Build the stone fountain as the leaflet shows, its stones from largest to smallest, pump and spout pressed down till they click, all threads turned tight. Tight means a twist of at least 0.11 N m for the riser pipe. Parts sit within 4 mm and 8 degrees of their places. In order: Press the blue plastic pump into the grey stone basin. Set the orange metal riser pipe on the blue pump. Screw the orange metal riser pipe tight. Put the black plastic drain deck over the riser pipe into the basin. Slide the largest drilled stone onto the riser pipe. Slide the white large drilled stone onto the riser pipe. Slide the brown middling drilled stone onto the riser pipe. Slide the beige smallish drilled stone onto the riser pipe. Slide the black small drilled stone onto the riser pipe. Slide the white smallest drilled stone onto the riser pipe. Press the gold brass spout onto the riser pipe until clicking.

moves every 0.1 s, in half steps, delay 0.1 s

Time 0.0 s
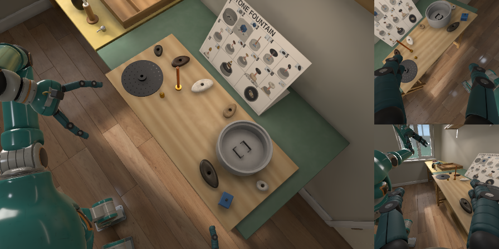C569 R502687233460507591591499541126t500425646i512574647m488574647e484730139 L432663320566575505482523404126t500575645i512426647m488426647e366668365

hold
R500494500 L500494500
R500480500e500482500 L498482500e506486500
R498464500500500498500e498464502 L496466500500500498500e508472503
R498452500e498452502 L498454500e506460500
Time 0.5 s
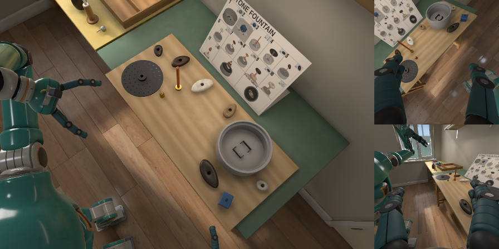C569 R502683233460507591591498541126t500425646i512574647m488574647e484728139 L432659320567574505482523404126t500575645i512426647m488426647e366667365

R498444500e500448502 L498446500e504450498
R500446498500500500500e498450502 L498446498e500450498
R500456498e494454502 L498456498502500498500e494456498
R498458500500500498500e492454501 L498458500e492460497
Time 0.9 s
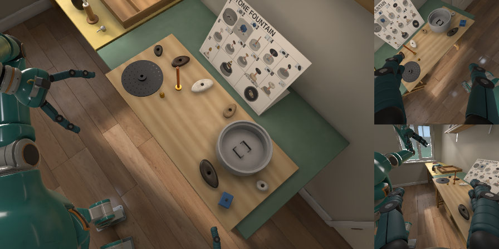C569 R502671233460507591591498541126t500425646i512574647m488574647e484717140 L431648319567574505482523404126t500575645i512426647m488426647e367657365

R498458502e492454503 L498460502e492460497
R500460500e490454503 L500460500e490458497
R502464500500500502500e488456503 L502462500e490460497
R502474500e484460505 L504472502498500502500e492468497
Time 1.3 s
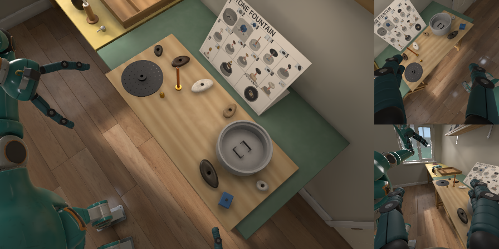C569 R502662233460508591591497541126t500425646i512574647m488574647e482707141 L431639319568574506482524405126t500575645i512426647m488426647e365648364

R502492502500500502500e479472506 L506488502e496482500
R504506502498500504500 L504502502500498502500e500494500
L502504502e506500500
R500502500500500500500 L500500500500500500500e504504502
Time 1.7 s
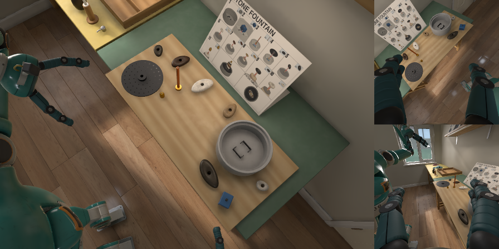C569 R502661233459507591591500541126t500425646i512574647m488574647e479700142 L432637320566575505482523404126t500575645i512426647m488426647e364643364

hold
hold
B502500501
B511502505
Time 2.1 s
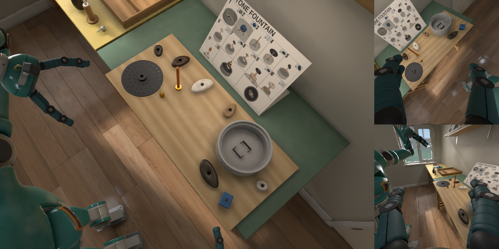C569 R502661233459507591591499541126t500425646i512574647m488574647e478701142 L432637320566575505482523404126t500575645i512426647m488426647e365643364

B524504512
B537506518
L510502507 B548508523
R506500502 B555510526
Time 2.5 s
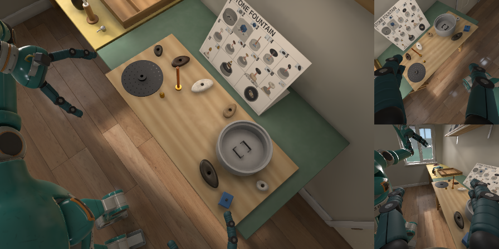C569 R512661244456507589590499544126t500425646i512574647m488574647e489701149 L438637327566574508486523404126t500575645i512426647m488426647e368643368

B559511529
B561512530
B559511529
B554510527
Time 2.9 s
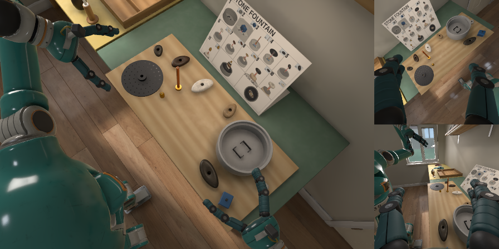C569 R532661269448507585585499552126t500425646i512574647m488574647e517701172 L452637346565575514495523403126t500575645i512426647m488426647e378643379

B545508523
B535506517
B523504511
B511502505
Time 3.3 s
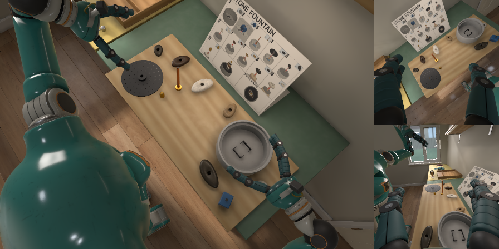C569 R546661289443507582582499558126t500425646i512574647m488574647e538701193 L460637361564575518501522403126t500575645i512426647m488426647e385643390

hold
hold
hold
hold
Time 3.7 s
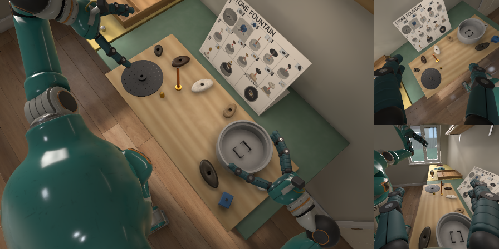C569 R546660290442507581581499558126t500425646i512574647m488574647e541701196 L460636361564575518501523403126t500575645i512426647m488426647e385643391

hold
hold
hold
R498508496496504498500t500502500i500498500m500498500
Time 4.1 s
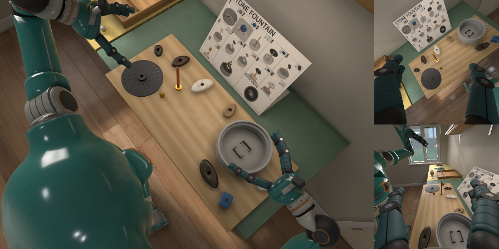C569 R546661290442507581582499558126t500425646i512574647m488574647e541701196 L460637361564575518501523403126t500575645i512426647m488426647e385643391

R497518492492510495500t500511500i500489500m500489500
R495530484487516493500t500512500i500488500m500488500
R492538477483520489500t500511499i500489499m500489499
R490544475479524488500t500508499i500490499m500490499
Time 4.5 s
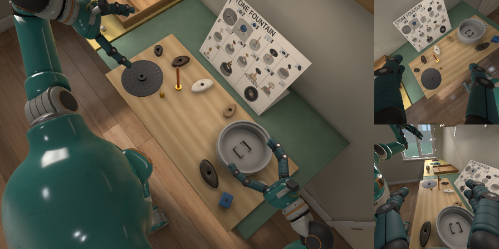C569 R546666288450516585586499550110t500436646i512563647m488563647e539701190 L460637361564575518501523403126t500575645i512426647m488426647e385643391

R492548475477526490500t500506500i500489500m500489500
R492550473477526490500t500506500i500488500m500488500
R492550473477526490500t500506500i500487500m500487500
R490548475477524492500t500507500i500489500m500489500
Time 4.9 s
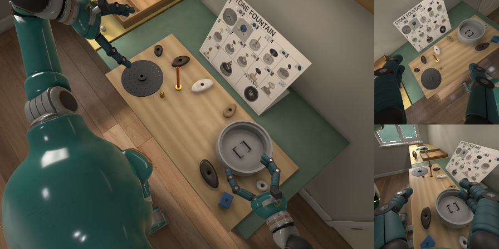C569 R544677282470534589594499533090t500444646i512550647m488550647e533698176 L460636361564575518501523403126t500575645i512426647m488426647e385643391

R490548477476524494500t500508500i500495500m500495500
R492548477474526496500t500508500i500496500m500496500
R494550477474526496500t500509500i500498500m500498500
R498550478474526498500t500501500i500496500m500496500
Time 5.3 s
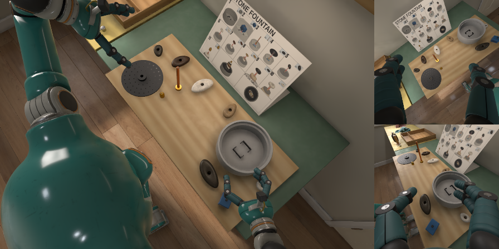C569 R542688277488551585599500514073t500452646i512542647m488542647e528693165 L460636361564575518501523403126t500575645i512426647m488426647e385643391

R504550478474526500500t500509500i500490499m500490499
R513550483476524500500t500503500i500500501m500500501
R517554485476524500500t500510499i500495500m500495500
R515554485474526502500t500499500i500505500m500505500
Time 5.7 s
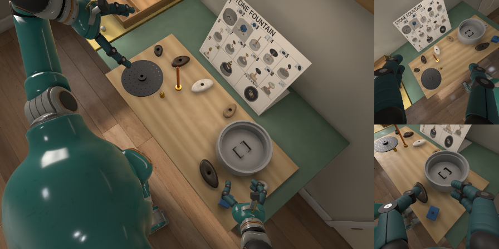C569 R544700272504566575600500495061t500459646i512537647m488537647e527688160 L460636361564575518501523403126t500575645i512426647m488426647e385643391

R509554485474526504500e515502515
R503554486476526504500e512510521
R497554488475524506500i500502500m500502500e514514523
R489552485475524506500
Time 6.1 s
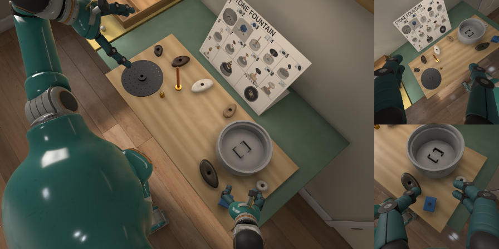C569 R546712269515579559597500476065t500458646i512540646m488540646e530688162 L460636361564575518501523403126t500575645i512426647m488426647e386643391

R481552486475526508500
R479544488479522508500
R479536490483516507500
R481530492490510505500
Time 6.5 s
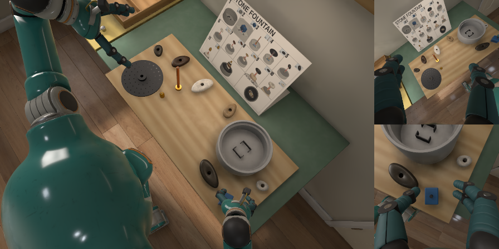C569 R542723265518589542591500460066t500458646i512541646m488541646e532692168 L460636361564575518501523403126t500575645i512426647m488426647e385643391

R484526495496506502500
R486522495498502500500
R490516497
R494510500
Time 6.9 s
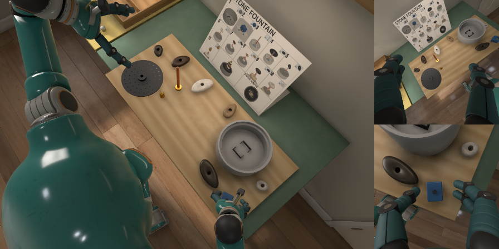C569 R539728264519590538590500456066t500458646i512541646m488541646e531696170 L460636361564575518501523403126t500575645i512426647m488426647e386643391

R498504500
hold
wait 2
R500502500
R498504500
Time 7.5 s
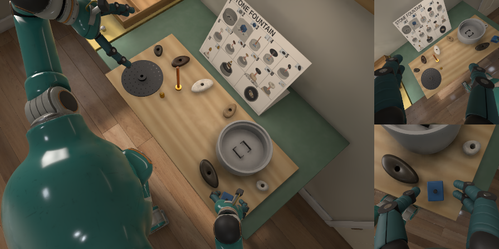C569 R539729264519590538590500456066t500458646i512541646m488541646e530696170 L460636361564575518501523403126t500575645i512426647m488426647e386643391

R494508498
R494508498500498500500
R494508498
R496508498
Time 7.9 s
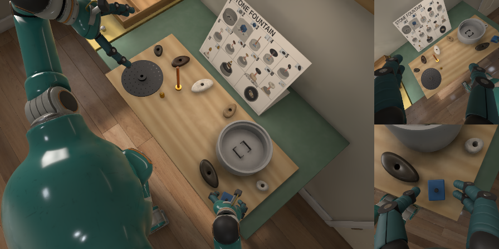C569 R538731264519590538590500457066t500458646i512541646m488541646e529697169 L460636361564575518501523403126t500575645i512426647m488426647e386643391

R496510498
R498510500
R500512500
R500512500
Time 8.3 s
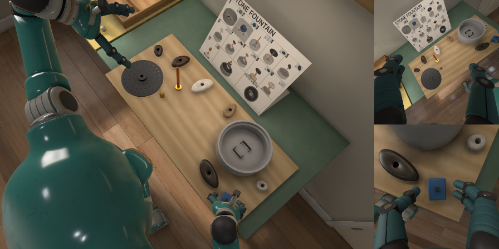C569 R537733263519590538590500457066t500458646i512541646m488541646e528697168 L460636361564575518501523403126t500575645i512426647m488426647e386643391

R500512500
R500512500
R500510500
R500510500
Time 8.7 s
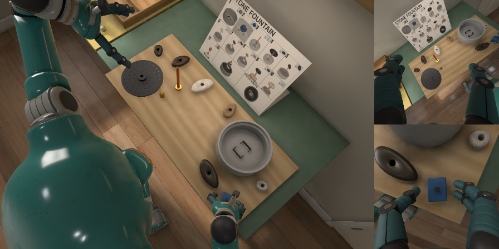C569 R537736263518591538590500457066t500458646i512541646m488541646e527698168 L460636361564575518501523403126t500575645i512426647m488426647e386643391

R500508500
hold
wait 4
R500502500t500505500i500495500m500495500
R502502500t500509500i500491500m500491500
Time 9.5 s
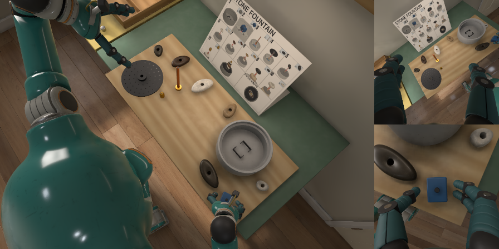C569 R537737263519590538590500457066t500458646i512541646m488541646e526699168 L460636361564575518501523403126t500575645i512426647m488426647e386643391

Rt500512500i500488500m500488500
Rt500512500i500488500m500488500
Ri500492500m500492500
Rt500508498i500495499m500495499
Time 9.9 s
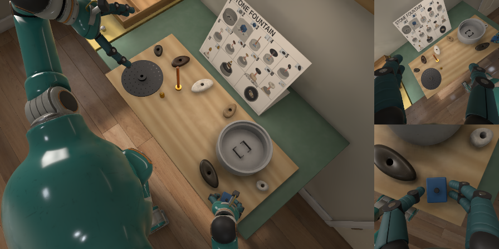C569 R537737263518590538590500457044t500469646i512530647m488530647e526699168 L460636361564575518501523403126t500575645i512426647m488426647e386643391

Rt500516495i500488497m500488497
Rt500525490i500481494m500481494
Rt500525490i500479494m500479494
Rt500525490i500479493m500479493
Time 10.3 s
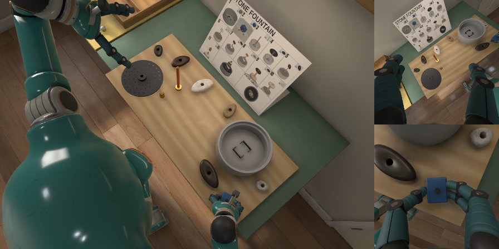C569 R537737263519590538590500457035t500475645i512526646m488526646e526699168 L460636361564575518501523403126t500575645i512426647m488426647e386643391

Ri500479493
R500498500
R504492502
R510484505
R513478509
R515470511
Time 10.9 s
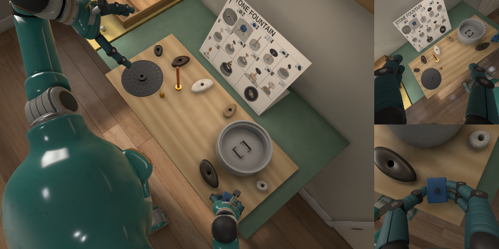C569 R538736264518590538590500457034t500475645i512526646m488526646e527699168 L460636361564575518501523403126t500575645i512426647m488426647e386643391

R517462517500508502500
R520454528500516502500
R517438541500522500500
R512424555500528500500
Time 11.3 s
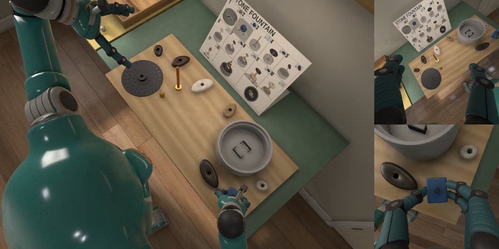C569 R542728268520591537588500452034t500475645i512526646m488526646e533698175 L460636361564575518501523403126t500575645i512426647m488426647e385643391

R501438566500532500500e555494619
R494460572500534500500e549482616
R502480574500532500500e534486609
R512494573500528500500e514496597
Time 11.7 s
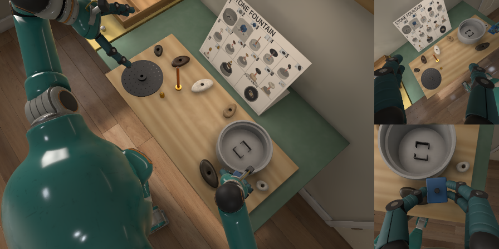C569 R543715281529591531574500433034t500475645i512526646m488526646e545697199 L460636361564575518501523403126t500575645i512426647m488426647e385643391

R515500559500520500500
R513498543500512500500
R508500529500506500500
R506500521
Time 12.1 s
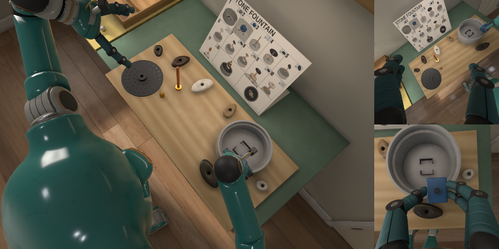C569 R547714294533591526562500422034t500475645i512526646m488526646e547696216 L460636361564575518501523403126t500575645i512426647m488426647e385643391

R503500510
hold
R500500500
hold
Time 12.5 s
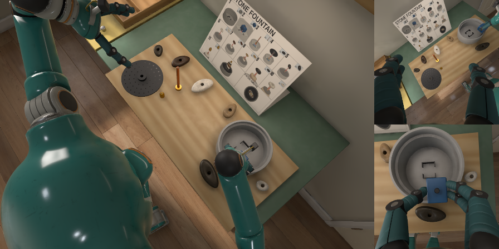C569 R547714297534591526561500421034t500475645i512526646m488526646e547696219 L460636361564575518501523403126t500575645i512426647m488426647e385643391

hold
R505500508
R512502521
R521508542
R528516556500500498500
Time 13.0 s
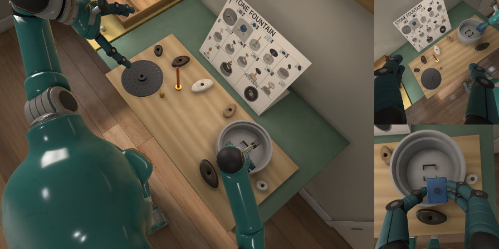C569 R549715300534591526561500421034t500475645i512526646m488526646e547696220 L460636361564575518501523403126t500575645i512426647m488426647e385643391

R530534554
R526552546
R518556531e491512507
R509550515
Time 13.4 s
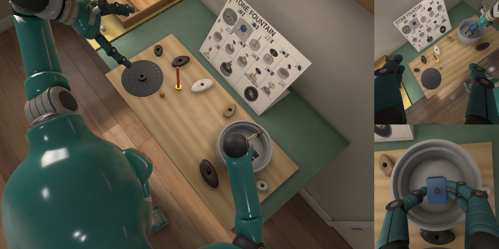C569 R556723311534591525561499421034t500475645i512526646m488526646e545696227 L460637361564575518501523403126t500575645i512426647m488426647e385643391

R504536506
R500524502
hold
hold
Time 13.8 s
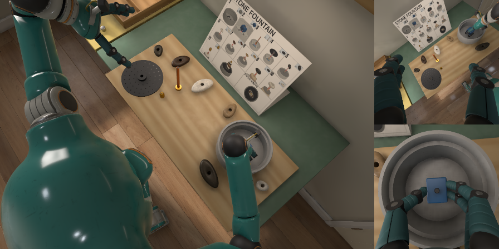C569 R556730313534590526561499421034t500475645i512526646m488526646e544699227 L460636361564575518501523403126t500575645i512426647m488426647e385643391

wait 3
R500502500
R500502498
R500504498
R500506500
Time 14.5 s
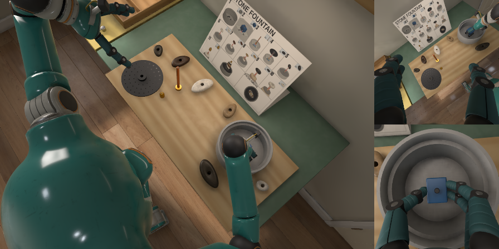C569 R556731313534590526561499421034t500475645i512526646m488526646e544699226 L460636361564575518501523403126t500575645i512426647m488426647e385643391

R500510500
R500512500
R500512500
R500510500
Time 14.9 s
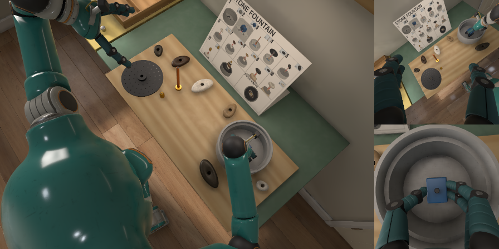C569 R556733313534590526561499421034t500475645i512526646m488526646e543700226 L460636361564575518501523403126t500575645i512426647m488426647e385643391

R500510500
R500512500
R500500500
hold
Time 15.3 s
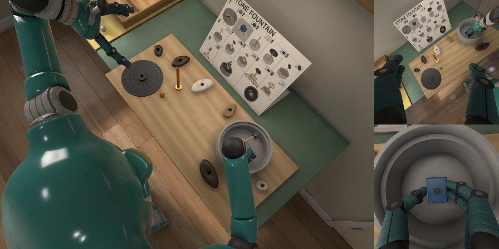C569 R557734313535590526561499421034t500475645i512526646m488526646e543701226 L460636361564575518501523403126t500575645i512426647m488426647e385643391

R500500500
hold
hold
hold
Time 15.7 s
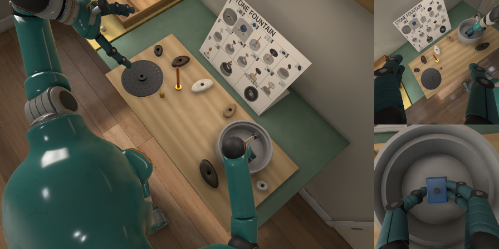C569 R556734313534590526561499421034t500475645i512526646m488526646e543701226 L460636361564575518501523403126t500575645i512426647m488426647e385643391

R500506500
R500510500
R498514500
R498520500
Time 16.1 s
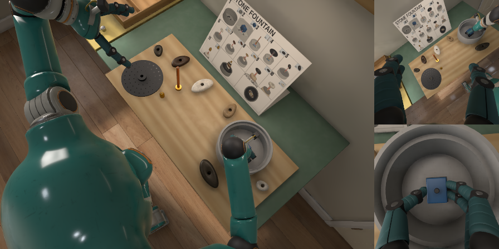C569 R556734313535590526561499421034t500475645i512526646m488526646e543701226 L460636361564575518501523403126t500575645i512426647m488426647e385643391

R500524500
R500526498
R498528498
R498530500
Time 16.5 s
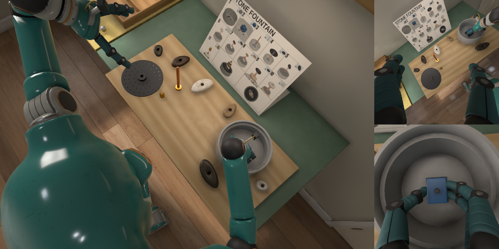C569 R556735313535590527561499421034t500475644i512526646m488526645e542701225 L460636361564575518501523403126t500575645i512426647m488426647e385643391

hold
R500528498
R500522498
R500514498
R500506498
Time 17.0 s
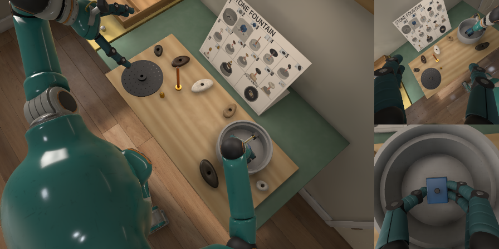C569 R556735313535590527561499421034t500476644i512526646m488526645e542701225 L460637361564575518501523403126t500575645i512426647m488426647e385643391

R498502500
R498500500
hold
hold
hold
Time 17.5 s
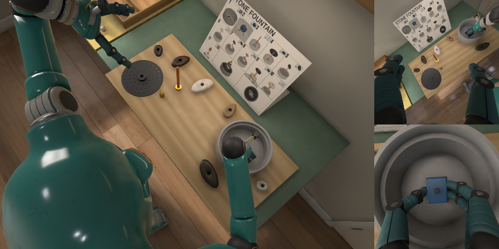C569 R556734313535590526561499421034t500475644i512526646m488526646e542701226 L460636361564575518501523403126t500575645i512426647m488426647e385643391

Rt500519493i500484496m500484496
R500500500t500507498i500495499m500495499
Rt500499500i500501500m500501500
Rt500498500i500502500m500502500
Rt500497500i500503500m500503500
hold
Rt500498500
Rt500497500
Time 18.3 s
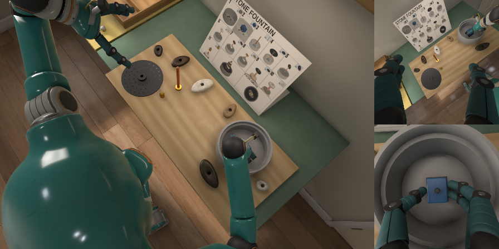C569 R556734313534590526561499421042t500471645i512530646m488530646e542701226 L460636361564575518501523403126t500575645i512426647m488426647e385643391

Ri500501500m500501500
Rt500497501
R500498498t500495501i500505501m500505501 Lt500496500i500504500m500504500
R498490498t500493501i500506501m500506501 Lt500488500i500512500m500512500
R496480498 Lt500488500i500512500m500512500
R496468498i500503500m500503500 Lt500490500i500511500m500511500
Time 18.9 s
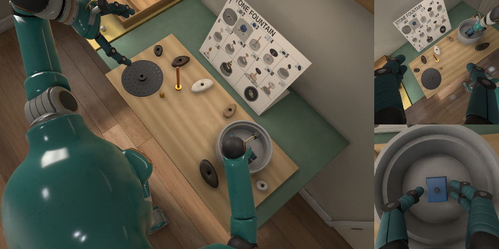C569 R556733312534590526561499421053t500464646i512535647m488535647e542701226 L460636361564575518501523403117t500568646i512434647m488434647e385643391

R498456496e516478505 Lt500493500i500511500m500511500
R513442489 Lt500494500i500511500m500511500
R528436480500498498500 Lt500494500i500511500m500511500
R538454477502498494500 Lt500494500i500511500m500511500
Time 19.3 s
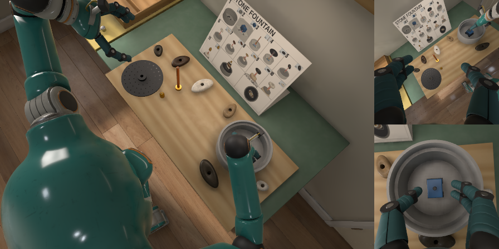C569 R558722310535590526561499421057t500462646i512536647m488536647e545697226 L460636361564575518501523403094t500558646i512447647m488447647e385643391

R546476477507500490500 Lt500493500i500511500m500511500
R566490471513500485500 Lt500492500i500511500m500511500
R587496463518500481500e504494422 Lt500491500i500512500m500512500
R589500461518500479500e500494422 Lt500491500i500512500m500512500
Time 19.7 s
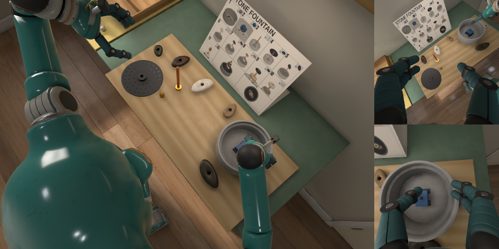C569 R570716305542584533562499421057t500462646i512536647m488536647e548694218 L460636361564575518501523403073t500550646i512460647m488460647e385643391

R583498464516500479500e495498431 Lt500491500i500512500m500512500
R569500469513500483500e494502445 Lt500492500i500505500m500505500
R554498476511500487500e493500457 Lt500489500i500506500m500506500
R535502485507500490500e494500473 Lt500488500
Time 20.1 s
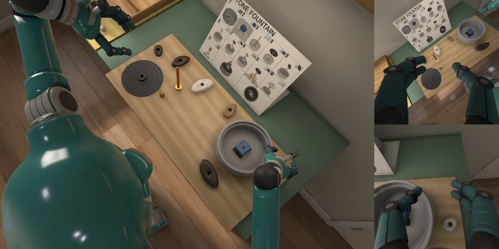C569 R587716298553574541562500422057t500462646i512536647m488537647e548693203 L460637361564575518501523403052t500540646i512471647m488471647e385643391

R523500492504502494500 Lt500499499i500502499m500502499
R510502495 Lt500493498i500507498m500507498
R504500498502500498500 Lt500495500i500501500m500501500
Lt500491498i500505499m500505499
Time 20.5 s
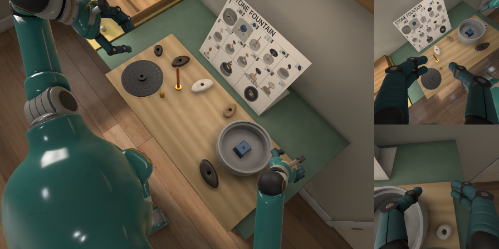C569 R592716296556571543561500421057t500462646i512536647m488537647e547693199 L460636361564575518501523403039t500531645i512476646m488476646e385643391

Lt500484496i500510498m500510498
Lt500500501i500498500m500498500
Lt500504502i500495501m500495501
L504502502496498500500
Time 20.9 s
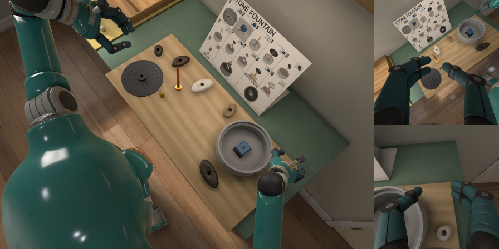C569 R592716296556570544562500421057t500462646i512536647m488537647e547693199 L460636361564575518501523403025t500522644i512480645m488480645e385643391

L510506507492496501500
L513508509490494503500t500501500e508502505
L517510511488492503500e513504507
L521514514484490503500e517508507
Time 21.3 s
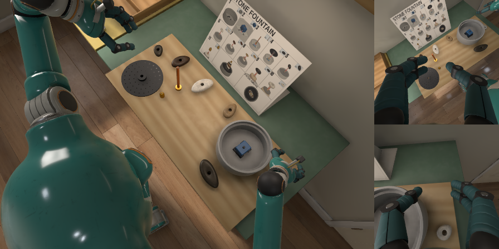C569 R592716296556570544562500421057t500462646i512536647m488537647e547693199 L462638363562577516504517401036t500527646i512474646m488474646e386643391

Re500496500 L525518518480488504500e517510507
L529520520479486506500e519508508
L533524521477484508500e523508508
L538536521475482510500e525510508
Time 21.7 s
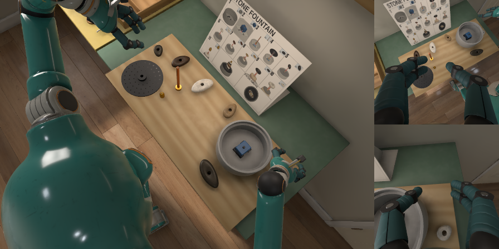C569 R592716296556570544562500421057t500462646i512536647m488537647e547693199 L468642366557582509513502401036t500527646i512474646m488474646e390645393

L538534523477480510500e522504506
L540548523477478514500e529516510
L540546523477478514500e533512509
R500500500 L542552523479476516500e529510508
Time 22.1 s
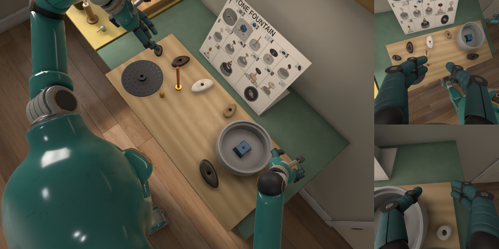C569 R592716296556570544562500421057t500462646i512536647m488537647e547693199 L477651371548588502529486405036t500527646i512474646m488474646e396647395

L540558521481474517500e530508506
L538562521482474519500e528508506
L534562521484474519500e532504504
L533566519486474521500e532504504
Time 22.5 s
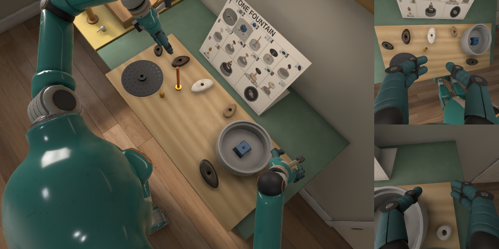C569 R592716296556570544562500421057t500462646i512536647m488537647e547693199 L485664375535594496549478416036t500527646i512474646m488474646e403649396

L529566518490474521500e528502504
L523564518494476520500e528500502
L519564518496476520500e526502502
L515560515499478518500e524502502
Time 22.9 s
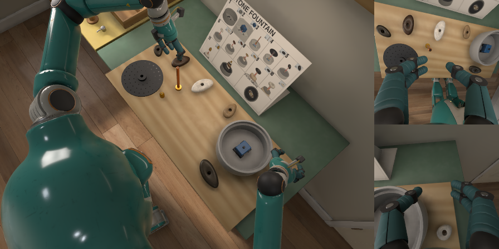C569 R592716296556570544562500421057t500462646i512536647m488537647e547693199 L491678379520598495567482428036t500527646i512474646m488474646e410650397

L511556515501480518500e522500502
L505550514503482516500e520498500
L503542514503484514500e518496499
L501538512503486512500e516498499
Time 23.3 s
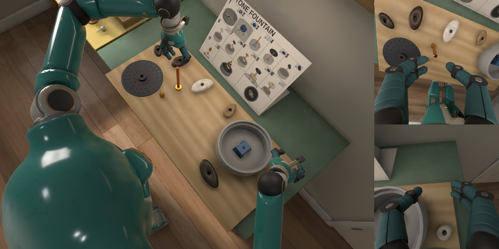C569 R592716296556570544562500421057t500462646i512536647m488537647e547693199 L493690383508600497579492439036t500527646i512474646m488474646e416650397

L501532510503488510500e512500501
L501522508504492506500e506496500
L500518506502494504500e504498500
L500506504
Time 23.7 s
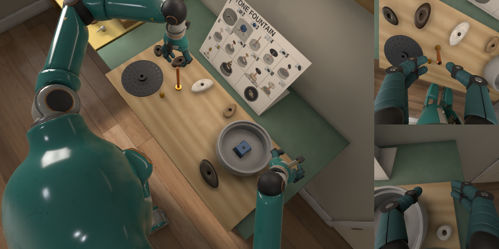C569 R592716296556571544562500421057t500462646i512536647m488537647e547693199 L493696385501600500584499445036t500527646i512474646m488474646e419649397

L498502502500498502500
hold
hold
L502502500
L502502498
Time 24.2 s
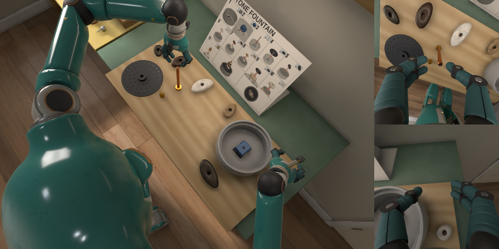C569 R592716296556570544562500421057t500462646i512536647m488537647e547693199 L493697385500600500585500447036t500527646i512474646m488474646e419649397

L504504496500502500500
L504504494
L504506494
L504506494
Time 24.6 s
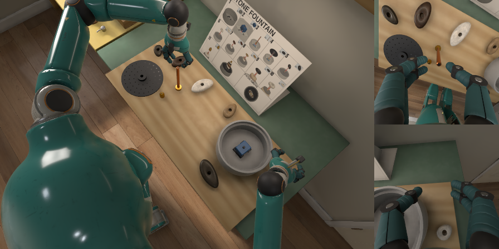C569 R592716296556570544562500421057t500462646i512536647m488537647e547693199 L494698384500600500584500446036t500527646i512474646m488474646e420649397

L504506496
L502506498
L500508500
L500510500
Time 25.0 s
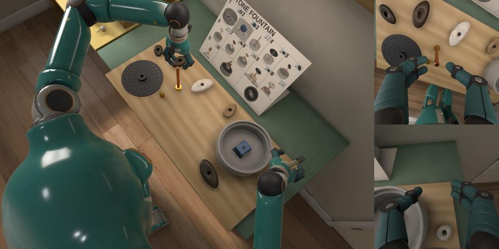C569 R592716296556570544562500421057t500462646i512536647m488537647e547693199 L494699384500600500584500446036t500527646i512474646m488474646e421650397

L500512500
L500512500
L500510500
L500510500
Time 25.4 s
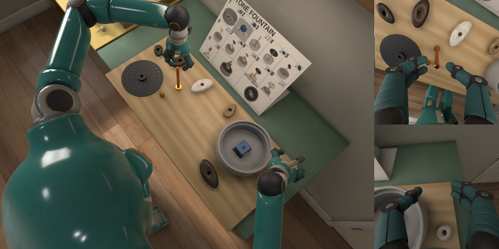C569 R592716296556570544562500421057t500462646i512536647m488537647e547693199 L494701384500600500584500446036t500527646i512474646m488474646e421651397

L500510500
L500510500
L500510500
hold
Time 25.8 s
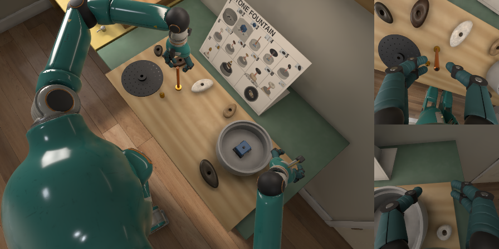C569 R592716296556570544562500421057t500462646i512536647m488537647e547693199 L494703384500600500584500446036t500527646i512474646m488474646e420652397

hold
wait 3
Lt500495500i500505500m500505500
hold
L502500498t500495500
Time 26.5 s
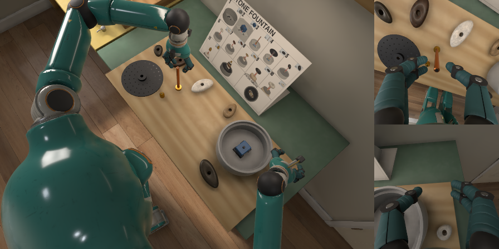C569 R592716296556570544562500421057t500462646i512536647m488537647e547693199 L494704384500600500584500446035t500527646i512475646m488475646e420652397

Lt500495500i500505500m500505500
L500500500t500495500i500504500m500504500
Lt500495500i500504500m500504500
Lt500495500i500505500m500505500
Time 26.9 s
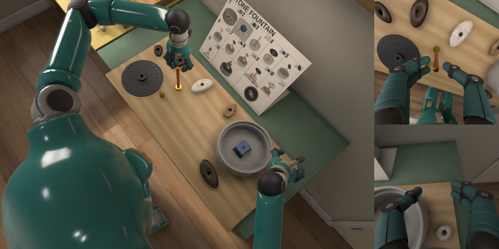C569 R592716296556570544562500421057t500462646i512536647m488537647e547693199 L495704383500600500584500446022t500520646i512481646m488481646e421653397

Lt500495500
Lt500495500i500505500m500505500
Lt500495500i500505500m500505500
Lt500495500i500505500m500505500
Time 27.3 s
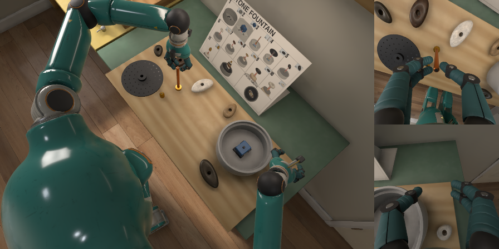C569 R592716296556570544562500421057t500462646i512536647m488537647e547693199 L495704383500600500584500446011t500514646i512485646m488485646e421653397

Lt500495500i500505500m500505500
Lt500500499i500505500m500500499
Lt500501499i500505500m500500499
Li500505500
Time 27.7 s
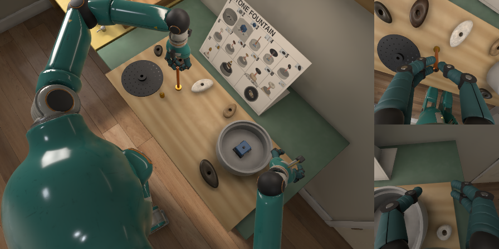C569 R592716296556570544562500421057t500462646i512536647m488537647e547693199 L495704383500600500584500446004t500511646i512491647m488488647e421652397

Lt500494498i500501499m500505499
Lt500489497i500503498m500508498
Lt500487496i500505497m500510497
Lm500511496
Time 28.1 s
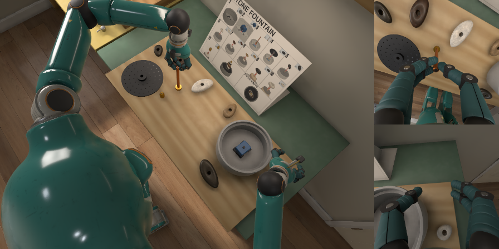C569 R592716296556570544562500421057t500462646i512536647m488537647e547693199 L495704383500600500584500446001t500510645i512495646m488488647e421653397

Lt500491496m500512495
Lm500513495
L500498500
L500490500
L502482500
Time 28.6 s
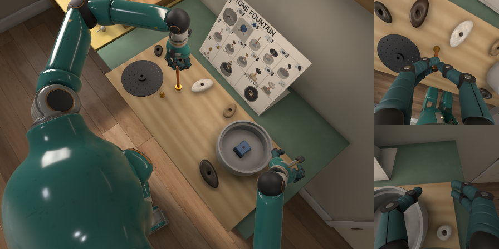C569 R592716296556570544562500421057t500462646i512536647m488537647e547693199 L495704383500600500584500446000t500508645i512498644m488487647e421652397

L504474496
L511468489
L520468477500494500500
L531472468500486500500
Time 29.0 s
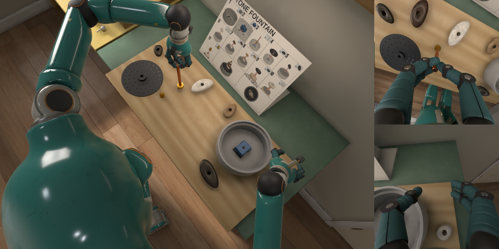C569 R592716296556570544562500421057t500462646i512536647m488537647e547693199 L496699382500600500584500446000t500508645i512498644m488487647e422651397

L546472449500476500500
L561472433500470500500
L568472425500470500500e588476477
L570472425500470500500e584470472
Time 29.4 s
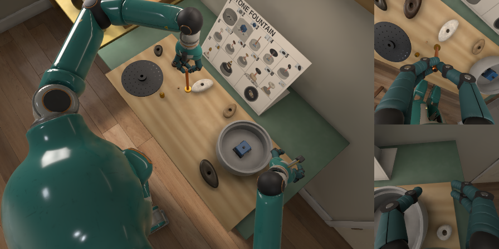C569 R592716296556570544562500421057t500462646i512536647m488537647e547693199 L505693372500600500592500461000t500508645i512498644m488487647e435651395

L570470425500468500500e583468466
L568474425500468500500e581466460
L568472425500468498500e580470454
L568474423500468498500
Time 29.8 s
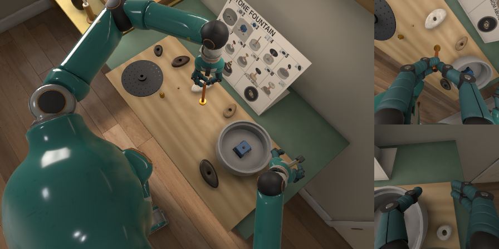C569 R592716296556570544562500421057t500462646i512536647m488537647e547693199 L520686355499600500599501483000t500508645i512498644m488487647e454643387

L570474423500468500500
L570472423500468500500e573468435
L568474425500468498500e566458431
L568476425500468498500
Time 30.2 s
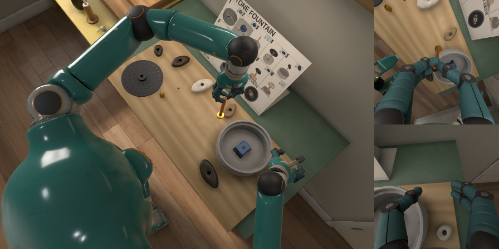C569 R592716296556571544562500421057t500462646i512536647m488537647e547693199 L535681338499600500600501508000t500508645i512498644m488487647e471638374

L568484425500470498500
L568500425500470498500
L559516434500472498500
L548530448500476500500
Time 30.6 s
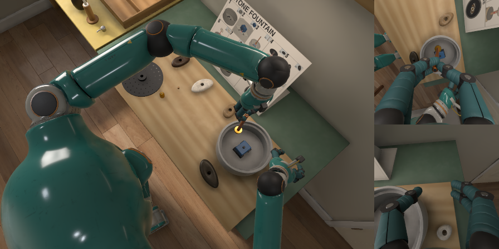C569 R592716296556571544562500421057t500462646i512536647m488537647e547693199 L550678321499600500595501531000t500508645i512498644m488487647e485633356

L531536468500482500500
L513536487500488498500
L504530496500492498500
L500522500
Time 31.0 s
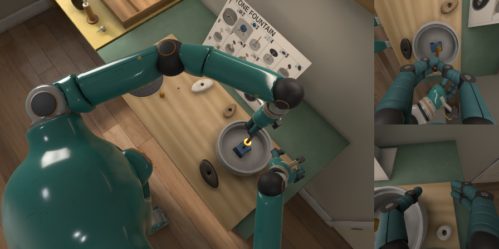C569 R592716296556570544562500421057t500462646i512536647m488537647e547693199 L557685313499600500589501545000t500508645i512498644m488487647e490637346

L500510500
hold
hold
hold
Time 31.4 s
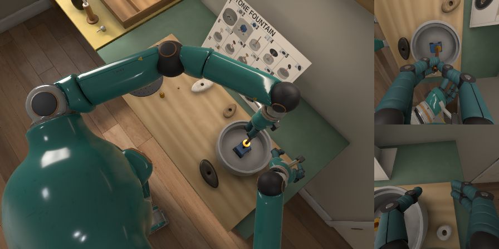C569 R592716296556570544562500421057t500462646i512536647m488537647e547693199 L557688313500600500589500546000t500508645i512498644m488487647e490638346

hold
L500504498498500502500t500492497m500514495
L500510496496500504500
L502510494496500504500
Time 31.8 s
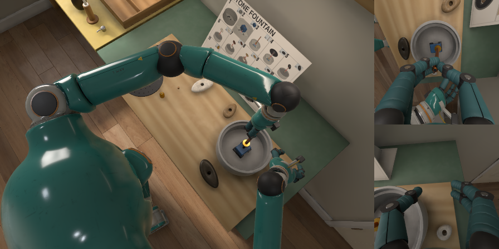C569 R592716296556570544562500421057t500462646i512536647m488537647e547693199 L557688313499600500589501546000t500508645i512498644m488487647e490638346

L502508494496500504500
L500504496
hold
hold
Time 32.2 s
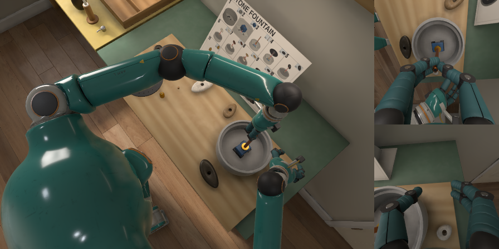C569 R592716296556571544562500421057t500462646i512536647m488537647e547693199 L557690312496600497589505546000t500508646i512498644m488488647e491640344

hold
hold
L500500500
L500502502
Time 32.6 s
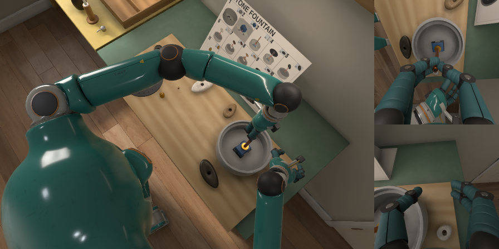C569 R592716296556570544562500421057t500462646i512536647m488537647e547693199 L557690312497600497589505546000t500508646i512498644m488488647e491640344

L500504502
L500508502
L500510500
L500512500
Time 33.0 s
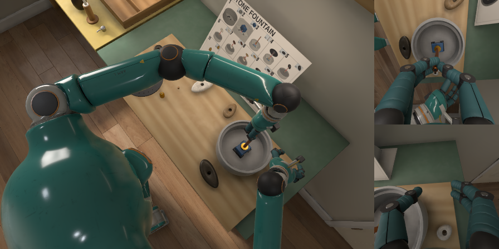C569 R592716296556570544562500421057t500462646i512536647m488537647e547693199 L557691312496600497589505546000t500508646i512498644m488488647e491641345

L500498500
hold
hold
hold
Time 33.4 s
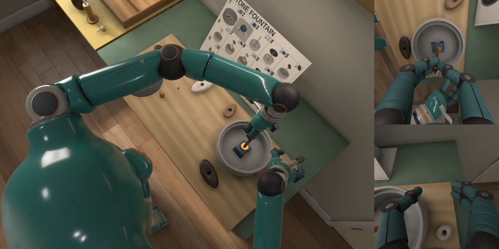C569 R592716296556571544562500421057t500462646i512536647m488537647e547693199 L557691313496600497589505546000t500508646i512498644m488488647e491641345

hold
hold
L504500498502544496500
L504500496505590492500
L504500496502604494500t500492496m500514493
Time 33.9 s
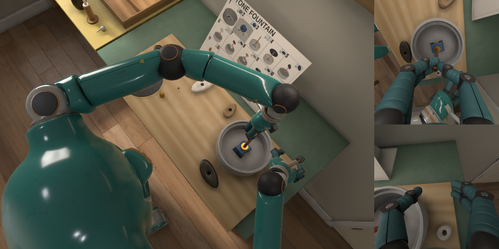C569 R592716296556570544562500421057t500462646i512536647m488537647e547693199 L558691312498600499597502525000t500508646i512498644m488488647e491641345

L504500496500604498500
L504500494500606498500
L504500494500606498500
L502500494500606500500
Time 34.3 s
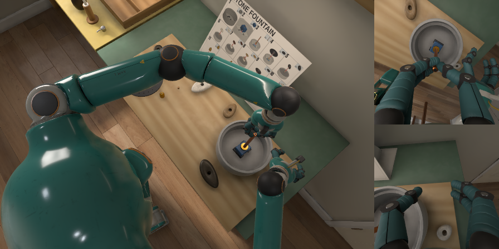C569 R592716296556570544562500421057t500462646i512536647m488537647e547693199 L559691312500600500586500449000t500508645i512498644m488488647e491641344

L500498494500606500500
L498498494500604500500
L498500494500604500500
L496500494500604500500
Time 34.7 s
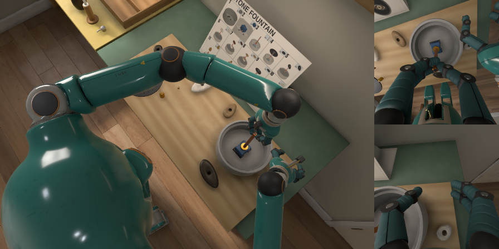C569 R592716296556571544562500421057t500462646i512536647m488537647e547693199 L559691311500600500524500403000t500508645i512498644m488488647e491641344

L496500496500606500500
L494500498500604500500
L494498498500604500500
L494498500500604502500
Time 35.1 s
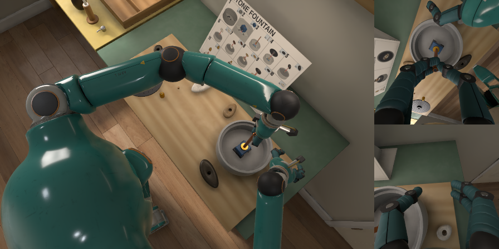C569 R592716296556570544562500421057t500462646i512536647m488537647e547693199 L558692310501600500447501415000t500508645i512498644m488488647e491641344

L492500499500604502500
L492500501500604500500
L494498504500604500500
L494500506500606500500
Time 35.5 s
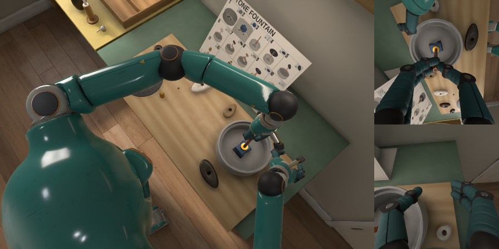C569 R592716296556570544562500421057t500462646i512536647m488537647e547693199 L557692309501600500403501478000t500508645i512498644m488488647e491641345

L494498506500598500500
L496496504500560502500
L500494504
L500492502500502500500
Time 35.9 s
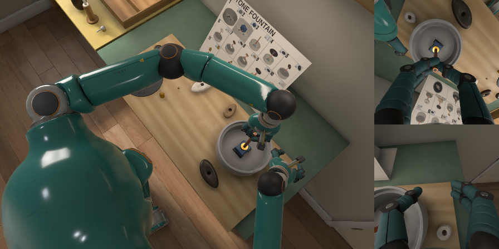C569 R592716296556571544562500421057t500462646i512536647m488537647e547693199 L556691310500600500406500534000t500508645i512498644m488488647e490641346

hold
hold
L500498502500496500500t500494498i500501499m500511496
L500500500500494500500t500498499m500504499
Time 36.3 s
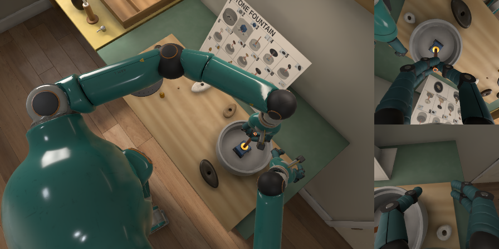C569 R592716296556570544562500421057t500462646i512536647m488537647e547693199 L556691310500600500406500534000t500508645i512498644m488488647e490641346

L502500500500494500500t500501500i500499500m500499500
L502500500500488500500t500502500i500497501m500498500
L504500498500450500500t500503500i500496501m500497500
L506502498502412500500t500504499i500495500m500496499
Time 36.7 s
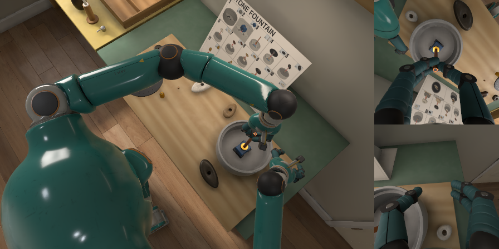C569 R592716296556570544562500421057t500462646i512536647m488537647e547693199 L556691310500600500403500524002t500511646i512497644m488486647e491641346

L506502496502394500500t500506499i500491501
L506500498500390500500i500491502m500499500
L504500500500390500500t500503500m500501500
L504500502500390500500i500496501m500502500
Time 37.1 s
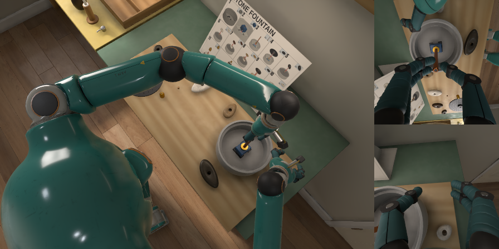C569 R592716296556571544562500421057t500462646i512536647m488537647e547693199 L558692309500600500415500447014t500516645i512488646m488483647e491641344

L504498502500390498500
L504498504500390498500i500498500
L502500504500390500500
L502500506500388500500
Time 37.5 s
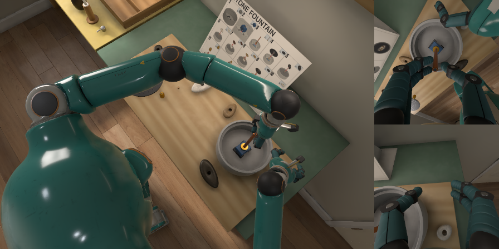C569 R592716296556570544562500421057t500462646i512536647m488537647e547693199 L559691310500600500482500402015t500517645i512485646m488484646e491640344

L500500506500390500500
L500500506500390500500e500506502
L498500504500390500500
L498500504500388500500
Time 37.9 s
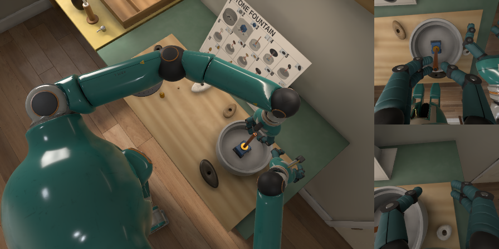C569 R592716296556570544562500421057t500462646i512536647m488537647e547693199 L559692311500600500561500421015t500517645i512485646m488484646e491641344

L496500504500390500500
L496500502500390500500
L496500502500390500500
L494500502500390502500
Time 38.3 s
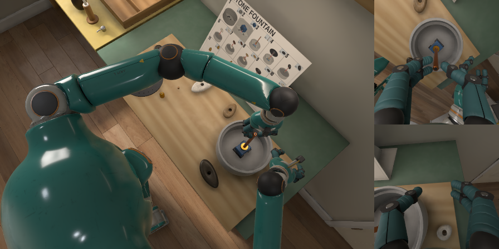C569 R592716296556570544562500421057t500462646i512536647m488537647e547693199 L558692312500600500600500492015t500517645i512485646m488484646e491641345

L494500500500390502500
L496500498500390500500
L496500496500388500500
L496500498500390500500
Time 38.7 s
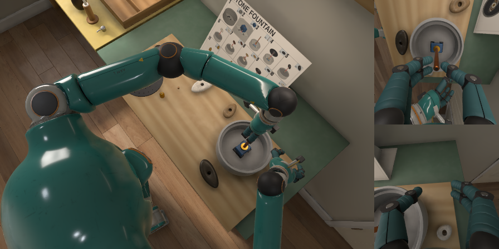C569 R592716296556570544562500421057t500462646i512536647m488537647e547693199 L557692311500600500573500568015t500517645i512485646m488484646e490640346

L496498498500390500500
L498498496500390500500t500496500i500504500m500504500
L500500494500390500500m500505500
L500500494500390500500t500496500i500504500
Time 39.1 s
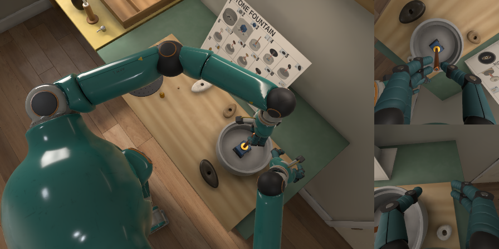C569 R592716296556570544562500421057t500462646i512536647m488537647e547693199 L556691311500600500499500600012t500515645i512486646m488486647e490639347

L500500494500388500500t500496500i500505500m500505500
L500500494500396500500t500501500m500505500
L500500496500436500500i500505500m500501500
L500500500500478500500i500505500
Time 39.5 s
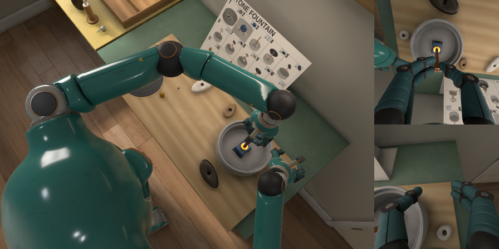C569 R592716296556570544562500421057t500462646i512536647m488537647e547693199 L556691309500600500429500571006t500514646i512491647m488489647e490639346

Lt500499500i500500499m500502499
Lt500494498i500502499m500506498
Lt500489496i500505497m500510496
Lt500488495i500507497m500512496
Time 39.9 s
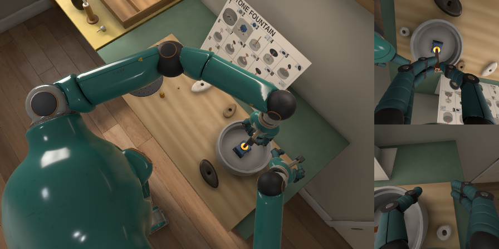C569 R592716296556570544562500421057t500462646i512536647m488537647e547693199 L556691309500600500427500568004t500512645i512494646m488490647e490638346

Lt500495498i500502499m500508497
hold
Lm500509497
Lt500495498
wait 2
L500500502500546500500
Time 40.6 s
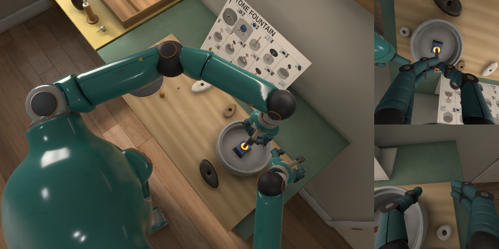C569 R592716296556570544562500421057t500462646i512536647m488537647e547693199 L556691310500600500427500568001t500511645i512497644m488490647e490638346

L500500504500592500500
L500500506500608500500t500494498i500501500
L500500506500610500500
L502500506500612500500t500492497i500502499m500510496
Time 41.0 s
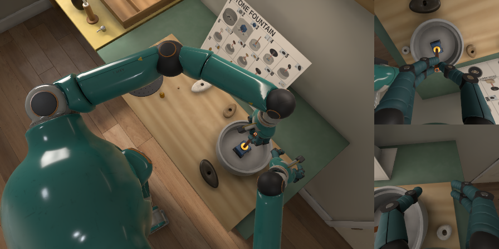C569 R592716296556570544562500421057t500462646i512536647m488537647e547693199 L556691310500600500483500599001t500511645i512497644m488490647e490639347

L504502504500612500500t500491496i500503499m500511495
L506502504500612500500t500489495i500504498m500513494
L506500502500612500500t500488494i500504498m500514493
L506500500500612500500t500487494i500504498m500516493
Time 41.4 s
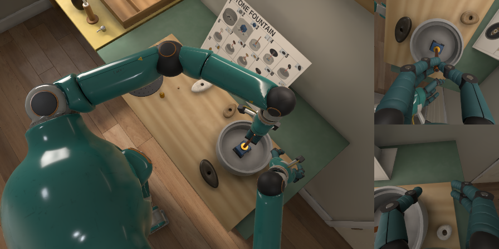C569 R591716296556570544562500421057t500462646i512536647m488537647e547693199 L556692312500600499562501578000t500510645i512500643m488490647e490640347

L506500498500612500500
L506500496500610500500t500488494
L506500496500612498500
L506500494500612498500
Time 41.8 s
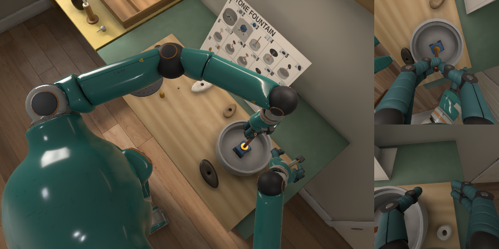C569 R592716296556570544562500421057t500462646i512536647m488537647e547693199 L557692312499600500600501507000t500510644i512501643m488490647e490640346

L507500492500612500500
L505500492500612500500
L503500490500612500500
L503500490500614500500
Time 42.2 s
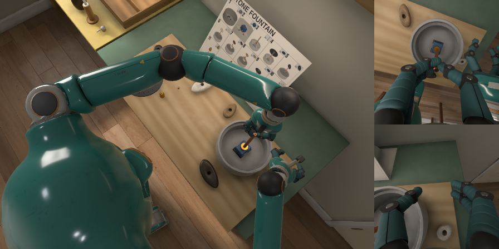C569 R592716296556570544562500421057t500462646i512536647m488537647e547693199 L558692312500600500571500430000t500510644i512501643m488490647e491640344

L501500490498612500500
L499500490498610500500
L499500490500612500500
L497500492500612500500
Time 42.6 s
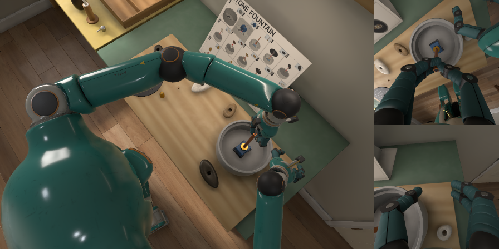C569 R592716296556571544562500421057t500462646i512536647m488537647e547693199 L559692311500600500495500400000t500510644i512501643m488490647e491641343

L495500492498610500500
L494500494498610500500
L494500494500612500500
L492500495500612500500
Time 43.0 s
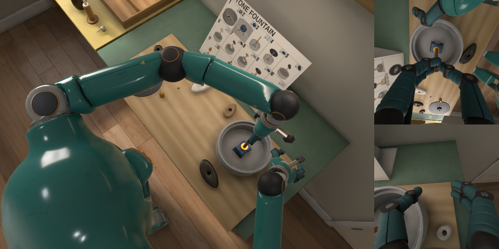C569 R592716296556571544562500421057t500462646i512536647m488537647e547693199 L558692309500600500422500437000t500510644i512501643m488490647e491641344

L492500497500612500500
L494500500500612502500
L494500502500604502500
L496500500498564500500
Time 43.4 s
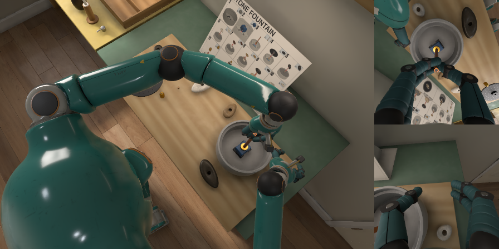C569 R592716296556570544562500421057t500462646i512536647m488537647e547693199 L557692309500600500401500516000t500510644i512501643m488490647e491641345

L498500500498522500500
Lt500491496i500501499m500515493
L500500500t500496499i500497501m500512495
Lt500498500m500508497
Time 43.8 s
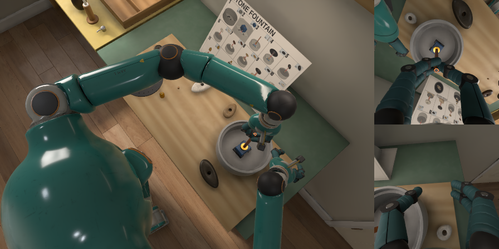C569 R592716296556570544562500421057t500462646i512536647m488537647e547693199 L557692309501600499406501534000t500510644i512501643m488490647e491641346

L500500500502498500500t500499499i500500501m500503499
L500500500502496500500t500500499i500501499m500499500
L500502500500494500500t500501499i500500499m500498500
L500500500500488500500t500502500i500497500m500497500
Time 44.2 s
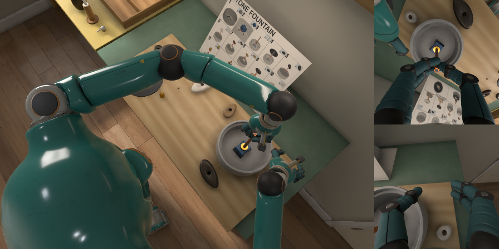C569 R592716296556570544562500421057t500462646i512536647m488537647e547693199 L557692309501600500405500532001t500512645i512500643m488488647e491641345

L502500500500450500500t500503500i500496501m500496500
L504500500500410500500t500503500
L504500500500394500500t500501500i500494501
L506500500500392500500t500501501i500492502
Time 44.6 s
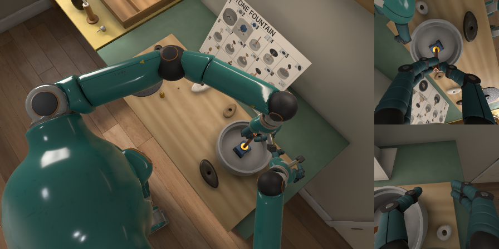C569 R592716296556570544562500421057t500462646i512536647m488537647e547693199 L557692309500600500401500486007t500515645i512496644m488485647e491641345

L506500502500390500500i500491502m500500499
L504500502500388500500t500501500i500493502
L504500502500390500500t500501500e502506498
L504500504500390498500i500497501
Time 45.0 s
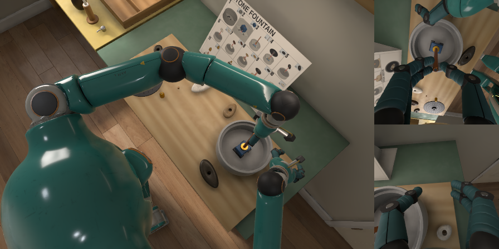C569 R592716296556570544562500421057t500462646i512536647m488537647e547693199 L558692310500600500444500417012t500515645i512487646m488485647e491641343

L502500504500390500500
L502498506500390500500
L500500504500390500500
L498500506500388500500
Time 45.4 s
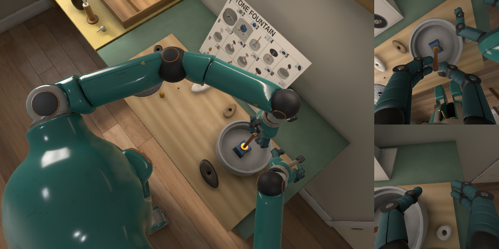C569 R592716296556570544562500421057t500462646i512536647m488537647e547693199 L559692311500600500523500403014t500516645i512485646m488485646e492641344

L498500506502390500500
L498500504502390500500
L498500502500390500500
L496500504500390500500
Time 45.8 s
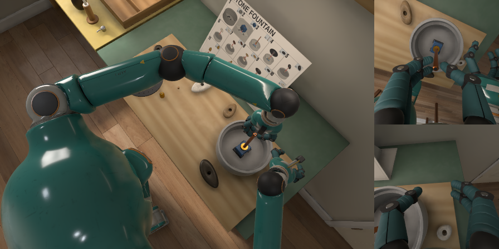C569 R592716296556570544562500421057t500462646i512536647m488537647e547693199 L558692311500600500588500452014t500516645i512485646m488485646e491641344

L494500504500388500500
L494500500500390500500
L496500498500390500500
L496500498500388500500
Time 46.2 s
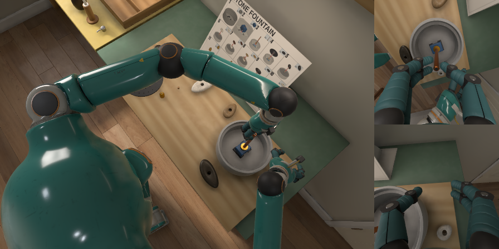C569 R592716296556570544562500421057t500462646i512536647m488537647e547693199 L557692312500600500595500533014t500516645i512485646m488485646e490640346

L496500498500390500500
L496500498500390500500
L496498496500390500500
L498500496500390500500t500496500i500503500m500504500
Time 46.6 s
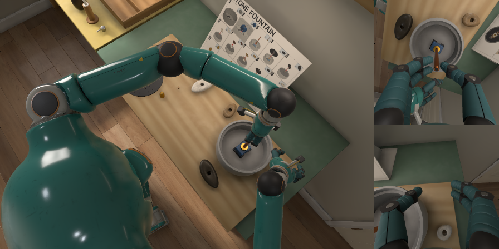C569 R592716296556570544562500421057t500462646i512536647m488537647e547693199 L556692311500600500539500592014t500516645i512485646m488485646e490640347

L498500496500388500500i500504500m500505500
L498500494500388500500t500496500i500504500
L500500494500390500500t500495500i500505500m500505500
L502500494500398500500t500501500i500504500m500501500
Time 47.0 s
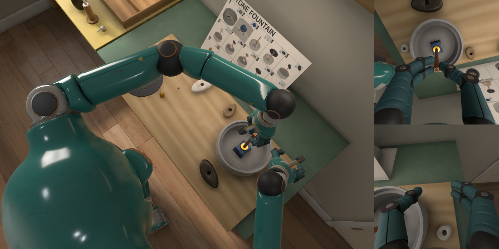C569 R592716296556570544562500421057t500462646i512536647m488537647e547693199 L556692310500600500457500591007t500513645i512489646m488488647e490639347

L502500498500436500500t500501500i500505500
L502500500500478500500i500505500m500500499
Lt500496499i500501500m500504499
Lt500490496i500504497m500508497
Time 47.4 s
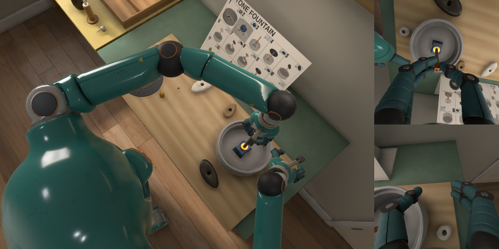C569 R592716296556570544562500421057t500462646i512536647m488537647e547693199 L556692310500600500426500568005t500513646i512494647m488488647e490638346

L500500500500508500500t500484493i500508495m500512495
L498500502500546500500t500484492i500509495m500514494
L498500504498588500500t500486493
L500500504498608500500
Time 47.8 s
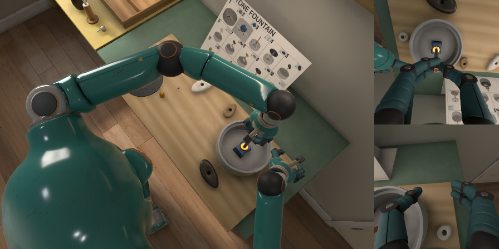C569 R592716296556570544562500421057t500462646i512536647m488537647e547693199 L556692310500600500444500583000t500509644i512500643m488489647e490638346

L500500504500612500500t500487494i500503499m500514494
L502500504500610500500
L504500504500612500500
L504500502500612500500
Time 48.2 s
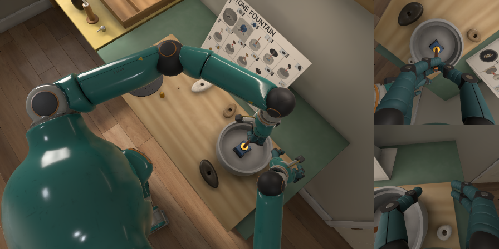C569 R592716296556570544562500421057t500462646i512536647m488537647e547693199 L556692311500600499524501597000t500509645i512501643m488489647e490639347

L504500502500612500500
L504500500500612500500
L506500498500612500500
L506500498500612500500
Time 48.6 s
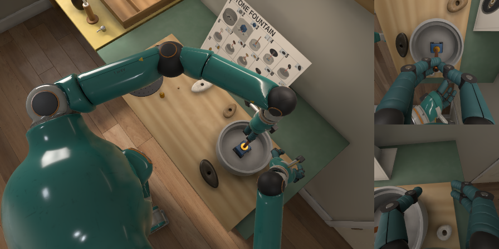C569 R592716296556570544562500421057t500462646i512536647m488537647e547693199 L557692312500600500589501546000t500509645i512501643m488489647e490640347

L504500496500610500500
L504500496500610498500
L504500494500612500500
L502500494500614500500
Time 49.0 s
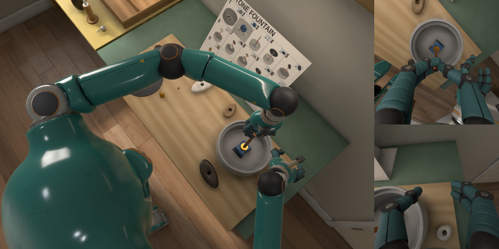C569 R592716296556571544562500421057t500462646i512536647m488537647e547693199 L558692312500600500594500465000t500509645i512501643m488489647e491640345

L502500494500612500500
L500500494500612500500
L501500492500612500500
L499500492498612500500
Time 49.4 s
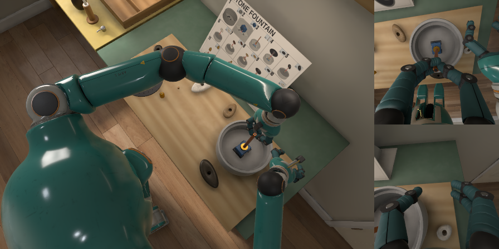C569 R592716296556571544562500421057t500462646i512536647m488537647e547693199 L559692311500600501536501407000t500509645i512501643m488489647e491641344

L498500494498610500500t500488494m500515493
L496500496500610500500
L496500496500612500500
L496500496500612500500
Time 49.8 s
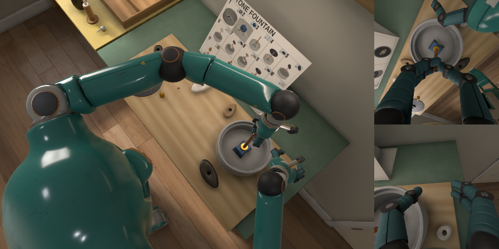C569 R592716296556570544562500421057t500462646i512536647m488537647e547693199 L558692310500600500455500411000t500509644i512500643m488489647e492641344

L494500496500612500500
L494500498500612500500
L494500500498610500500
L494500502498610500500
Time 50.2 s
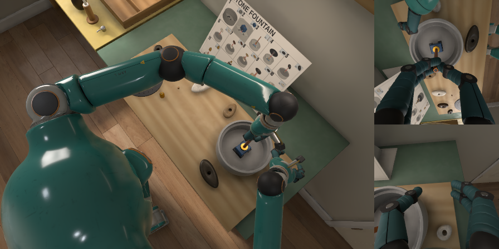C569 R592716296556570544562500421057t500462646i512536647m488537647e547693199 L557692309500600500403500474000t500509644i512500643m488489646e491641344

L496500502500604500500
L498500500500566500500
hold
hold
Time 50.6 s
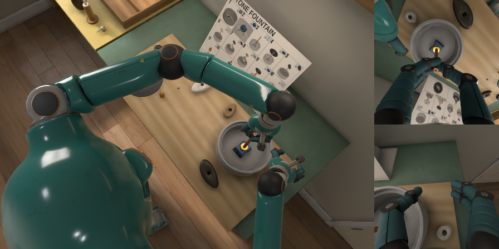C569 R592716296556570544562500421057t500462646i512536647m488537647e547693199 L556692309501600500406501533000t500509644i512500643m488489646e491642346

hold
Lt500494497i500501499m500508497
L500500500500496500500t500499500i500501500m500501500
L500500500500494500500t500501500i500498500m500498500
L500500500500488500500t500502500i500497500m500497500
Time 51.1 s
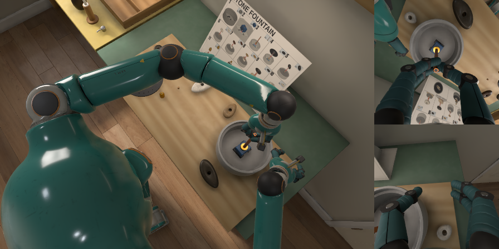C569 R592716296556570544562500421057t500462646i512536647m488537647e547693199 L556692309501600499405501532000t500510645i512500643m488489647e491642346

L502500500502448502500t500504499i500495500m500496499
L504500498502408502500m500497500
L506500498500388500500t500503500m500498500
L506500502500384498500i500492502m500500501
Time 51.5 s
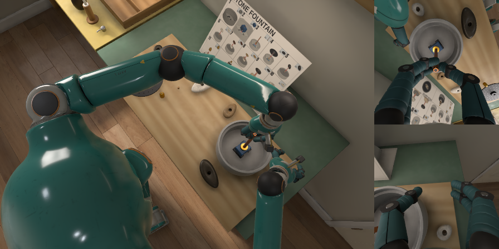C569 R592716296556570544562500421057t500462646i512536647m488537647e547693199 L557692309500600500400500495006t500513644i512496643m488485646e491641345

L506500502500386500500t500502501i500491503m500501500
L506498502500386500500i500491503m500501500e502506494
L504498504500386500500
L502500506500384500500i500497501
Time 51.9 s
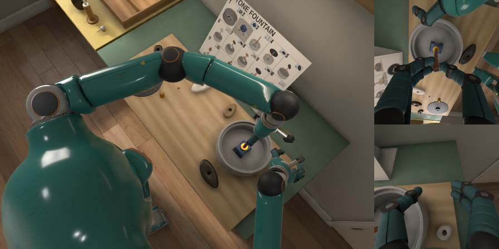C569 R592716296556570544562500421057t500462646i512536647m488537647e547693199 L558692309500600500439500420012t500515645i512488645m488485647e492642344

L502502506502384500500
L500500504502384500500
L500500504500384500500
L498500506500384500500i500499500
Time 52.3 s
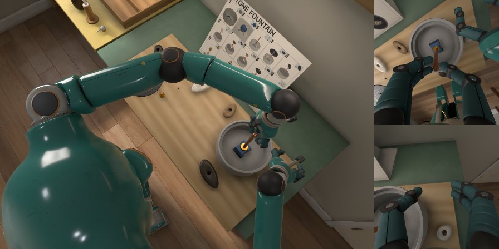C569 R592716296556570544562500421057t500462646i512536647m488537647e547693199 L559692311500600500522500402014t500516645i512486646m488485647e492642344

L498500506500386500500
L496500504500386500500
L496500504500384500500
L496500502500384500500
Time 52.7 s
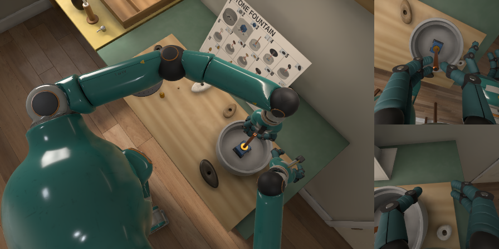C569 R592716296556570544562500421057t500462646i512536647m488537647e547693199 L558692312500600500589500454014t500516645i512485646m488485647e491641345

L496500500500386500500
L494500500500384500500
L494500500500384500500
L496500498500384500500
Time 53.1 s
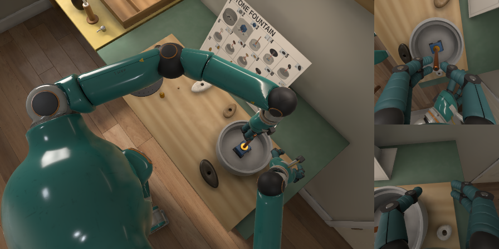C569 R592716296556570544562500421057t500462646i512536647m488537647e547693199 L557692312500600500592500538014t500516645i512485646m488485647e490641347

L496500496500384502500
L496500496500386502500t500496500i500504500m500504500
L498500496500384500500m500505500
L498498496500392500500t500496500i500504500m500505500
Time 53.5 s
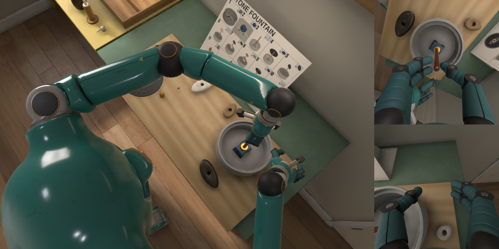C569 R592716296556570544562500421057t500462646i512536647m488537647e547693199 L556692311500600500530500595013t500515645i512485646m488485647e490640347

L498498496500434500500t500496500i500505500m500505500
L500500498500476500500t500501500m500501499
Lt500501500i500505500
Li500505500m500500499
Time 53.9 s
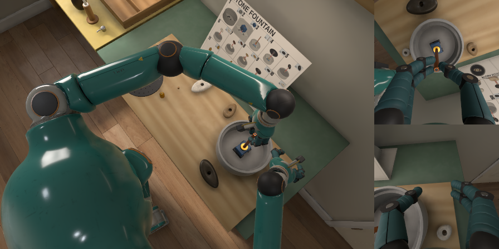C569 R592716296556570544562500421057t500462646i512536647m488537647e547693199 L556692311500600500479500598006t500512646i512491647m488489647e490640347

Lt500495498i500502499m500504499
Lt500485494i500508496m500512496
Lt500477488i500514492m500519492
Lt500476486i500515491m500521489
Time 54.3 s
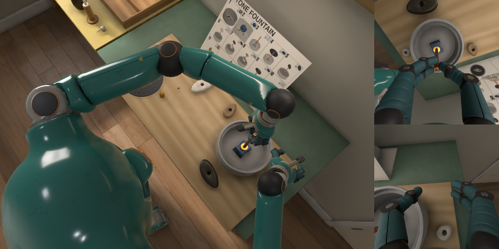C569 R592716296556570544562500421057t500462646i512536647m488537647e547693199 L556692311500600500479500598002t500511645i512495645m488489647e490640347

L500500498500508500500t500477487i500512494m500522489
L500498500500548500500t500478488m500523489
L502498502500590500500i500508496
L502498502500608500500
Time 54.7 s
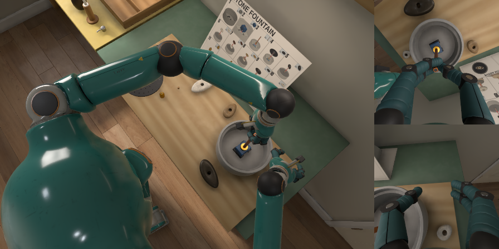C569 R592716296556570544562500421057t500462646i512536647m488537647e547693199 L556692311500600500494500600000t500509644i512503642m488489646e490640347

L504500502500612500500
L504500502500614500500
L504498500500614500500
L504500500500612500500
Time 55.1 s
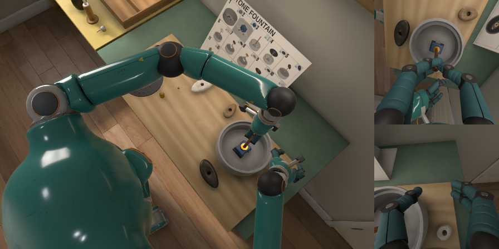C569 R592716296556570544562500421057t500462646i512536647m488537647e547693199 L556692312500600500569501572000t500509644i512503642m488489647e490640347

L506500498500612500500
L504500498500614498500
L504500496500614498500
L504500496500614500500
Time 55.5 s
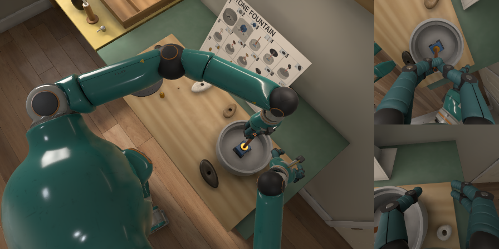C569 R592716296556570544562500421057t500462646i512536647m488537647e547693199 L558692312500600500600500496000t500509644i512503642m488489647e491641346

L504500496500612500500
L502500494500612500500
L500500494500608500500
L500500496500590500500
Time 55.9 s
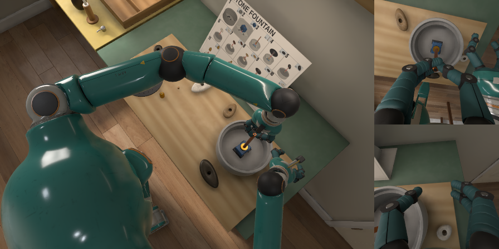C569 R592716296556570544562500421057t500462646i512536647m488537647e547693199 L559693311499600500563500422000t500508644i512503642m488489647e491641344

L500500498500570498500m500524488
L500500498500562498500
L500500498500558500500
L500500500500486500500
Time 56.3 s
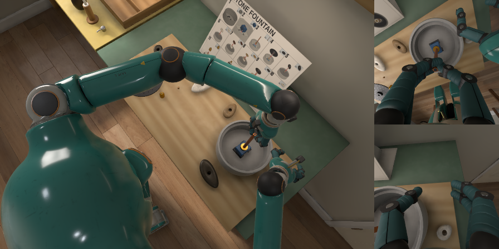C569 R592716296556570544562500421057t500462646i512536647m488537647e547693199 L559693310500600501509501400000t500508644i512503642m488489647e491641344

L500500502
hold
hold
hold
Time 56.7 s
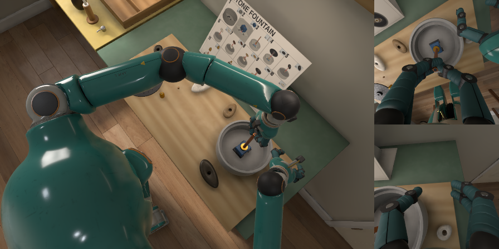C569 R592716296556570544562500421057t500462646i512536647m488537647e547693199 L559693310500600501515501401000t500508644i512503642m488489647e492641344

L500500500498514500500
L500500500498526500500
L500500500500530500500
L500500500500498500500t500479489
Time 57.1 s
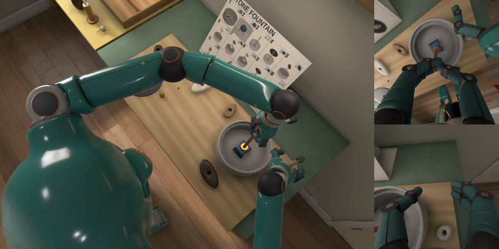C569 R592716296556570544562500421057t500462646i512536647m488537647e547693199 L559693310500600500502500400000t500508644i512503642m488489647e491641344

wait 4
Lt500482490i500507496m500521489
L500498500t500492497i500503499m500509497
Lt500501500i500499500m500499500
Lt500502500i500498500m500498500
Lt500503500i500497500m500497500
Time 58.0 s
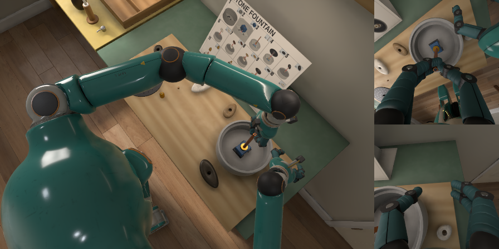C569 R592716296556570544562500421057t500462646i512536647m488537647e547693199 L559692310500600500506500400000t500510645i512502642m488488647e491641344

Lt500503500i500496500m500497500
Lt500505500i500488502m500494499
Lt500505500i500486503m500496499
Lt500504500i500487503m500498499
Li500491502
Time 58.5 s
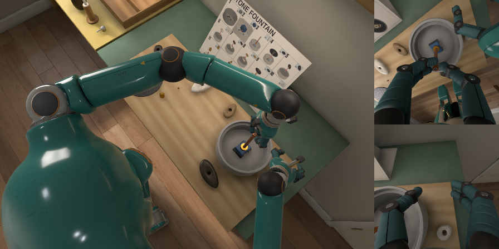C569 R592716296556570544562500421057t500462646i512536647m488537647e547693199 L559692310500600500506500400011t500515645i512492644m488483646e491641344

Lt500496500i500501502m500503500
Li500502501m500504500
Li500503501m500504501
Lt500496500i500504500m500504500
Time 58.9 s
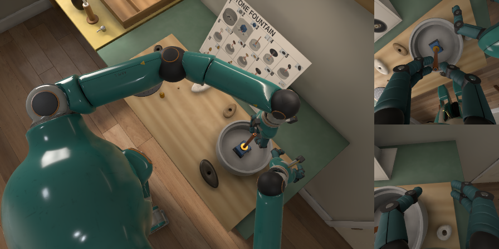C569 R592716296556570544562500421057t500462646i512536647m488537647e547693199 L559692310500600500506500400012t500514645i512487646m488484646e491641344

Lt500496500i500504500m500504500
Lt500496500i500505500m500505500
Lt500501500i500505500m500501500
L500500502i500505500m500500499
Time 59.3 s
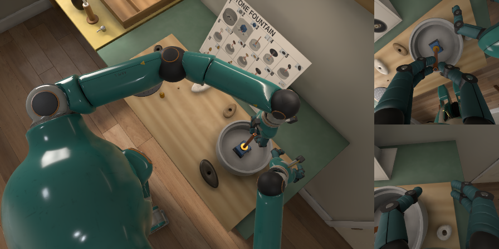C569 R592716296556570544562500421057t500462646i512536647m488537647e547693199 L559692310500600500506500400005t500511645i512491646m488487647e491641344

Lt500494498i500503499m500505498
Lt500484493i500509495m500513495
Lt500476487i500515491m500520491
Lt500476486i500515491m500521490
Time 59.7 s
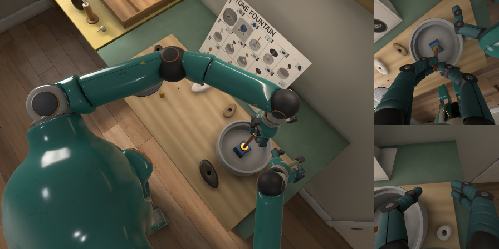C569 R592716296556570544562500421057t500462646i512536647m488537647e547693199 L559692310500600500506500400000t500510645i512497645m488488646e491641344

Li500511494m500522490
L502498502500502500500
L502498502500514500500
L502498502500528500500
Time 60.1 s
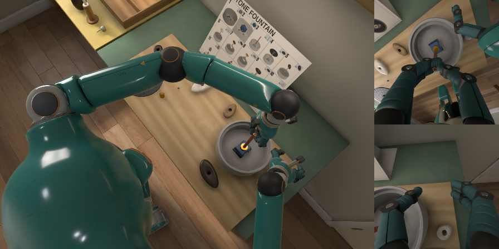C569 R592716296556570544562500421057t500462646i512536647m488537647e547693199 L559692310500600500505500400000t500508644i512502642m488488646e492641344

L502498502500534498500
L502498502500534498500
L504498502500534500500
L504498502500536500500
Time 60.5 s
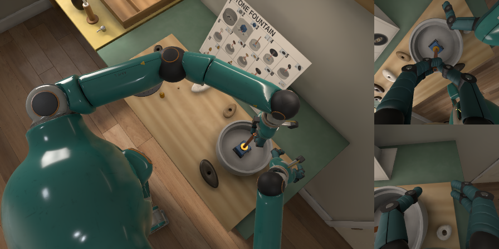C569 R592716296556570544562500421057t500462646i512536647m488537647e547693199 L559692310500600500483500402000t500508644i512502642m488489646e491641344

L504498502500536500500
L504498502500534500500
L504498502500526498500
L504498502500518498500
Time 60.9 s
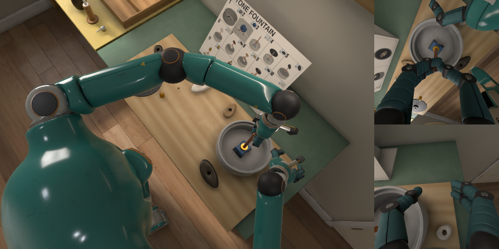C569 R592716296556570544562500421057t500462646i512536647m488537647e547693199 L558692310499600500458500409000t500508644i512502642m488489646e492641343

L502500500500498500500
hold
hold
hold
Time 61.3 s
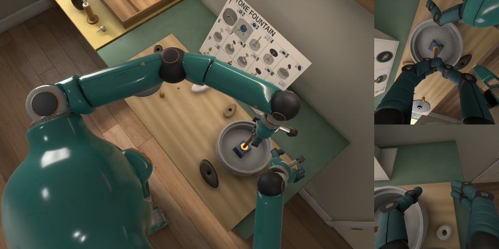C569 R592716296556570544562500421057t500462646i512536647m488537647e547693199 L558692310499600500455500410000t500508644i512502642m488489646e492641343

hold
L502500500500510500500
L502500500500520498500
L504500500498524498500
L506500502498522500500
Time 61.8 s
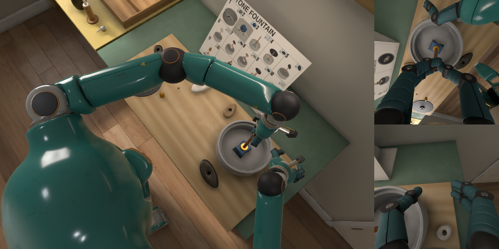C569 R592716296556570544562500421057t500462646i512536647m488537647e547693199 L558692310500600500449500414000t500508644i512502642m488489646e492641343

L506500502500514500500
hold
L508500503
hold
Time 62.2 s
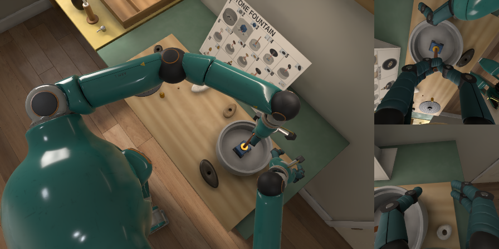C569 R591716296556570544562500421057t500462646i512536647m488537647e547693199 L558692310499600500441500419000t500508644i512503642m488489646e492641343

hold
Lt500483492i500506497m500516493
L506498502t500494498i500502499m500506498
Lt500501500i500499500m500499500
Lt500502500i500498500m500498500
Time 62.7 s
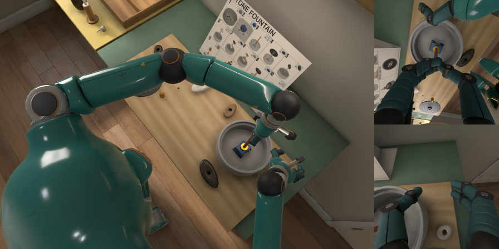C569 R591716296556570544562500421057t500462646i512536647m488537647e547693199 L559692310500600500441500419000t500509645i512502642m488489647e492641343

Lt500502499i500497500m500497500
Lt500503499i500496500m500496500
Lt500506499i500487502m500495500
Lt500507500i500486503m500497500
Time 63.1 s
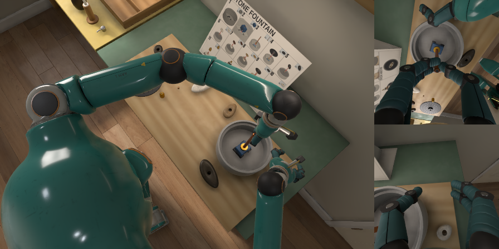C569 R592716296556570544562500421057t500462646i512536647m488537647e547693199 L559692310500600500441500419004t500513645i512499642m488485647e492641343

Lt500505501i500487504
Lt500502501
R500500498 L500498500t500504501i500491502m500495500
R505498490 L500488500t500512500i500485500m500487500
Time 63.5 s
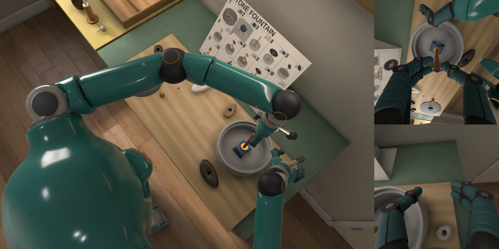C569 R592716296556570544562500421057t500462646i512536647m488537647e547693199 L559692310500600500441500419018t500519645i512485646m488483647e492641343

R510496479 L500478500t500517500i500481500m500482500
R517494459 L494470504
R524492444 L487466509
R522492444 L475476518498498498500i500496500
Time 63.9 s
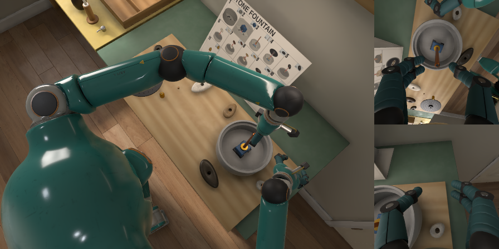C569 R594715289556571544562500421057t500462646i512536647m488537647e546692194 L558687311500600500441500419050t500535646i512467647m488467647e491639343

R520492451e496476454 L462490529496494496500
R515494465 L444508544495486490500t500501500
R510496479 L428518555495482486500
L417524560493480483500
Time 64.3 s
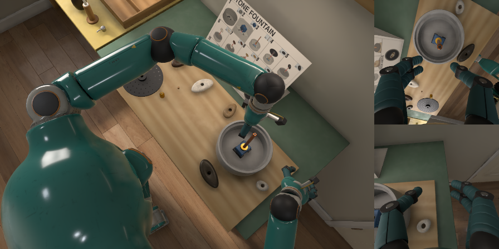C569 R598714280556571544562500421057t500462646i512536647m488537647e545687185 L549686318506600498447502415054t500536645i512465647m488465647e485638357

L415526560493478483500
L415528560495478484500
R500500498 L415528560495480484500
L413528559495480482500
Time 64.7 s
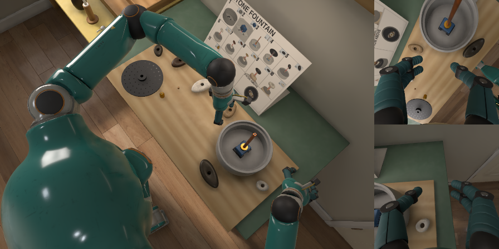C569 R599713279556571544562500421057t500462646i512536647m488537647e545687184 L531692332521598496462504408055t500537645i512465647m488465647e464643380

L419524556497482484500
L451516534499488492500
L485506509500496498500
hold
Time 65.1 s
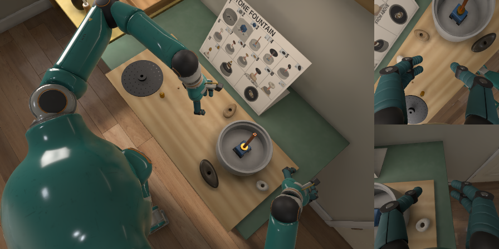C569 R598713279556570544562500421057t500462646i512536647m488537647e545687183 L517696341531595497473506404055t500537645i512465647m488465647e443646392

hold
hold
hold
L500502498498502500500
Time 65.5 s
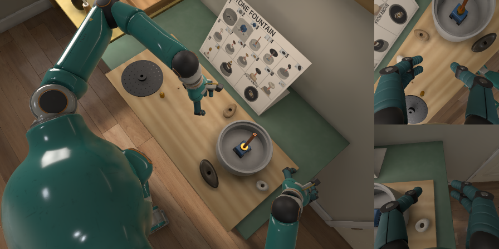C569 R599713279556571544562500421057t500462646i512536647m488537647e545687183 L517696341530595497473506404055t500537645i512465647m488465647e443646392

L500506494
L501508490496502498500e498518502
L501510488492504495500e496528502
L501514486492506495500e494532502
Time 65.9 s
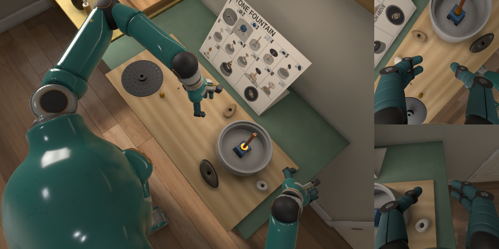C569 R599713279556571544562500421057t500462646i512536647m488537647e545687183 L518697339532595494471504404055t500537645i512465647m488465647e443647392

L501516484490506495500e494536502
L502514480489506493500e492540501
L500518480489504493500e488548501
L499516482487504493500e484550499
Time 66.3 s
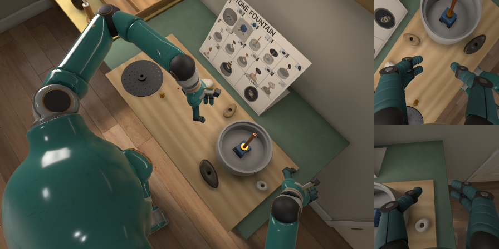C569 R599714279556571544562500421057t500462646i512536647m488537647e545687183 L518701335535593485467497406055t500537645i512465647m488465647e441655393

L497516482485504491500e478554498
L497518484485504489500e474560498
L497516486485502487500e470564496
L497514490485500487500e467566491
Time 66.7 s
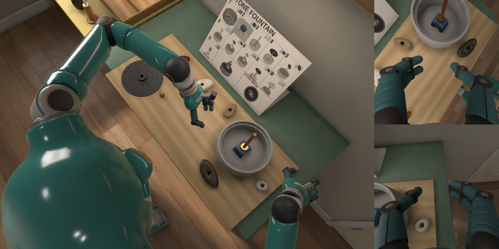C569 R599714279556571544562500421057t500462646i512536647m488537647e545687183 L518704331541588474464489407055t500537645i512465647m488465647e437667392

L494514494485498487500e459566489
L494514500483496485500e453566486
L491514507483494485500e447568482
L489512515487490485500e442566477
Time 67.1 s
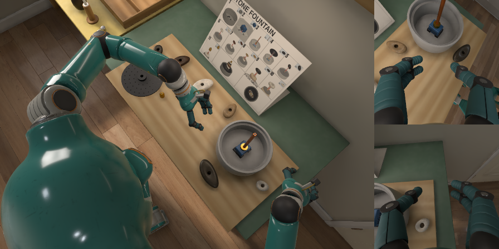C569 R599714279556571544562500421057t500462646i512536647m488537647e545687183 L517707330550579464464482409055t500537645i512465647m488465647e428682390

L486510523489488483500e436562473
L482514529489486483500e430560470
L477516538491484485500e424556466
L472516546493482485500e423548462
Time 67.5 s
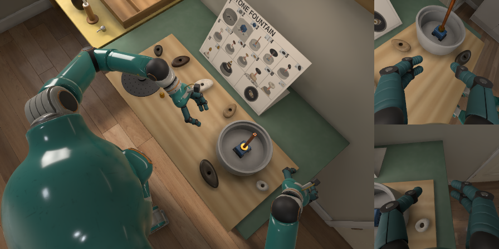C569 R598714279556571544562500421057t500462646i512536647m488537647e545687183 L514709336563568463471477407055t500537645i512465647m488465647e414696385

L468518552497478486500e419542460
R500502500 L459520557499476490500e417538455
L453518563503476490500e416528451
L447520568505474492500e414520449
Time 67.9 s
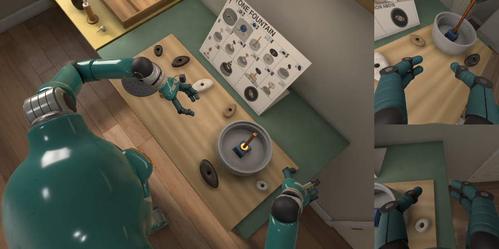C569 R599713279556571544562500421057t500462646i512536647m488537647e545687183 L506712349575561473484477404055t500537645i512465647m488465647e396705376

L441522568506474494500e416516447
L435520567510474497500e420508448
L429520567512476499500e422502448
L425518564512476501500e424494448
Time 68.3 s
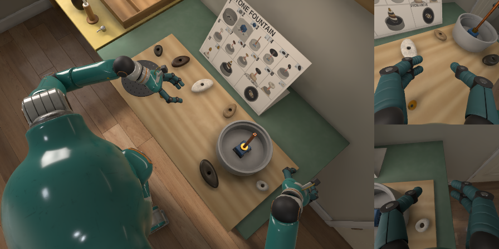C569 R599713279556571544562500421057t500462646i512536647m488537647e545687183 L493717364580559492503483402055t500537645i512465647m488465647e378708365

L423514560514476503500e430490448
L421510556516478503500e436486447
L422510552516480505500e440482451
L424506546515482507500e445478456
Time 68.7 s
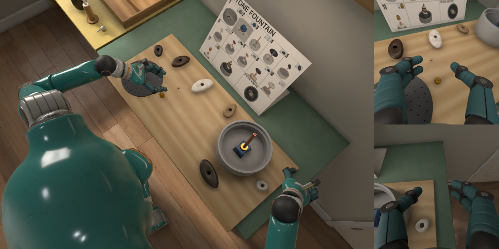C569 R599713279556571544562500421057t500462646i512536647m488537647e545687183 L476720378579560512520493402055t500537645i512465647m488465647e362706353

L427504540515484507500e453478456
L431502537515486509500
L437500531513488509500
L444496528511488507500
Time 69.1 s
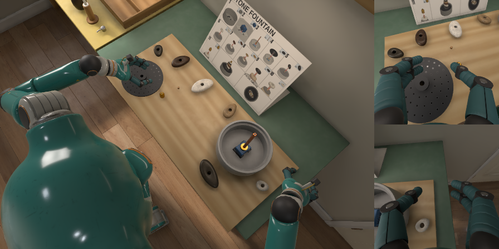C569 R599713279556571544562500421057t500462646i512536647m488537647e545687183 L460721387573562528531506405055t500537645i512465647m488465647e351701344

L452496522510490507500
L461496517510492507500
L471496512508494505500
L479498508
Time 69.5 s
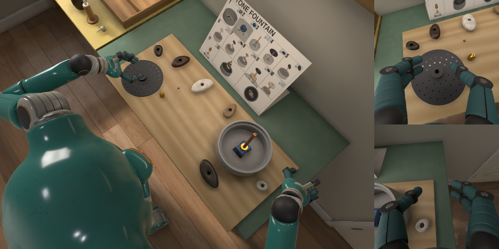C569 R599713279556571544562500421057t500462646i512536647m488537647e545687183 L450720392568563537537515408055t500537645i512465647m488465647e345697338

L488500505502498502500
L494500502
hold
hold
L504512502
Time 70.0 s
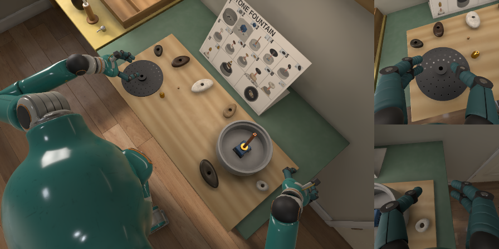C569 R599713279556571544562500421057t500462646i512536647m488537647e545687183 L448720393567564539538516409055t500537645i512465647m488465647e343695336

L508524505
L513536507
L513542509
L511534507
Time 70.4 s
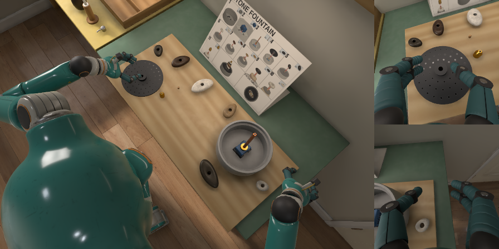C569 R599713279556571544562500421057t500462646i512536647m488537647e545687183 L450724394567564539538516409055t500537645i512465647m488465647e345698336

L506522504
L502512502
hold
hold
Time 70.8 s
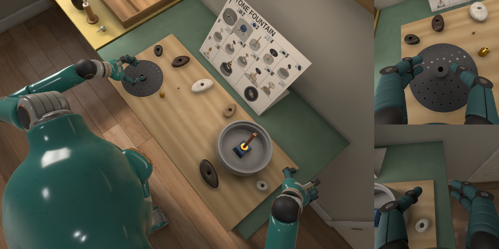C569 R599713279556571544562500421057t500462646i512536647m488537647e545687184 L451730395567563539538516409055t500537645i512465647m488465647e347701336

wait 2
L502502498
L504504498
L504508498
L504510500
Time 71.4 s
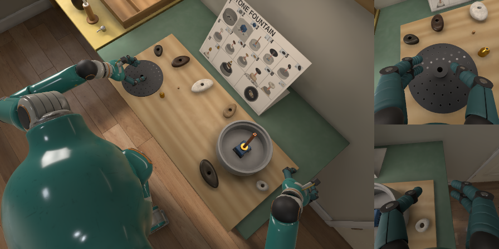C569 R599713279556571544562500421057t500462646i512536647m488537647e545687183 L452730395567563539538516409055t500537645i512465647m488465647e347701336

L504508500
L504508498
L504508498
L504508498
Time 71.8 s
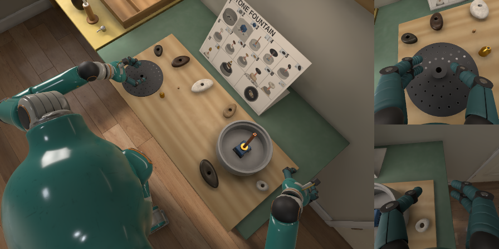C569 R599713279556571544562500421057t500462646i512536647m488537647e545687183 L453732395567563539538516409055t500537645i512465647m488465647e348703335

L504508500
L504508500
L502510500
L500510498
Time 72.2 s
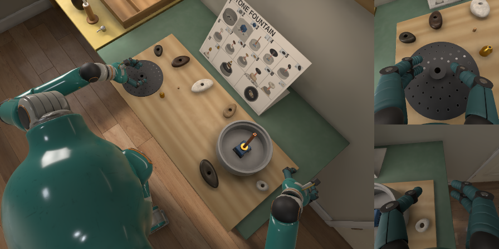C569 R599713279556571544562500421057t500462646i512536647m488537647e545687183 L454734395567563539538516409055t500537645i512465647m488465647e349704335

L500510498
L500510500
L500510500
L500512500
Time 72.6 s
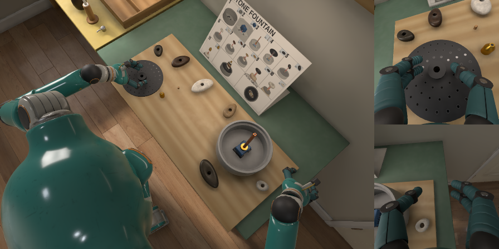C569 R599713279556571544562500421057t500462646i512536647m488537647e545687183 L454736395567563539538516409055t500537645i512465647m488465647e350704334

L500512500
L500510500
L500510500
L500500500
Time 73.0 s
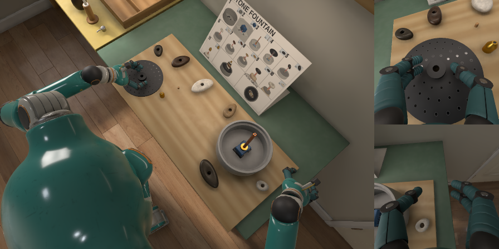C569 R599713279556571544562500421057t500462646i512536647m488537647e545687183 L454738395567563539538516409054t500536645i512465647m488465647e350705334

hold
hold
hold
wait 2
L496504500t500499500
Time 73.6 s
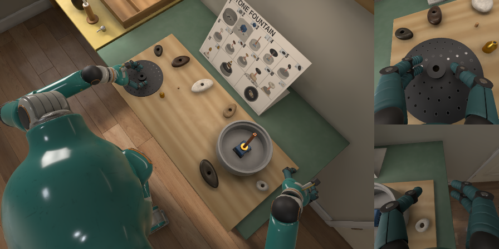C569 R599713279556571544562500421057t500462646i512536647m488537647e545687183 L454738395567563539538516409054t500536645i512465647m488465647e350705334

L494506500t500496500i500503500m500503500
L494506500t500492499i500506499m500506499
Lt500486497i500511498m500511498
Lt500485497i500512498m500512498
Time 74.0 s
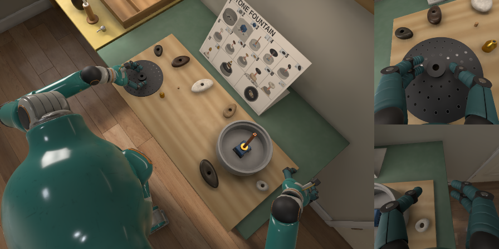C569 R599713279556571544562500421057t500462646i512536647m488537647e545687183 L453738394567563539538516409047t500532645i512468646m488468646e349705333

Lt500487497i500511498m500511498
L500500502502500500500t500490498i500509499m500509499
Lt500492499i500505500
L500500500t500497500i500500501m500507499
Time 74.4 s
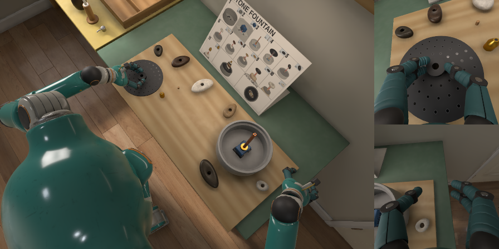C569 R599713279556571544562500421057t500462646i512536647m488537647e545687183 L453739395567563539538516409029t500523643i512481644m488474646e349705333

Lt500499500i500497501m500506499
hold
L502500502t500497500i500499501m500507499
L502494506
L503488514t500495499i500502500m500508499
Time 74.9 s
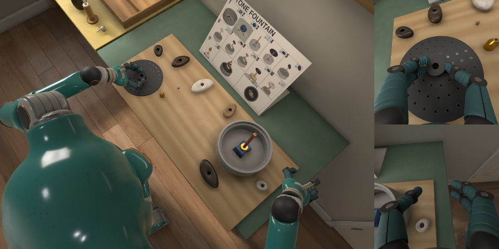C569 R599713279556571544562500421057t500462646i512536647m488537647e545687184 L453739395567563539538517409030t500524644i512479645m488474646e349705333

L505482516500502500500t500495499i500501500m500506499
L509478515500504500500t500494499i500501500m500507499
L517468507500510500500i500502500
L530458500500520500500t500492498i500503499m500509498
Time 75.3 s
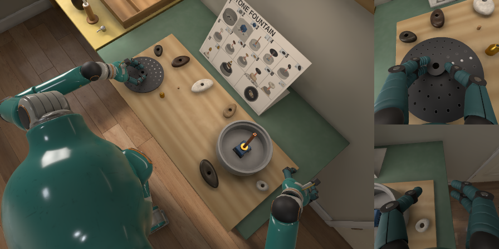C569 R599713279556571544562500421057t500462646i512536647m488537647e545687184 L454735398567563538537516408030t500524645i512480646m488474647e350703338

L551448490500528500500t500491497i500503499m500511497
L570444481500534500500t500490497i500504499m500512497
L579446470500534500500t500489496m500513496
L583450460500534500500t500488496i500504499m500514496
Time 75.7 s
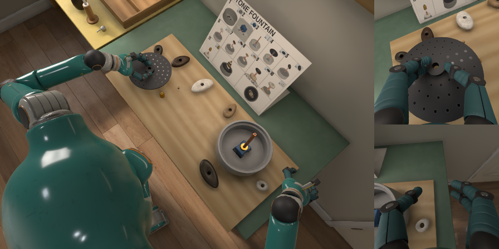C569 R599713279556571544562500421057t500462646i512536647m488537647e545687184 L465725395573563525518517403027t500523645i512483645m488474647e352696353

L584456452498532498500
L582458448498530498500t500488496i500503499m500516496
L579460444500528500500e570496560
L575458440500528500500
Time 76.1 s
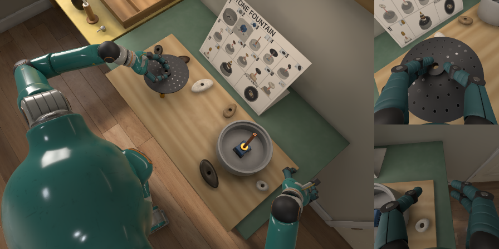C569 R599713279556571544562500421057t500462646i512536647m488537647e545687184 L483715384577563506494516402025t500522645i512487644m488474647e364692369

L571458435500526500500
L568456431500526500500
L562456427498526500500t500488496i500501500m500518495
L556458422498526500500
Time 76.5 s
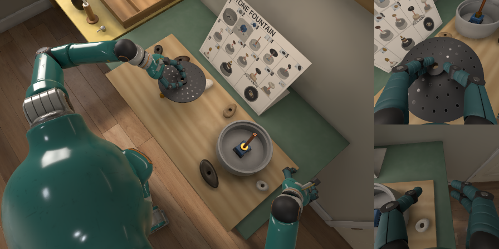C569 R599713279556571544561500421057t500462646i512536647m488537647e545687184 L498706370577564491474517405024t500521645i512488644m488473647e381690381

L551458418500526498500e586504523
L547458413498526498500
L541460413498526500500
L533460408500528500500
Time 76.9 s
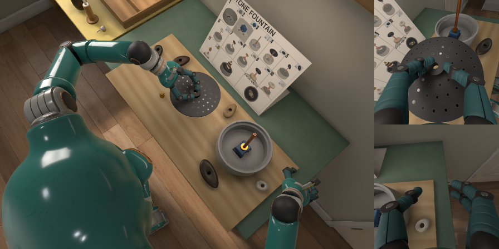C569 R599713279556571544561500421057t500462646i512536647m488537647e545687184 L509697351574563475456517412023t500521645i512488644m488473647e400690387

L525460406500528500500
L521464407498528500500
L524468418498526500500
L531470432498524500500
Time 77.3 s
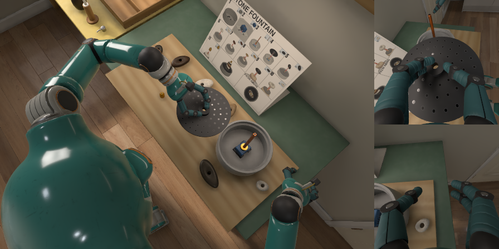C569 R599713279556571544562500421057t500462646i512536647m488537647e545687184 L515688330566564461439517423023t500521645i512488644m488473647e420689388

L530476452500520500500
L527484468500514500500
L520488477
L515490485498502498500
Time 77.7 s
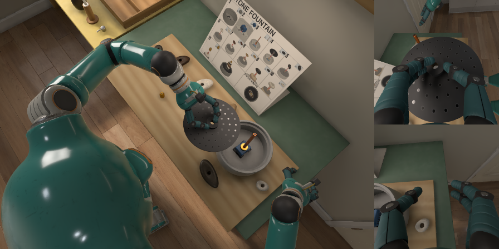C569 R599713279556571544562500421057t500462646i512536647m488537647e545687184 L521683318560564451428516433023t500521645i512488644m488473647e435687386

L509494493
hold
hold
hold
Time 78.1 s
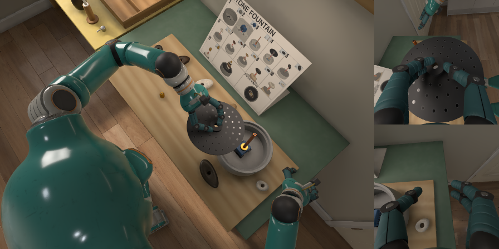C569 R599713279556571544562500421057t500462646i512536647m488537647e545687184 L523682316560563450427516434023t500521645i512488644m488473647e438686385

hold
L508500499
L520500498
L539500495502500500500
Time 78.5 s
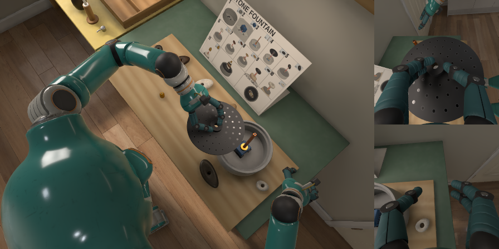C569 R599713279556571544562500421057t500462646i512536647m488537647e545687183 L523682316560563450427517434023t500521645i512488644m488473647e439686385

L555500492
L571500489502500498500
L581500486e563498469
L579502488502500498500
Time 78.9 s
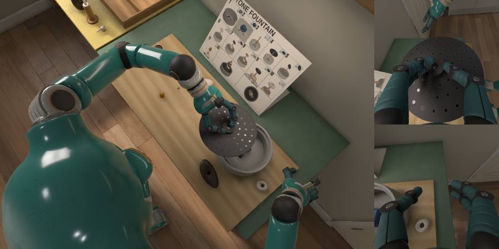C569 R599713279556571544562500421057t500462646i512536647m488537647e545687184 L535682314560563451427517434023t500521645i512488644m488473647e448685382

L571504489
L557506492
L543508493502498498500
L528506496
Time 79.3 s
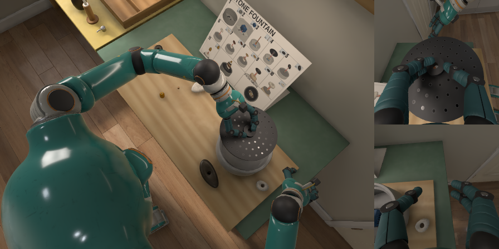C569 R599713279556571544562500421057t500462646i512536647m488537647e545687184 L551683312560564451427518434023t500521645i512488644m488473647e460684375

L516504497500500498500
L508502499
hold
hold
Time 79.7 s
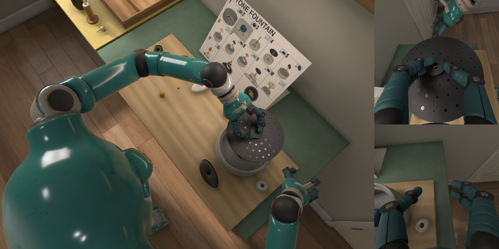C569 R599713279556571544562500421057t500462646i512536647m488537647e545687184 L555684311561563452427519434023t500521645i512488644m488473647e462684373

hold
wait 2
L498502502
L498504502
L500508500
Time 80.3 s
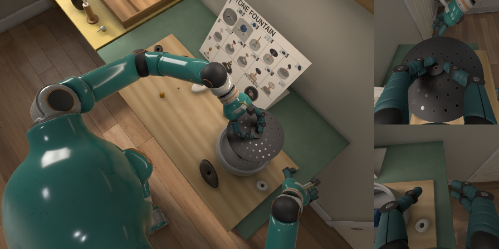C569 R599713279556571544562500421057t500462646i512536647m488537647e545687183 L555685311561563452427519434023t500521645i512488644m488473647e462684373

L500508500
L500510500
L500510500
L500510500
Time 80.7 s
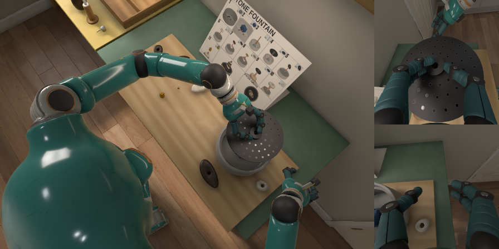C569 R599713279556571544562500421057t500462646i512536647m488537647e545687183 L555686311561563452427520434023t500521645i512488644m488473647e461685373

L500508500
L500506500
hold
L498500500
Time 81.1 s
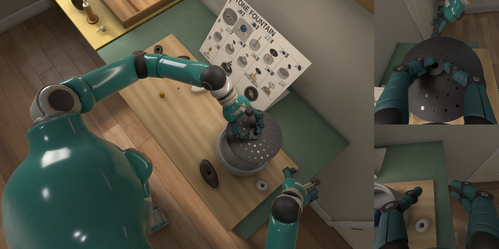C569 R599713279556571544562500421057t500462646i512536647m488537647e545687183 L555688311561563452427519434023t500521645i512488644m488473647e461686373

hold
L500500500
L500504500
L500514500
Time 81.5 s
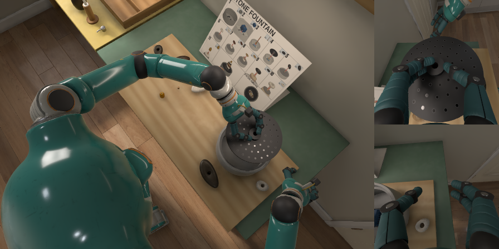C569 R599713279556571544562500421057t500462646i512536647m488537647e545687183 L555689311561563452427519434023t500521645i512488644m488473647e461686373

L498530500
L498548500
L498566500t500489497i500501500m500519494
L496592500e477546486
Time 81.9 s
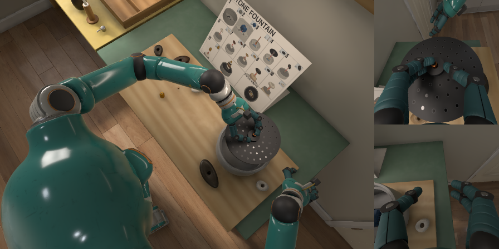C569 R599713279556570544562500421057t500462646i512536647m488537647e545687183 L555693311562562451428520434024t500521645i512488643m488473647e459689373

L498588500i500509497e477546484
L496578500e479538486
L494568500e481530488
L494558498e485524489
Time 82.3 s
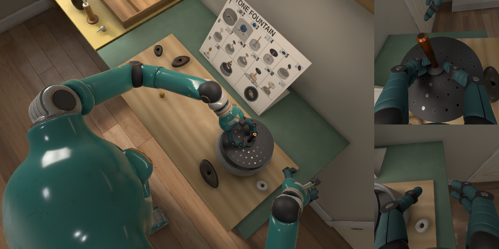C569 R599713279556571544562500421057t500462646i512536647m488537647e545687184 L556711311561563452428520434025t500522645i512484645m488474647e454698370

L494544498e489518491
L494534498
L494524498
L494518498
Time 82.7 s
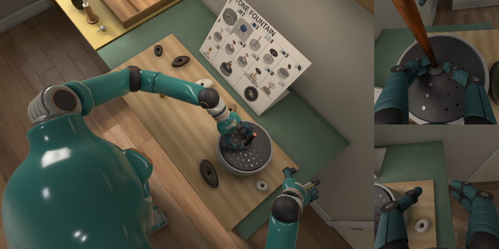C569 R599714279556571544562500421057t500462646i512536647m488537647e545687184 L556721311561562452428520434026t500522645i512484645m488474647e452702368

L494514498
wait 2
L496504498t500492497i500507497m500514496
Lt500497499i500502499m500505499
Lt500501500i500499500m500499500
Lt500502500i500498500m500498500
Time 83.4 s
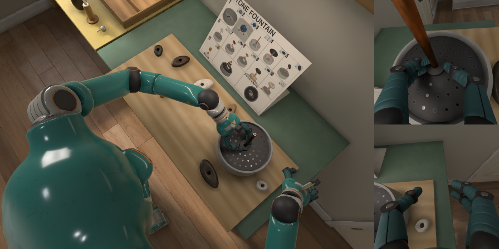C569 R599714279556571544562500421057t500462646i512536647m488537647e545687183 L556723311561562452428520434027t500522645i512483645m488473647e451702368

Lt500504500i500497500m500497500
Lt500505500i500497500m500497500
Lt500511500i500489500m500494499
Lt500513501i500490501
Lt500513501m500499499
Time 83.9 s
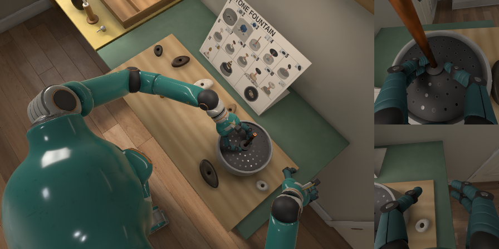C569 R599713279556571544562500421057t500462646i512536647m488537647e545687183 L555723311561562452428520434035t500524644i512477646m488468647e451702368

Lt500511501m500503500
L498504500t500514501i500494500m500499500
L496494500t500515501i500494500m500497500
L492484503t500514501
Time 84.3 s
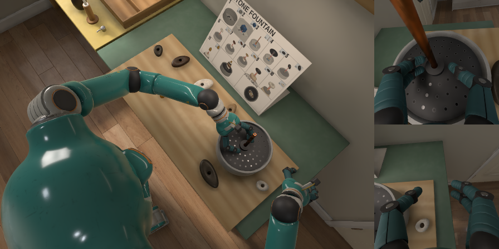C569 R599713279556571544562500421057t500462646i512536647m488537647e545687183 L555722311561562451428519434048t500533645i512469646m488467647e451702368

L487472509t500509500i500497500
L481460517t500497500
L466450529t500492500
L455444541
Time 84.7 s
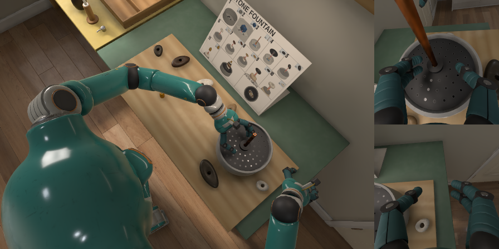C569 R599713279556571544562500421057t500462646i512536647m488537647e545687183 L552717313561563452428520434065t500546645i512464646m488464646e450700371

L454454547500498502500t500495500
L462466549500496502500
L463476557498488504500e456490525
L461480569496478506500
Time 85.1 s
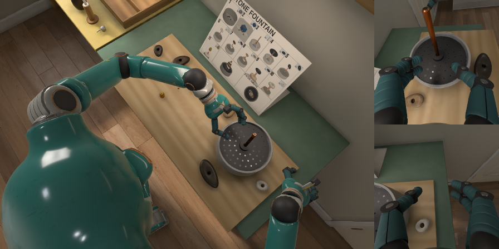C569 R599713279556571544562500421057t500462646i512536647m488537647e545687183 L543707323562563453429519433057t500538646i512464646m488464646e442695379

L458484581495472508500
L455486593495468508500
L454488597495466508500
L454488597493468508500
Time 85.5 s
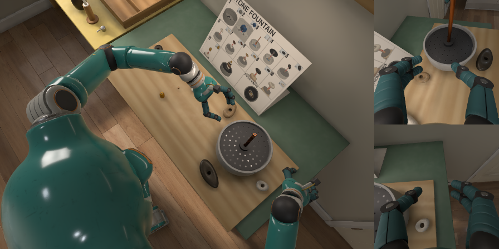C569 R599713279556571544562500421057t500462646i512536647m488537647e545687183 L534703341567565464443513419057t500538646i512464646m488464646e428692385

L456488597493468508500
L457488595493468508500e441480511
L457490589494470506500
L462492581494472506500
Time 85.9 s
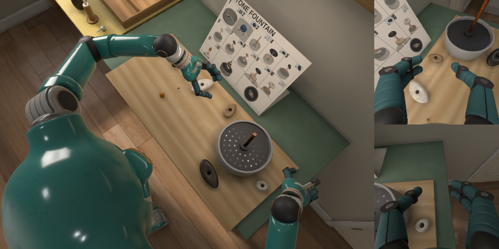C569 R599713279556571544562500421057t500462646i512536647m488537647e545687183 L524700363570568477464506407057t500538646i512464646m488464646e414687389

L469492568496476504500
L476492554496482504500
L483496537498488502500
L490498523498492502500
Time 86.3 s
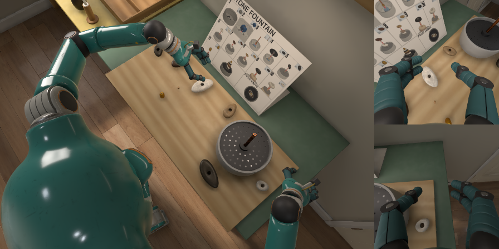C569 R599713279556571544562500421057t500462646i512536647m488537647e545687183 L517699378571569487481501402057t500538646i512464646m488464646e405683391

hold
hold
L500500500
hold
B499499500
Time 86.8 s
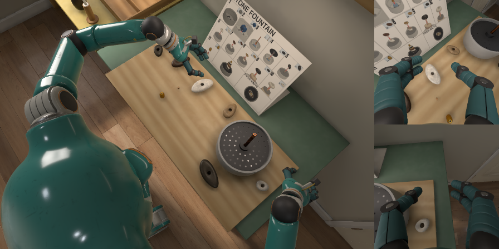C569 R599713279556571544562500421057t500462646i512536647m488537647e545687183 L516698381571569489485500401057t500538646i512464646m488464646e403682391

B493495500
B483487500
B474479500
B469475500
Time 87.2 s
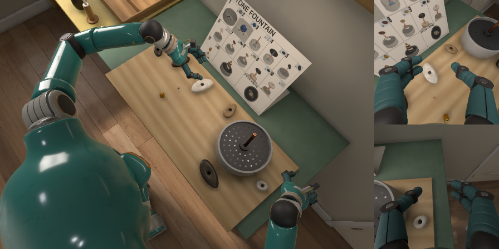C569 R597714274556571543562500421057t500462646i512536647m488537647e543687180 L514699377571570488484499401057t500538646i512464646m488464646e402682387

B469476500
B477482500
B488491500
hold
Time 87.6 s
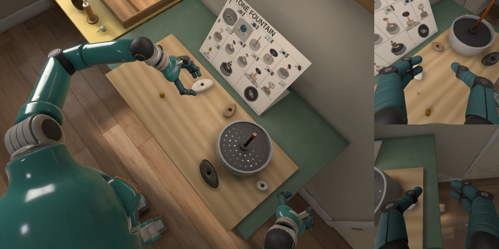C569 R591713259556570544562500421057t500462646i512536647m488537647e538687164 L509698361571569489485500401057t500538646i512464646m488464646e396682372

L504504506500500500500
hold
hold
L498498498
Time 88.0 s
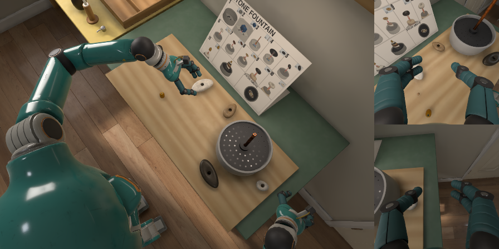C569 R592713260556571544562500421057t500462646i512536647m488537647e538687164 L509698362571569489485500401057t500538646i512464646m488464646e396682371

hold
hold
hold
hold
R490500503t500494500i500506500m500506500
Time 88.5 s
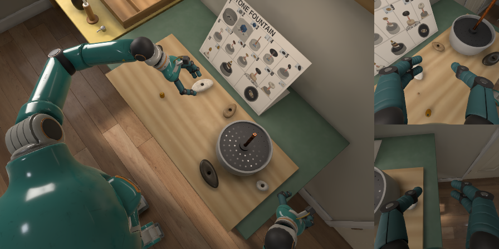C569 R592713260556571544562500421057t500462646i512536647m488537647e538687164 L509698362571569489485500401057t500538646i512464646m488464646e396682371

R475500510500502498500t500486500i500514500m500514500
R455500517500504498500t500479500i500522500m500522500
R438500525500504498500t500475500i500526500m500526500
R419500532500504496500t500475499i500521500m500521500
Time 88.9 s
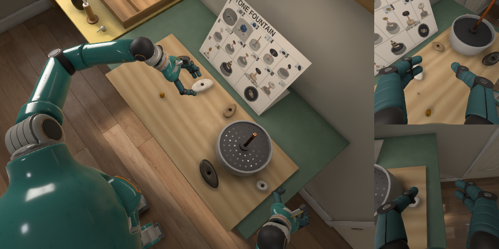C569 R586713261557570543560500420081t500450646i512548647m488548647e537689165 L509698362571569489485500401057t500538646i512464646m488464646e396682371

R407500535500506496500t500483499e497532544
R403500539498506496500i500510499m500510499e498534556
R403500539498506496500t500497499e495536568
R401500538500506496500t500499500e492538576
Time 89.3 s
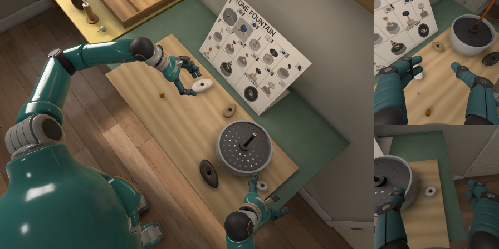C569 R567713269561568541557498418126t500426645i512570647m488570647e536696174 L509698362571569489485500401057t500538646i512464646m488464646e396682371

R401502538500508498500e487538583
R401504538498506498500e471548592
R403504539498506496500e442566596
R409514533498506496500e423572584
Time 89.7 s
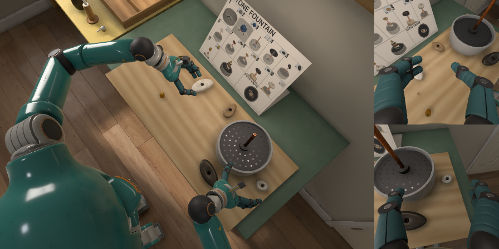C569 R545713277565567538553496416126t500425645i512574646m488574646e533705192 L509698362571569489485500401057t500538646i512464646m488464646e396681371

R415520532498506498500e398578570
R428530528498506498500e378578551
R440544525498506496500e386562525
R464552521e415542503
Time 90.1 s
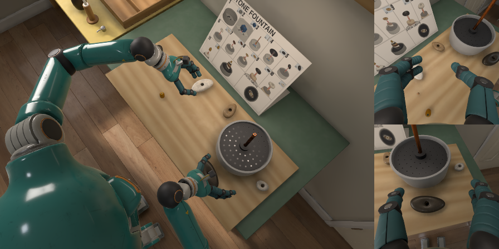C569 R527718284567565534550494413126t500425645i512574646m488574646e511722208 L509698362571569489485500401057t500538646i512464646m488464646e396681371

R491550515e443528486
R505542508e459518481
R508526505e473510486
R506516500500500500500e485506491
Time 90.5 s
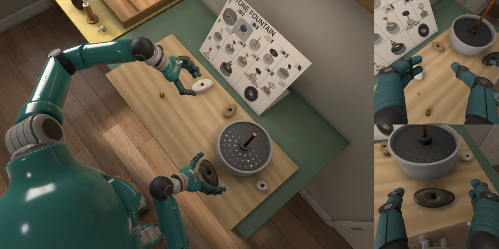C569 R523728288569564533548493412126t500425645i512574646m488574646e497729207 L509698362571569489485500401057t500538646i512464646m488464646e396682371

hold
hold
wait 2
R500502502
R500504502e490504499
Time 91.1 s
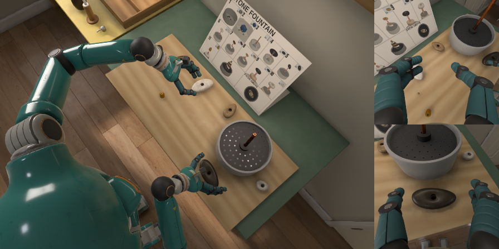C569 R524730288569564533548493412126t500425645i512574646m488574646e495730205 L509698362571569489485500401057t500538646i512464646m488464646e396682371

R498508502e480506498
R498510502e478506498
R498510502e480506498
R498510502e486504499
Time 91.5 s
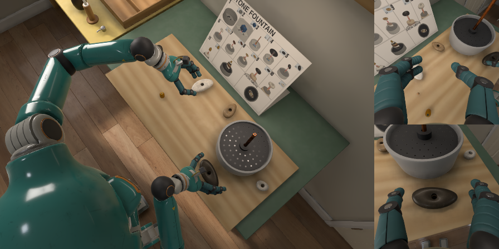C569 R524731289569564533548493412126t500425645i512574646m488574646e491731205 L509698362571569489485500401057t500538646i512464646m488464646e396682371

R498510502
R498508504
R498508502500502500500
R500510502
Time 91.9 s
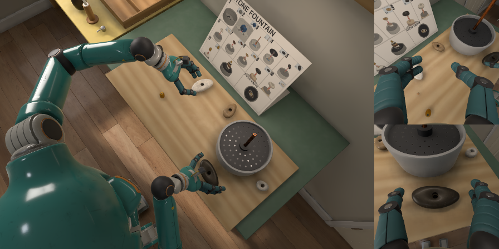C569 R523733289569564533548493412126t500425645i512574646m488574646e489732205 L509698362571569489485500401057t500538646i512464646m488464646e396682371

R500512500
R500510500
R500510500
R500510500
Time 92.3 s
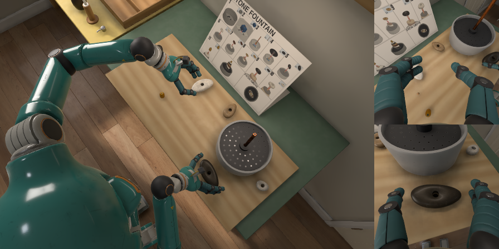C569 R523735289569564532547493412126t500425645i512574646m488574646e489732204 L509698362571569489485500401057t500538646i512464646m488464646e396682371

R500510500
R500512500
R500512500
R500510500
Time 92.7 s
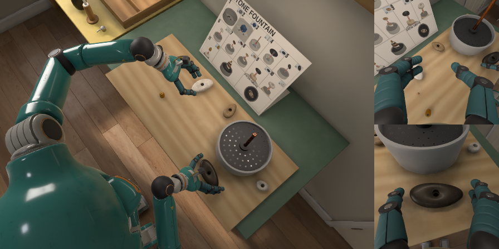C569 R523738289569564532547493412126t500425645i512574646m488574646e488732203 L509698362571569489485500401057t500538646i512464646m488464646e396682371

R500510500
R500512500
R500510500
R500510500
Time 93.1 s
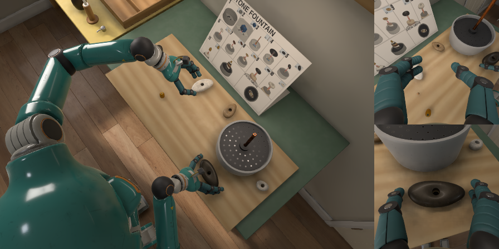C569 R523740289569564532547493412126t500425645i512574646m488574646e487732202 L509698362571569489485500401057t500538646i512464646m488464646e396682371

R500512500e507498492
R500500500e500500500
hold
hold
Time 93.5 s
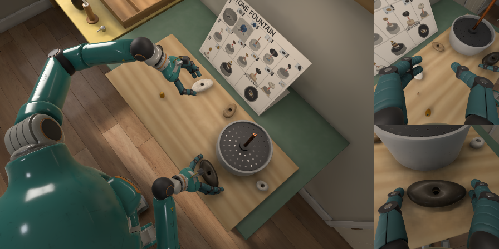C569 R523741289569564533547494412126t500425645i512574646m488574646e487732201 L509698362571569489485500401057t500538646i512464646m488464646e396681371

hold
hold
hold
R504502500i500499500m500499500
R506502500t500505500i500495500m500495500
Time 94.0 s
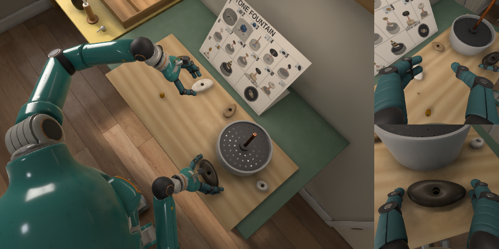C569 R523741289569564533547494412126t500425645i512574646m488574646e487732202 L509698362571569489485500401057t500538646i512464646m488464646e396682371

Rt500513500i500488500m500487500
R502502500498500498500i500488500m500488500
R502502498t500513501i500489500m500489500
Rt500510501i500489500m500502500
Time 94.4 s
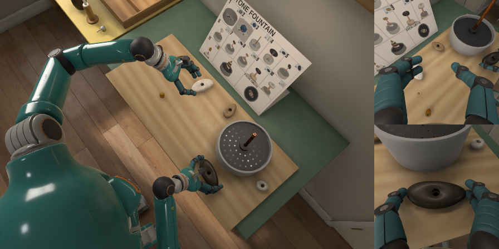C569 R524741290570564533547494412114t500432645i512562647m488564646e487732202 L509698362571569489485500401057t500538646i512464646m488464646e396682371

Rt500503502i500499500m500497501
Rt500508503i500497501m500491502
Rt500513504i500493502m500483502
Rt500516503i500490501m500483502
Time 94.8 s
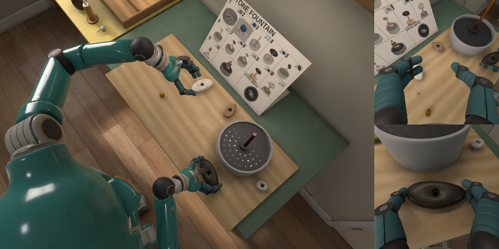C569 R524741289570564533547494412109t500434646i512557647m488563647e487732201 L509698362571569489485500401057t500538646i512464646m488464646e396682371

Rt500519502i500489500m500482501
R502502500t500520502i500492500m500481502
R502494500t500520501i500494499m500479501
R502484498
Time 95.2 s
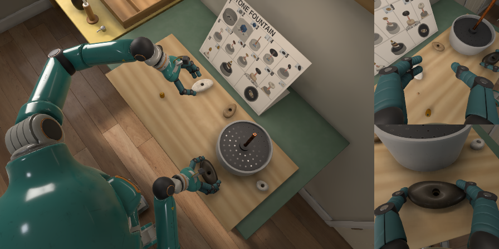C569 R524741290569564533548494412102t500436646i512546648m488563646e487732202 L509698362571569489485500401057t500538646i512464646m488464646e396682371

R500470500500500500500i500498500m500476502
R498462502500498500500
R496456502500492500500t500516501m500474502
R496452502500484500500e522494506
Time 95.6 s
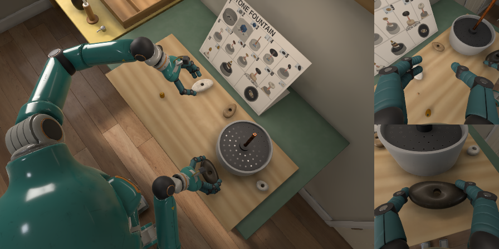C569 R524734289569564533549493413100t500438646i512545648m488565646e488732204 L509698362571569489485500401057t500538646i512464646m488464646e396682371

R494436502500476500500e536490507
R494418506500468500500e541486515
R495412518500464500500e544480529
R498412530500464500500e545476544
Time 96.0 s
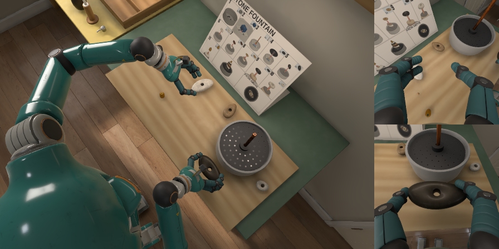C569 R522719291561564547565493424100t500437645i512544648m488564646e494730206 L509698362571569489485500401057t500538646i512464646m488464646e396682371

R503410536500464500500e548468556
R505406539500462502500e549462562
R504402530500462502500e549456564
R503398518502464500500e547452562
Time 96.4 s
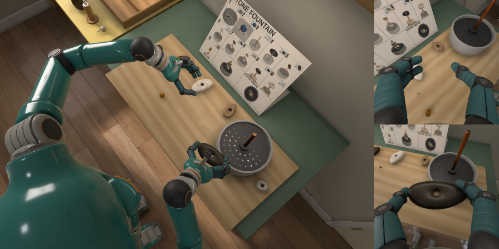C569 R522699299545564562584493446100t500437645i512544648m488564646e505723217 L509698362571569489485500401057t500538646i512464646m488464646e396681371

R504404502502464500500e546452550
R511418493500462500500e563448521
R530452506500462500500e576452480
R550486526500464500500e574462452
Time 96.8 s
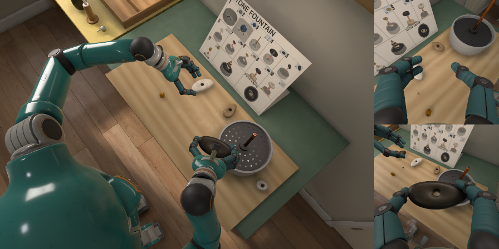C569 R524680300527564572596492472100t500437645i512544648m488564646e516712227 L509698362571569489485500401057t500538646i512464646m488464646e396682371

R565506543502464502500e558470452
R570514554502464502500e538474473
R568518555502466500500
R562518551502468500500
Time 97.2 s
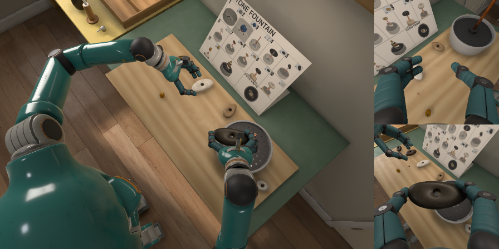C569 R537681309505564576600493498100t500437645i512544648m488564646e529704219 L509698362571569489485500401057t500538646i512464646m488464646e396682371

R549516540500476500500
R534510529500486500500
R523508520500494500500
R517506513500498498500
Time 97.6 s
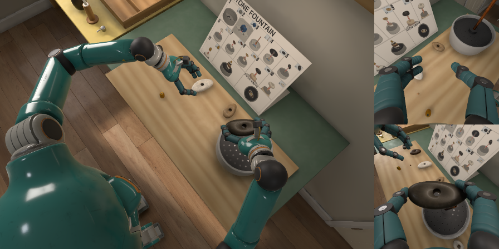C569 R546684317493564576599494514100t500437645i512544648m488564646e533699222 L509698362571569489485500401057t500538646i512464646m488464646e396682371

R510504507
hold
R500500500
hold
hold
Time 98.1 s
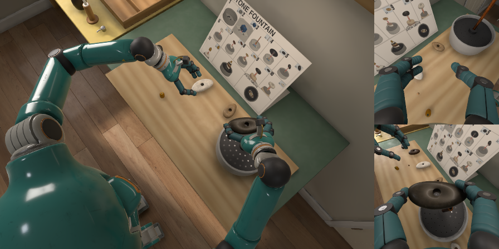C569 R548684319493564576599493515100t500437645i512544648m488564646e533698222 L509698362571569489485500401057t500538646i512464646m488464646e396682371

R506500496m500473502
R513500491500498500500
R523500484
R530502480500496500500
R532504480
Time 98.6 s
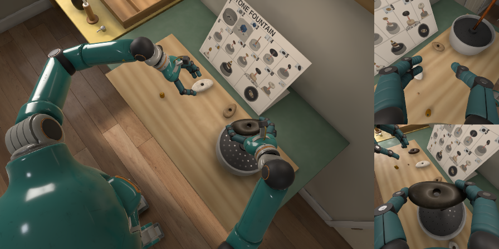C569 R551685317493564576599493516100t500437645i512544648m488564646e534697221 L509698362571569489485500401057t500538646i512464646m488464646e396682371

R525506484500498502500
R517508489500498500500
R508508495
hold
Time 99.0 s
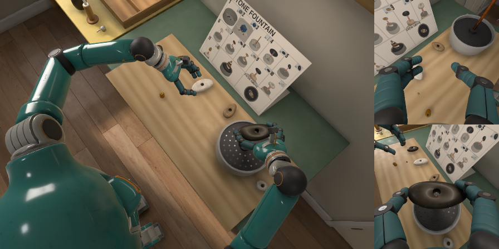C569 R556686314491564576598493518100t500437645i512544648m488564646e535697218 L509698362571569489485500401057t500538646i512464646m488464646e396682371

R500500498
hold
hold
R500498500
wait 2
R500502500
R500506500
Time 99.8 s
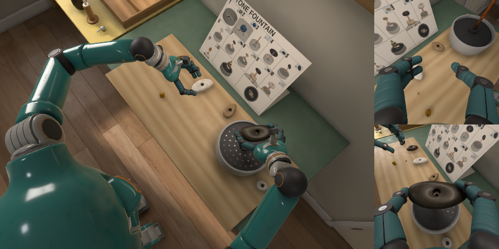C569 R557687313491564576598493518100t500437645i512544648m488564646e535697218 L509698362571569489485500401057t500538646i512464646m488464646e396682371

R500510500
R500508500
R500508500
R500508500
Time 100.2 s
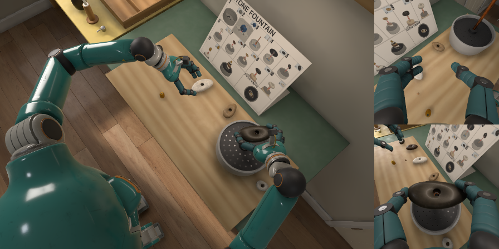C569 R557689313491564576598493518100t500437645i512544648m488564646e535698218 L509698362571569489485500401057t500538646i512464646m488464646e396682371

R498510498
R498508498
R500504500
R500500500
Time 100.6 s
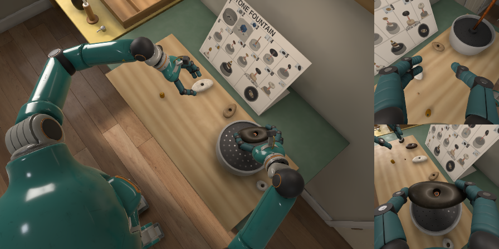C569 R557691313491564576598493518100t500437645i512544648m488564646e534699217 L509698362571569489485500401057t500538646i512464646m488464646e396682371

hold
hold
R500510500
R500524500
R500546500
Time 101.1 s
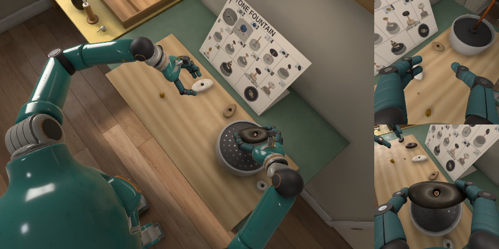C569 R557693313491564576598493518100t500437645i512544648m488564646e534700217 L509698362571569489485500401057t500538646i512464646m488464646e396682371

R500564500t500516502m500472502
R500578498
R500578498
R500570500
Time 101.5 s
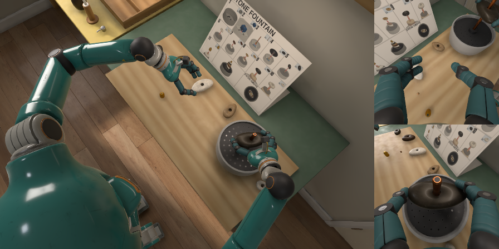C569 R557707313491564576598493518100t500437645i512544648m488564646e529706214 L509698362571569489485500401057t500538646i512464646m488464646e396682371

R500556500
R500540500
R500528498
R500516500
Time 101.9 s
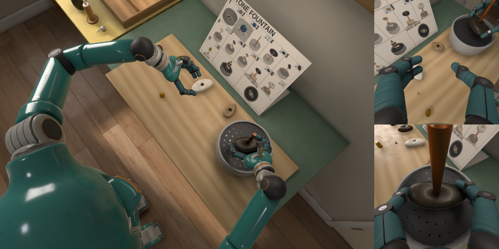C569 R557719314491564576598493518100t500437645i512544648m488564646e525711211 L509698362571569489485500401057t500538646i512464646m488464646e396682371

R500512500
hold
hold
hold
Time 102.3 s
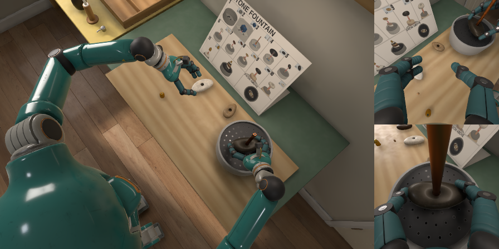C569 R557721314491564576598493518100t500437645i512544648m488563646e524712211 L509698362571569489485500401057t500538646i512464646m488464646e396682371

Rt500508501m500486502
Rt500501500m500501500
Rt500498500i500502500m500502500
Rt500498500i500504500m500503500
Rt500497500i500505500m500503500
R500500500t500494500i500514500m500506500
Rt500491501i500526499m500507501
Rt500494501m500506501
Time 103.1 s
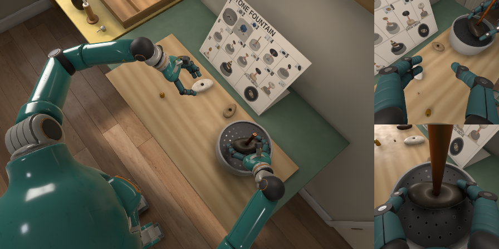C569 R557721313491564576598493518110t500432645i512549648m488569646e524712211 L509698362571569489485500401057t500538646i512464646m488464646e396682371

Rt500497500
Ri500506499m500499501
R500498500t500499500m500499501 L500500502t500504500i500495500m500495500
R500490498i500502500m500499500 L502508506502496500500t500508500i500491500m500491500
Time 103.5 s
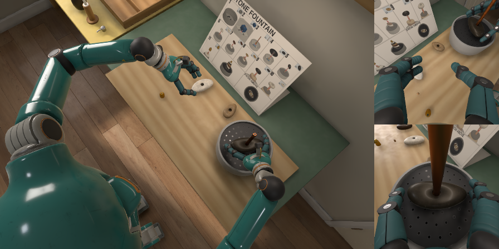C569 R557721313491564576598493518126t500426645i512572647m488575646e524712211 L509698362571569489485500401057t500538646i512464646m488464646e396682371

R501480492i500501500 L505518514502492500500
R503474484 L508534527504484500500m500495500
R504470472 L511548541506476500500
R506464454 L514560551508472499500
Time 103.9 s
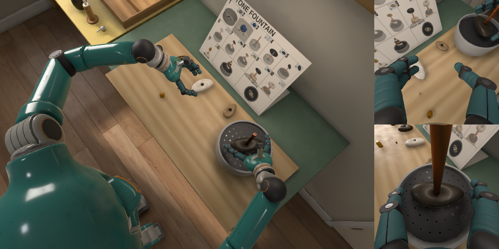C569 R557717312491564576598493518126t500425646i512574647m488573647e525711210 L510702365572570495491502400072t500545646i512456646m488456646e396683370

R505460436 L516568557510468499500
R501462430 L516572557510466501500
R496466427498502502500 L518572554510466503500
R488470419494504504500 L517566541508470503500
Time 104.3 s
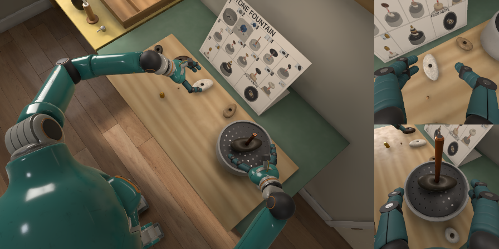C569 R558709299491564576598493518126t500425646i512574647m488574646e527711202 L514717378571569516514508401073t500546646i512455646m488455646e399691367

R481472412492506505500 L516554527506476500500
R479476414492506505500 L513542515504486500500
R478482422494506506500 L510534507
R481486436494504506500 L508526505502498500500
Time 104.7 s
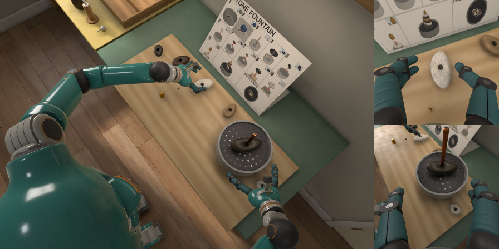C569 R554703281493568573599496513126t500425646i512574647m488574646e527711189 L518729385566569530531512406073t500546646i512455646m488455646e404698363

R486490451494502504500 L506518502
R491492467496502502500 L504510502
R494494479
R497498490
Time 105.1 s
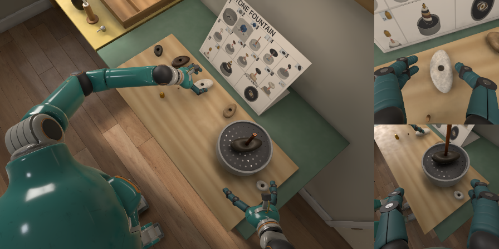C569 R551701269493570571599499511126t500425646i512574647m488574646e526711181 L519733386565569531532512406073t500546646i512455646m488455646e406700362

R500500498500500502500
hold
hold
hold
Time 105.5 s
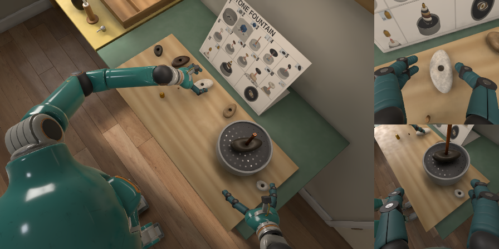C569 R550700268493570571599500510126t500425646i512574647m488574646e526711181 L519733386565569531532513406073t500546646i512455646m488455646e406700362

hold
L502500498
L506502494
L509504493
L506504494
L504506496
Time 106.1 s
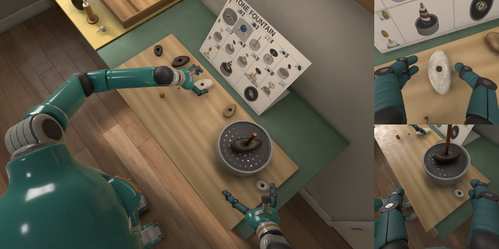C569 R550700268492570571599500510126t500425646i512574647m488574646e526711181 L520734385565569531532513406073t500546646i512455646m488455646e407701361

L502508498
L500510500e500510494
L500510500
L500510500
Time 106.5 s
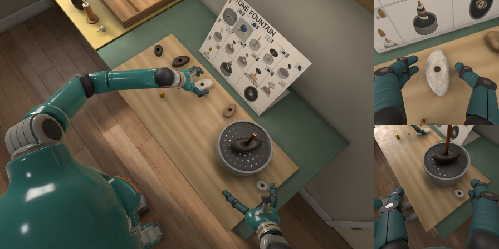C569 R550700268492570571599500511126t500425646i512574647m488574646e526711181 L521735384565569531532513406073t500546646i512455646m488455646e407702360

L500510500
L498512500
L500510500
L500510500
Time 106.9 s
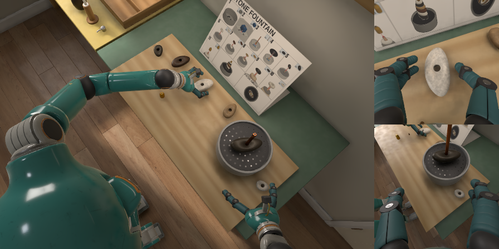C569 R550700268493570571599500511126t500425646i512574647m488574646e526711181 L521738384565569531532512406073t500546646i512455646m488455646e407703360

L500512500
L500512500
L500500500
hold
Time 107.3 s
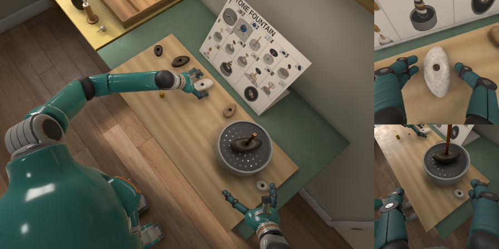C569 R550700268493570571599500510126t500425646i512574647m488574646e526711181 L521739384566568531532512406073t500545645i512455646m488455646e407704359

hold
Lt500501500
hold
Lt500501500
Lt500495500i500505500m500505500
L500502502
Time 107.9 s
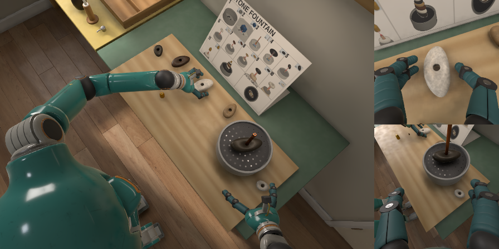C569 R550700268493570571599500510126t500425646i512574647m488574646e526711181 L521739384566569531532512406073t500546645i512455646m488455646e407704359

L498504504t500489500i500511500m500511500
Lt500488500i500512500m500512500
Lt500488500i500512500m500512500
Lt500488500i500511500m500511500
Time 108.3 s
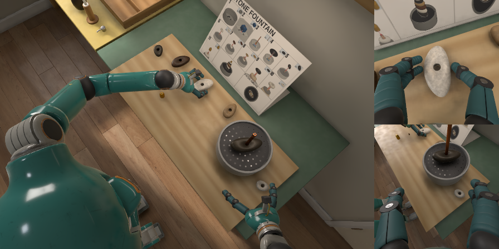C569 R550700268493570571599500510126t500425646i512574647m488574646e526711181 L521739384566569531532512406053t500536646i512466646m488466647e407704359

Lt500498500i500501500m500501500
Lt500492498i500503499m500505499
Lt500486496i500506498m500510497
Lt500484495i500508498m500512497
Lt500482495i500509498m500516496
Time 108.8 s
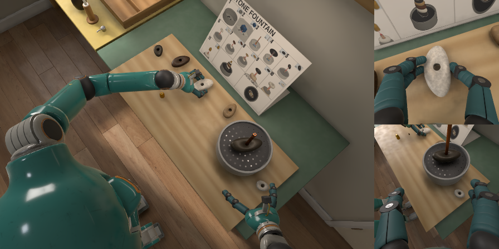C569 R550700268493570571599500510126t500425646i512574647m488574646e526711181 L521739384566569531532512406045t500533645i512474646m488468647e407704359

Lt500483496
L502498500t500484496i500508498m500517496
L502490500
L502478498
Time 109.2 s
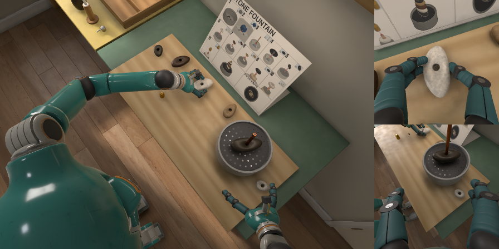C569 R550700268492570571599500510126t500425646i512574647m488574646e526711181 L521739384565569531532513406042t500531645i512475645m488468647e407704359

L502466494
L507458485
L517448465498502500500
L526440446498504500500
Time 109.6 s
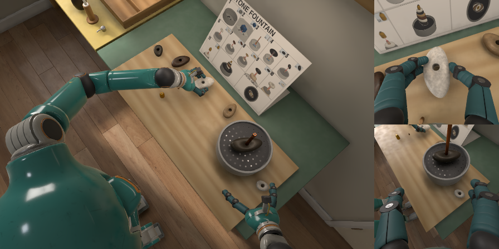C569 R550700268493570571599500511126t500425646i512574647m488574646e526711181 L522732382565569531532512406042t500531645i512476645m488468647e408702361

L531440432500504500500
L534438424500504500500
L536438421500504500500
L536438421500504500500e563496489
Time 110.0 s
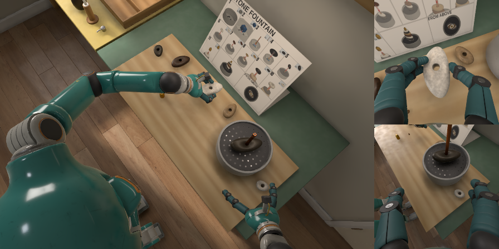C569 R550700268493570571599500510126t500425646i512574647m488574646e526711181 L528718367566569529529512405042t500531645i512477645m488468647e416700361

L536438421500506500500e567496485
L536438421
L534440420500504500500
L536438419498506500500
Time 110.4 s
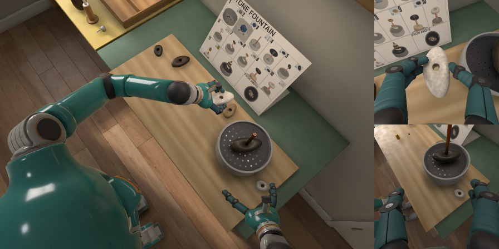C569 R550700268492570571599500510126t500425646i512574647m488574646e526711181 L536705349567569527526513404042t500531645i512477645m488468647e431698359

L536440421498506500500
L534440422500504500500e573446494
L532444430500504500500e564428505
L529450438e554428502
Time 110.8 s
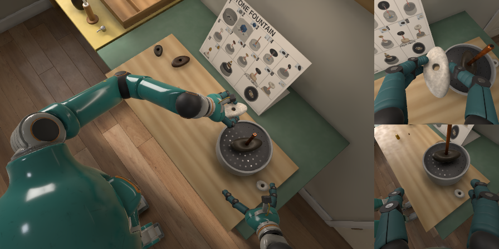C569 R550700268493570571599500510126t500425646i512574647m488574646e526711181 L543692332568569524522513403042t500531645i512477645m488468647e447690356

L522460450498504500500e544444495
L517468459e533462493
L512480473e523476492
L507484485e514480497
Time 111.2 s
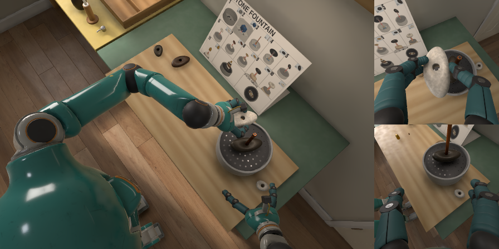C569 R550700268492570571599500510126t500425646i512574647m488574646e526711181 L547684321569569523520512403042t500531645i512477645m488468647e457678355

L503494492e506488500
L500498498
hold
hold
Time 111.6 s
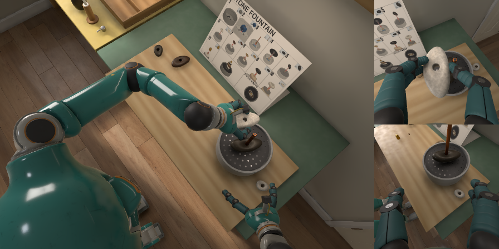C569 R550700268493570571599500511126t500425646i512574647m488574646e526711181 L548683320569569522520512403042t500531645i512477645m488468647e459675354

hold
L506500494502500498500
L513500487
L524502476502500498500
L533504466502498496500e530486476
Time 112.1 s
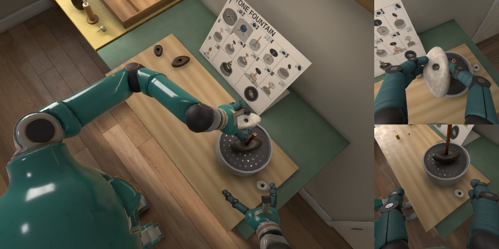C569 R550700268493570571599500510126t500425646i512574647m488574646e526711181 L549683319569568523520513403042t500531645i512477645m488468647e460675353

L535506469502498496500e527478482
L528506474502500496500e523484484
L517508483502500498500e513496487
L509508489
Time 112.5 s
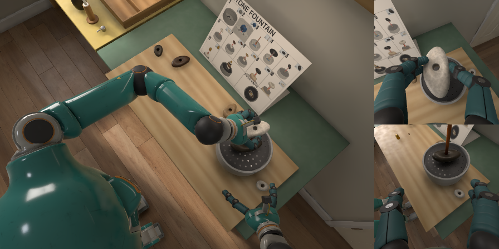C569 R550700268492570571599500510126t500425646i512574647m488574646e526711181 L556684312571566525521514403042t500531645i512477645m488468647e466672349

hold
L500504498
hold
hold
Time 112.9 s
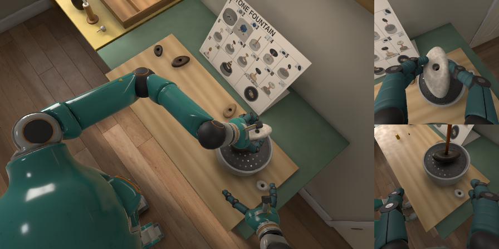C569 R550700268492570571599500510126t500425646i512574647m488574646e526711181 L557685311571566525521514403042t500531645i512477645m488468647e467672348

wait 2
L500500500
L500504500
L500508500
L500510500
L498510500
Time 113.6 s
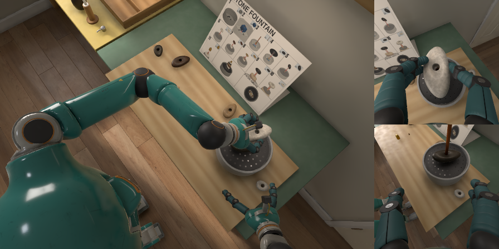C569 R550700268492570571599500510126t500425646i512574647m488574646e526711181 L558686311571566525521514403042t500531645i512477645m488468647e467673348

L498508500
L500508500
L500508500
L500506500
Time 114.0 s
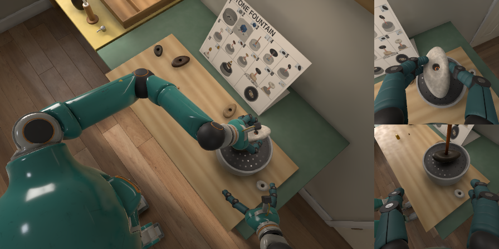C569 R550700268493570571599500510126t500425646i512574647m488574646e526711181 L557689311571566525521514403042t500531645i512477645m488468647e466674348

hold
hold
hold
L498508500
L498520500
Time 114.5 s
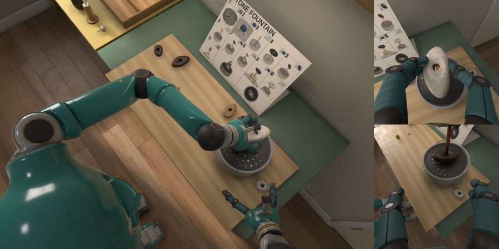C569 R550700268493570571599500510126t500425646i512574647m488574646e526711181 L558690311571566525521514403042t500531645i512477645m488468647e466674348

L500538500
L500554500
L498564500
L498566500
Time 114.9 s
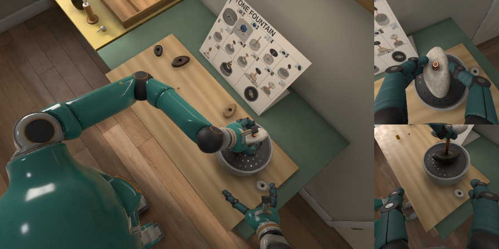C569 R550700268492570571599500510126t500425646i512574647m488574646e526711181 L558698311571566525521514403042t500531645i512477645m488468647e464678348

L500558500
L500546500
L498530498t500485497m500518496e498500504
L498520500e501490508
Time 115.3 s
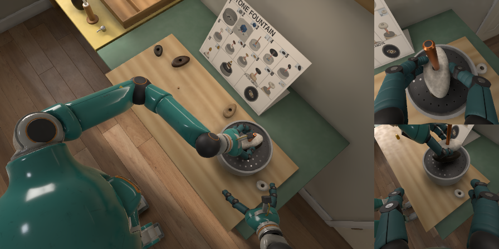C569 R550700268492570571599500510126t500425646i512574647m488574646e526711181 L558710311571566525521514403042t500531645i512477645m488468647e462685347

L500512502e500494504
L500512500
hold
hold
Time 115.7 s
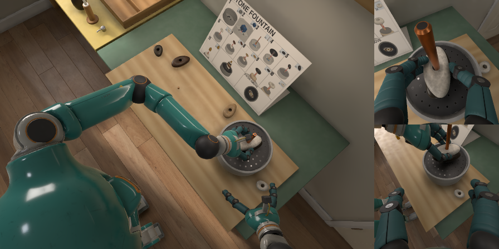C569 R550700268493570571599500510126t500425646i512574647m488574646e526711181 L558714311571566525521514403042t500531645i512477645m488468647e462684348

hold
Lt500488497i500504499m500514497
Lt500496499i500502500m500505499
L500500500t500501500i500499500m500499500
Lt500502500i500498500m500498500
Lt500503500i500496500m500497500
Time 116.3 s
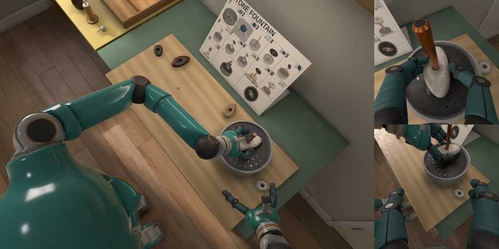C569 R550700268492570571599500510126t500425646i512574647m488574646e526711181 L558714311571566525521514403044t500532645i512476645m488467647e462684348

Lt500504500i500495500m500496500
Lt500507500i500488501m500493500
Lt500505500m500496500
Li500491501m500499500
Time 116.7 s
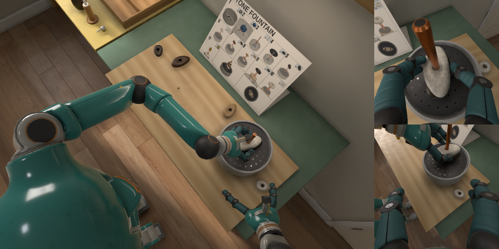C569 R550700268492570571599500510126t500425646i512574647m488574646e526711181 L558714311571566525521514403053t500537645i512471645m488463647e462684348

hold
L498498500t500504500i500494501m500497500
L496490500t500505500i500494500m500496500
L492480497t500504500
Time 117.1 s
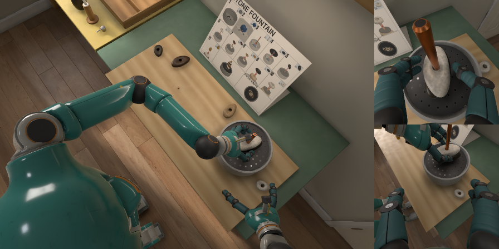C569 R550700268492570571599500510126t500425646i512574647m488574646e526711181 L557714311571566525521514403062t500540645i512462646m488461647e462684348

L484472495
L475468490i500499500
L457462487
L439458489
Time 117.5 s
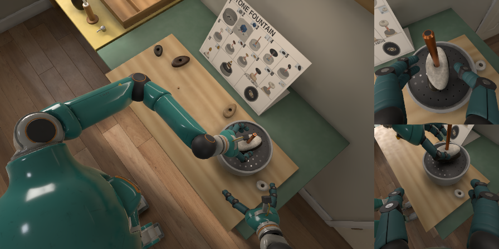C569 R550700268492570571599500511126t500425646i512574647m488574646e526711181 L554709309571566525521514403069t500544645i512457646m488458647e461682349

L430470519
L430488553500498500500
L438504577500496502500
L449514586
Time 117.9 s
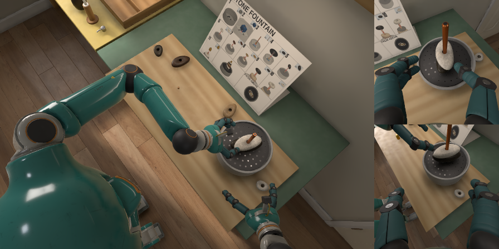C569 R550700268492570571599500511126t500425646i512574647m488574646e526711181 L539702314571566526522514403070t500544645i512457646m488457647e453680357

L457518591500498502500
L457518593500496502500
L457516593
L455518591500498500500
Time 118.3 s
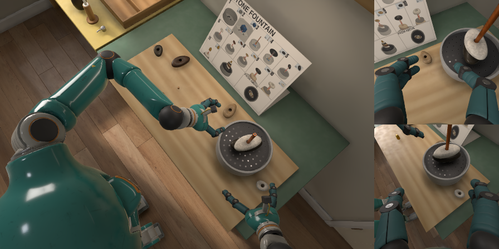C569 R550700268492570571599500511126t500425646i512574647m488574646e526711181 L529706333569567527524514404070t500544645i512457646m488457647e434678369

L455518593500496500500
L457518593
L457516591500498502500
L455518593500496502500
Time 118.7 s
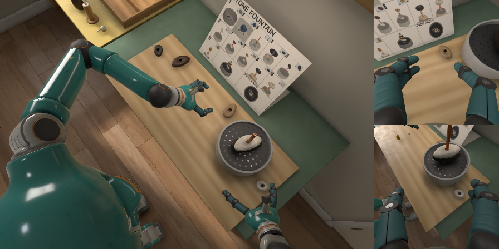C569 R550700268492570571599500511126t500425646i512574647m488574646e526711181 L520710354569567528526514404070t500544645i512457646m488457647e414672374

L455518593
L457518593500496500500
L457516593
L455518591500498502500
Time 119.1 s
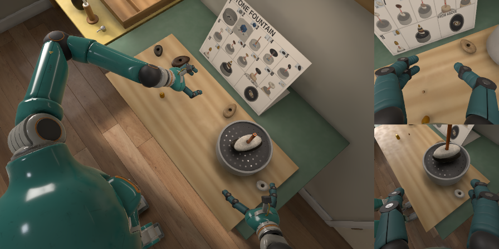C569 R550700268492570571599500511126t500425646i512574647m488574646e526711181 L510714374567567530528514405070t500544645i512457646m488457647e399665376

L455518591498496502500
L455518593
L457518593500498500500
L457520589500496502500
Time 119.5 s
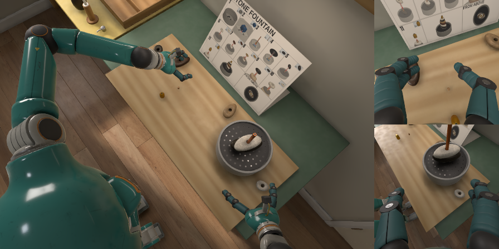C569 R550700268492570571599500510126t500425646i512574647m488574646e526711181 L501718395566568531530513406070t500544645i512457646m488457647e390658375

L464528581
L474534570
L490542547500498500500
L504542526
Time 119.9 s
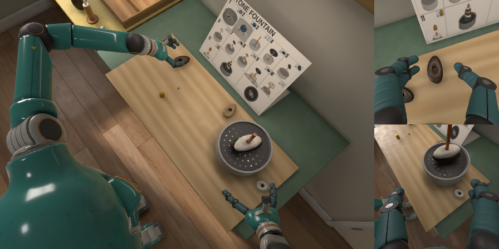C569 R550700268493570571599500510126t500425646i512574647m488574646e526711181 L494724413565569532532513406070t500544645i512457646m488457647e388656375

L507536513e516520501
L506522504
L504510500
hold
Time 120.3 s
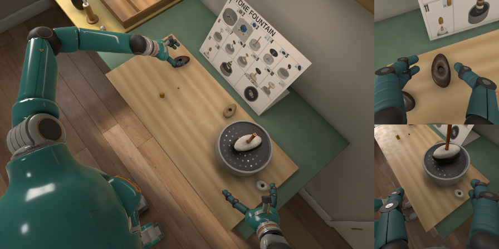C569 R550700268493570571599500510126t500425646i512574647m488574646e526711181 L495731416565569532533513406070t500544645i512457646m488457647e391661375

hold
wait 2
L500502500
L502504498500498500500
L504506496
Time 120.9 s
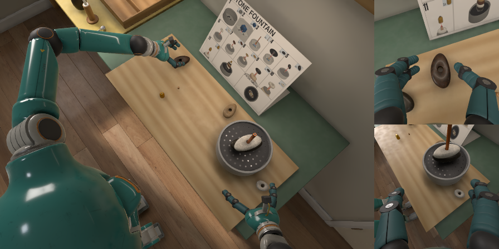C569 R550700268493570571599500510126t500425646i512574647m488574646e526711181 L495732416565569532533513406070t500544645i512457646m488457647e392661375

L504508496
L504508496
L504508496
L504508498
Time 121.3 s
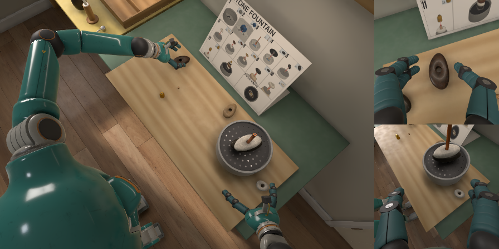C569 R550700268492570571599500510126t500425646i512574647m488574646e526711181 L496733416565569533533513407070t500544645i512457646m488457647e392663375

L502510500
L500510500
L500510498
L500510498
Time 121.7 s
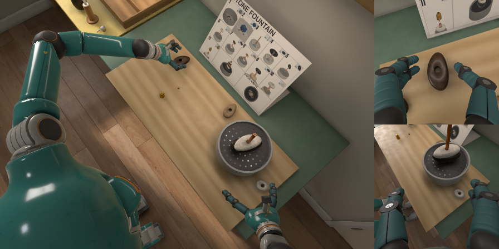C569 R550700268492570571599500510126t500425646i512574647m488574646e526711181 L496735415565569533534513407070t500544645i512457646m488457647e393665375

L500510500
L500510500
L500510500
L500510500
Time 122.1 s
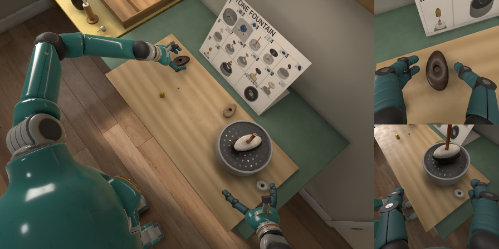C569 R550700268493570571599500510126t500425646i512574647m488574646e526711181 L496738415565569533533513407070t500544645i512457646m488457647e393666375

L500510500
L500510500
L500510500
L500500500
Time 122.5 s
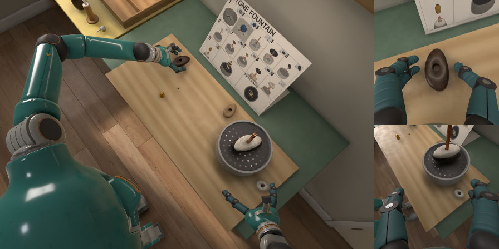C569 R550700268493570571599500510126t500425646i512574647m488574646e526711181 L497740415565569533534513407070t500544645i512457646m488457647e394668375

hold
hold
hold
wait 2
Lt500499500i500501500m500501500
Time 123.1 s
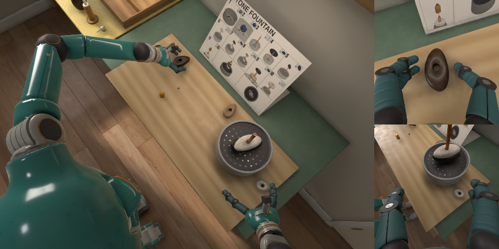C569 R550700268493570571599500510126t500425646i512574647m488574646e526711181 L496740415565569533533513407070t500544645i512457646m488457647e394668375

L500502502t500495500i500505500m500505500
L500504502t500491500i500509500m500509500
L500504502t500488500i500512500m500512500
L500504502502498502500t500488500i500512500m500512500
Lt500488500i500512500m500512500
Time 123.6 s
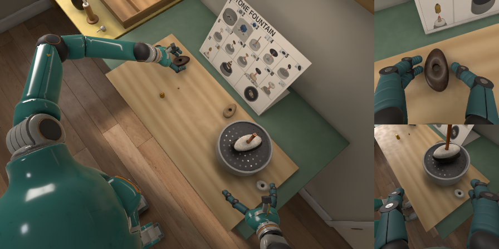C569 R550700268493570571599500510126t500425646i512574647m488574646e526711181 L497740415565569533534513407053t500536646i512466647m488467647e394668375

Lt500488500i500510500m500501500
L498502502500500500500t500497499i500501500m500503499
Lt500492497i500502498m500508497
Lt500487495i500506497m500516495
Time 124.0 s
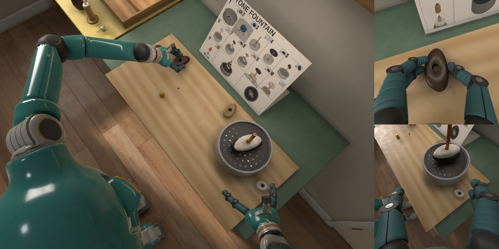C569 R550700268492570571599500510126t500425646i512574647m488574646e526711181 L497740415565569533534513407042t500531646i512475647m488469647e394668374

Lm500514497
Lt500484496i500508499m500516497
Li500506499m500517496
L500492500
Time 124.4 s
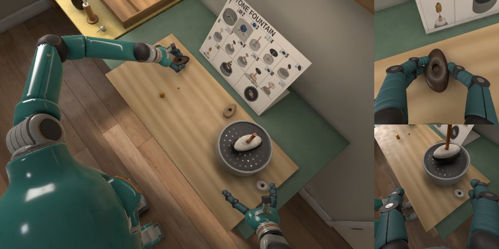C569 R550700268492570571599500510126t500425646i512574647m488574646e526711181 L496740416564569533534513407038t500529645i512478645m488470647e394668374

L502482500
L506468494
L513460485
L527454466
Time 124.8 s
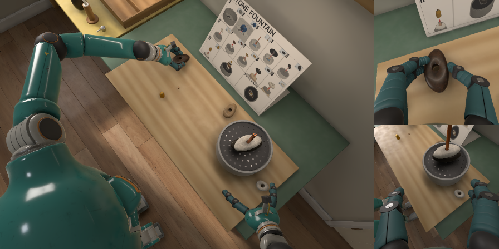C569 R550700268493570571599500511126t500425646i512574647m488574646e526711181 L497736415564569533534513407037t500529645i512479645m488470647e393666375

L540454447500498500500
L551454432
L556456422500498500500
L558456420500498500500
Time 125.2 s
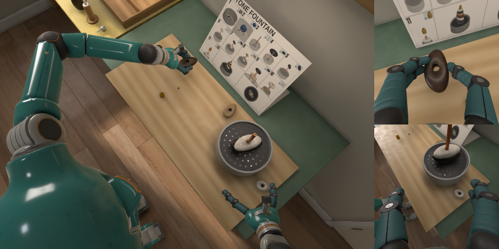C569 R550700268493570571599500510126t500425646i512574647m488574646e526711181 L506726402564569534535514407037t500529645i512479645m488470647e395666375

L560456420500498500500
L560458420500498500500e556512500
L558458420
L558458420498498500500
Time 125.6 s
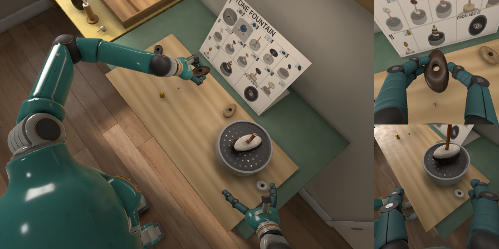C569 R550700268493570571599500510126t500425646i512574647m488574646e526711181 L518716385563569535536514408037t500529645i512479645m488470647e405669375

L558460420
L559456418500498498500
L558456420
L558458420500498500500
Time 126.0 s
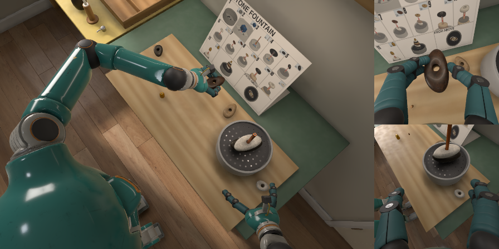C569 R550700268493570571599500510126t500425646i512574647m488574646e526711181 L531706367563569536538513408037t500529645i512479645m488470647e421672373

L558458420
L558458420500498500500
L558456420500496500500
L558458420
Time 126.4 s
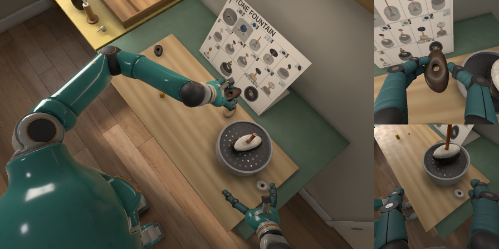C569 R550700268493570571599500510126t500425646i512574647m488574646e526711181 L543697349562569537539513409037t500529645i512479645m488470647e441672367

L556458420
L554460426500498500500
L547464433
L541470443
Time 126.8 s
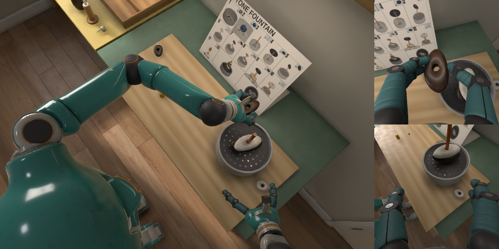C569 R550700268493570571599500510126t500425646i512574647m488574646e526711181 L555688332561569538541514410037t500529645i512479645m488470647e460668356

L532476454
L520482469
L514488481500500498500
hold
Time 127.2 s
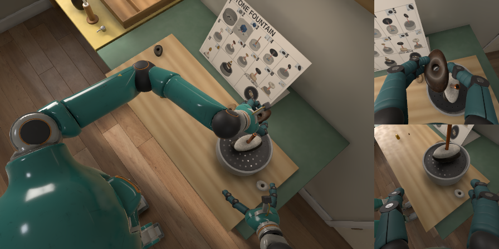C569 R550700268493570571599500510126t500425646i512574647m488574646e526711181 L561684324561569538541514410037t500529645i512479645m488470647e469664348

L502498498
L500498500
Lt500486496i500506498m500518496
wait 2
L497500492
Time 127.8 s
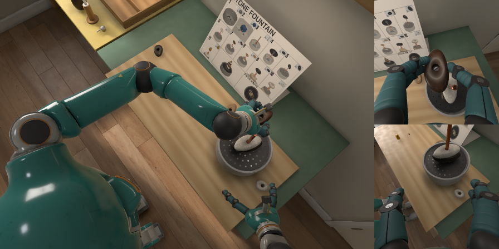C569 R550700268493570571599500510126t500425646i512574647m488574646e526711181 L562683323562568538541514410037t500529645i512479645m488470647e470663347

L495500482
L491502467e511492491
L487502457e513480491
L487506455e513474491
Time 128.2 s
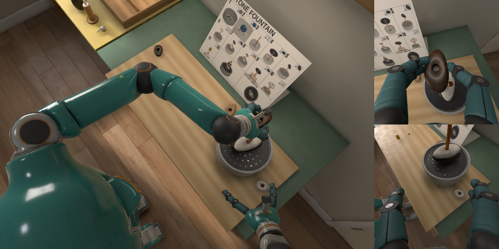C569 R550700268492570571599500510126t500425646i512574647m488574646e526711181 L561684319562568538541514410037t500529645i512480645m488470647e471663346

L491506463e511476491
L492510473e507488492
L495508486
L498504494
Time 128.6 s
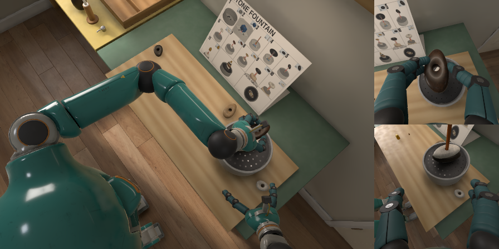C569 R550700268493570571599500510126t500425646i512574647m488574646e526711181 L558685311562568539541514410037t500529645i512480645m488470647e473659344

hold
L500500500
L500500500498500500500
hold
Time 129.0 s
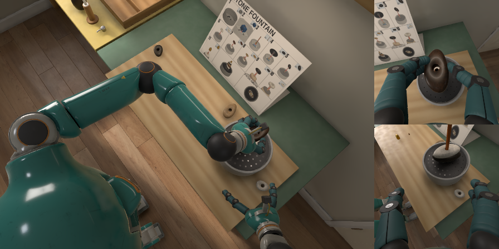C569 R550700268492570571599500510126t500425646i512574647m488574646e526711181 L558686310562569538541514410037t500529645i512480645m488470647e473659344

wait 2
L500502500
L500506500
L498510500
L498510500
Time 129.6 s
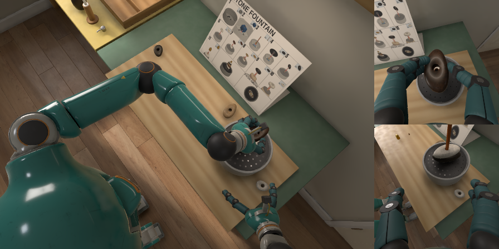C569 R550700268492570571599500510126t500425646i512574647m488574646e526711181 L558687310562569538541513410037t500529645i512480645m488470647e473659344

L500508500
L500508500
L500510500
L500510500
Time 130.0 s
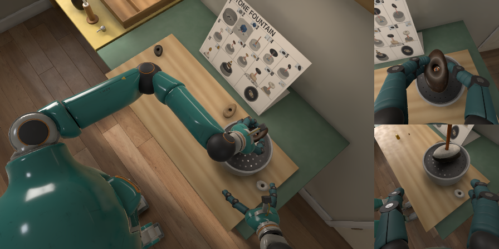C569 R550700268492570571599500510126t500425646i512574647m488574646e526711181 L558689310562569538541513410037t500529645i512480645m488470647e473660344

hold
hold
hold
L498510500
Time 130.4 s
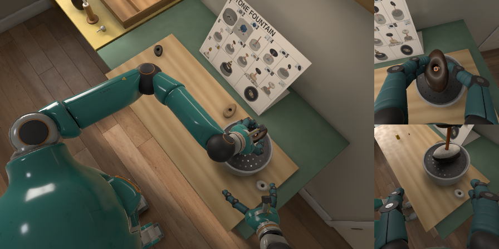C569 R550700268493570571599500510126t500425646i512574647m488574646e526711181 L558690310562569538541513410037t500529645i512480645m488470647e473661344

L498524500
L500542500
L500556500
L498560500
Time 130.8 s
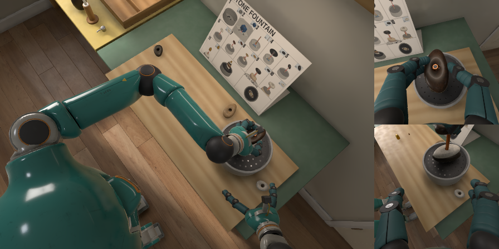C569 R550700268493570571599500510126t500425646i512574647m488574646e526711181 L558695310562569538541513410037t500529645i512480645m488470647e472664344

L500552500
L500538500502500500500
L498526498
L500516498
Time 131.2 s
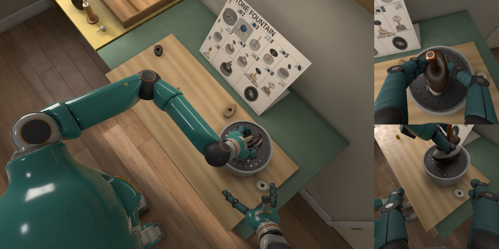C569 R550700268492570571599500510126t500425646i512574647m488574646e526711181 L558707310562569538541513410037t500529645i512480645m488470647e471670344

L500512500
hold
L498506500
hold
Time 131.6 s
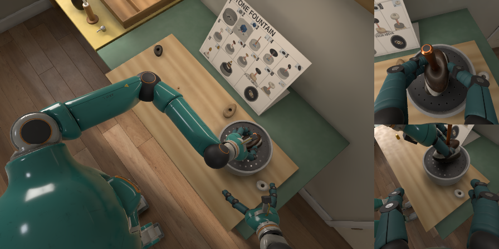C569 R550700268493570571599500510126t500425646i512574647m488574646e526711181 L558709310562568539541514410037t500529645i512480644m488470647e471671343

hold
Lt500493499i500503499m500509498
Lt500499500i500500501m500501500
L500504502t500501500i500498500m500498500
Lt500502499i500497500m500497500
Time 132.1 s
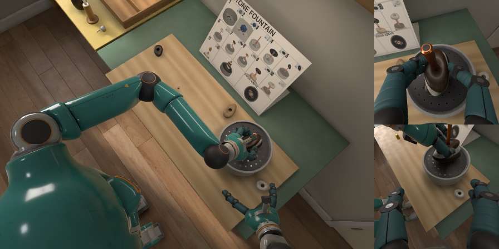C569 R550700268492570571599500510126t500425646i512574647m488574646e526711181 L558709310562568539541514410039t500530645i512479645m488469647e471671343

Lt500503500i500496500m500496500
Lt500507500i500489501m500494500
Lt500508501i500488502m500497500
Lt500504500
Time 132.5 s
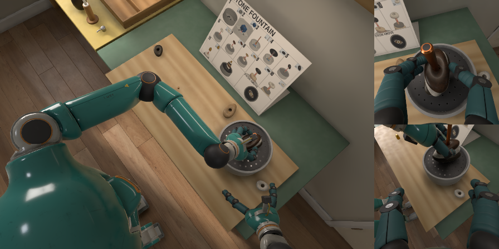C569 R550700268492570571599500510126t500425646i512574647m488574646e526711181 L558710310562569539541514410050t500535645i512472645m488464647e471671343

Lt500501500
Li500497500
L500498498t500503500i500494500m500496499
L496490498t500505500i500493500m500495499
L494482496m500495500
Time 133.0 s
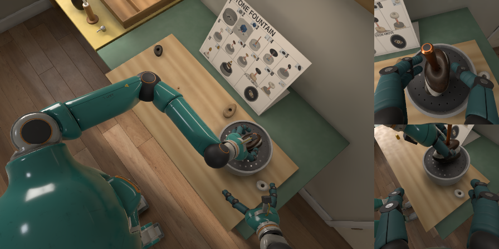C569 R550700268493570571599500510126t500425646i512574647m488574646e526711181 L558709310562569539541514410057t500538645i512464646m488463647e471671343

L489476493m500497500
L479470484
L464462477e503468510
L450458474e503444516
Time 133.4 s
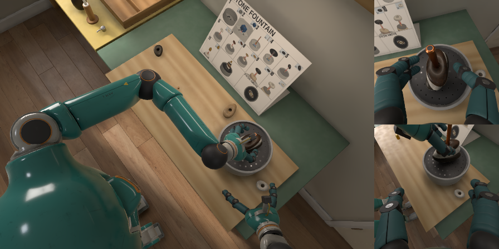C569 R550700268493570571599500510126t500425646i512574647m488574646e526711181 L555704309562569538541514410067t500542645i512459646m488459647e471669344

L444466492498500500500e490444525
L447478510498502500500e473466536
L456492525498510502500
L468498530498518502500
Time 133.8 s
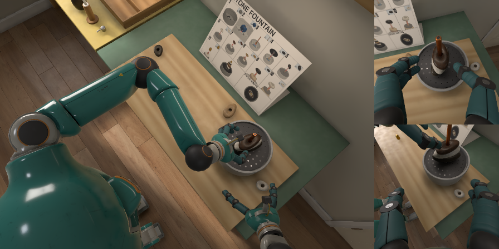C569 R550700268493570571599500510126t500425646i512574647m488574646e526711181 L544697307563568537540513409067t500543645i512458646m488458647e469659350

L473500540496526502500
L470504548494532502500
L468506554494534502500
L468506556494534504500e397498558
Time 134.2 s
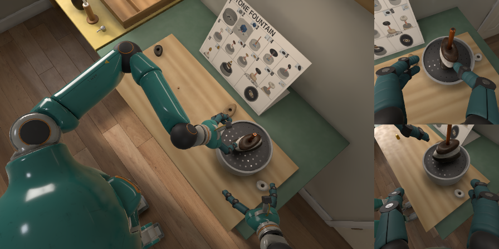C569 R550700268492570571599500510126t500425646i512574647m488574646e526711181 L537697315567570523523511403067t500543645i512458646m488458647e454657363

L470506556494534504500
L470508554496536504500
L470506556496536502500
L468506556494534504500
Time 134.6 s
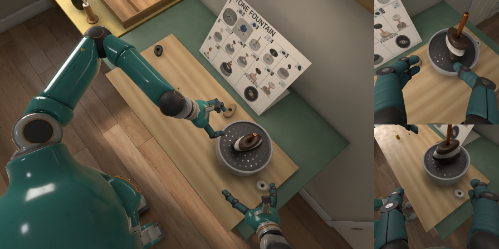C569 R550700268493570571599500511126t500425646i512574647m488574646e526711181 L530699326569572503496507400067t500543645i512458646m488458647e432655373

L470506554494534504500
L472506554496534504500
L472506552498532504500
L476506544498528504500
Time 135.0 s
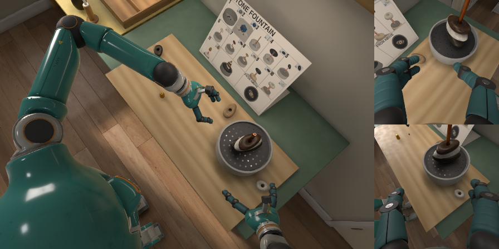C569 R550700268492570571599500511126t500425646i512574647m488574646e526711181 L524700338565574482471503404067t500543645i512458646m488458647e416649377

L484504531498522504500
L488502519498514502500
hold
L498502502500502500500
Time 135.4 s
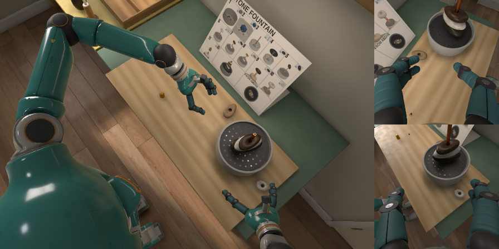C569 R550700268492570571599500510126t500425646i512574647m488574646e526711181 L520701345560574471456500410067t500543645i512458646m488458647e411648377

hold
hold
B501500500
B509503500
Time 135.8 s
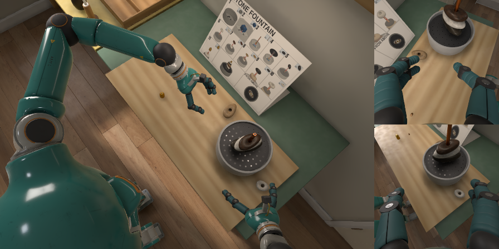C569 R550700268493570571599500510126t500425646i512574647m488574646e526711181 L519701345560574470455500411067t500543645i512458646m488458647e411649377

B523508500
B534511500
B537512501
L504502502 B529510501
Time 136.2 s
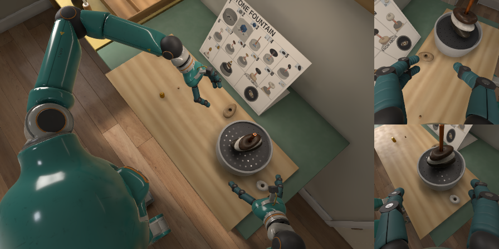C569 R557700277493570571599500510126t500425646i512574647m488574646e532711187 L526701354560574470455500410067t500543645i512458646m488458647e416649384

B514505500
hold
hold
hold
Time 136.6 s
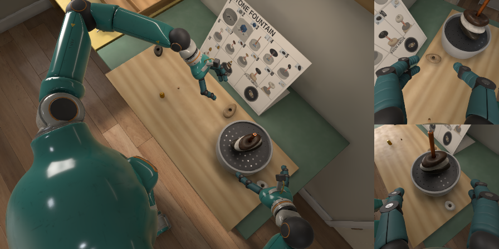C569 R561700282492570571599500511126t500425646i512574647m488574646e537711194 L530701358560574470455500411067t500543645i512458646m488458647e422649391

hold
hold
hold
hold
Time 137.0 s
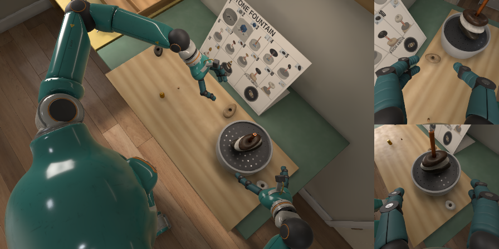C569 R561700282492570571599500511126t500425646i512574647m488574646e537711194 L530701358560574470455500410067t500543645i512458646m488458647e421649390

hold
hold
L506508500500504500500t500508500i500493500m500493500
L512518501500508498500t500515500i500485500m500485500
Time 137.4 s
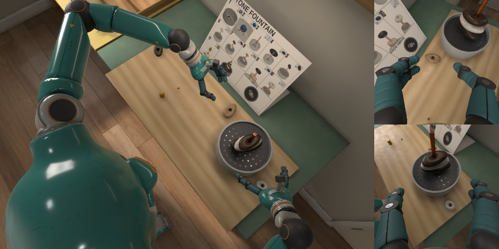C569 R561700282492570571599500511126t500425646i512574647m488574646e537711194 L530701358560574470455500411067t500543645i512458646m488458647e421649390

L524534500502514496500
L534546501502522494500
L542560501502528494500
L546566504503530492500
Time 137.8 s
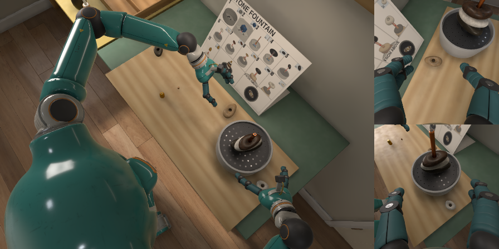C569 R561700282492570571599500511126t500425646i512574647m488574646e537711194 L536709358558573463443503418096t500557645i512444647m488444647e427655390

L544568499503530492500
L540568497503530492500
L530556496503524492500
L518546495500518494500
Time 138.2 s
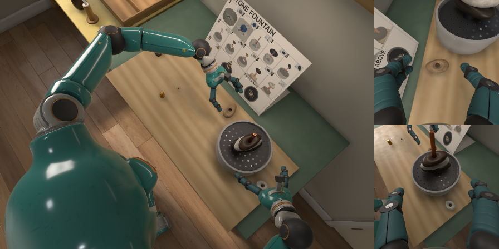C569 R561700282492570571599500511126t500425646i512574647m488574646e537711194 L546724358552570451427507432096t500557645i512444646m488444647e439669386

L513534493500510498500
L509530493502504500500
L506524494
L504518496
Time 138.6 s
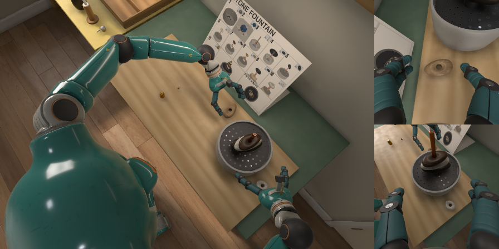C569 R561700282492570571599500511126t500425646i512574647m488574646e537711194 L548731356550569448422509438097t500557645i512444646m488444647e445676382

L502510500
hold
hold
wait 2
L500502498500498500500
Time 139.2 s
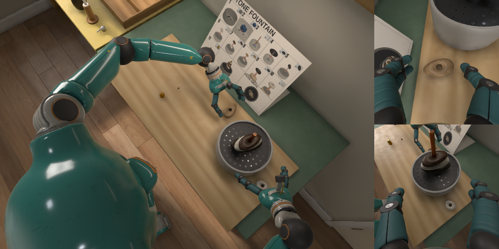C569 R561700282492570571599500511126t500425646i512574647m488574646e537711194 L549733356550569448422509438097t500557645i512444646m488444647e446677381

L500504494500492500500
L501506492500488500500
L502506494500488500500
L504506494500490500500
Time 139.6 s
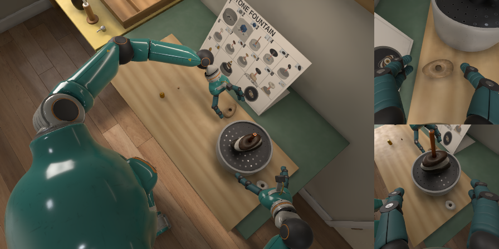C569 R561700282492570571599500511126t500425646i512574647m488574646e537711194 L549734355552569451426509434097t500557645i512444646m488444647e444677382

L503506492500490500500
L500508494500490500500
L500508496
L500510498
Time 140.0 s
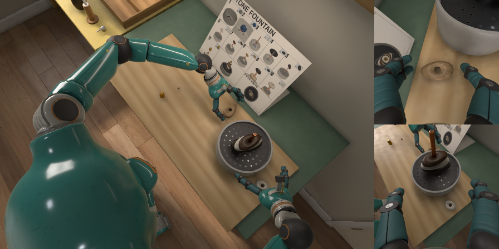C569 R561700282492570571599500511126t500425646i512574647m488574646e537711194 L549735354556569455431509428097t500557645i512444646m488444647e443677382

L500512500
L500512500
L500512500
L500512500
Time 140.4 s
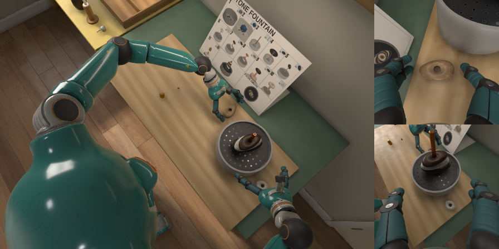C569 R561700282492570571599500511126t500425646i512574647m488574646e537711194 L550737353556569455431509428097t500557645i512444646m488444647e443678382

L500510500
L500510500
L500500500
hold
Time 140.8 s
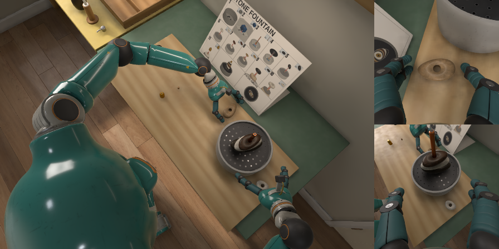C569 R561700282492570571599500511126t500425646i512574647m488574646e537711194 L550739353556569455432509428097t500558645i512444646m488444647e444680381

hold
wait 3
L500502500t500495500i500503500m500503500
Lt500490500i500509500m500509500
Lt500486500i500512500m500512500
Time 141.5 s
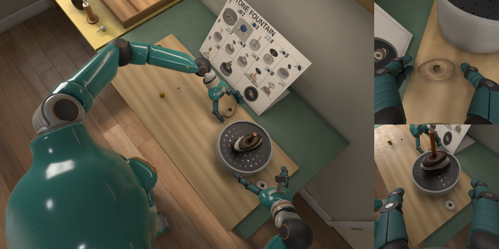C569 R561700282492570571599500511126t500425646i512574647m488574646e537711194 L550739353556569455431509428096t500557645i512444646m488444647e444680381

Lt500489500i500513500m500512500
L500502500i500512500m500512500
Lt500496500i500512500m500512500
Lt500503500i500506500m500501500
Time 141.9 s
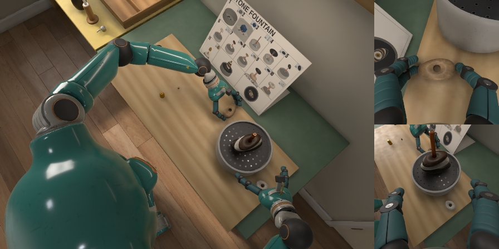C569 R561700282492570571599500511126t500425646i512574647m488574646e537711194 L550739353556569455432509428072t500546645i512458646m488456647e444680381

Lt500500501i500502500m500504500
Lt500492500i500504499m500508499
Lt500486500i500508499m500512499
L500502500t500487499m500512499
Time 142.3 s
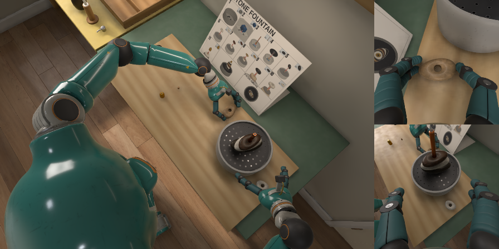C569 R561700282492570571599500511126t500425646i512574647m488574646e537711194 L549739353556569455432509428068t500546646i512464646m488457647e444680381

Lt500482498i500511499m500518498
L502492502i500509499m500519498
L502482502t500482498m500520498
L502466500500500498500i500504499m500522497
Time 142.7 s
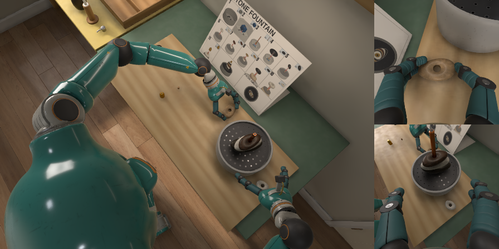C569 R561700281492570571599500511126t500425646i512574647m488574646e537711194 L549739353556570455431509428060t500543646i512475645m488457647e443679381

L502456498t500484498
L503436492500502500500
L505416490500504500500
L507402487500504500500
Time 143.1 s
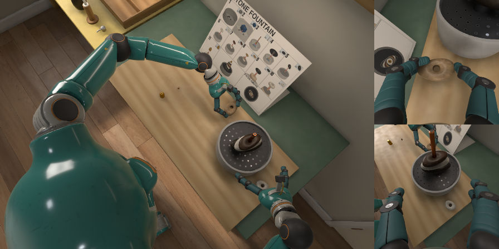C569 R561700282492570571599500511126t500425646i512574647m488574646e537711194 L550729353556569455431509428058t500543646i512479644m488457647e443674383

L507396485498504500500
L507392483498506500500
L507392483500506500500
L509392483500504500500e514444503
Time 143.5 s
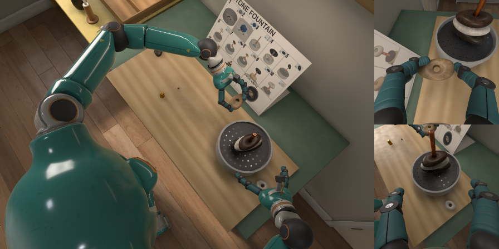C569 R561700282492570571599500511126t500425646i512574647m488574646e537711194 L551707349555569453429509431058t500543646i512479644m488457647e444664385

L510396481500504500500e516444499
L510400471498506500500
L515406457498506500500
L523430436500506500500
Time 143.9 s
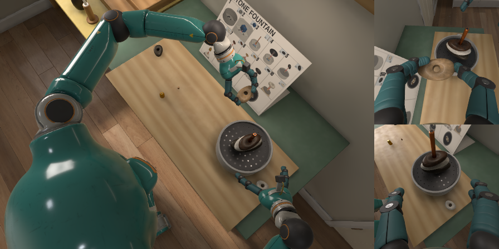C569 R561700282493570571599500511126t500425646i512574647m488574646e537711194 L552684345553569451426509433058t500542646i512479644m488457647e447652385

L531452416500504500500
L534480402500504500500
L536500400500506500500
L531518410e552498470
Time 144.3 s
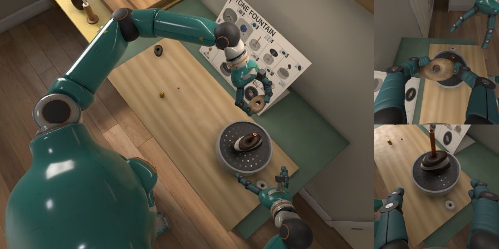C569 R561700282492570571599500511126t500425646i512574647m488574646e537711194 L558673327551569449424509436058t500542646i512479644m488457647e458647380

L528526420498504498500e544502471
L519532439e534512477
L513532457500502500500
L508530473
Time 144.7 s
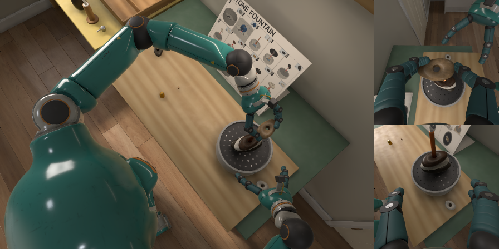C569 R561700281493570571599500511126t500425646i512574647m488574646e537711194 L564678310550569447422509438058t500542646i512479644m488457647e468648374

L505518484
L503508492500500498500
hold
hold
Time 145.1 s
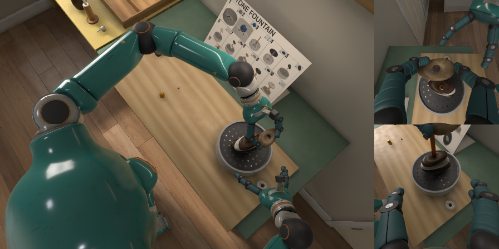C569 R561700282492570571599500511126t500425646i512574647m488574646e537711194 L565683305549569447421509439058t500542646i512479644m488457647e470650372

hold
hold
L492502505
L481504513500502500500
L470506520
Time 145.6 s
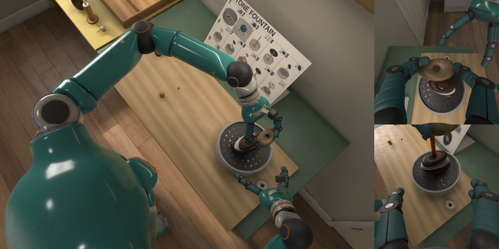C569 R561700281492570571599500511126t500425646i512574647m488574646e537711194 L564683306549569447421509439058t500542646i512479644m488457647e470650373

L464510523500504500500
L473512518
L485512509
L494506504
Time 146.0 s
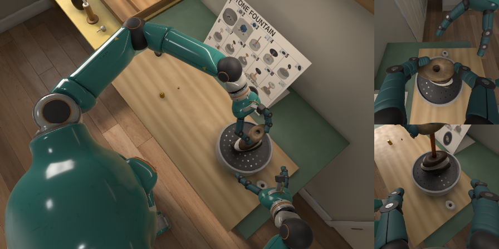C569 R561700282492570571599500511126t500425646i512574647m488574646e537711194 L558686310548569446420509440058t500543646i512479644m488457647e463652377

hold
hold
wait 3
L500502500
L500506500
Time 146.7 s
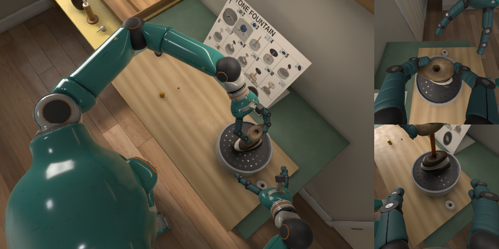C569 R561700282492570571599500511126t500425646i512574647m488574646e537711194 L557686310548569446420509441058t500542646i512479644m488457647e463652378

L500510500
L500510500
L500510500
L500508500
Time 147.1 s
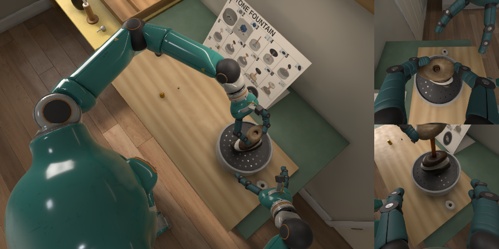C569 R561700282492570571599500511126t500425646i512574647m488574646e537711194 L557688310548569446420509441058t500542646i512479644m488457647e463653378

L500508500
L500508500
L500508500
hold
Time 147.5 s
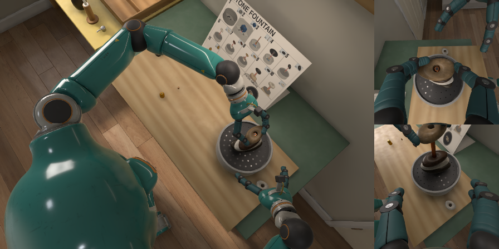C569 R561700282492570571599500511126t500425646i512574647m488574646e537711194 L557690310548569446420509441058t500542646i512479644m488457647e463654378

hold
hold
L498506500
L498518500
L500532500
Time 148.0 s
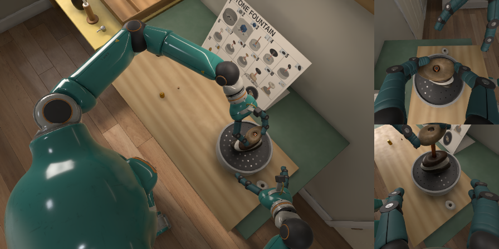C569 R561700282492570571599500511126t500425646i512574647m488574646e537711194 L557692310548569446420509441058t500542646i512479644m488457647e462655378

L500542500
L500542500
L500538500
L500526500
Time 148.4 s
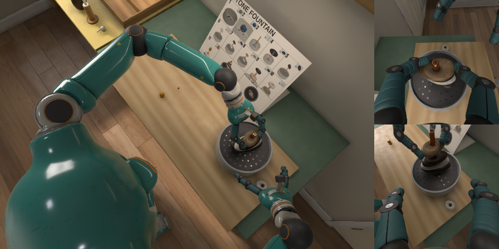C569 R561700282492570571599500511126t500425646i512574647m488574646e537711194 L557700310548569446420509441058t500542646i512479644m488457647e462659377

L500520500
L500512500
L500510500
hold
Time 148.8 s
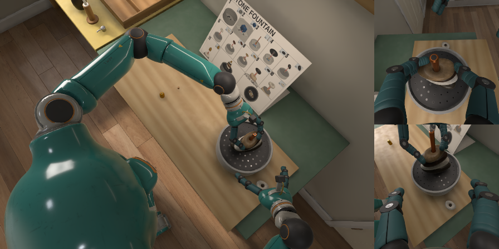C569 R561700282492570571599500511126t500425646i512574647m488574646e537711194 L557704310548569446420509440058t500543646i512479644m488457647e462662377

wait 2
Lt500492499m500512499
Lt500501500m500500501
L500502500t500502500i500498500m500499500
Lt500503500i500497500m500498500
L500500500t500503500i500495500m500497500
Lt500508500i500486501m500492500
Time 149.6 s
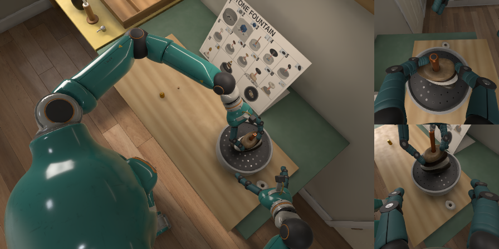C569 R561700282492570571599500511126t500425646i512574647m488574646e537711194 L557705310548569446420509440062t500545646i512478644m488454647e462662377

Lt500508500i500475502m500490500
Lt500504500i500477502m500494499
Li500484501m500500499
Lm500504500
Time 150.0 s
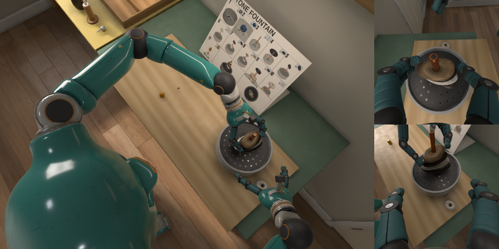C569 R561700282492570571599500511126t500425646i512574647m488574646e537711194 L557704310548569446420509440084t500552646i512457646m488446647e462662377

L500498502m500504500
L498492502
L496482504
L489474511
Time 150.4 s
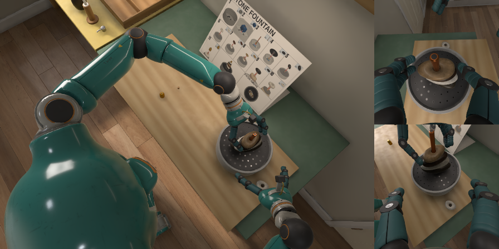C569 R561700282492570571599500511126t500425646i512574647m488574646e537711194 L557704311548569446420509440084t500551646i512451647m488450647e462662377

L482470521
L474466530
L467464538e462472523
L465468537
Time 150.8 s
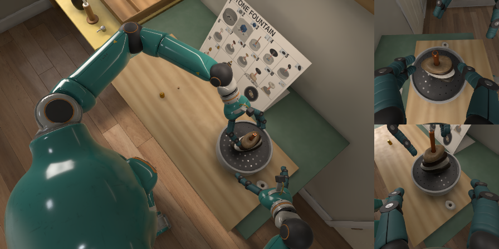C569 R561700281492570571599500511126t500425646i512574647m488574646e537711194 L553697315548569446420509440084t500551646i512450647m488450647e458658380

L469472532
L480482521500500502500
L489488513
hold
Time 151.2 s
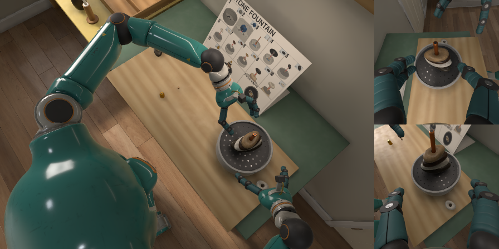C569 R561700282492570571599500511126t500425646i512574647m488574646e537711194 L547691322548569446420509440084t500551646i512450647m488450647e450654384

hold
hold
L500500500
L500500502
L502500506498500498500
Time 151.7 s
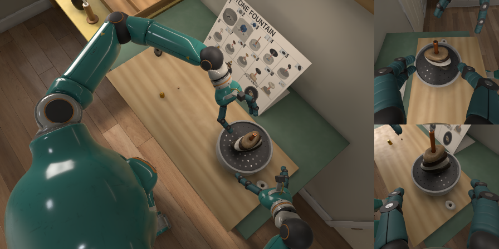C569 R561700282492570571599500511126t500425646i512574647m488574646e537711194 L547691322548569446420509440084t500551646i512450647m488450647e449654384

L503502512498498498500e492516503
L502504520496496498500e488526503
L504504528494494496500e484532503
L505504539494492494500e478538502
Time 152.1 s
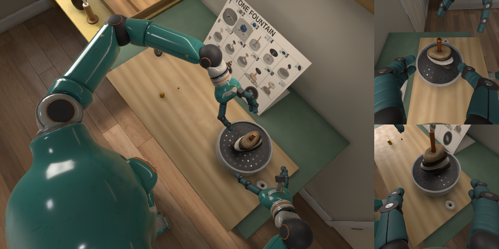C569 R561700282492570571599500511126t500425646i512574647m488574646e537711194 L547691326550567445422509439084t500551646i512450647m488450647e448657385

L502512548494490494500e474544502
L499514560494488494500e468550503
L496516572492486493500e464552501
L489524583492484493500e456556499
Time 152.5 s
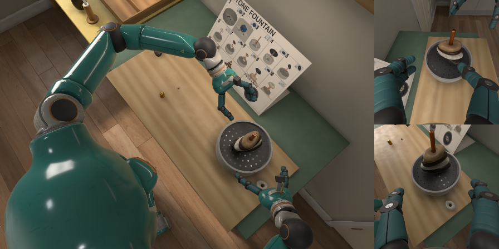C569 R561701281492570571599500511126t500425646i512574647m488574646e537711194 L548693338558562447427510432084t500551646i512450647m488450647e442666385

L481526593494480494500e448556496
L472538602496478496500e444558494
L459542613496476498500e438554491
L447548620496474498500e433552489
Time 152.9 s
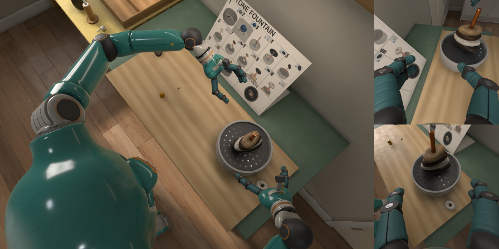C569 R561700281492570571599500511126t500425646i512574647m488574646e537711194 L544700359568557454439509421084t500551646i512450647m488450647e431679385

L432552625498472500500e427548484
L418556624500470502500e425544482
L406556623502470504500e425536480
L395560618504472506500e425530478
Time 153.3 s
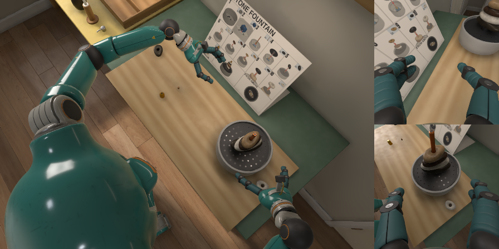C569 R561700282492570571599500511126t500425646i512574647m488574646e537711194 L528711387576556468457508410084t500551646i512450647m488450647e415689382

L387554610503472508500e428524476
L380552599503474510500e430518474
L379546589505476508500e432512475
L382540579505476508500e438508475
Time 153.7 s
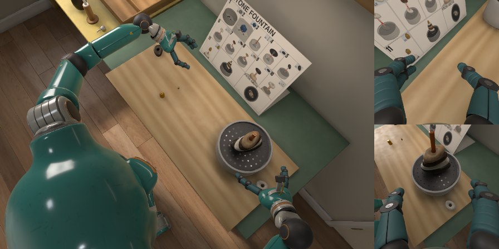C569 R561700282492570571599500511126t500425646i512574647m488574646e537711194 L503723412578561486476508403084t500551646i512450647m488450647e399695376

L386536567503478510500e446506478
L397528554503482510500e453502480
L413522541503486508500e459500483
L427514532504488506500e467498485
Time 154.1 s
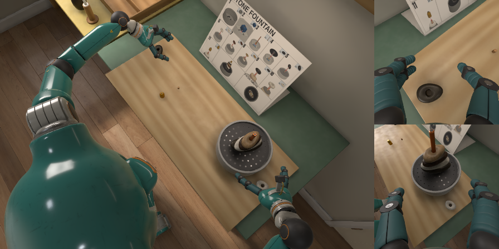C569 R561700282492570571599500511126t500425646i512574647m488574646e537711194 L479731426575567499490510401084t500551646i512450647m488450647e387696371

L446510524504492506500e477498490
L467506513502494504500
L486504505
hold
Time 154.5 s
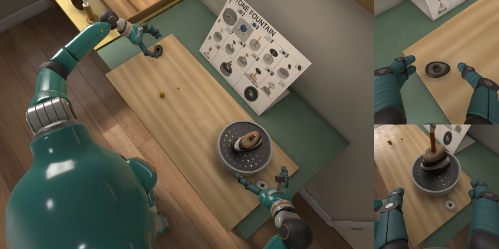C569 R561700282492570571599500511126t500425646i512574647m488574646e537711194 L469733431572569505496511401084t500551646i512450647m488450647e381696369

hold
hold
L502502500
L502506500500502500500
L504508500500504500500
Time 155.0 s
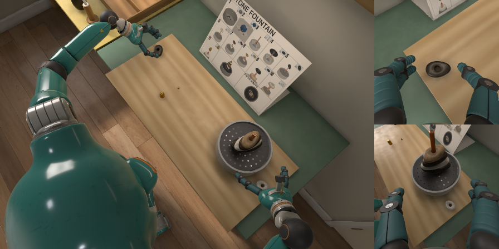C569 R561700282492570571599500511126t500425646i512574647m488574646e537711194 L469733431572569505496511401084t500551646i512450647m488450647e381696369

L504508500500504500500
L504506500500504500500
L504508498500504500500
L504510498
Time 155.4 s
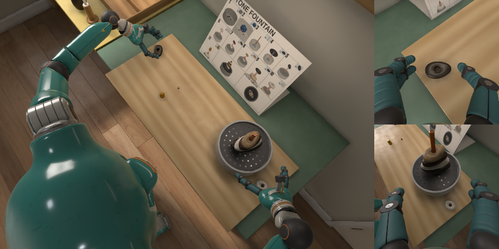C569 R561700282492570571599500511126t500425646i512574647m488574646e537711194 L470734431572569502493511401084t500551646i512450647m488450647e383696369

L502510500
L500510500
L500510500
L500510500
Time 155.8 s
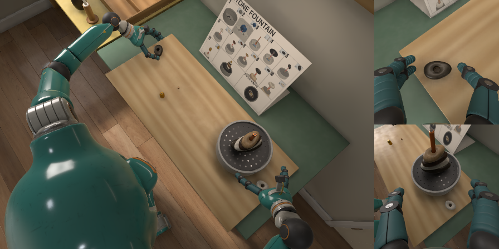C569 R561700282492570571599500511126t500425646i512574647m488574646e537711194 L471737431572569502492511401084t500551646i512450647m488450647e384697369

L500510500
L500510500
L500510500
L500510500
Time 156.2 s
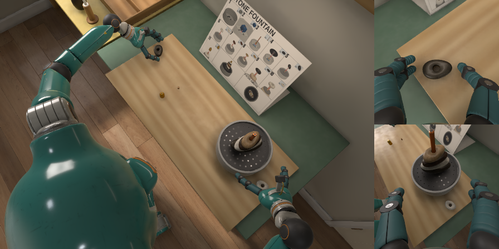C569 R561700282492570571599500511126t500425646i512574647m488574646e537711194 L471739431572569502492511401084t500551646i512450647m488450647e384698369

L500512500
L500500500
Lt500499500
hold
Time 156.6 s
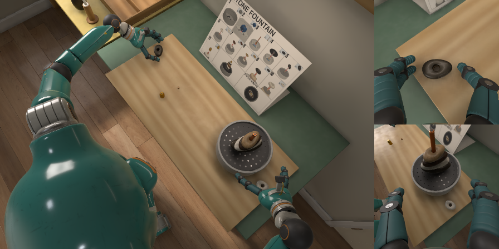C569 R561700281492570571599500511126t500425646i512574647m488574646e537711194 L471739431572569502492511401084t500551645i512450647m488450647e384698369

hold
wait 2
L500502498t500495500i500505500m500505500
L500504498t500491500i500509500m500509500
L500504498t500489500i500512500m500512500
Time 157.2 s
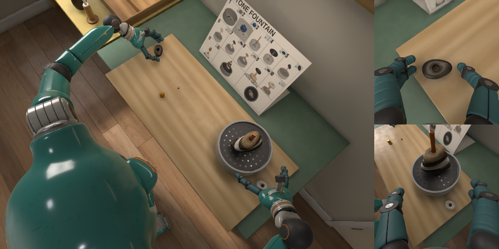C569 R561700282492570571599500511126t500425646i512574647m488574646e537711194 L471739431572569502492511401081t500550645i512452647m488452647e384698369

Lt500490500i500512500m500512500
Lt500492500i500512500m500512500
Lt500492500i500512500m500507500
Lt500489500i500510500m500498500
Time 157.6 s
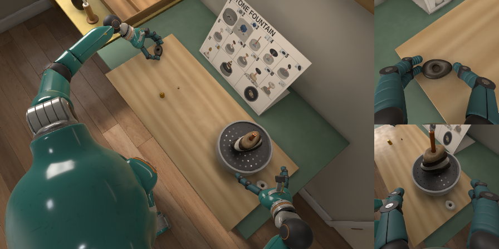C569 R561700281492570571599500511126t500425646i512574647m488574646e537711194 L471740431572569502492511401059t500541645i512466647m488464647e384698369

Lt500501500i500505500
Lt500498500i500501500m500504500
Lt500494499i500504499m500513499
Lt500486497i500509497m500515497
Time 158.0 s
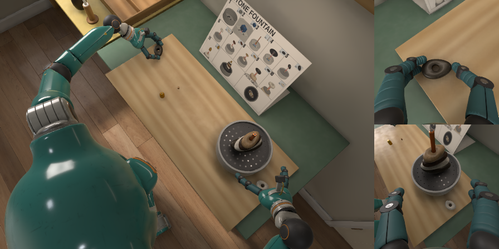C569 R561700281492570571599500511126t500425646i512574647m488574646e537711194 L471740431573569502492511401054t500539646i512473647m488463647e384698369

Lt500482496i500510497m500514497
Lt500481496i500509498m500516497
L500500502i500506499m500518497
L500490502t500484497m500520497
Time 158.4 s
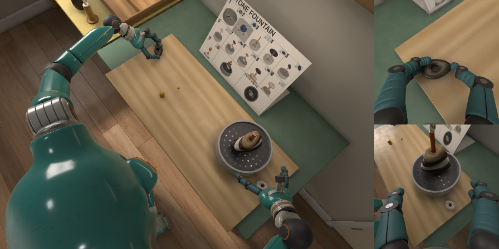C569 R561700281492570571599500511126t500425646i512574647m488574646e537711194 L471740431572569502492511401046t500536645i512483644m488463647e384698369

L502480500
L506470494
L513464487500502500500
L527460468500506500500
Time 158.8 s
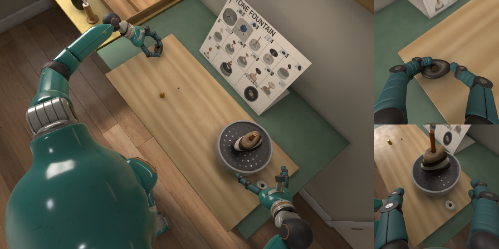C569 R561700282492570571599500511126t500425646i512574647m488574646e537711194 L471735430572569502492511401045t500535645i512484644m488462647e383697369

L542458449500510500500
L555458434500512500500
L564460427500512500500e511498507
L566460425498512500500e519502508
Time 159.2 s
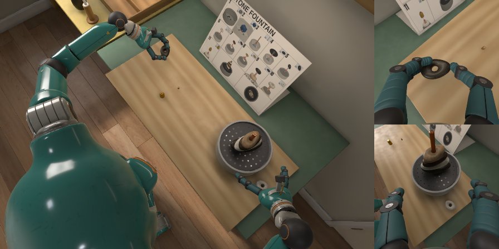C569 R561700282492570571599500511126t500425646i512574647m488574646e537711194 L481726418572569497485511402045t500535645i512484644m488462647e382694370

L566460423498514500500
L564462423500514500500
L564462423500514498500
L566460423498514498500
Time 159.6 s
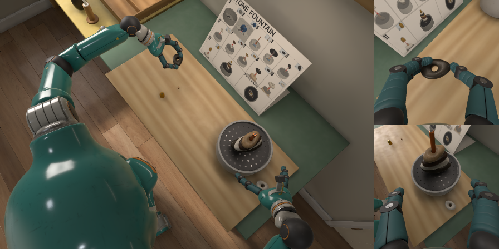C569 R561700282492570571599500511126t500425646i512574647m488574646e537711194 L495717400571570490475511404045t500535645i512484644m488462647e387694373

L566462425498514500500
L566462423500514500500e555500518
L564462423500512500500e561502515
L564462423500512500500e565500515
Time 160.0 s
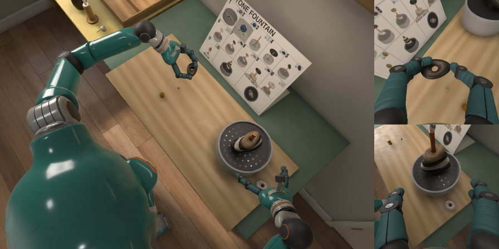C569 R561700282492570571599500511126t500425646i512574647m488574646e537711194 L509709383570569482465511407045t500535645i512484644m488462647e397693377

L566460423500514498500e573498514
L564462423498514500500e577498510
L566458423498514500500
L566460423500514500500
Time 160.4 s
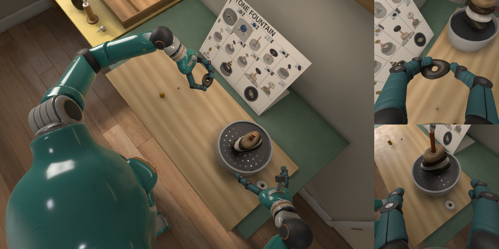C569 R561700282493570571599500511126t500425646i512574647m488574646e537711194 L523700365568569475456511411045t500535645i512484644m488462647e413692380

L566462423500512498500t500486497m500522495
L564462423498512498500
L564462423498514500500
L566462423500514500500e596486479
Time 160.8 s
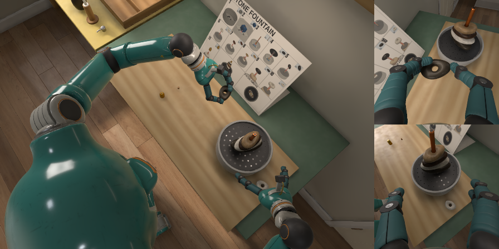C569 R561700282492570571599500511126t500425646i512574647m488574646e537711194 L537692348565569468448511416045t500535645i512484644m488462647e432690380

L566464421500514500500
L566470419500512500500
L566476421500512498500
L564484425500512498500
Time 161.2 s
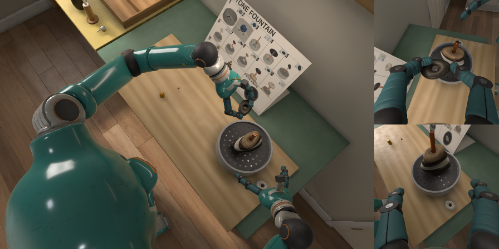C569 R561700282492570571599500511126t500425646i512574647m488574646e537711194 L551685330561569462439511421045t500535645i512484644m488462647e453685374

L558492430500510500500
L547496443500508500500e553492462
L537498457500508498500
L526500470
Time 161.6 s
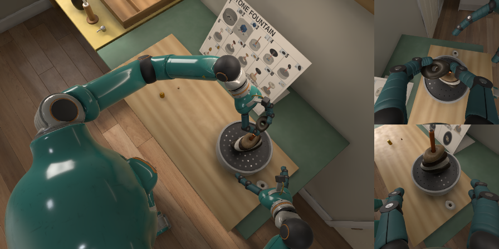C569 R561700281492570571599500511126t500425646i512574647m488574646e537711194 L563683316558570458433511426045t500535645i512484644m488462647e468682366

L516500481
L507500490
hold
hold
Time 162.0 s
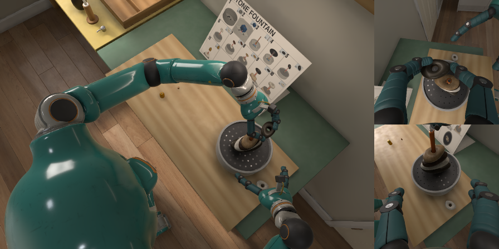C569 R561700282492570571599500511126t500425646i512574647m488574646e537711194 L566683312558569457432511427045t500535645i512484644m488462647e472681363

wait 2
L490500497
L478502494
L464506493
L458510493
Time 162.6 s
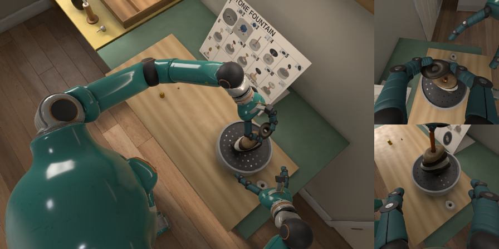C569 R561700282492570571599500511126t500425646i512574647m488574646e537711194 L563684311558569457432512427045t500535645i512484644m488462647e471682363

L468510494
L482510495
L492508497
hold
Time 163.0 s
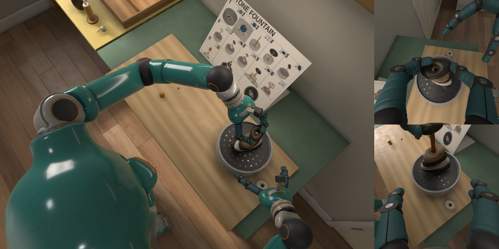C569 R561700282492570571599500511126t500425646i512574647m488574646e537711194 L557686310558569457433512427045t500535645i512484644m488462647e466685366

hold
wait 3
L500502500
L500506500
L500510500
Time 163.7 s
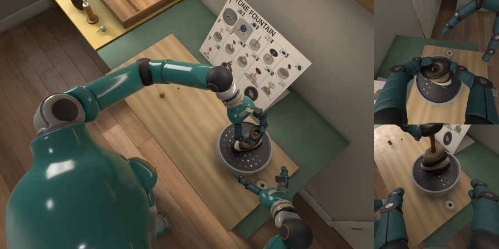C569 R561700282492570571599500511126t500425646i512574647m488574646e537711194 L557686310558569457432511427045t500535645i512484644m488462647e466685366

L500512500
L500512500
L500510500
L500510500
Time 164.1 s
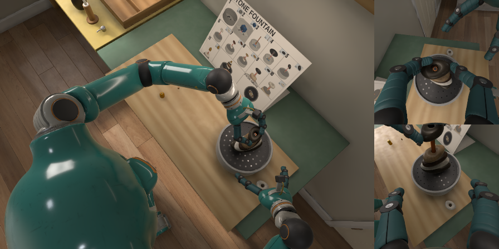C569 R561700282492570571599500511126t500425646i512574647m488574646e537711194 L557689310558569457432511427045t500535645i512484644m488462647e465687366

L500510500
L500510500
L500512500
L498512500
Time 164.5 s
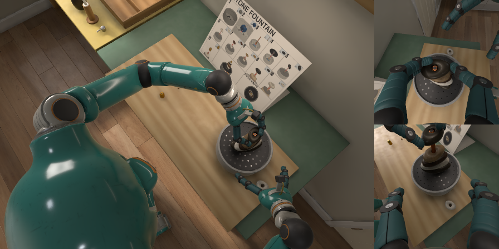C569 R561700282492570571599500511126t500425646i512574647m488574646e537711194 L557691310558569457432511427045t500535645i512484644m488462647e464688365

L498512500t500486498i500502499
L500510500e498512494
L500510500
L500512500
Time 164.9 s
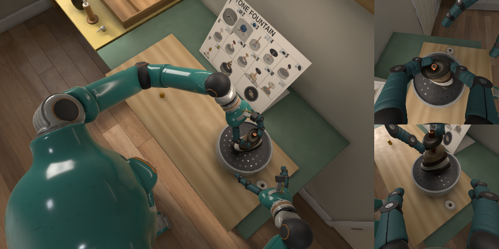C569 R561700282492570571599500511126t500425646i512574647m488574646e537711194 L557694310558569457432511427045t500536645i512485643m488463647e463690365

L500512500
L500512500
L500510500
L500510500
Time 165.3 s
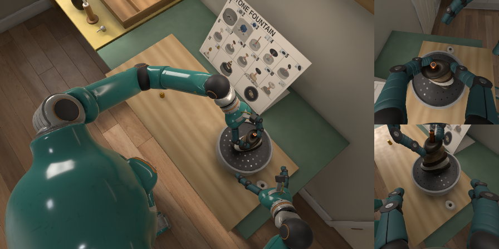C569 R561700282492570571599500511126t500425646i512574647m488574646e537711194 L557697310558569457432511427045t500536645i512485643m488463647e463692364

L500510500
L500512500
L500512500
L498512500
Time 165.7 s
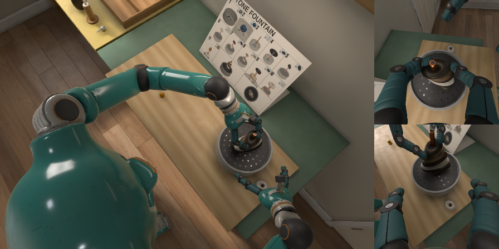C569 R561700282492570571599500511126t500425646i512574647m488574646e537711194 L557699310558569457432511427045t500536645i512485643m488463647e462693364

L498512500500498502500
L500500500500500502500
hold
hold
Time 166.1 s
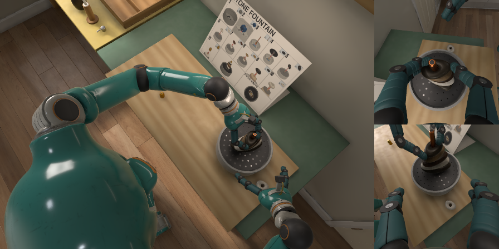C569 R561700281492570571599500511126t500425646i512574647m488574646e537711194 L557699310558569457432511427045t500536645i512485643m488463647e462693364

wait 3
L500500500t500489498i500501500m500514498
L500498500t500497500m500504500
Lt500501500i500499500m500499500
Lt500503500i500498500m500498500
Lt500503500i500496500m500497500
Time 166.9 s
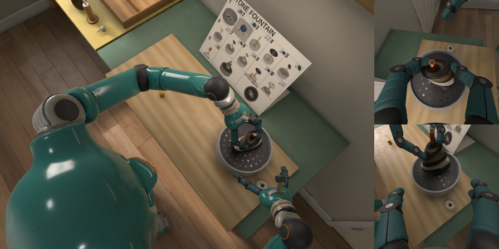C569 R561700282492570571599500511126t500425646i512574647m488574646e537711194 L557699310558569457432511427046t500537646i512485644m488461647e462693364

Lt500504500i500494501m500496500
Lt500508500i500478502m500491500
Lt500505500i500477503m500495500
Li500481502m500499500
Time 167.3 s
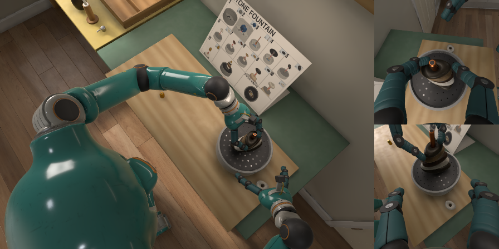C569 R561700282492570571599500511126t500425646i512574647m488574646e537711194 L557699310558569457432511427057t500541646i512477645m488457647e462693364

Li500490501m500503500
Rt500505500i500496500m500495500 L500498502t500504500i500492500m500499500
R504508496500504498500t500512500i500488500m500488500 L498490502t500505500i500492500m500496500
R511518493500510498500m500488500 L494482504t500505500
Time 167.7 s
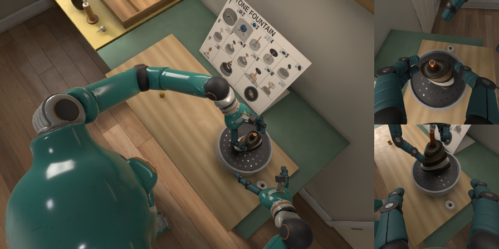C569 R561700282492570571599500511126t500426646i512573647m488573647e537711194 L557699310558569457432511427071t500545646i512458647m488456647e462693364

R519534487500516496500t500510499i500490499m500489499 L487474509
R525548482501524492500t500507500i500490500m500489500 L479468516
R530560476501530490500t500506500i500489500m500488500 L462462527
R534566477501532490500t500506500i500488500m500487500 L449456536
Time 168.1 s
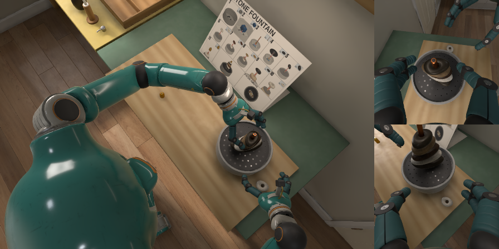C569 R565707279503570571600497499102t500439646i512559647m488557646e531715190 L554694312558569457432511427081t500549646i512452647m488452647e461690367

R532568480499532490500t500506500i500489500m500488500 L445460540498500502500
R529568486497532492500t500507500i500489500m500490500 L445466540498500504500
R523558494499526492500t500508500i500495500m500495500 L445470540495500508500e460492525
R514546499498520494500t500509500i500495500m500496500 L445472540491500509500
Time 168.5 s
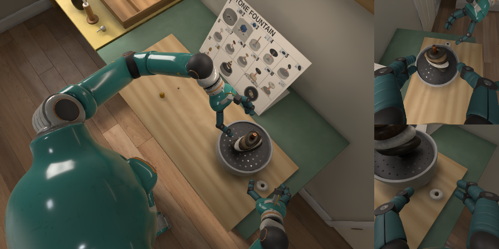C569 R573722275525570567596490475081t500446646i512546647m488543647e520721185 L542685321557569457433510427081t500550646i512452647m488451647e452686374

R508538505t500509500i500496500 L451476536491500509500
R505532508498504498500t500499500i500499500 L459482531493500508500
R505524508t500503500i500494500m500494500 L472488520496500506500
R504518504t500504500i500499500m500499500 L483492513
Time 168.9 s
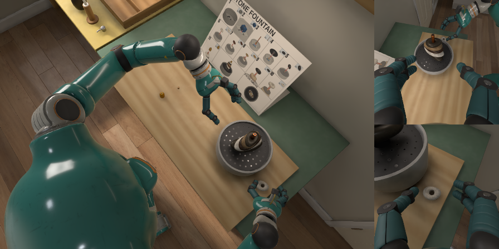C569 R575731276533569564593487466069t500455646i512541647m488540647e514724186 L531680329553570453432502426081t500550646i512452647m488451647e444684379

R502510502t500504500i500499500 L492496505500500502500
Rt500500499
Rt500502500m500502500
hold
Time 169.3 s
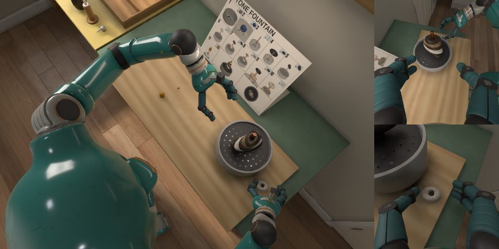C569 R576733276533569564593486466065t500457646i512539647m488538647e513725186 L529679330552571452433500426081t500550646i512452647m488451647e443684380

Rm500501500
Rt500501500
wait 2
R498502502
R498504504
R498508504502498502500
R498510506
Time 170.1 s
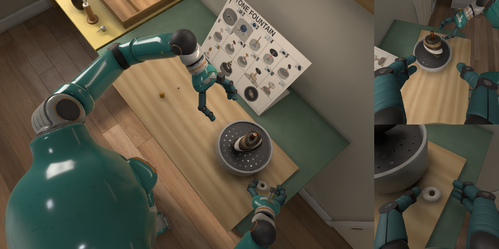C569 R576733277533569564593486466063t500459646i512539647m488539647e513725187 L529679330552571452432500426081t500550646i512452647m488451647e443684380

R498510506500498500500
R496508506
R496508506500498500500
R498510506500496500500
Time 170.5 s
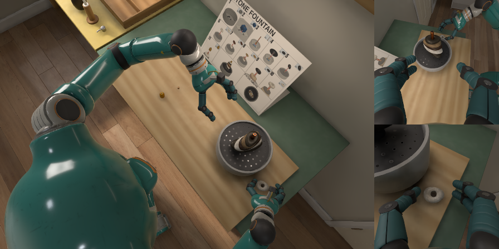C569 R575735278532569565594487468063t500459646i512539647m488539647e512725187 L529679330552571452432500426081t500550646i512452647m488451647e443684380

R498510504
R500510502
R500510500
R500510500
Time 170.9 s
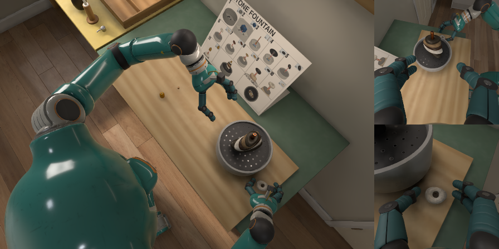C569 R574738279531569565594487469063t500459646i512539647m488539647e512726187 L529679330552571452432500426081t500550646i512452647m488451647e443684380

R500510500
R500510500
R500510500
R500510500
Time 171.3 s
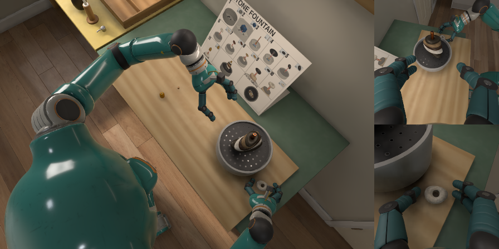C569 R574740279531569565594487469063t500459646i512539647m488539647e511726187 L529679330552571452432500426081t500550646i512452647m488451647e443684380

R500500500
hold
hold
hold
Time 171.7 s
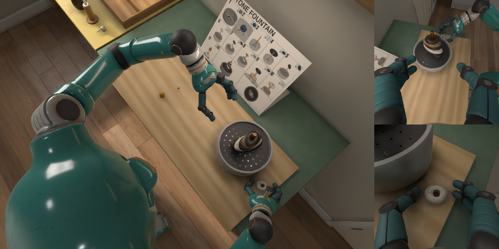C569 R574740279531569566594487469063t500460646i512539647m488539647e511726187 L529679330552571452433500426081t500550646i512452647m488451647e443684380

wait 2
R500502498t500501500i500499500m500499500
R500502496t500505500i500496500m500496500
Rt500511498i500492499m500492499
R500502498t500517497i500487498m500488498
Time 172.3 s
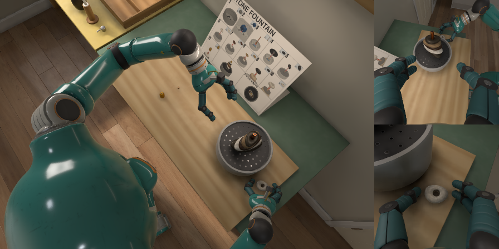C569 R574740279531569566594487469060t500461646i512537647m488538647e511726187 L529679330552571452432500426081t500550646i512452647m488451647e443684380

Rt500518496i500486498m500486498
R500500500500500500500t500515497i500487498m500487498
Rt500513497i500490498m500485497
Ri500493499m500483497
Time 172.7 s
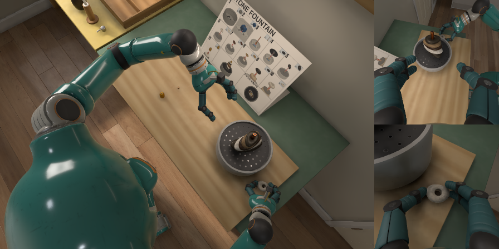C569 R574740278531569565594487469038t500473644i512522645m488533646e510726187 L529679330552571452432500426081t500550646i512452647m488451647e443684380

Rt500512497i500495499m500481496
Rt500513497
R500492500m500480496
R500482500
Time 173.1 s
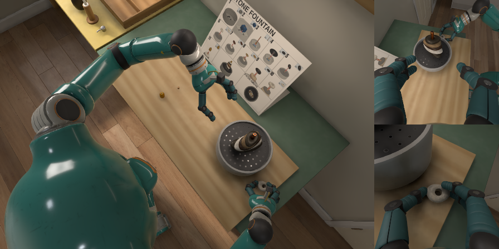C569 R574740278531569565594487469034t500474644i512517644m488533646e510726186 L529679330552571452432500426081t500550646i512452647m488451647e443684380

R502470502
R500466500
R500466500500494500500
R500464500500486500500
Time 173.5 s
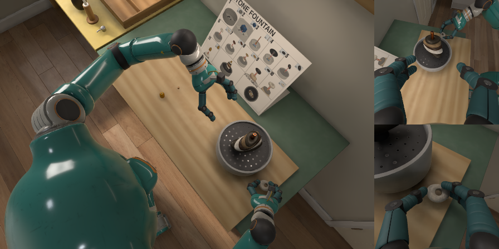C569 R574734278530569566594487470034t500474644i512516643m488533647e513725187 L529679330552571452432500426081t500550646i512452647m488451647e443684380

R502450500500476500500
R504434500500470500500
R504426500502466500500
R502422500502464502500
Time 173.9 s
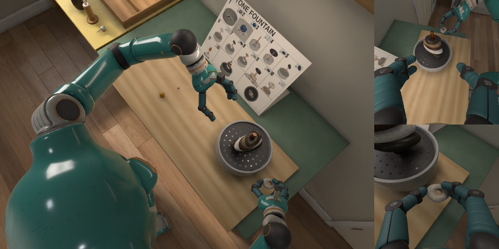C569 R574722278518569570598487488034t500474644i512516643m488533647e522720186 L529679330552571452432500426081t500550646i512452647m488451647e443684380

R502422500500464502500
R504422500500464500500
R504422502500464500500
R502422502500464500500
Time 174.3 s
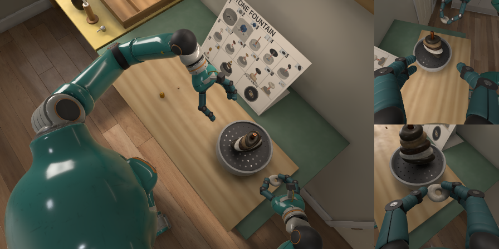C569 R574705278498569572598487515034t500474644i512516643m488533647e536710187 L529679330552571452432500426081t500550646i512452647m488451647e443684380

R502422502502464500500
R502424502502464500500
R499424508500462500500e552430528
R493426517500464500500e551418520
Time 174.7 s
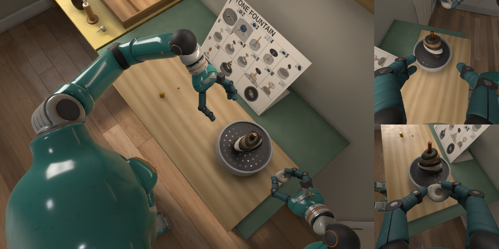C569 R574688279479569569590487541034t500474644i512516643m488533647e548697193 L529679330552571452433500426081t500550646i512452647m488451647e443684380

R484436531500464500500e544418524
R474450546500464500500e535430537
R467468558500464500500e526452558
R463484565500466500500e517464566
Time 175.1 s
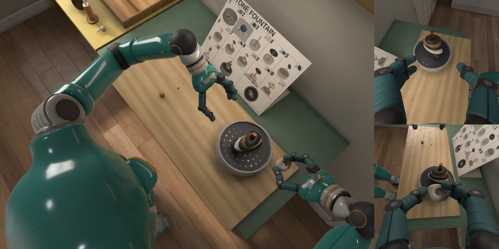C569 R570675286461569560576487564034t500474644i512516643m488533647e558680199 L529679330552571452432500426081t500550646i512452647m488451647e443684380

R461496567500466500500e513468567
R461500567502464500500e506472573
R461508567502464500500e502472572
R463514565500466500500e498472574
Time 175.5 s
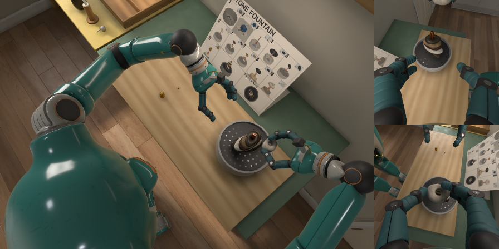C569 R561675300445569548556487582034t500474644i512516643m488533647e561673215 L529679330552571453433500426081t500550646i512452647m488451647e443684380

R465524559500468500500e490482575
R468532552500470500500e489486565
R477530536500476498500e493482544
R488526523500486500500e496492526
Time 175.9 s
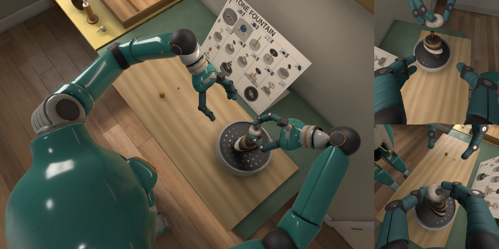C569 R554680312436569533535488593034t500474644i512516643m488533647e559668230 L529679330552571452433500426081t500550646i512452647m488451647e443683380

R493516513502494500500e495500514
R493516510
R498506506
hold
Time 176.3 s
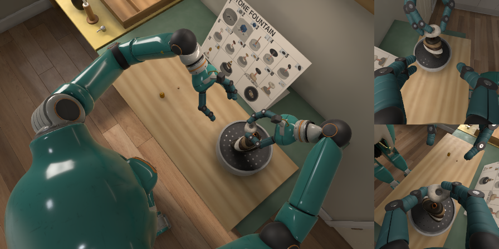C569 R552684315434569530530487594034t500474644i512516643m488533647e558668235 L529679330552571453432500426081t500550646i512452647m488451647e443683380

hold
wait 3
R504504496500502500500
R508506495500504500500
R508504495500504500500
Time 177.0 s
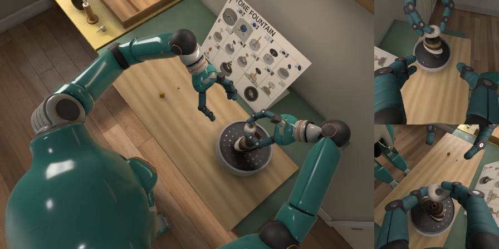C569 R552684315434569531531487594034t500474644i512516643m488533647e558668234 L529679330552571452432500426081t500550646i512452647m488451647e443684380

R508504495500504500500
R508506495500504500500
R508504495500504500500
R508504495500504500500
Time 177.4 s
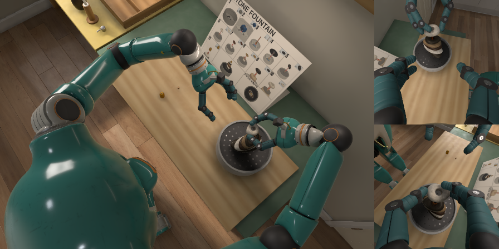C569 R554686314435569533534487593034t500474644i512516643m488533647e558669232 L529679330552571452432500426081t500550646i512452647m488451647e443684380

R508504495500504500500
R506506494500504500500
R506506494500506500500
R508504495
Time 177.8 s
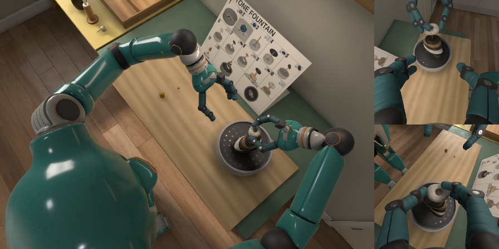C569 R556687313436569535537487592034t500474644i512516643m488533647e559670230 L529679330552571452432500426081t500550646i512452647m488451647e443684380

R508504495500502500500
R504508498
R500512500
R498512500
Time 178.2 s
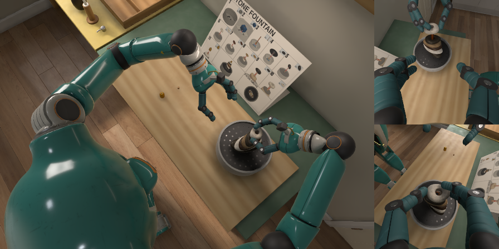C569 R558688312437569536539487591034t500474644i512516643m488533647e559671229 L529679330552571452432500426081t500550646i512452647m488451647e443684380

R500510500
R500510500
R500510500
R500510500
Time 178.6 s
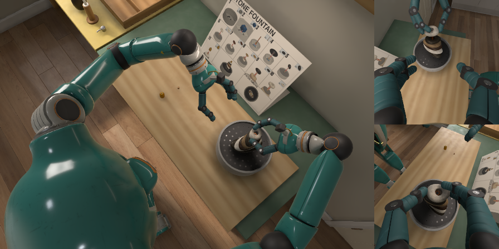C569 R557690312437569536539487591034t500474644i512516643m488533647e559672229 L529679330552571452432500426081t500550646i512452647m488451647e443684380

R500510500
R500510500
R500510500
R500512500
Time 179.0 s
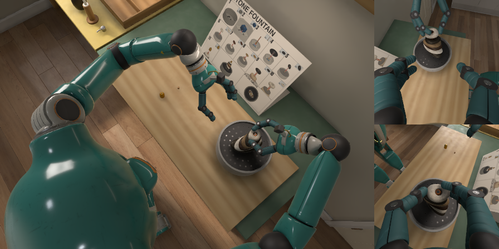C569 R557693312437569536539487591034t500474644i512516643m488533647e558673229 L529679330552571452432500426081t500550646i512452647m488451647e443684380

R500512500
R500510500
R500510500
R500510500
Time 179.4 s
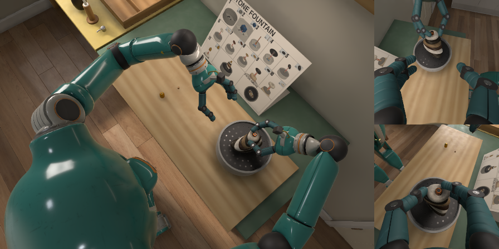C569 R557695312437569536539487591034t500474644i512516643m488533647e558674228 L529679330552571452432500426081t500550646i512452647m488451647e443684380

R500510500
R500510500
R500510500
R500500500
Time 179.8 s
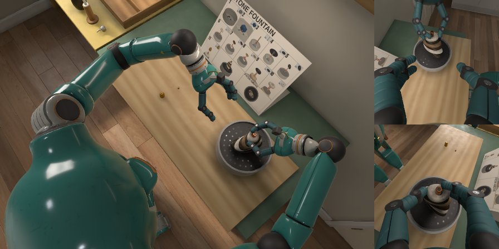C569 R557697312437569536539487591034t500474644i512516643m488533647e558675228 L529679330552571452432500426081t500550646i512452647m488451647e443684380

hold
hold
R500500500
hold
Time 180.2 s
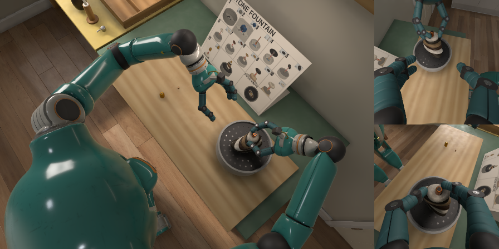C569 R557697312437569536539487591034t500474644i512516643m488533647e558675228 L529679330552571452432500426081t500550646i512452647m488451647e443684380

hold
R500500500t500509498m500484497
R500498500t500503499m500494499
Rt500499500i500501500m500501500
Rt500498500i500502500m500502500
Rt500497500i500504500m500503500
Rt500496500i500505500m500504500
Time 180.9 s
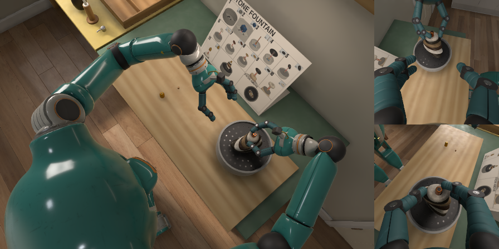C569 R557697312437569536539487591037t500472645i512517643m488535647e558675228 L529679330552571452432500426081t500550646i512452647m488451647e443684380

Rt500492500i500515502m500507500
Ri500515503m500504500
Rt500494501i500513503m500501500
Ri500507501m500496500
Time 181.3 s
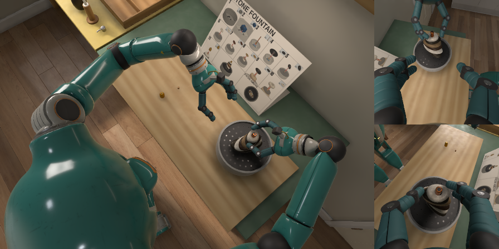C569 R557697312437569536539487591052t500465645i512529645m488540647e558675228 L529679330552571452432500426081t500550646i512452647m488451647e443684380

R500498500t500495501i500507501m500499500 Lt500495500i500504500m500504500
R502492498t500494500i500508500m500503500 L492506505500498500500t500487500i500512500m500511500
R506482496m500504500 L483512513502496498500i500512500m500511500
R515474491 L468522522502492498500i500512500m500512500
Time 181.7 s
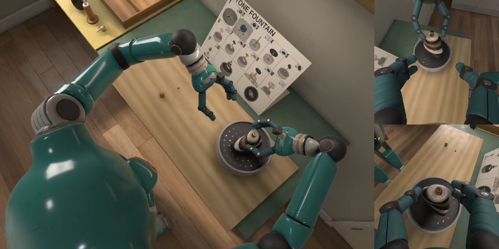C569 R558696312437569536539487591062t500460646i512538647m488539647e558675228 L528679331552571453433500426073t500545646i512455647m488455647e442684380

R525468486 L453534530504490496500t500496500i500505500m500505500
R540462475 L441544542506488496500t500495500i500505500m500505500
R551458466 L434548547506486496500t500497500i500502500m500502500
R547466464500502500500 L430552549506484496500t500492498i500506499m500506499e388526489
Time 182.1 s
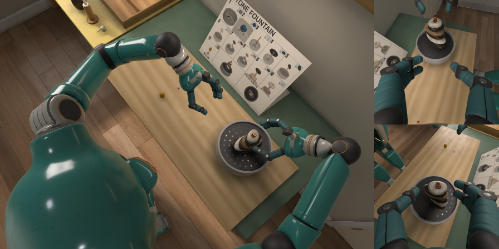C569 R563689308437569536539487591068t500457645i512542647m488542647e559670228 L519686338557571459439504421054t500536646i512466647m488465647e427688382

R537476467498506500500 L428554549506484496500t500497499i500502499m500502499
R522486476498514500500 L428552549506484496500t500500499i500501500m500501500
R511492483498522500500 L430552551506484496500t500503501
R507496485496530502500 L436554555506484498500t500502501i500499501
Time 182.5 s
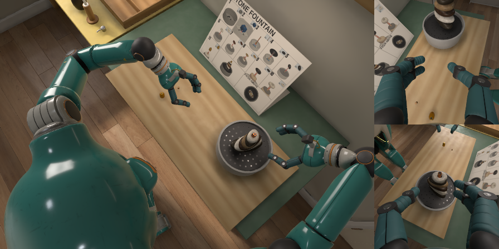C569 R572683301439569539544488589068t500457645i512542647m488542647e561666224 L504698349564570470449510414045t500531645i512469646m488468646e401693378

R507496483496534502500 L439554559508484499500e411518453
R509496483496536502500 L439554559508484499500
R509496483498536504500 L436554555506484498500
R507494483498536504500 L432554549506484498500
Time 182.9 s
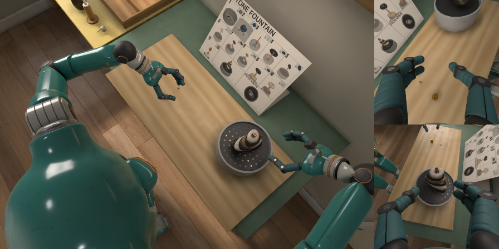C569 R573682298450570551565491576068t500457645i512542647m488542647e562669212 L490710362569570482461515409048t500533646i512468647m488467647e380696368

R506496480496536502500 L431556541508484499500
R506496480498536502500e496502444 L442558528508484499500
R508498481498536504500e494500445 L457558517506486498500
R507496483498534504500e494500451 L481550507504492500500
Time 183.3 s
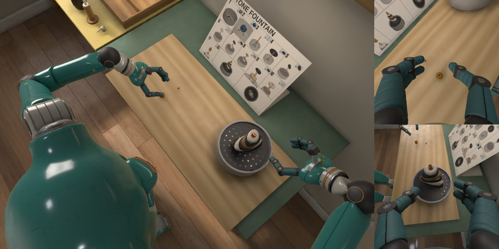C569 R575681294465570562583493555068t500457645i512542647m488542647e561671200 L477722372572569494472520406048t500533646i512468647m488467647e365698354

R505494482498534504500 L502542502502496500500
R505498482498536504500 L508530501
R505496482500536504500 L506518500
R505496482500534504500 L504510500
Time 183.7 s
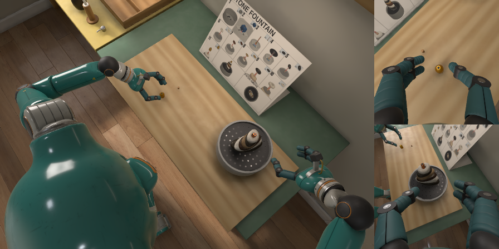C569 R577680291480571568595497531068t500457645i512542647m488542647e559671190 L475731373572569498476522405048t500533646i512468647m488467647e363702348

R505496484500532504500
R505498488498526504500
R503500492500516502500
R500500496500508500500
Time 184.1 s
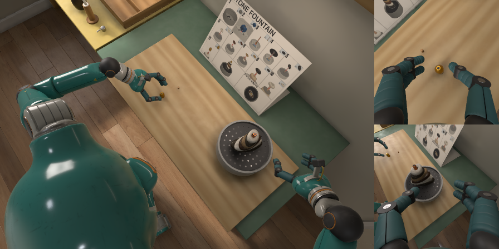C569 R578680287495571570600500508068t500457645i512542647m488542647e557669182 L476732373572569498476522405048t500533646i512468647m488467647e363703348

R500500498
hold
hold
L500502498
L502504498
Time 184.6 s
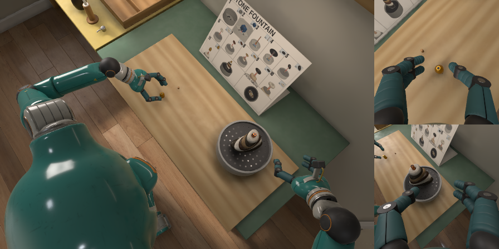C569 R578680287497571571600500504068t500457645i512542647m488542647e557669181 L476732373572569498476522405048t500533646i512468647m488467647e363703348

L504506498
L504506498
L502508498
L500510498
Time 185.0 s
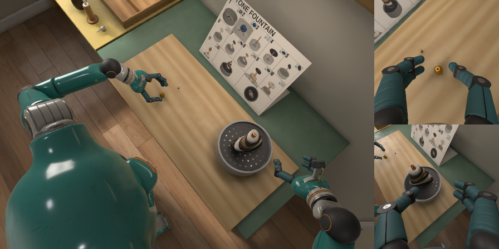C569 R578680287497571571600500504068t500457645i512542647m488542647e557669181 L476733372572569498476522405048t500533646i512468647m488467647e364703348

L500512500
L500512500
L500510500e503508492
L498510500
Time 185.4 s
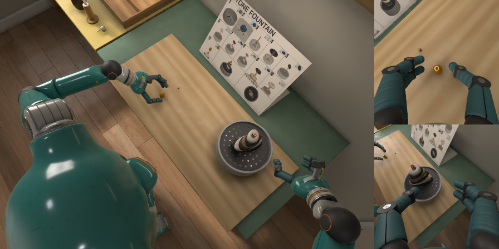C569 R578680287497571571600500505068t500457645i512542647m488542647e557669181 L476735372572569498476522405048t500533646i512468647m488467647e364704347

L498512500
L500512500
L500510500
L500510500
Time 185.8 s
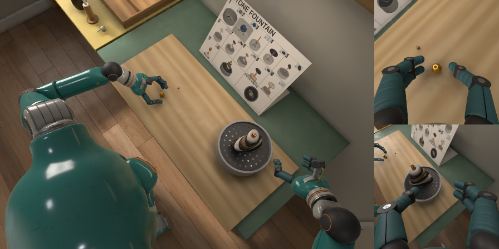C569 R578680287497571571600500505068t500457645i512542647m488542647e557669181 L476738372572569498476522405048t500533646i512468647m488467647e364705346

L500512500
L500500500
hold
Lt500501500
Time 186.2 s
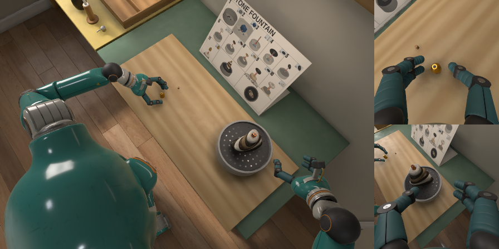C569 R578680287497571571600500505068t500457645i512542647m488542647e557669181 L476739372572569498476522405047t500532645i512468647m488467647e364705346

hold
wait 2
L500504500t500496500i500505500m500504500
L500508502t500491500i500510500m500509500
Lt500488500i500512500m500512500
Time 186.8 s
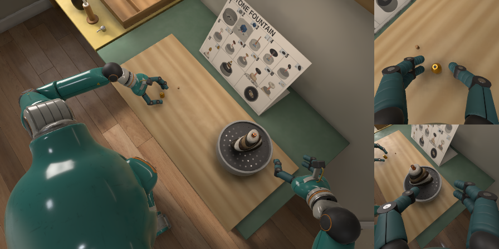C569 R578680287497571571600500505068t500457645i512542647m488542647e557669181 L476739372573569498476522405047t500533645i512469647m488468647e364705346

Lt500488500i500513500m500512500
Lt500488500i500513500m500512500
L500504502t500488500i500506500m500511500
Lt500494500i500506500m500506500
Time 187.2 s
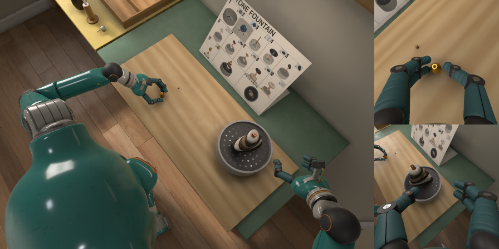C569 R578680287497571571600500505068t500457645i512542647m488542647e557669181 L476739372572569497476521405022t500521646i512483647m488481647e364705346

Lt500499499i500502499m500502499
Lt500490496i500508497m500509496
Lt500481491i500514494m500516493
Lt500475487i500518492m500521491
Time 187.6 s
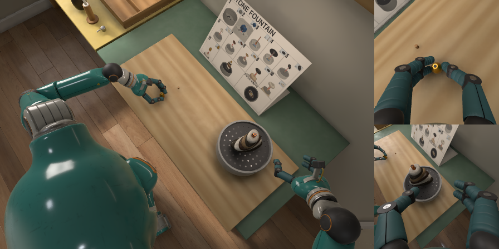C569 R578680287497571571600500505068t500457645i512542647m488542647e557669181 L476739372572569498476522405014t500517646i512489646m488484647e364706346

Lt500482492i500510496m500517493
Lt500485493i500506497
L500500500i500505498
L500492500
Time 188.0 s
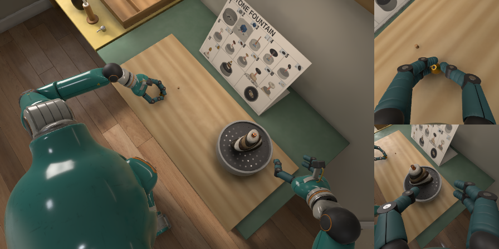C569 R578680287497571571600500505068t500457645i512542647m488542647e557669181 L476740372572569498476522405008t500514644i512494644m488484647e364706346

L500482500
L504472498
L513464493
L531456482500502500500
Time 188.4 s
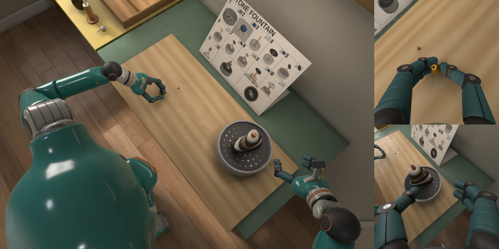C569 R578680287497571571600500505068t500457645i512542647m488542647e557669181 L477736372572569498476522405008t500514644i512494644m488484647e364705347

L550452472500504500500
L571454469500506500500
L585456468500508500500e586518551
L585456462500508500500e597518548
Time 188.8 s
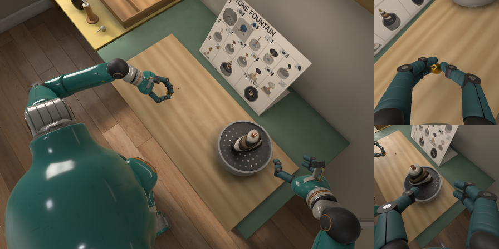C569 R578680287497571571600500504068t500457645i512542647m488542647e557669181 L487726367572569496474522406008t500514644i512494644m488484647e373705355

L584452456500506500500e599514544
L578450450500506500500e601508538
L574448446500506500500e602502532
L567448443498506500500m500518492e602498526
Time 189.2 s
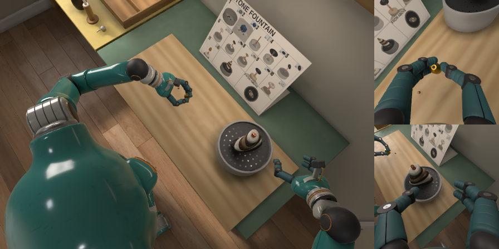C569 R578680287497571571600500505068t500457645i512542647m488542647e557669181 L505716357572569492469522408008t500514644i512494644m488484647e395709364

L563446439498508500500e605496520
L563446439500508498500e607492514
L567446441500508498500e612486509
L570450445500506500500e612480501
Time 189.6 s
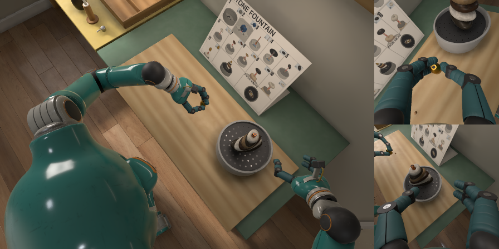C569 R578680287497571571600500505068t500457645i512542647m488542647e557669181 L519704343571569488464522409008t500514644i512494644m488484647e419708369

L574450448500506500500e613472495
L576450448498508500500e609468488
L576452450498508500500e604466482
L578452448500508498500e598462478
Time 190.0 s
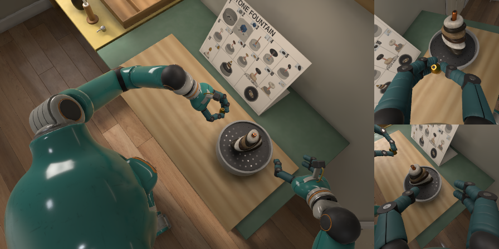C569 R578680287497571571600500505068t500457645i512542647m488542647e557669181 L535693331570569484459522411008t500514644i512494644m488484647e443702368

L576458448500506498500e590462473
L572470449500506500500t500484493m500520491e577468468
L568480453500506500500t500482491i500508496m500522490
L557490462500504498500t500484493i500506497m500520491
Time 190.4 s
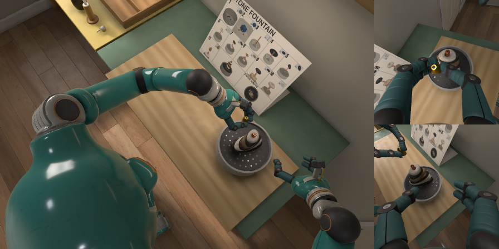C569 R578680287497571571600500505068t500457645i512542647m488542647e557669181 L551684320569570481454522414008t500514644i512494644m488484647e463694362

L544498471500502498500t500482491i500507496m500522490
L530500478t500483492i500506497m500521490
L519500485t500486494i500504499m500519492
hold
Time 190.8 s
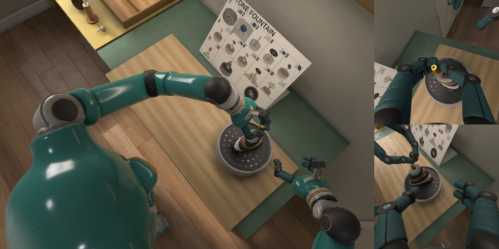C569 R578680287497571571600500505068t500457645i512542647m488542647e557669181 L561683312569569479452522415008t500514644i512494644m488484647e471690357

hold
hold
hold
hold
L498502500
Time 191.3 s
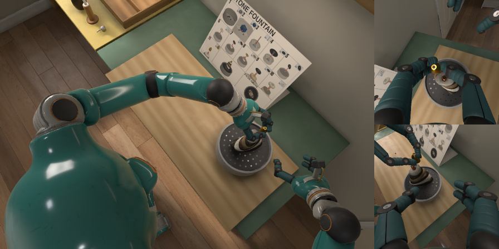C569 R578680287497571571600500505068t500457645i512542647m488542647e557669181 L562683312569569479453522415008t500515645i512494645m488484647e472690356

L496504498502500500500
L492504497504500502500
L492504497
L492504497504500500500
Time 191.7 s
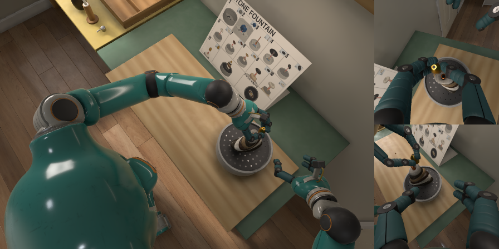C569 R578680287497571571600500505068t500457645i512542647m488542647e557669181 L561684311569570481452523415008t500515645i512494645m488484647e472690356

L490504497
L490504497504500502500
L492504497
L494502498504502500500
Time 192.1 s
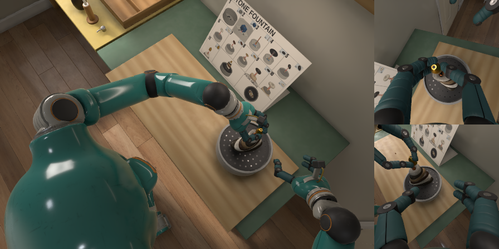C569 R578680287497571571600500505068t500457645i512542647m488542647e557669181 L559685311568571482452525416008t500515645i512494645m488484647e471690357

L492504497e498506496
L492504497504500500500
L492504497
L494506498502500502500
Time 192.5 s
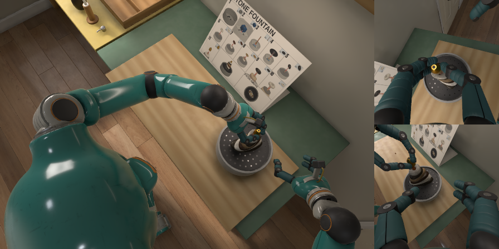C569 R578680287497571571600500505068t500457645i512542647m488542647e557669181 L558686310568571484452527417008t500515645i512494645m488484647e471691356

L496510498
L498510500
L500510500
L500510500
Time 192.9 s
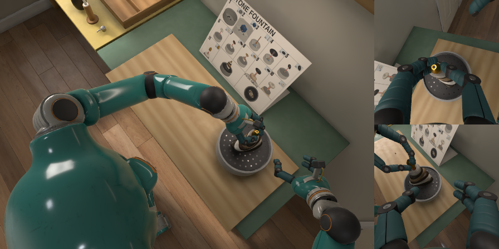C569 R578680287497571571600500505068t500457645i512542647m488542647e557669181 L557688310568572484452527417008t500515645i512494645m488484647e471691357

L500512500
L500510500
L500510500
L500510500
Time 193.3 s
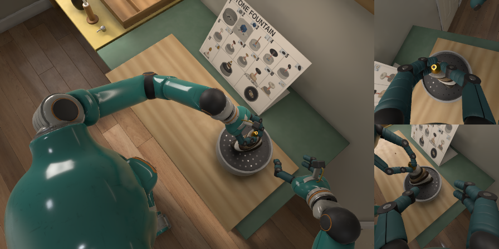C569 R578680287497571571600500505068t500457645i512542647m488542647e557669181 L557690310568572484452527417008t500515645i512494645m488484647e470693357

L500500500t500484493i500506497m500521490
Lt500482491i500507496m500522489
L502500500500500500500t500482492i500507497
L500500500t500481491i500507497m500523489
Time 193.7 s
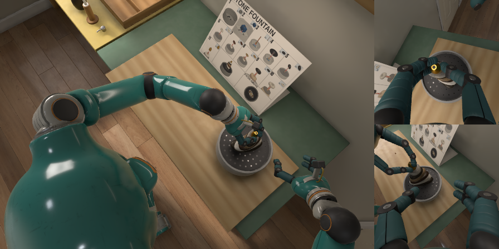C569 R578680287497571571600500505068t500457645i512542647m488542647e557669181 L557690310568572484452527417008t500514644i512494644m488485646e469693357

hold
hold
L500506502t500482492i500506498m500522490
L500512502t500485494i500504499m500520491
L498516500t500484493i500505498m500521491
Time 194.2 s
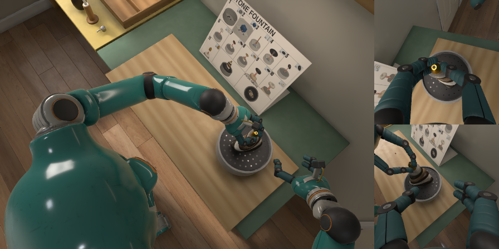C569 R578680287497571571600500505068t500457645i512542647m488542647e557669181 L557690310568572484452528417008t500514644i512494644m488485646e469693357

L500522500t500481491i500507497m500523489
L500526502t500479490i500510496m500525488
L498530502t500478489i500511495m500526487
L498532502t500477488i500514493m500522491
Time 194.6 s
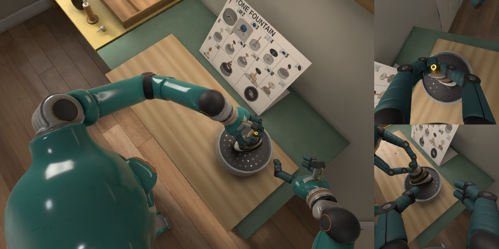C569 R578680287497571571600500505068t500457645i512542647m488542647e557669181 L557691310569570484452528417007t500514644i512494644m488485646e468694357

L500532502
hold
hold
L500524504
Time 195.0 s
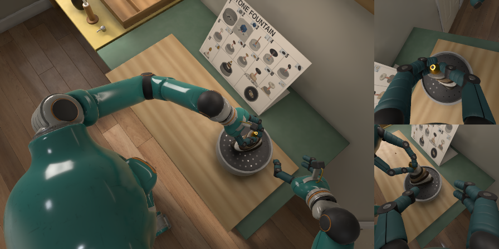C569 R578680287497571571600500505068t500457645i512542647m488542647e557669181 L557691310570570484452529417006t500512643i512494644m488483646e468694357

L500518504
L500510504
L500504504
L500504504
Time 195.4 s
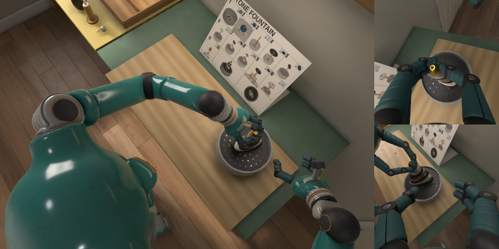C569 R578680287497571571600500505068t500457645i512542647m488542647e557669181 L557691310569571484452528417006t500511643i512495644m488483647e469693357

hold
hold
Li500511495
Lt500484492i500508496m500518493
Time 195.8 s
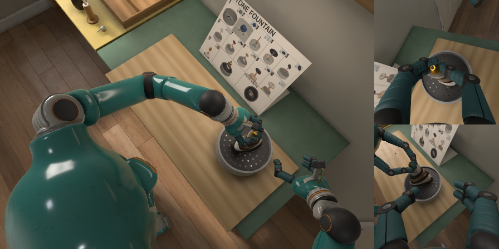C569 R578680287497571571600500505068t500457645i512542647m488542647e557669181 L557691310568571484452528417006t500512643i512496644m488483647e469693357

L500504504t500494498i500503499m500506499
Lt500501500i500499500m500499500
L500504504t500502500i500498500m500498500
L500504504t500503500i500497500m500497500
Lt500504500i500495500m500496500
Lt500508501i500484502m500494500
Li500480503m500497500
Lt500505501i500479503m500500499
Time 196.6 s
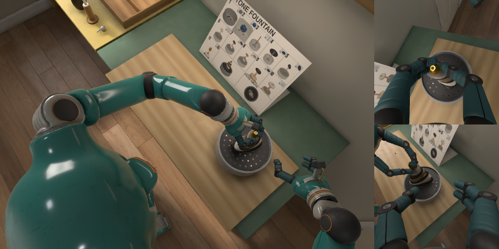C569 R578680287497571571600500505068t500457645i512542647m488542647e557669181 L557691310568572484451528417016t500518644i512491644m488478647e469693357

Li500490502
Li500499501m500501500
L500500500t500506500i500499500m500495500
L496492502t500515500i500490499m500487500
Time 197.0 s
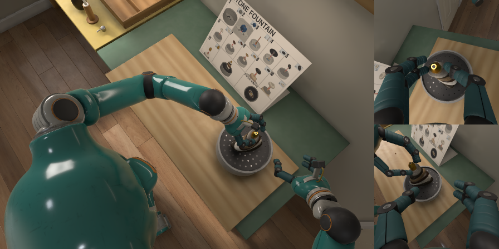C569 R578680287497571571600500505068t500457645i512542647m488542647e557669181 L557691310568572484452528417030t500523645i512473647m488477646e469693357

L490484501t500516500i500487499m500485500
L484476503i500489500
L476470504e500494506
L461460507e495492510
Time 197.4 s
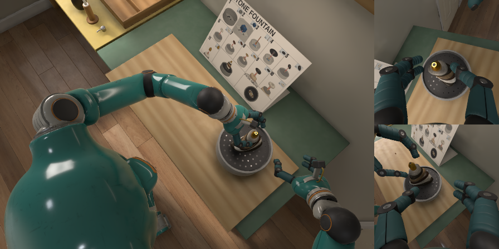C569 R578680287497571571600500505068t500457645i512542647m488542647e557669181 L555688311568572484452528417056t500537645i512464646m488464647e469691358

L447456510e491490517
L441464507498500500500
L444480504496500502500e480488529
L440486497490500505500e471486534
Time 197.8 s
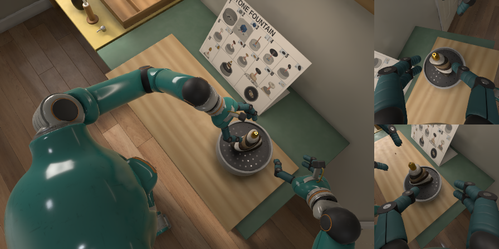C569 R578680287497571571600500505068t500457645i512542647m488542647e557669181 L544679312568571484452527417060t500539645i512462647m488462647e467690361

L434490495481500507500e463488537
L428494492475500508500e455496537
L429500490475502508500e456510525
L439498489479502508500e465516511
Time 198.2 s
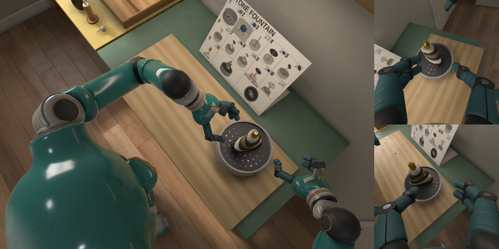C569 R578680287497571571600500505068t500457645i512542647m488542647e557669181 L530677312565572475451515414060t500539645i512462647m488462647e459688369

L451500490483500507500e474518504
L466502493490500505500
L480502496494502504500
L490500499496500502500
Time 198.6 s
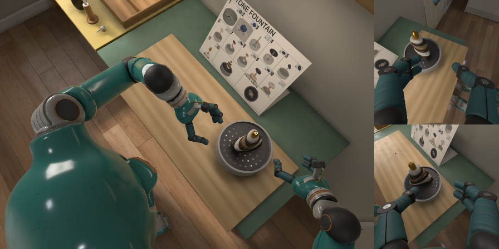C569 R578680287497571571600500505068t500457645i512542647m488542647e557669181 L518677310562571466450502413060t500539645i512462647m488462647e453691371

hold
hold
hold
hold
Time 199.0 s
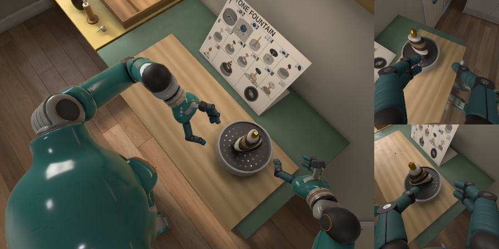C569 R578680287497571571600500505068t500457645i512542647m488542647e557669181 L517677309561571465450500413060t500539645i512462647m488462647e452692371

hold
hold
hold
hold
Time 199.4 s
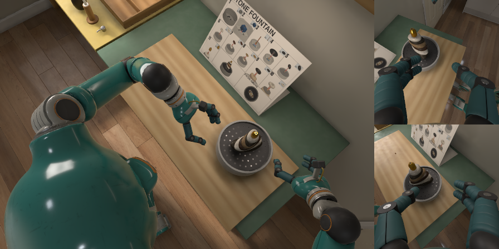C569 R578680287497571571600500505068t500457645i512542647m488542647e557669181 L517677309561571465450500413060t500539645i512462647m488462647e452692371

hold
hold
hold
hold
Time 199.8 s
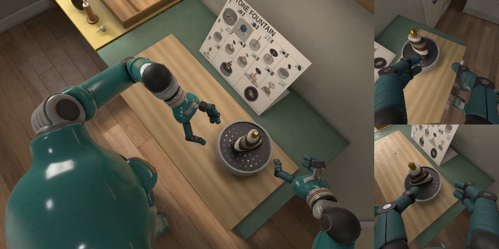C569 R578680287497571571600500505068t500457645i512542647m488542647e557669181 L517677309561571465450500413060t500539645i512462647m488462647e452692371

done
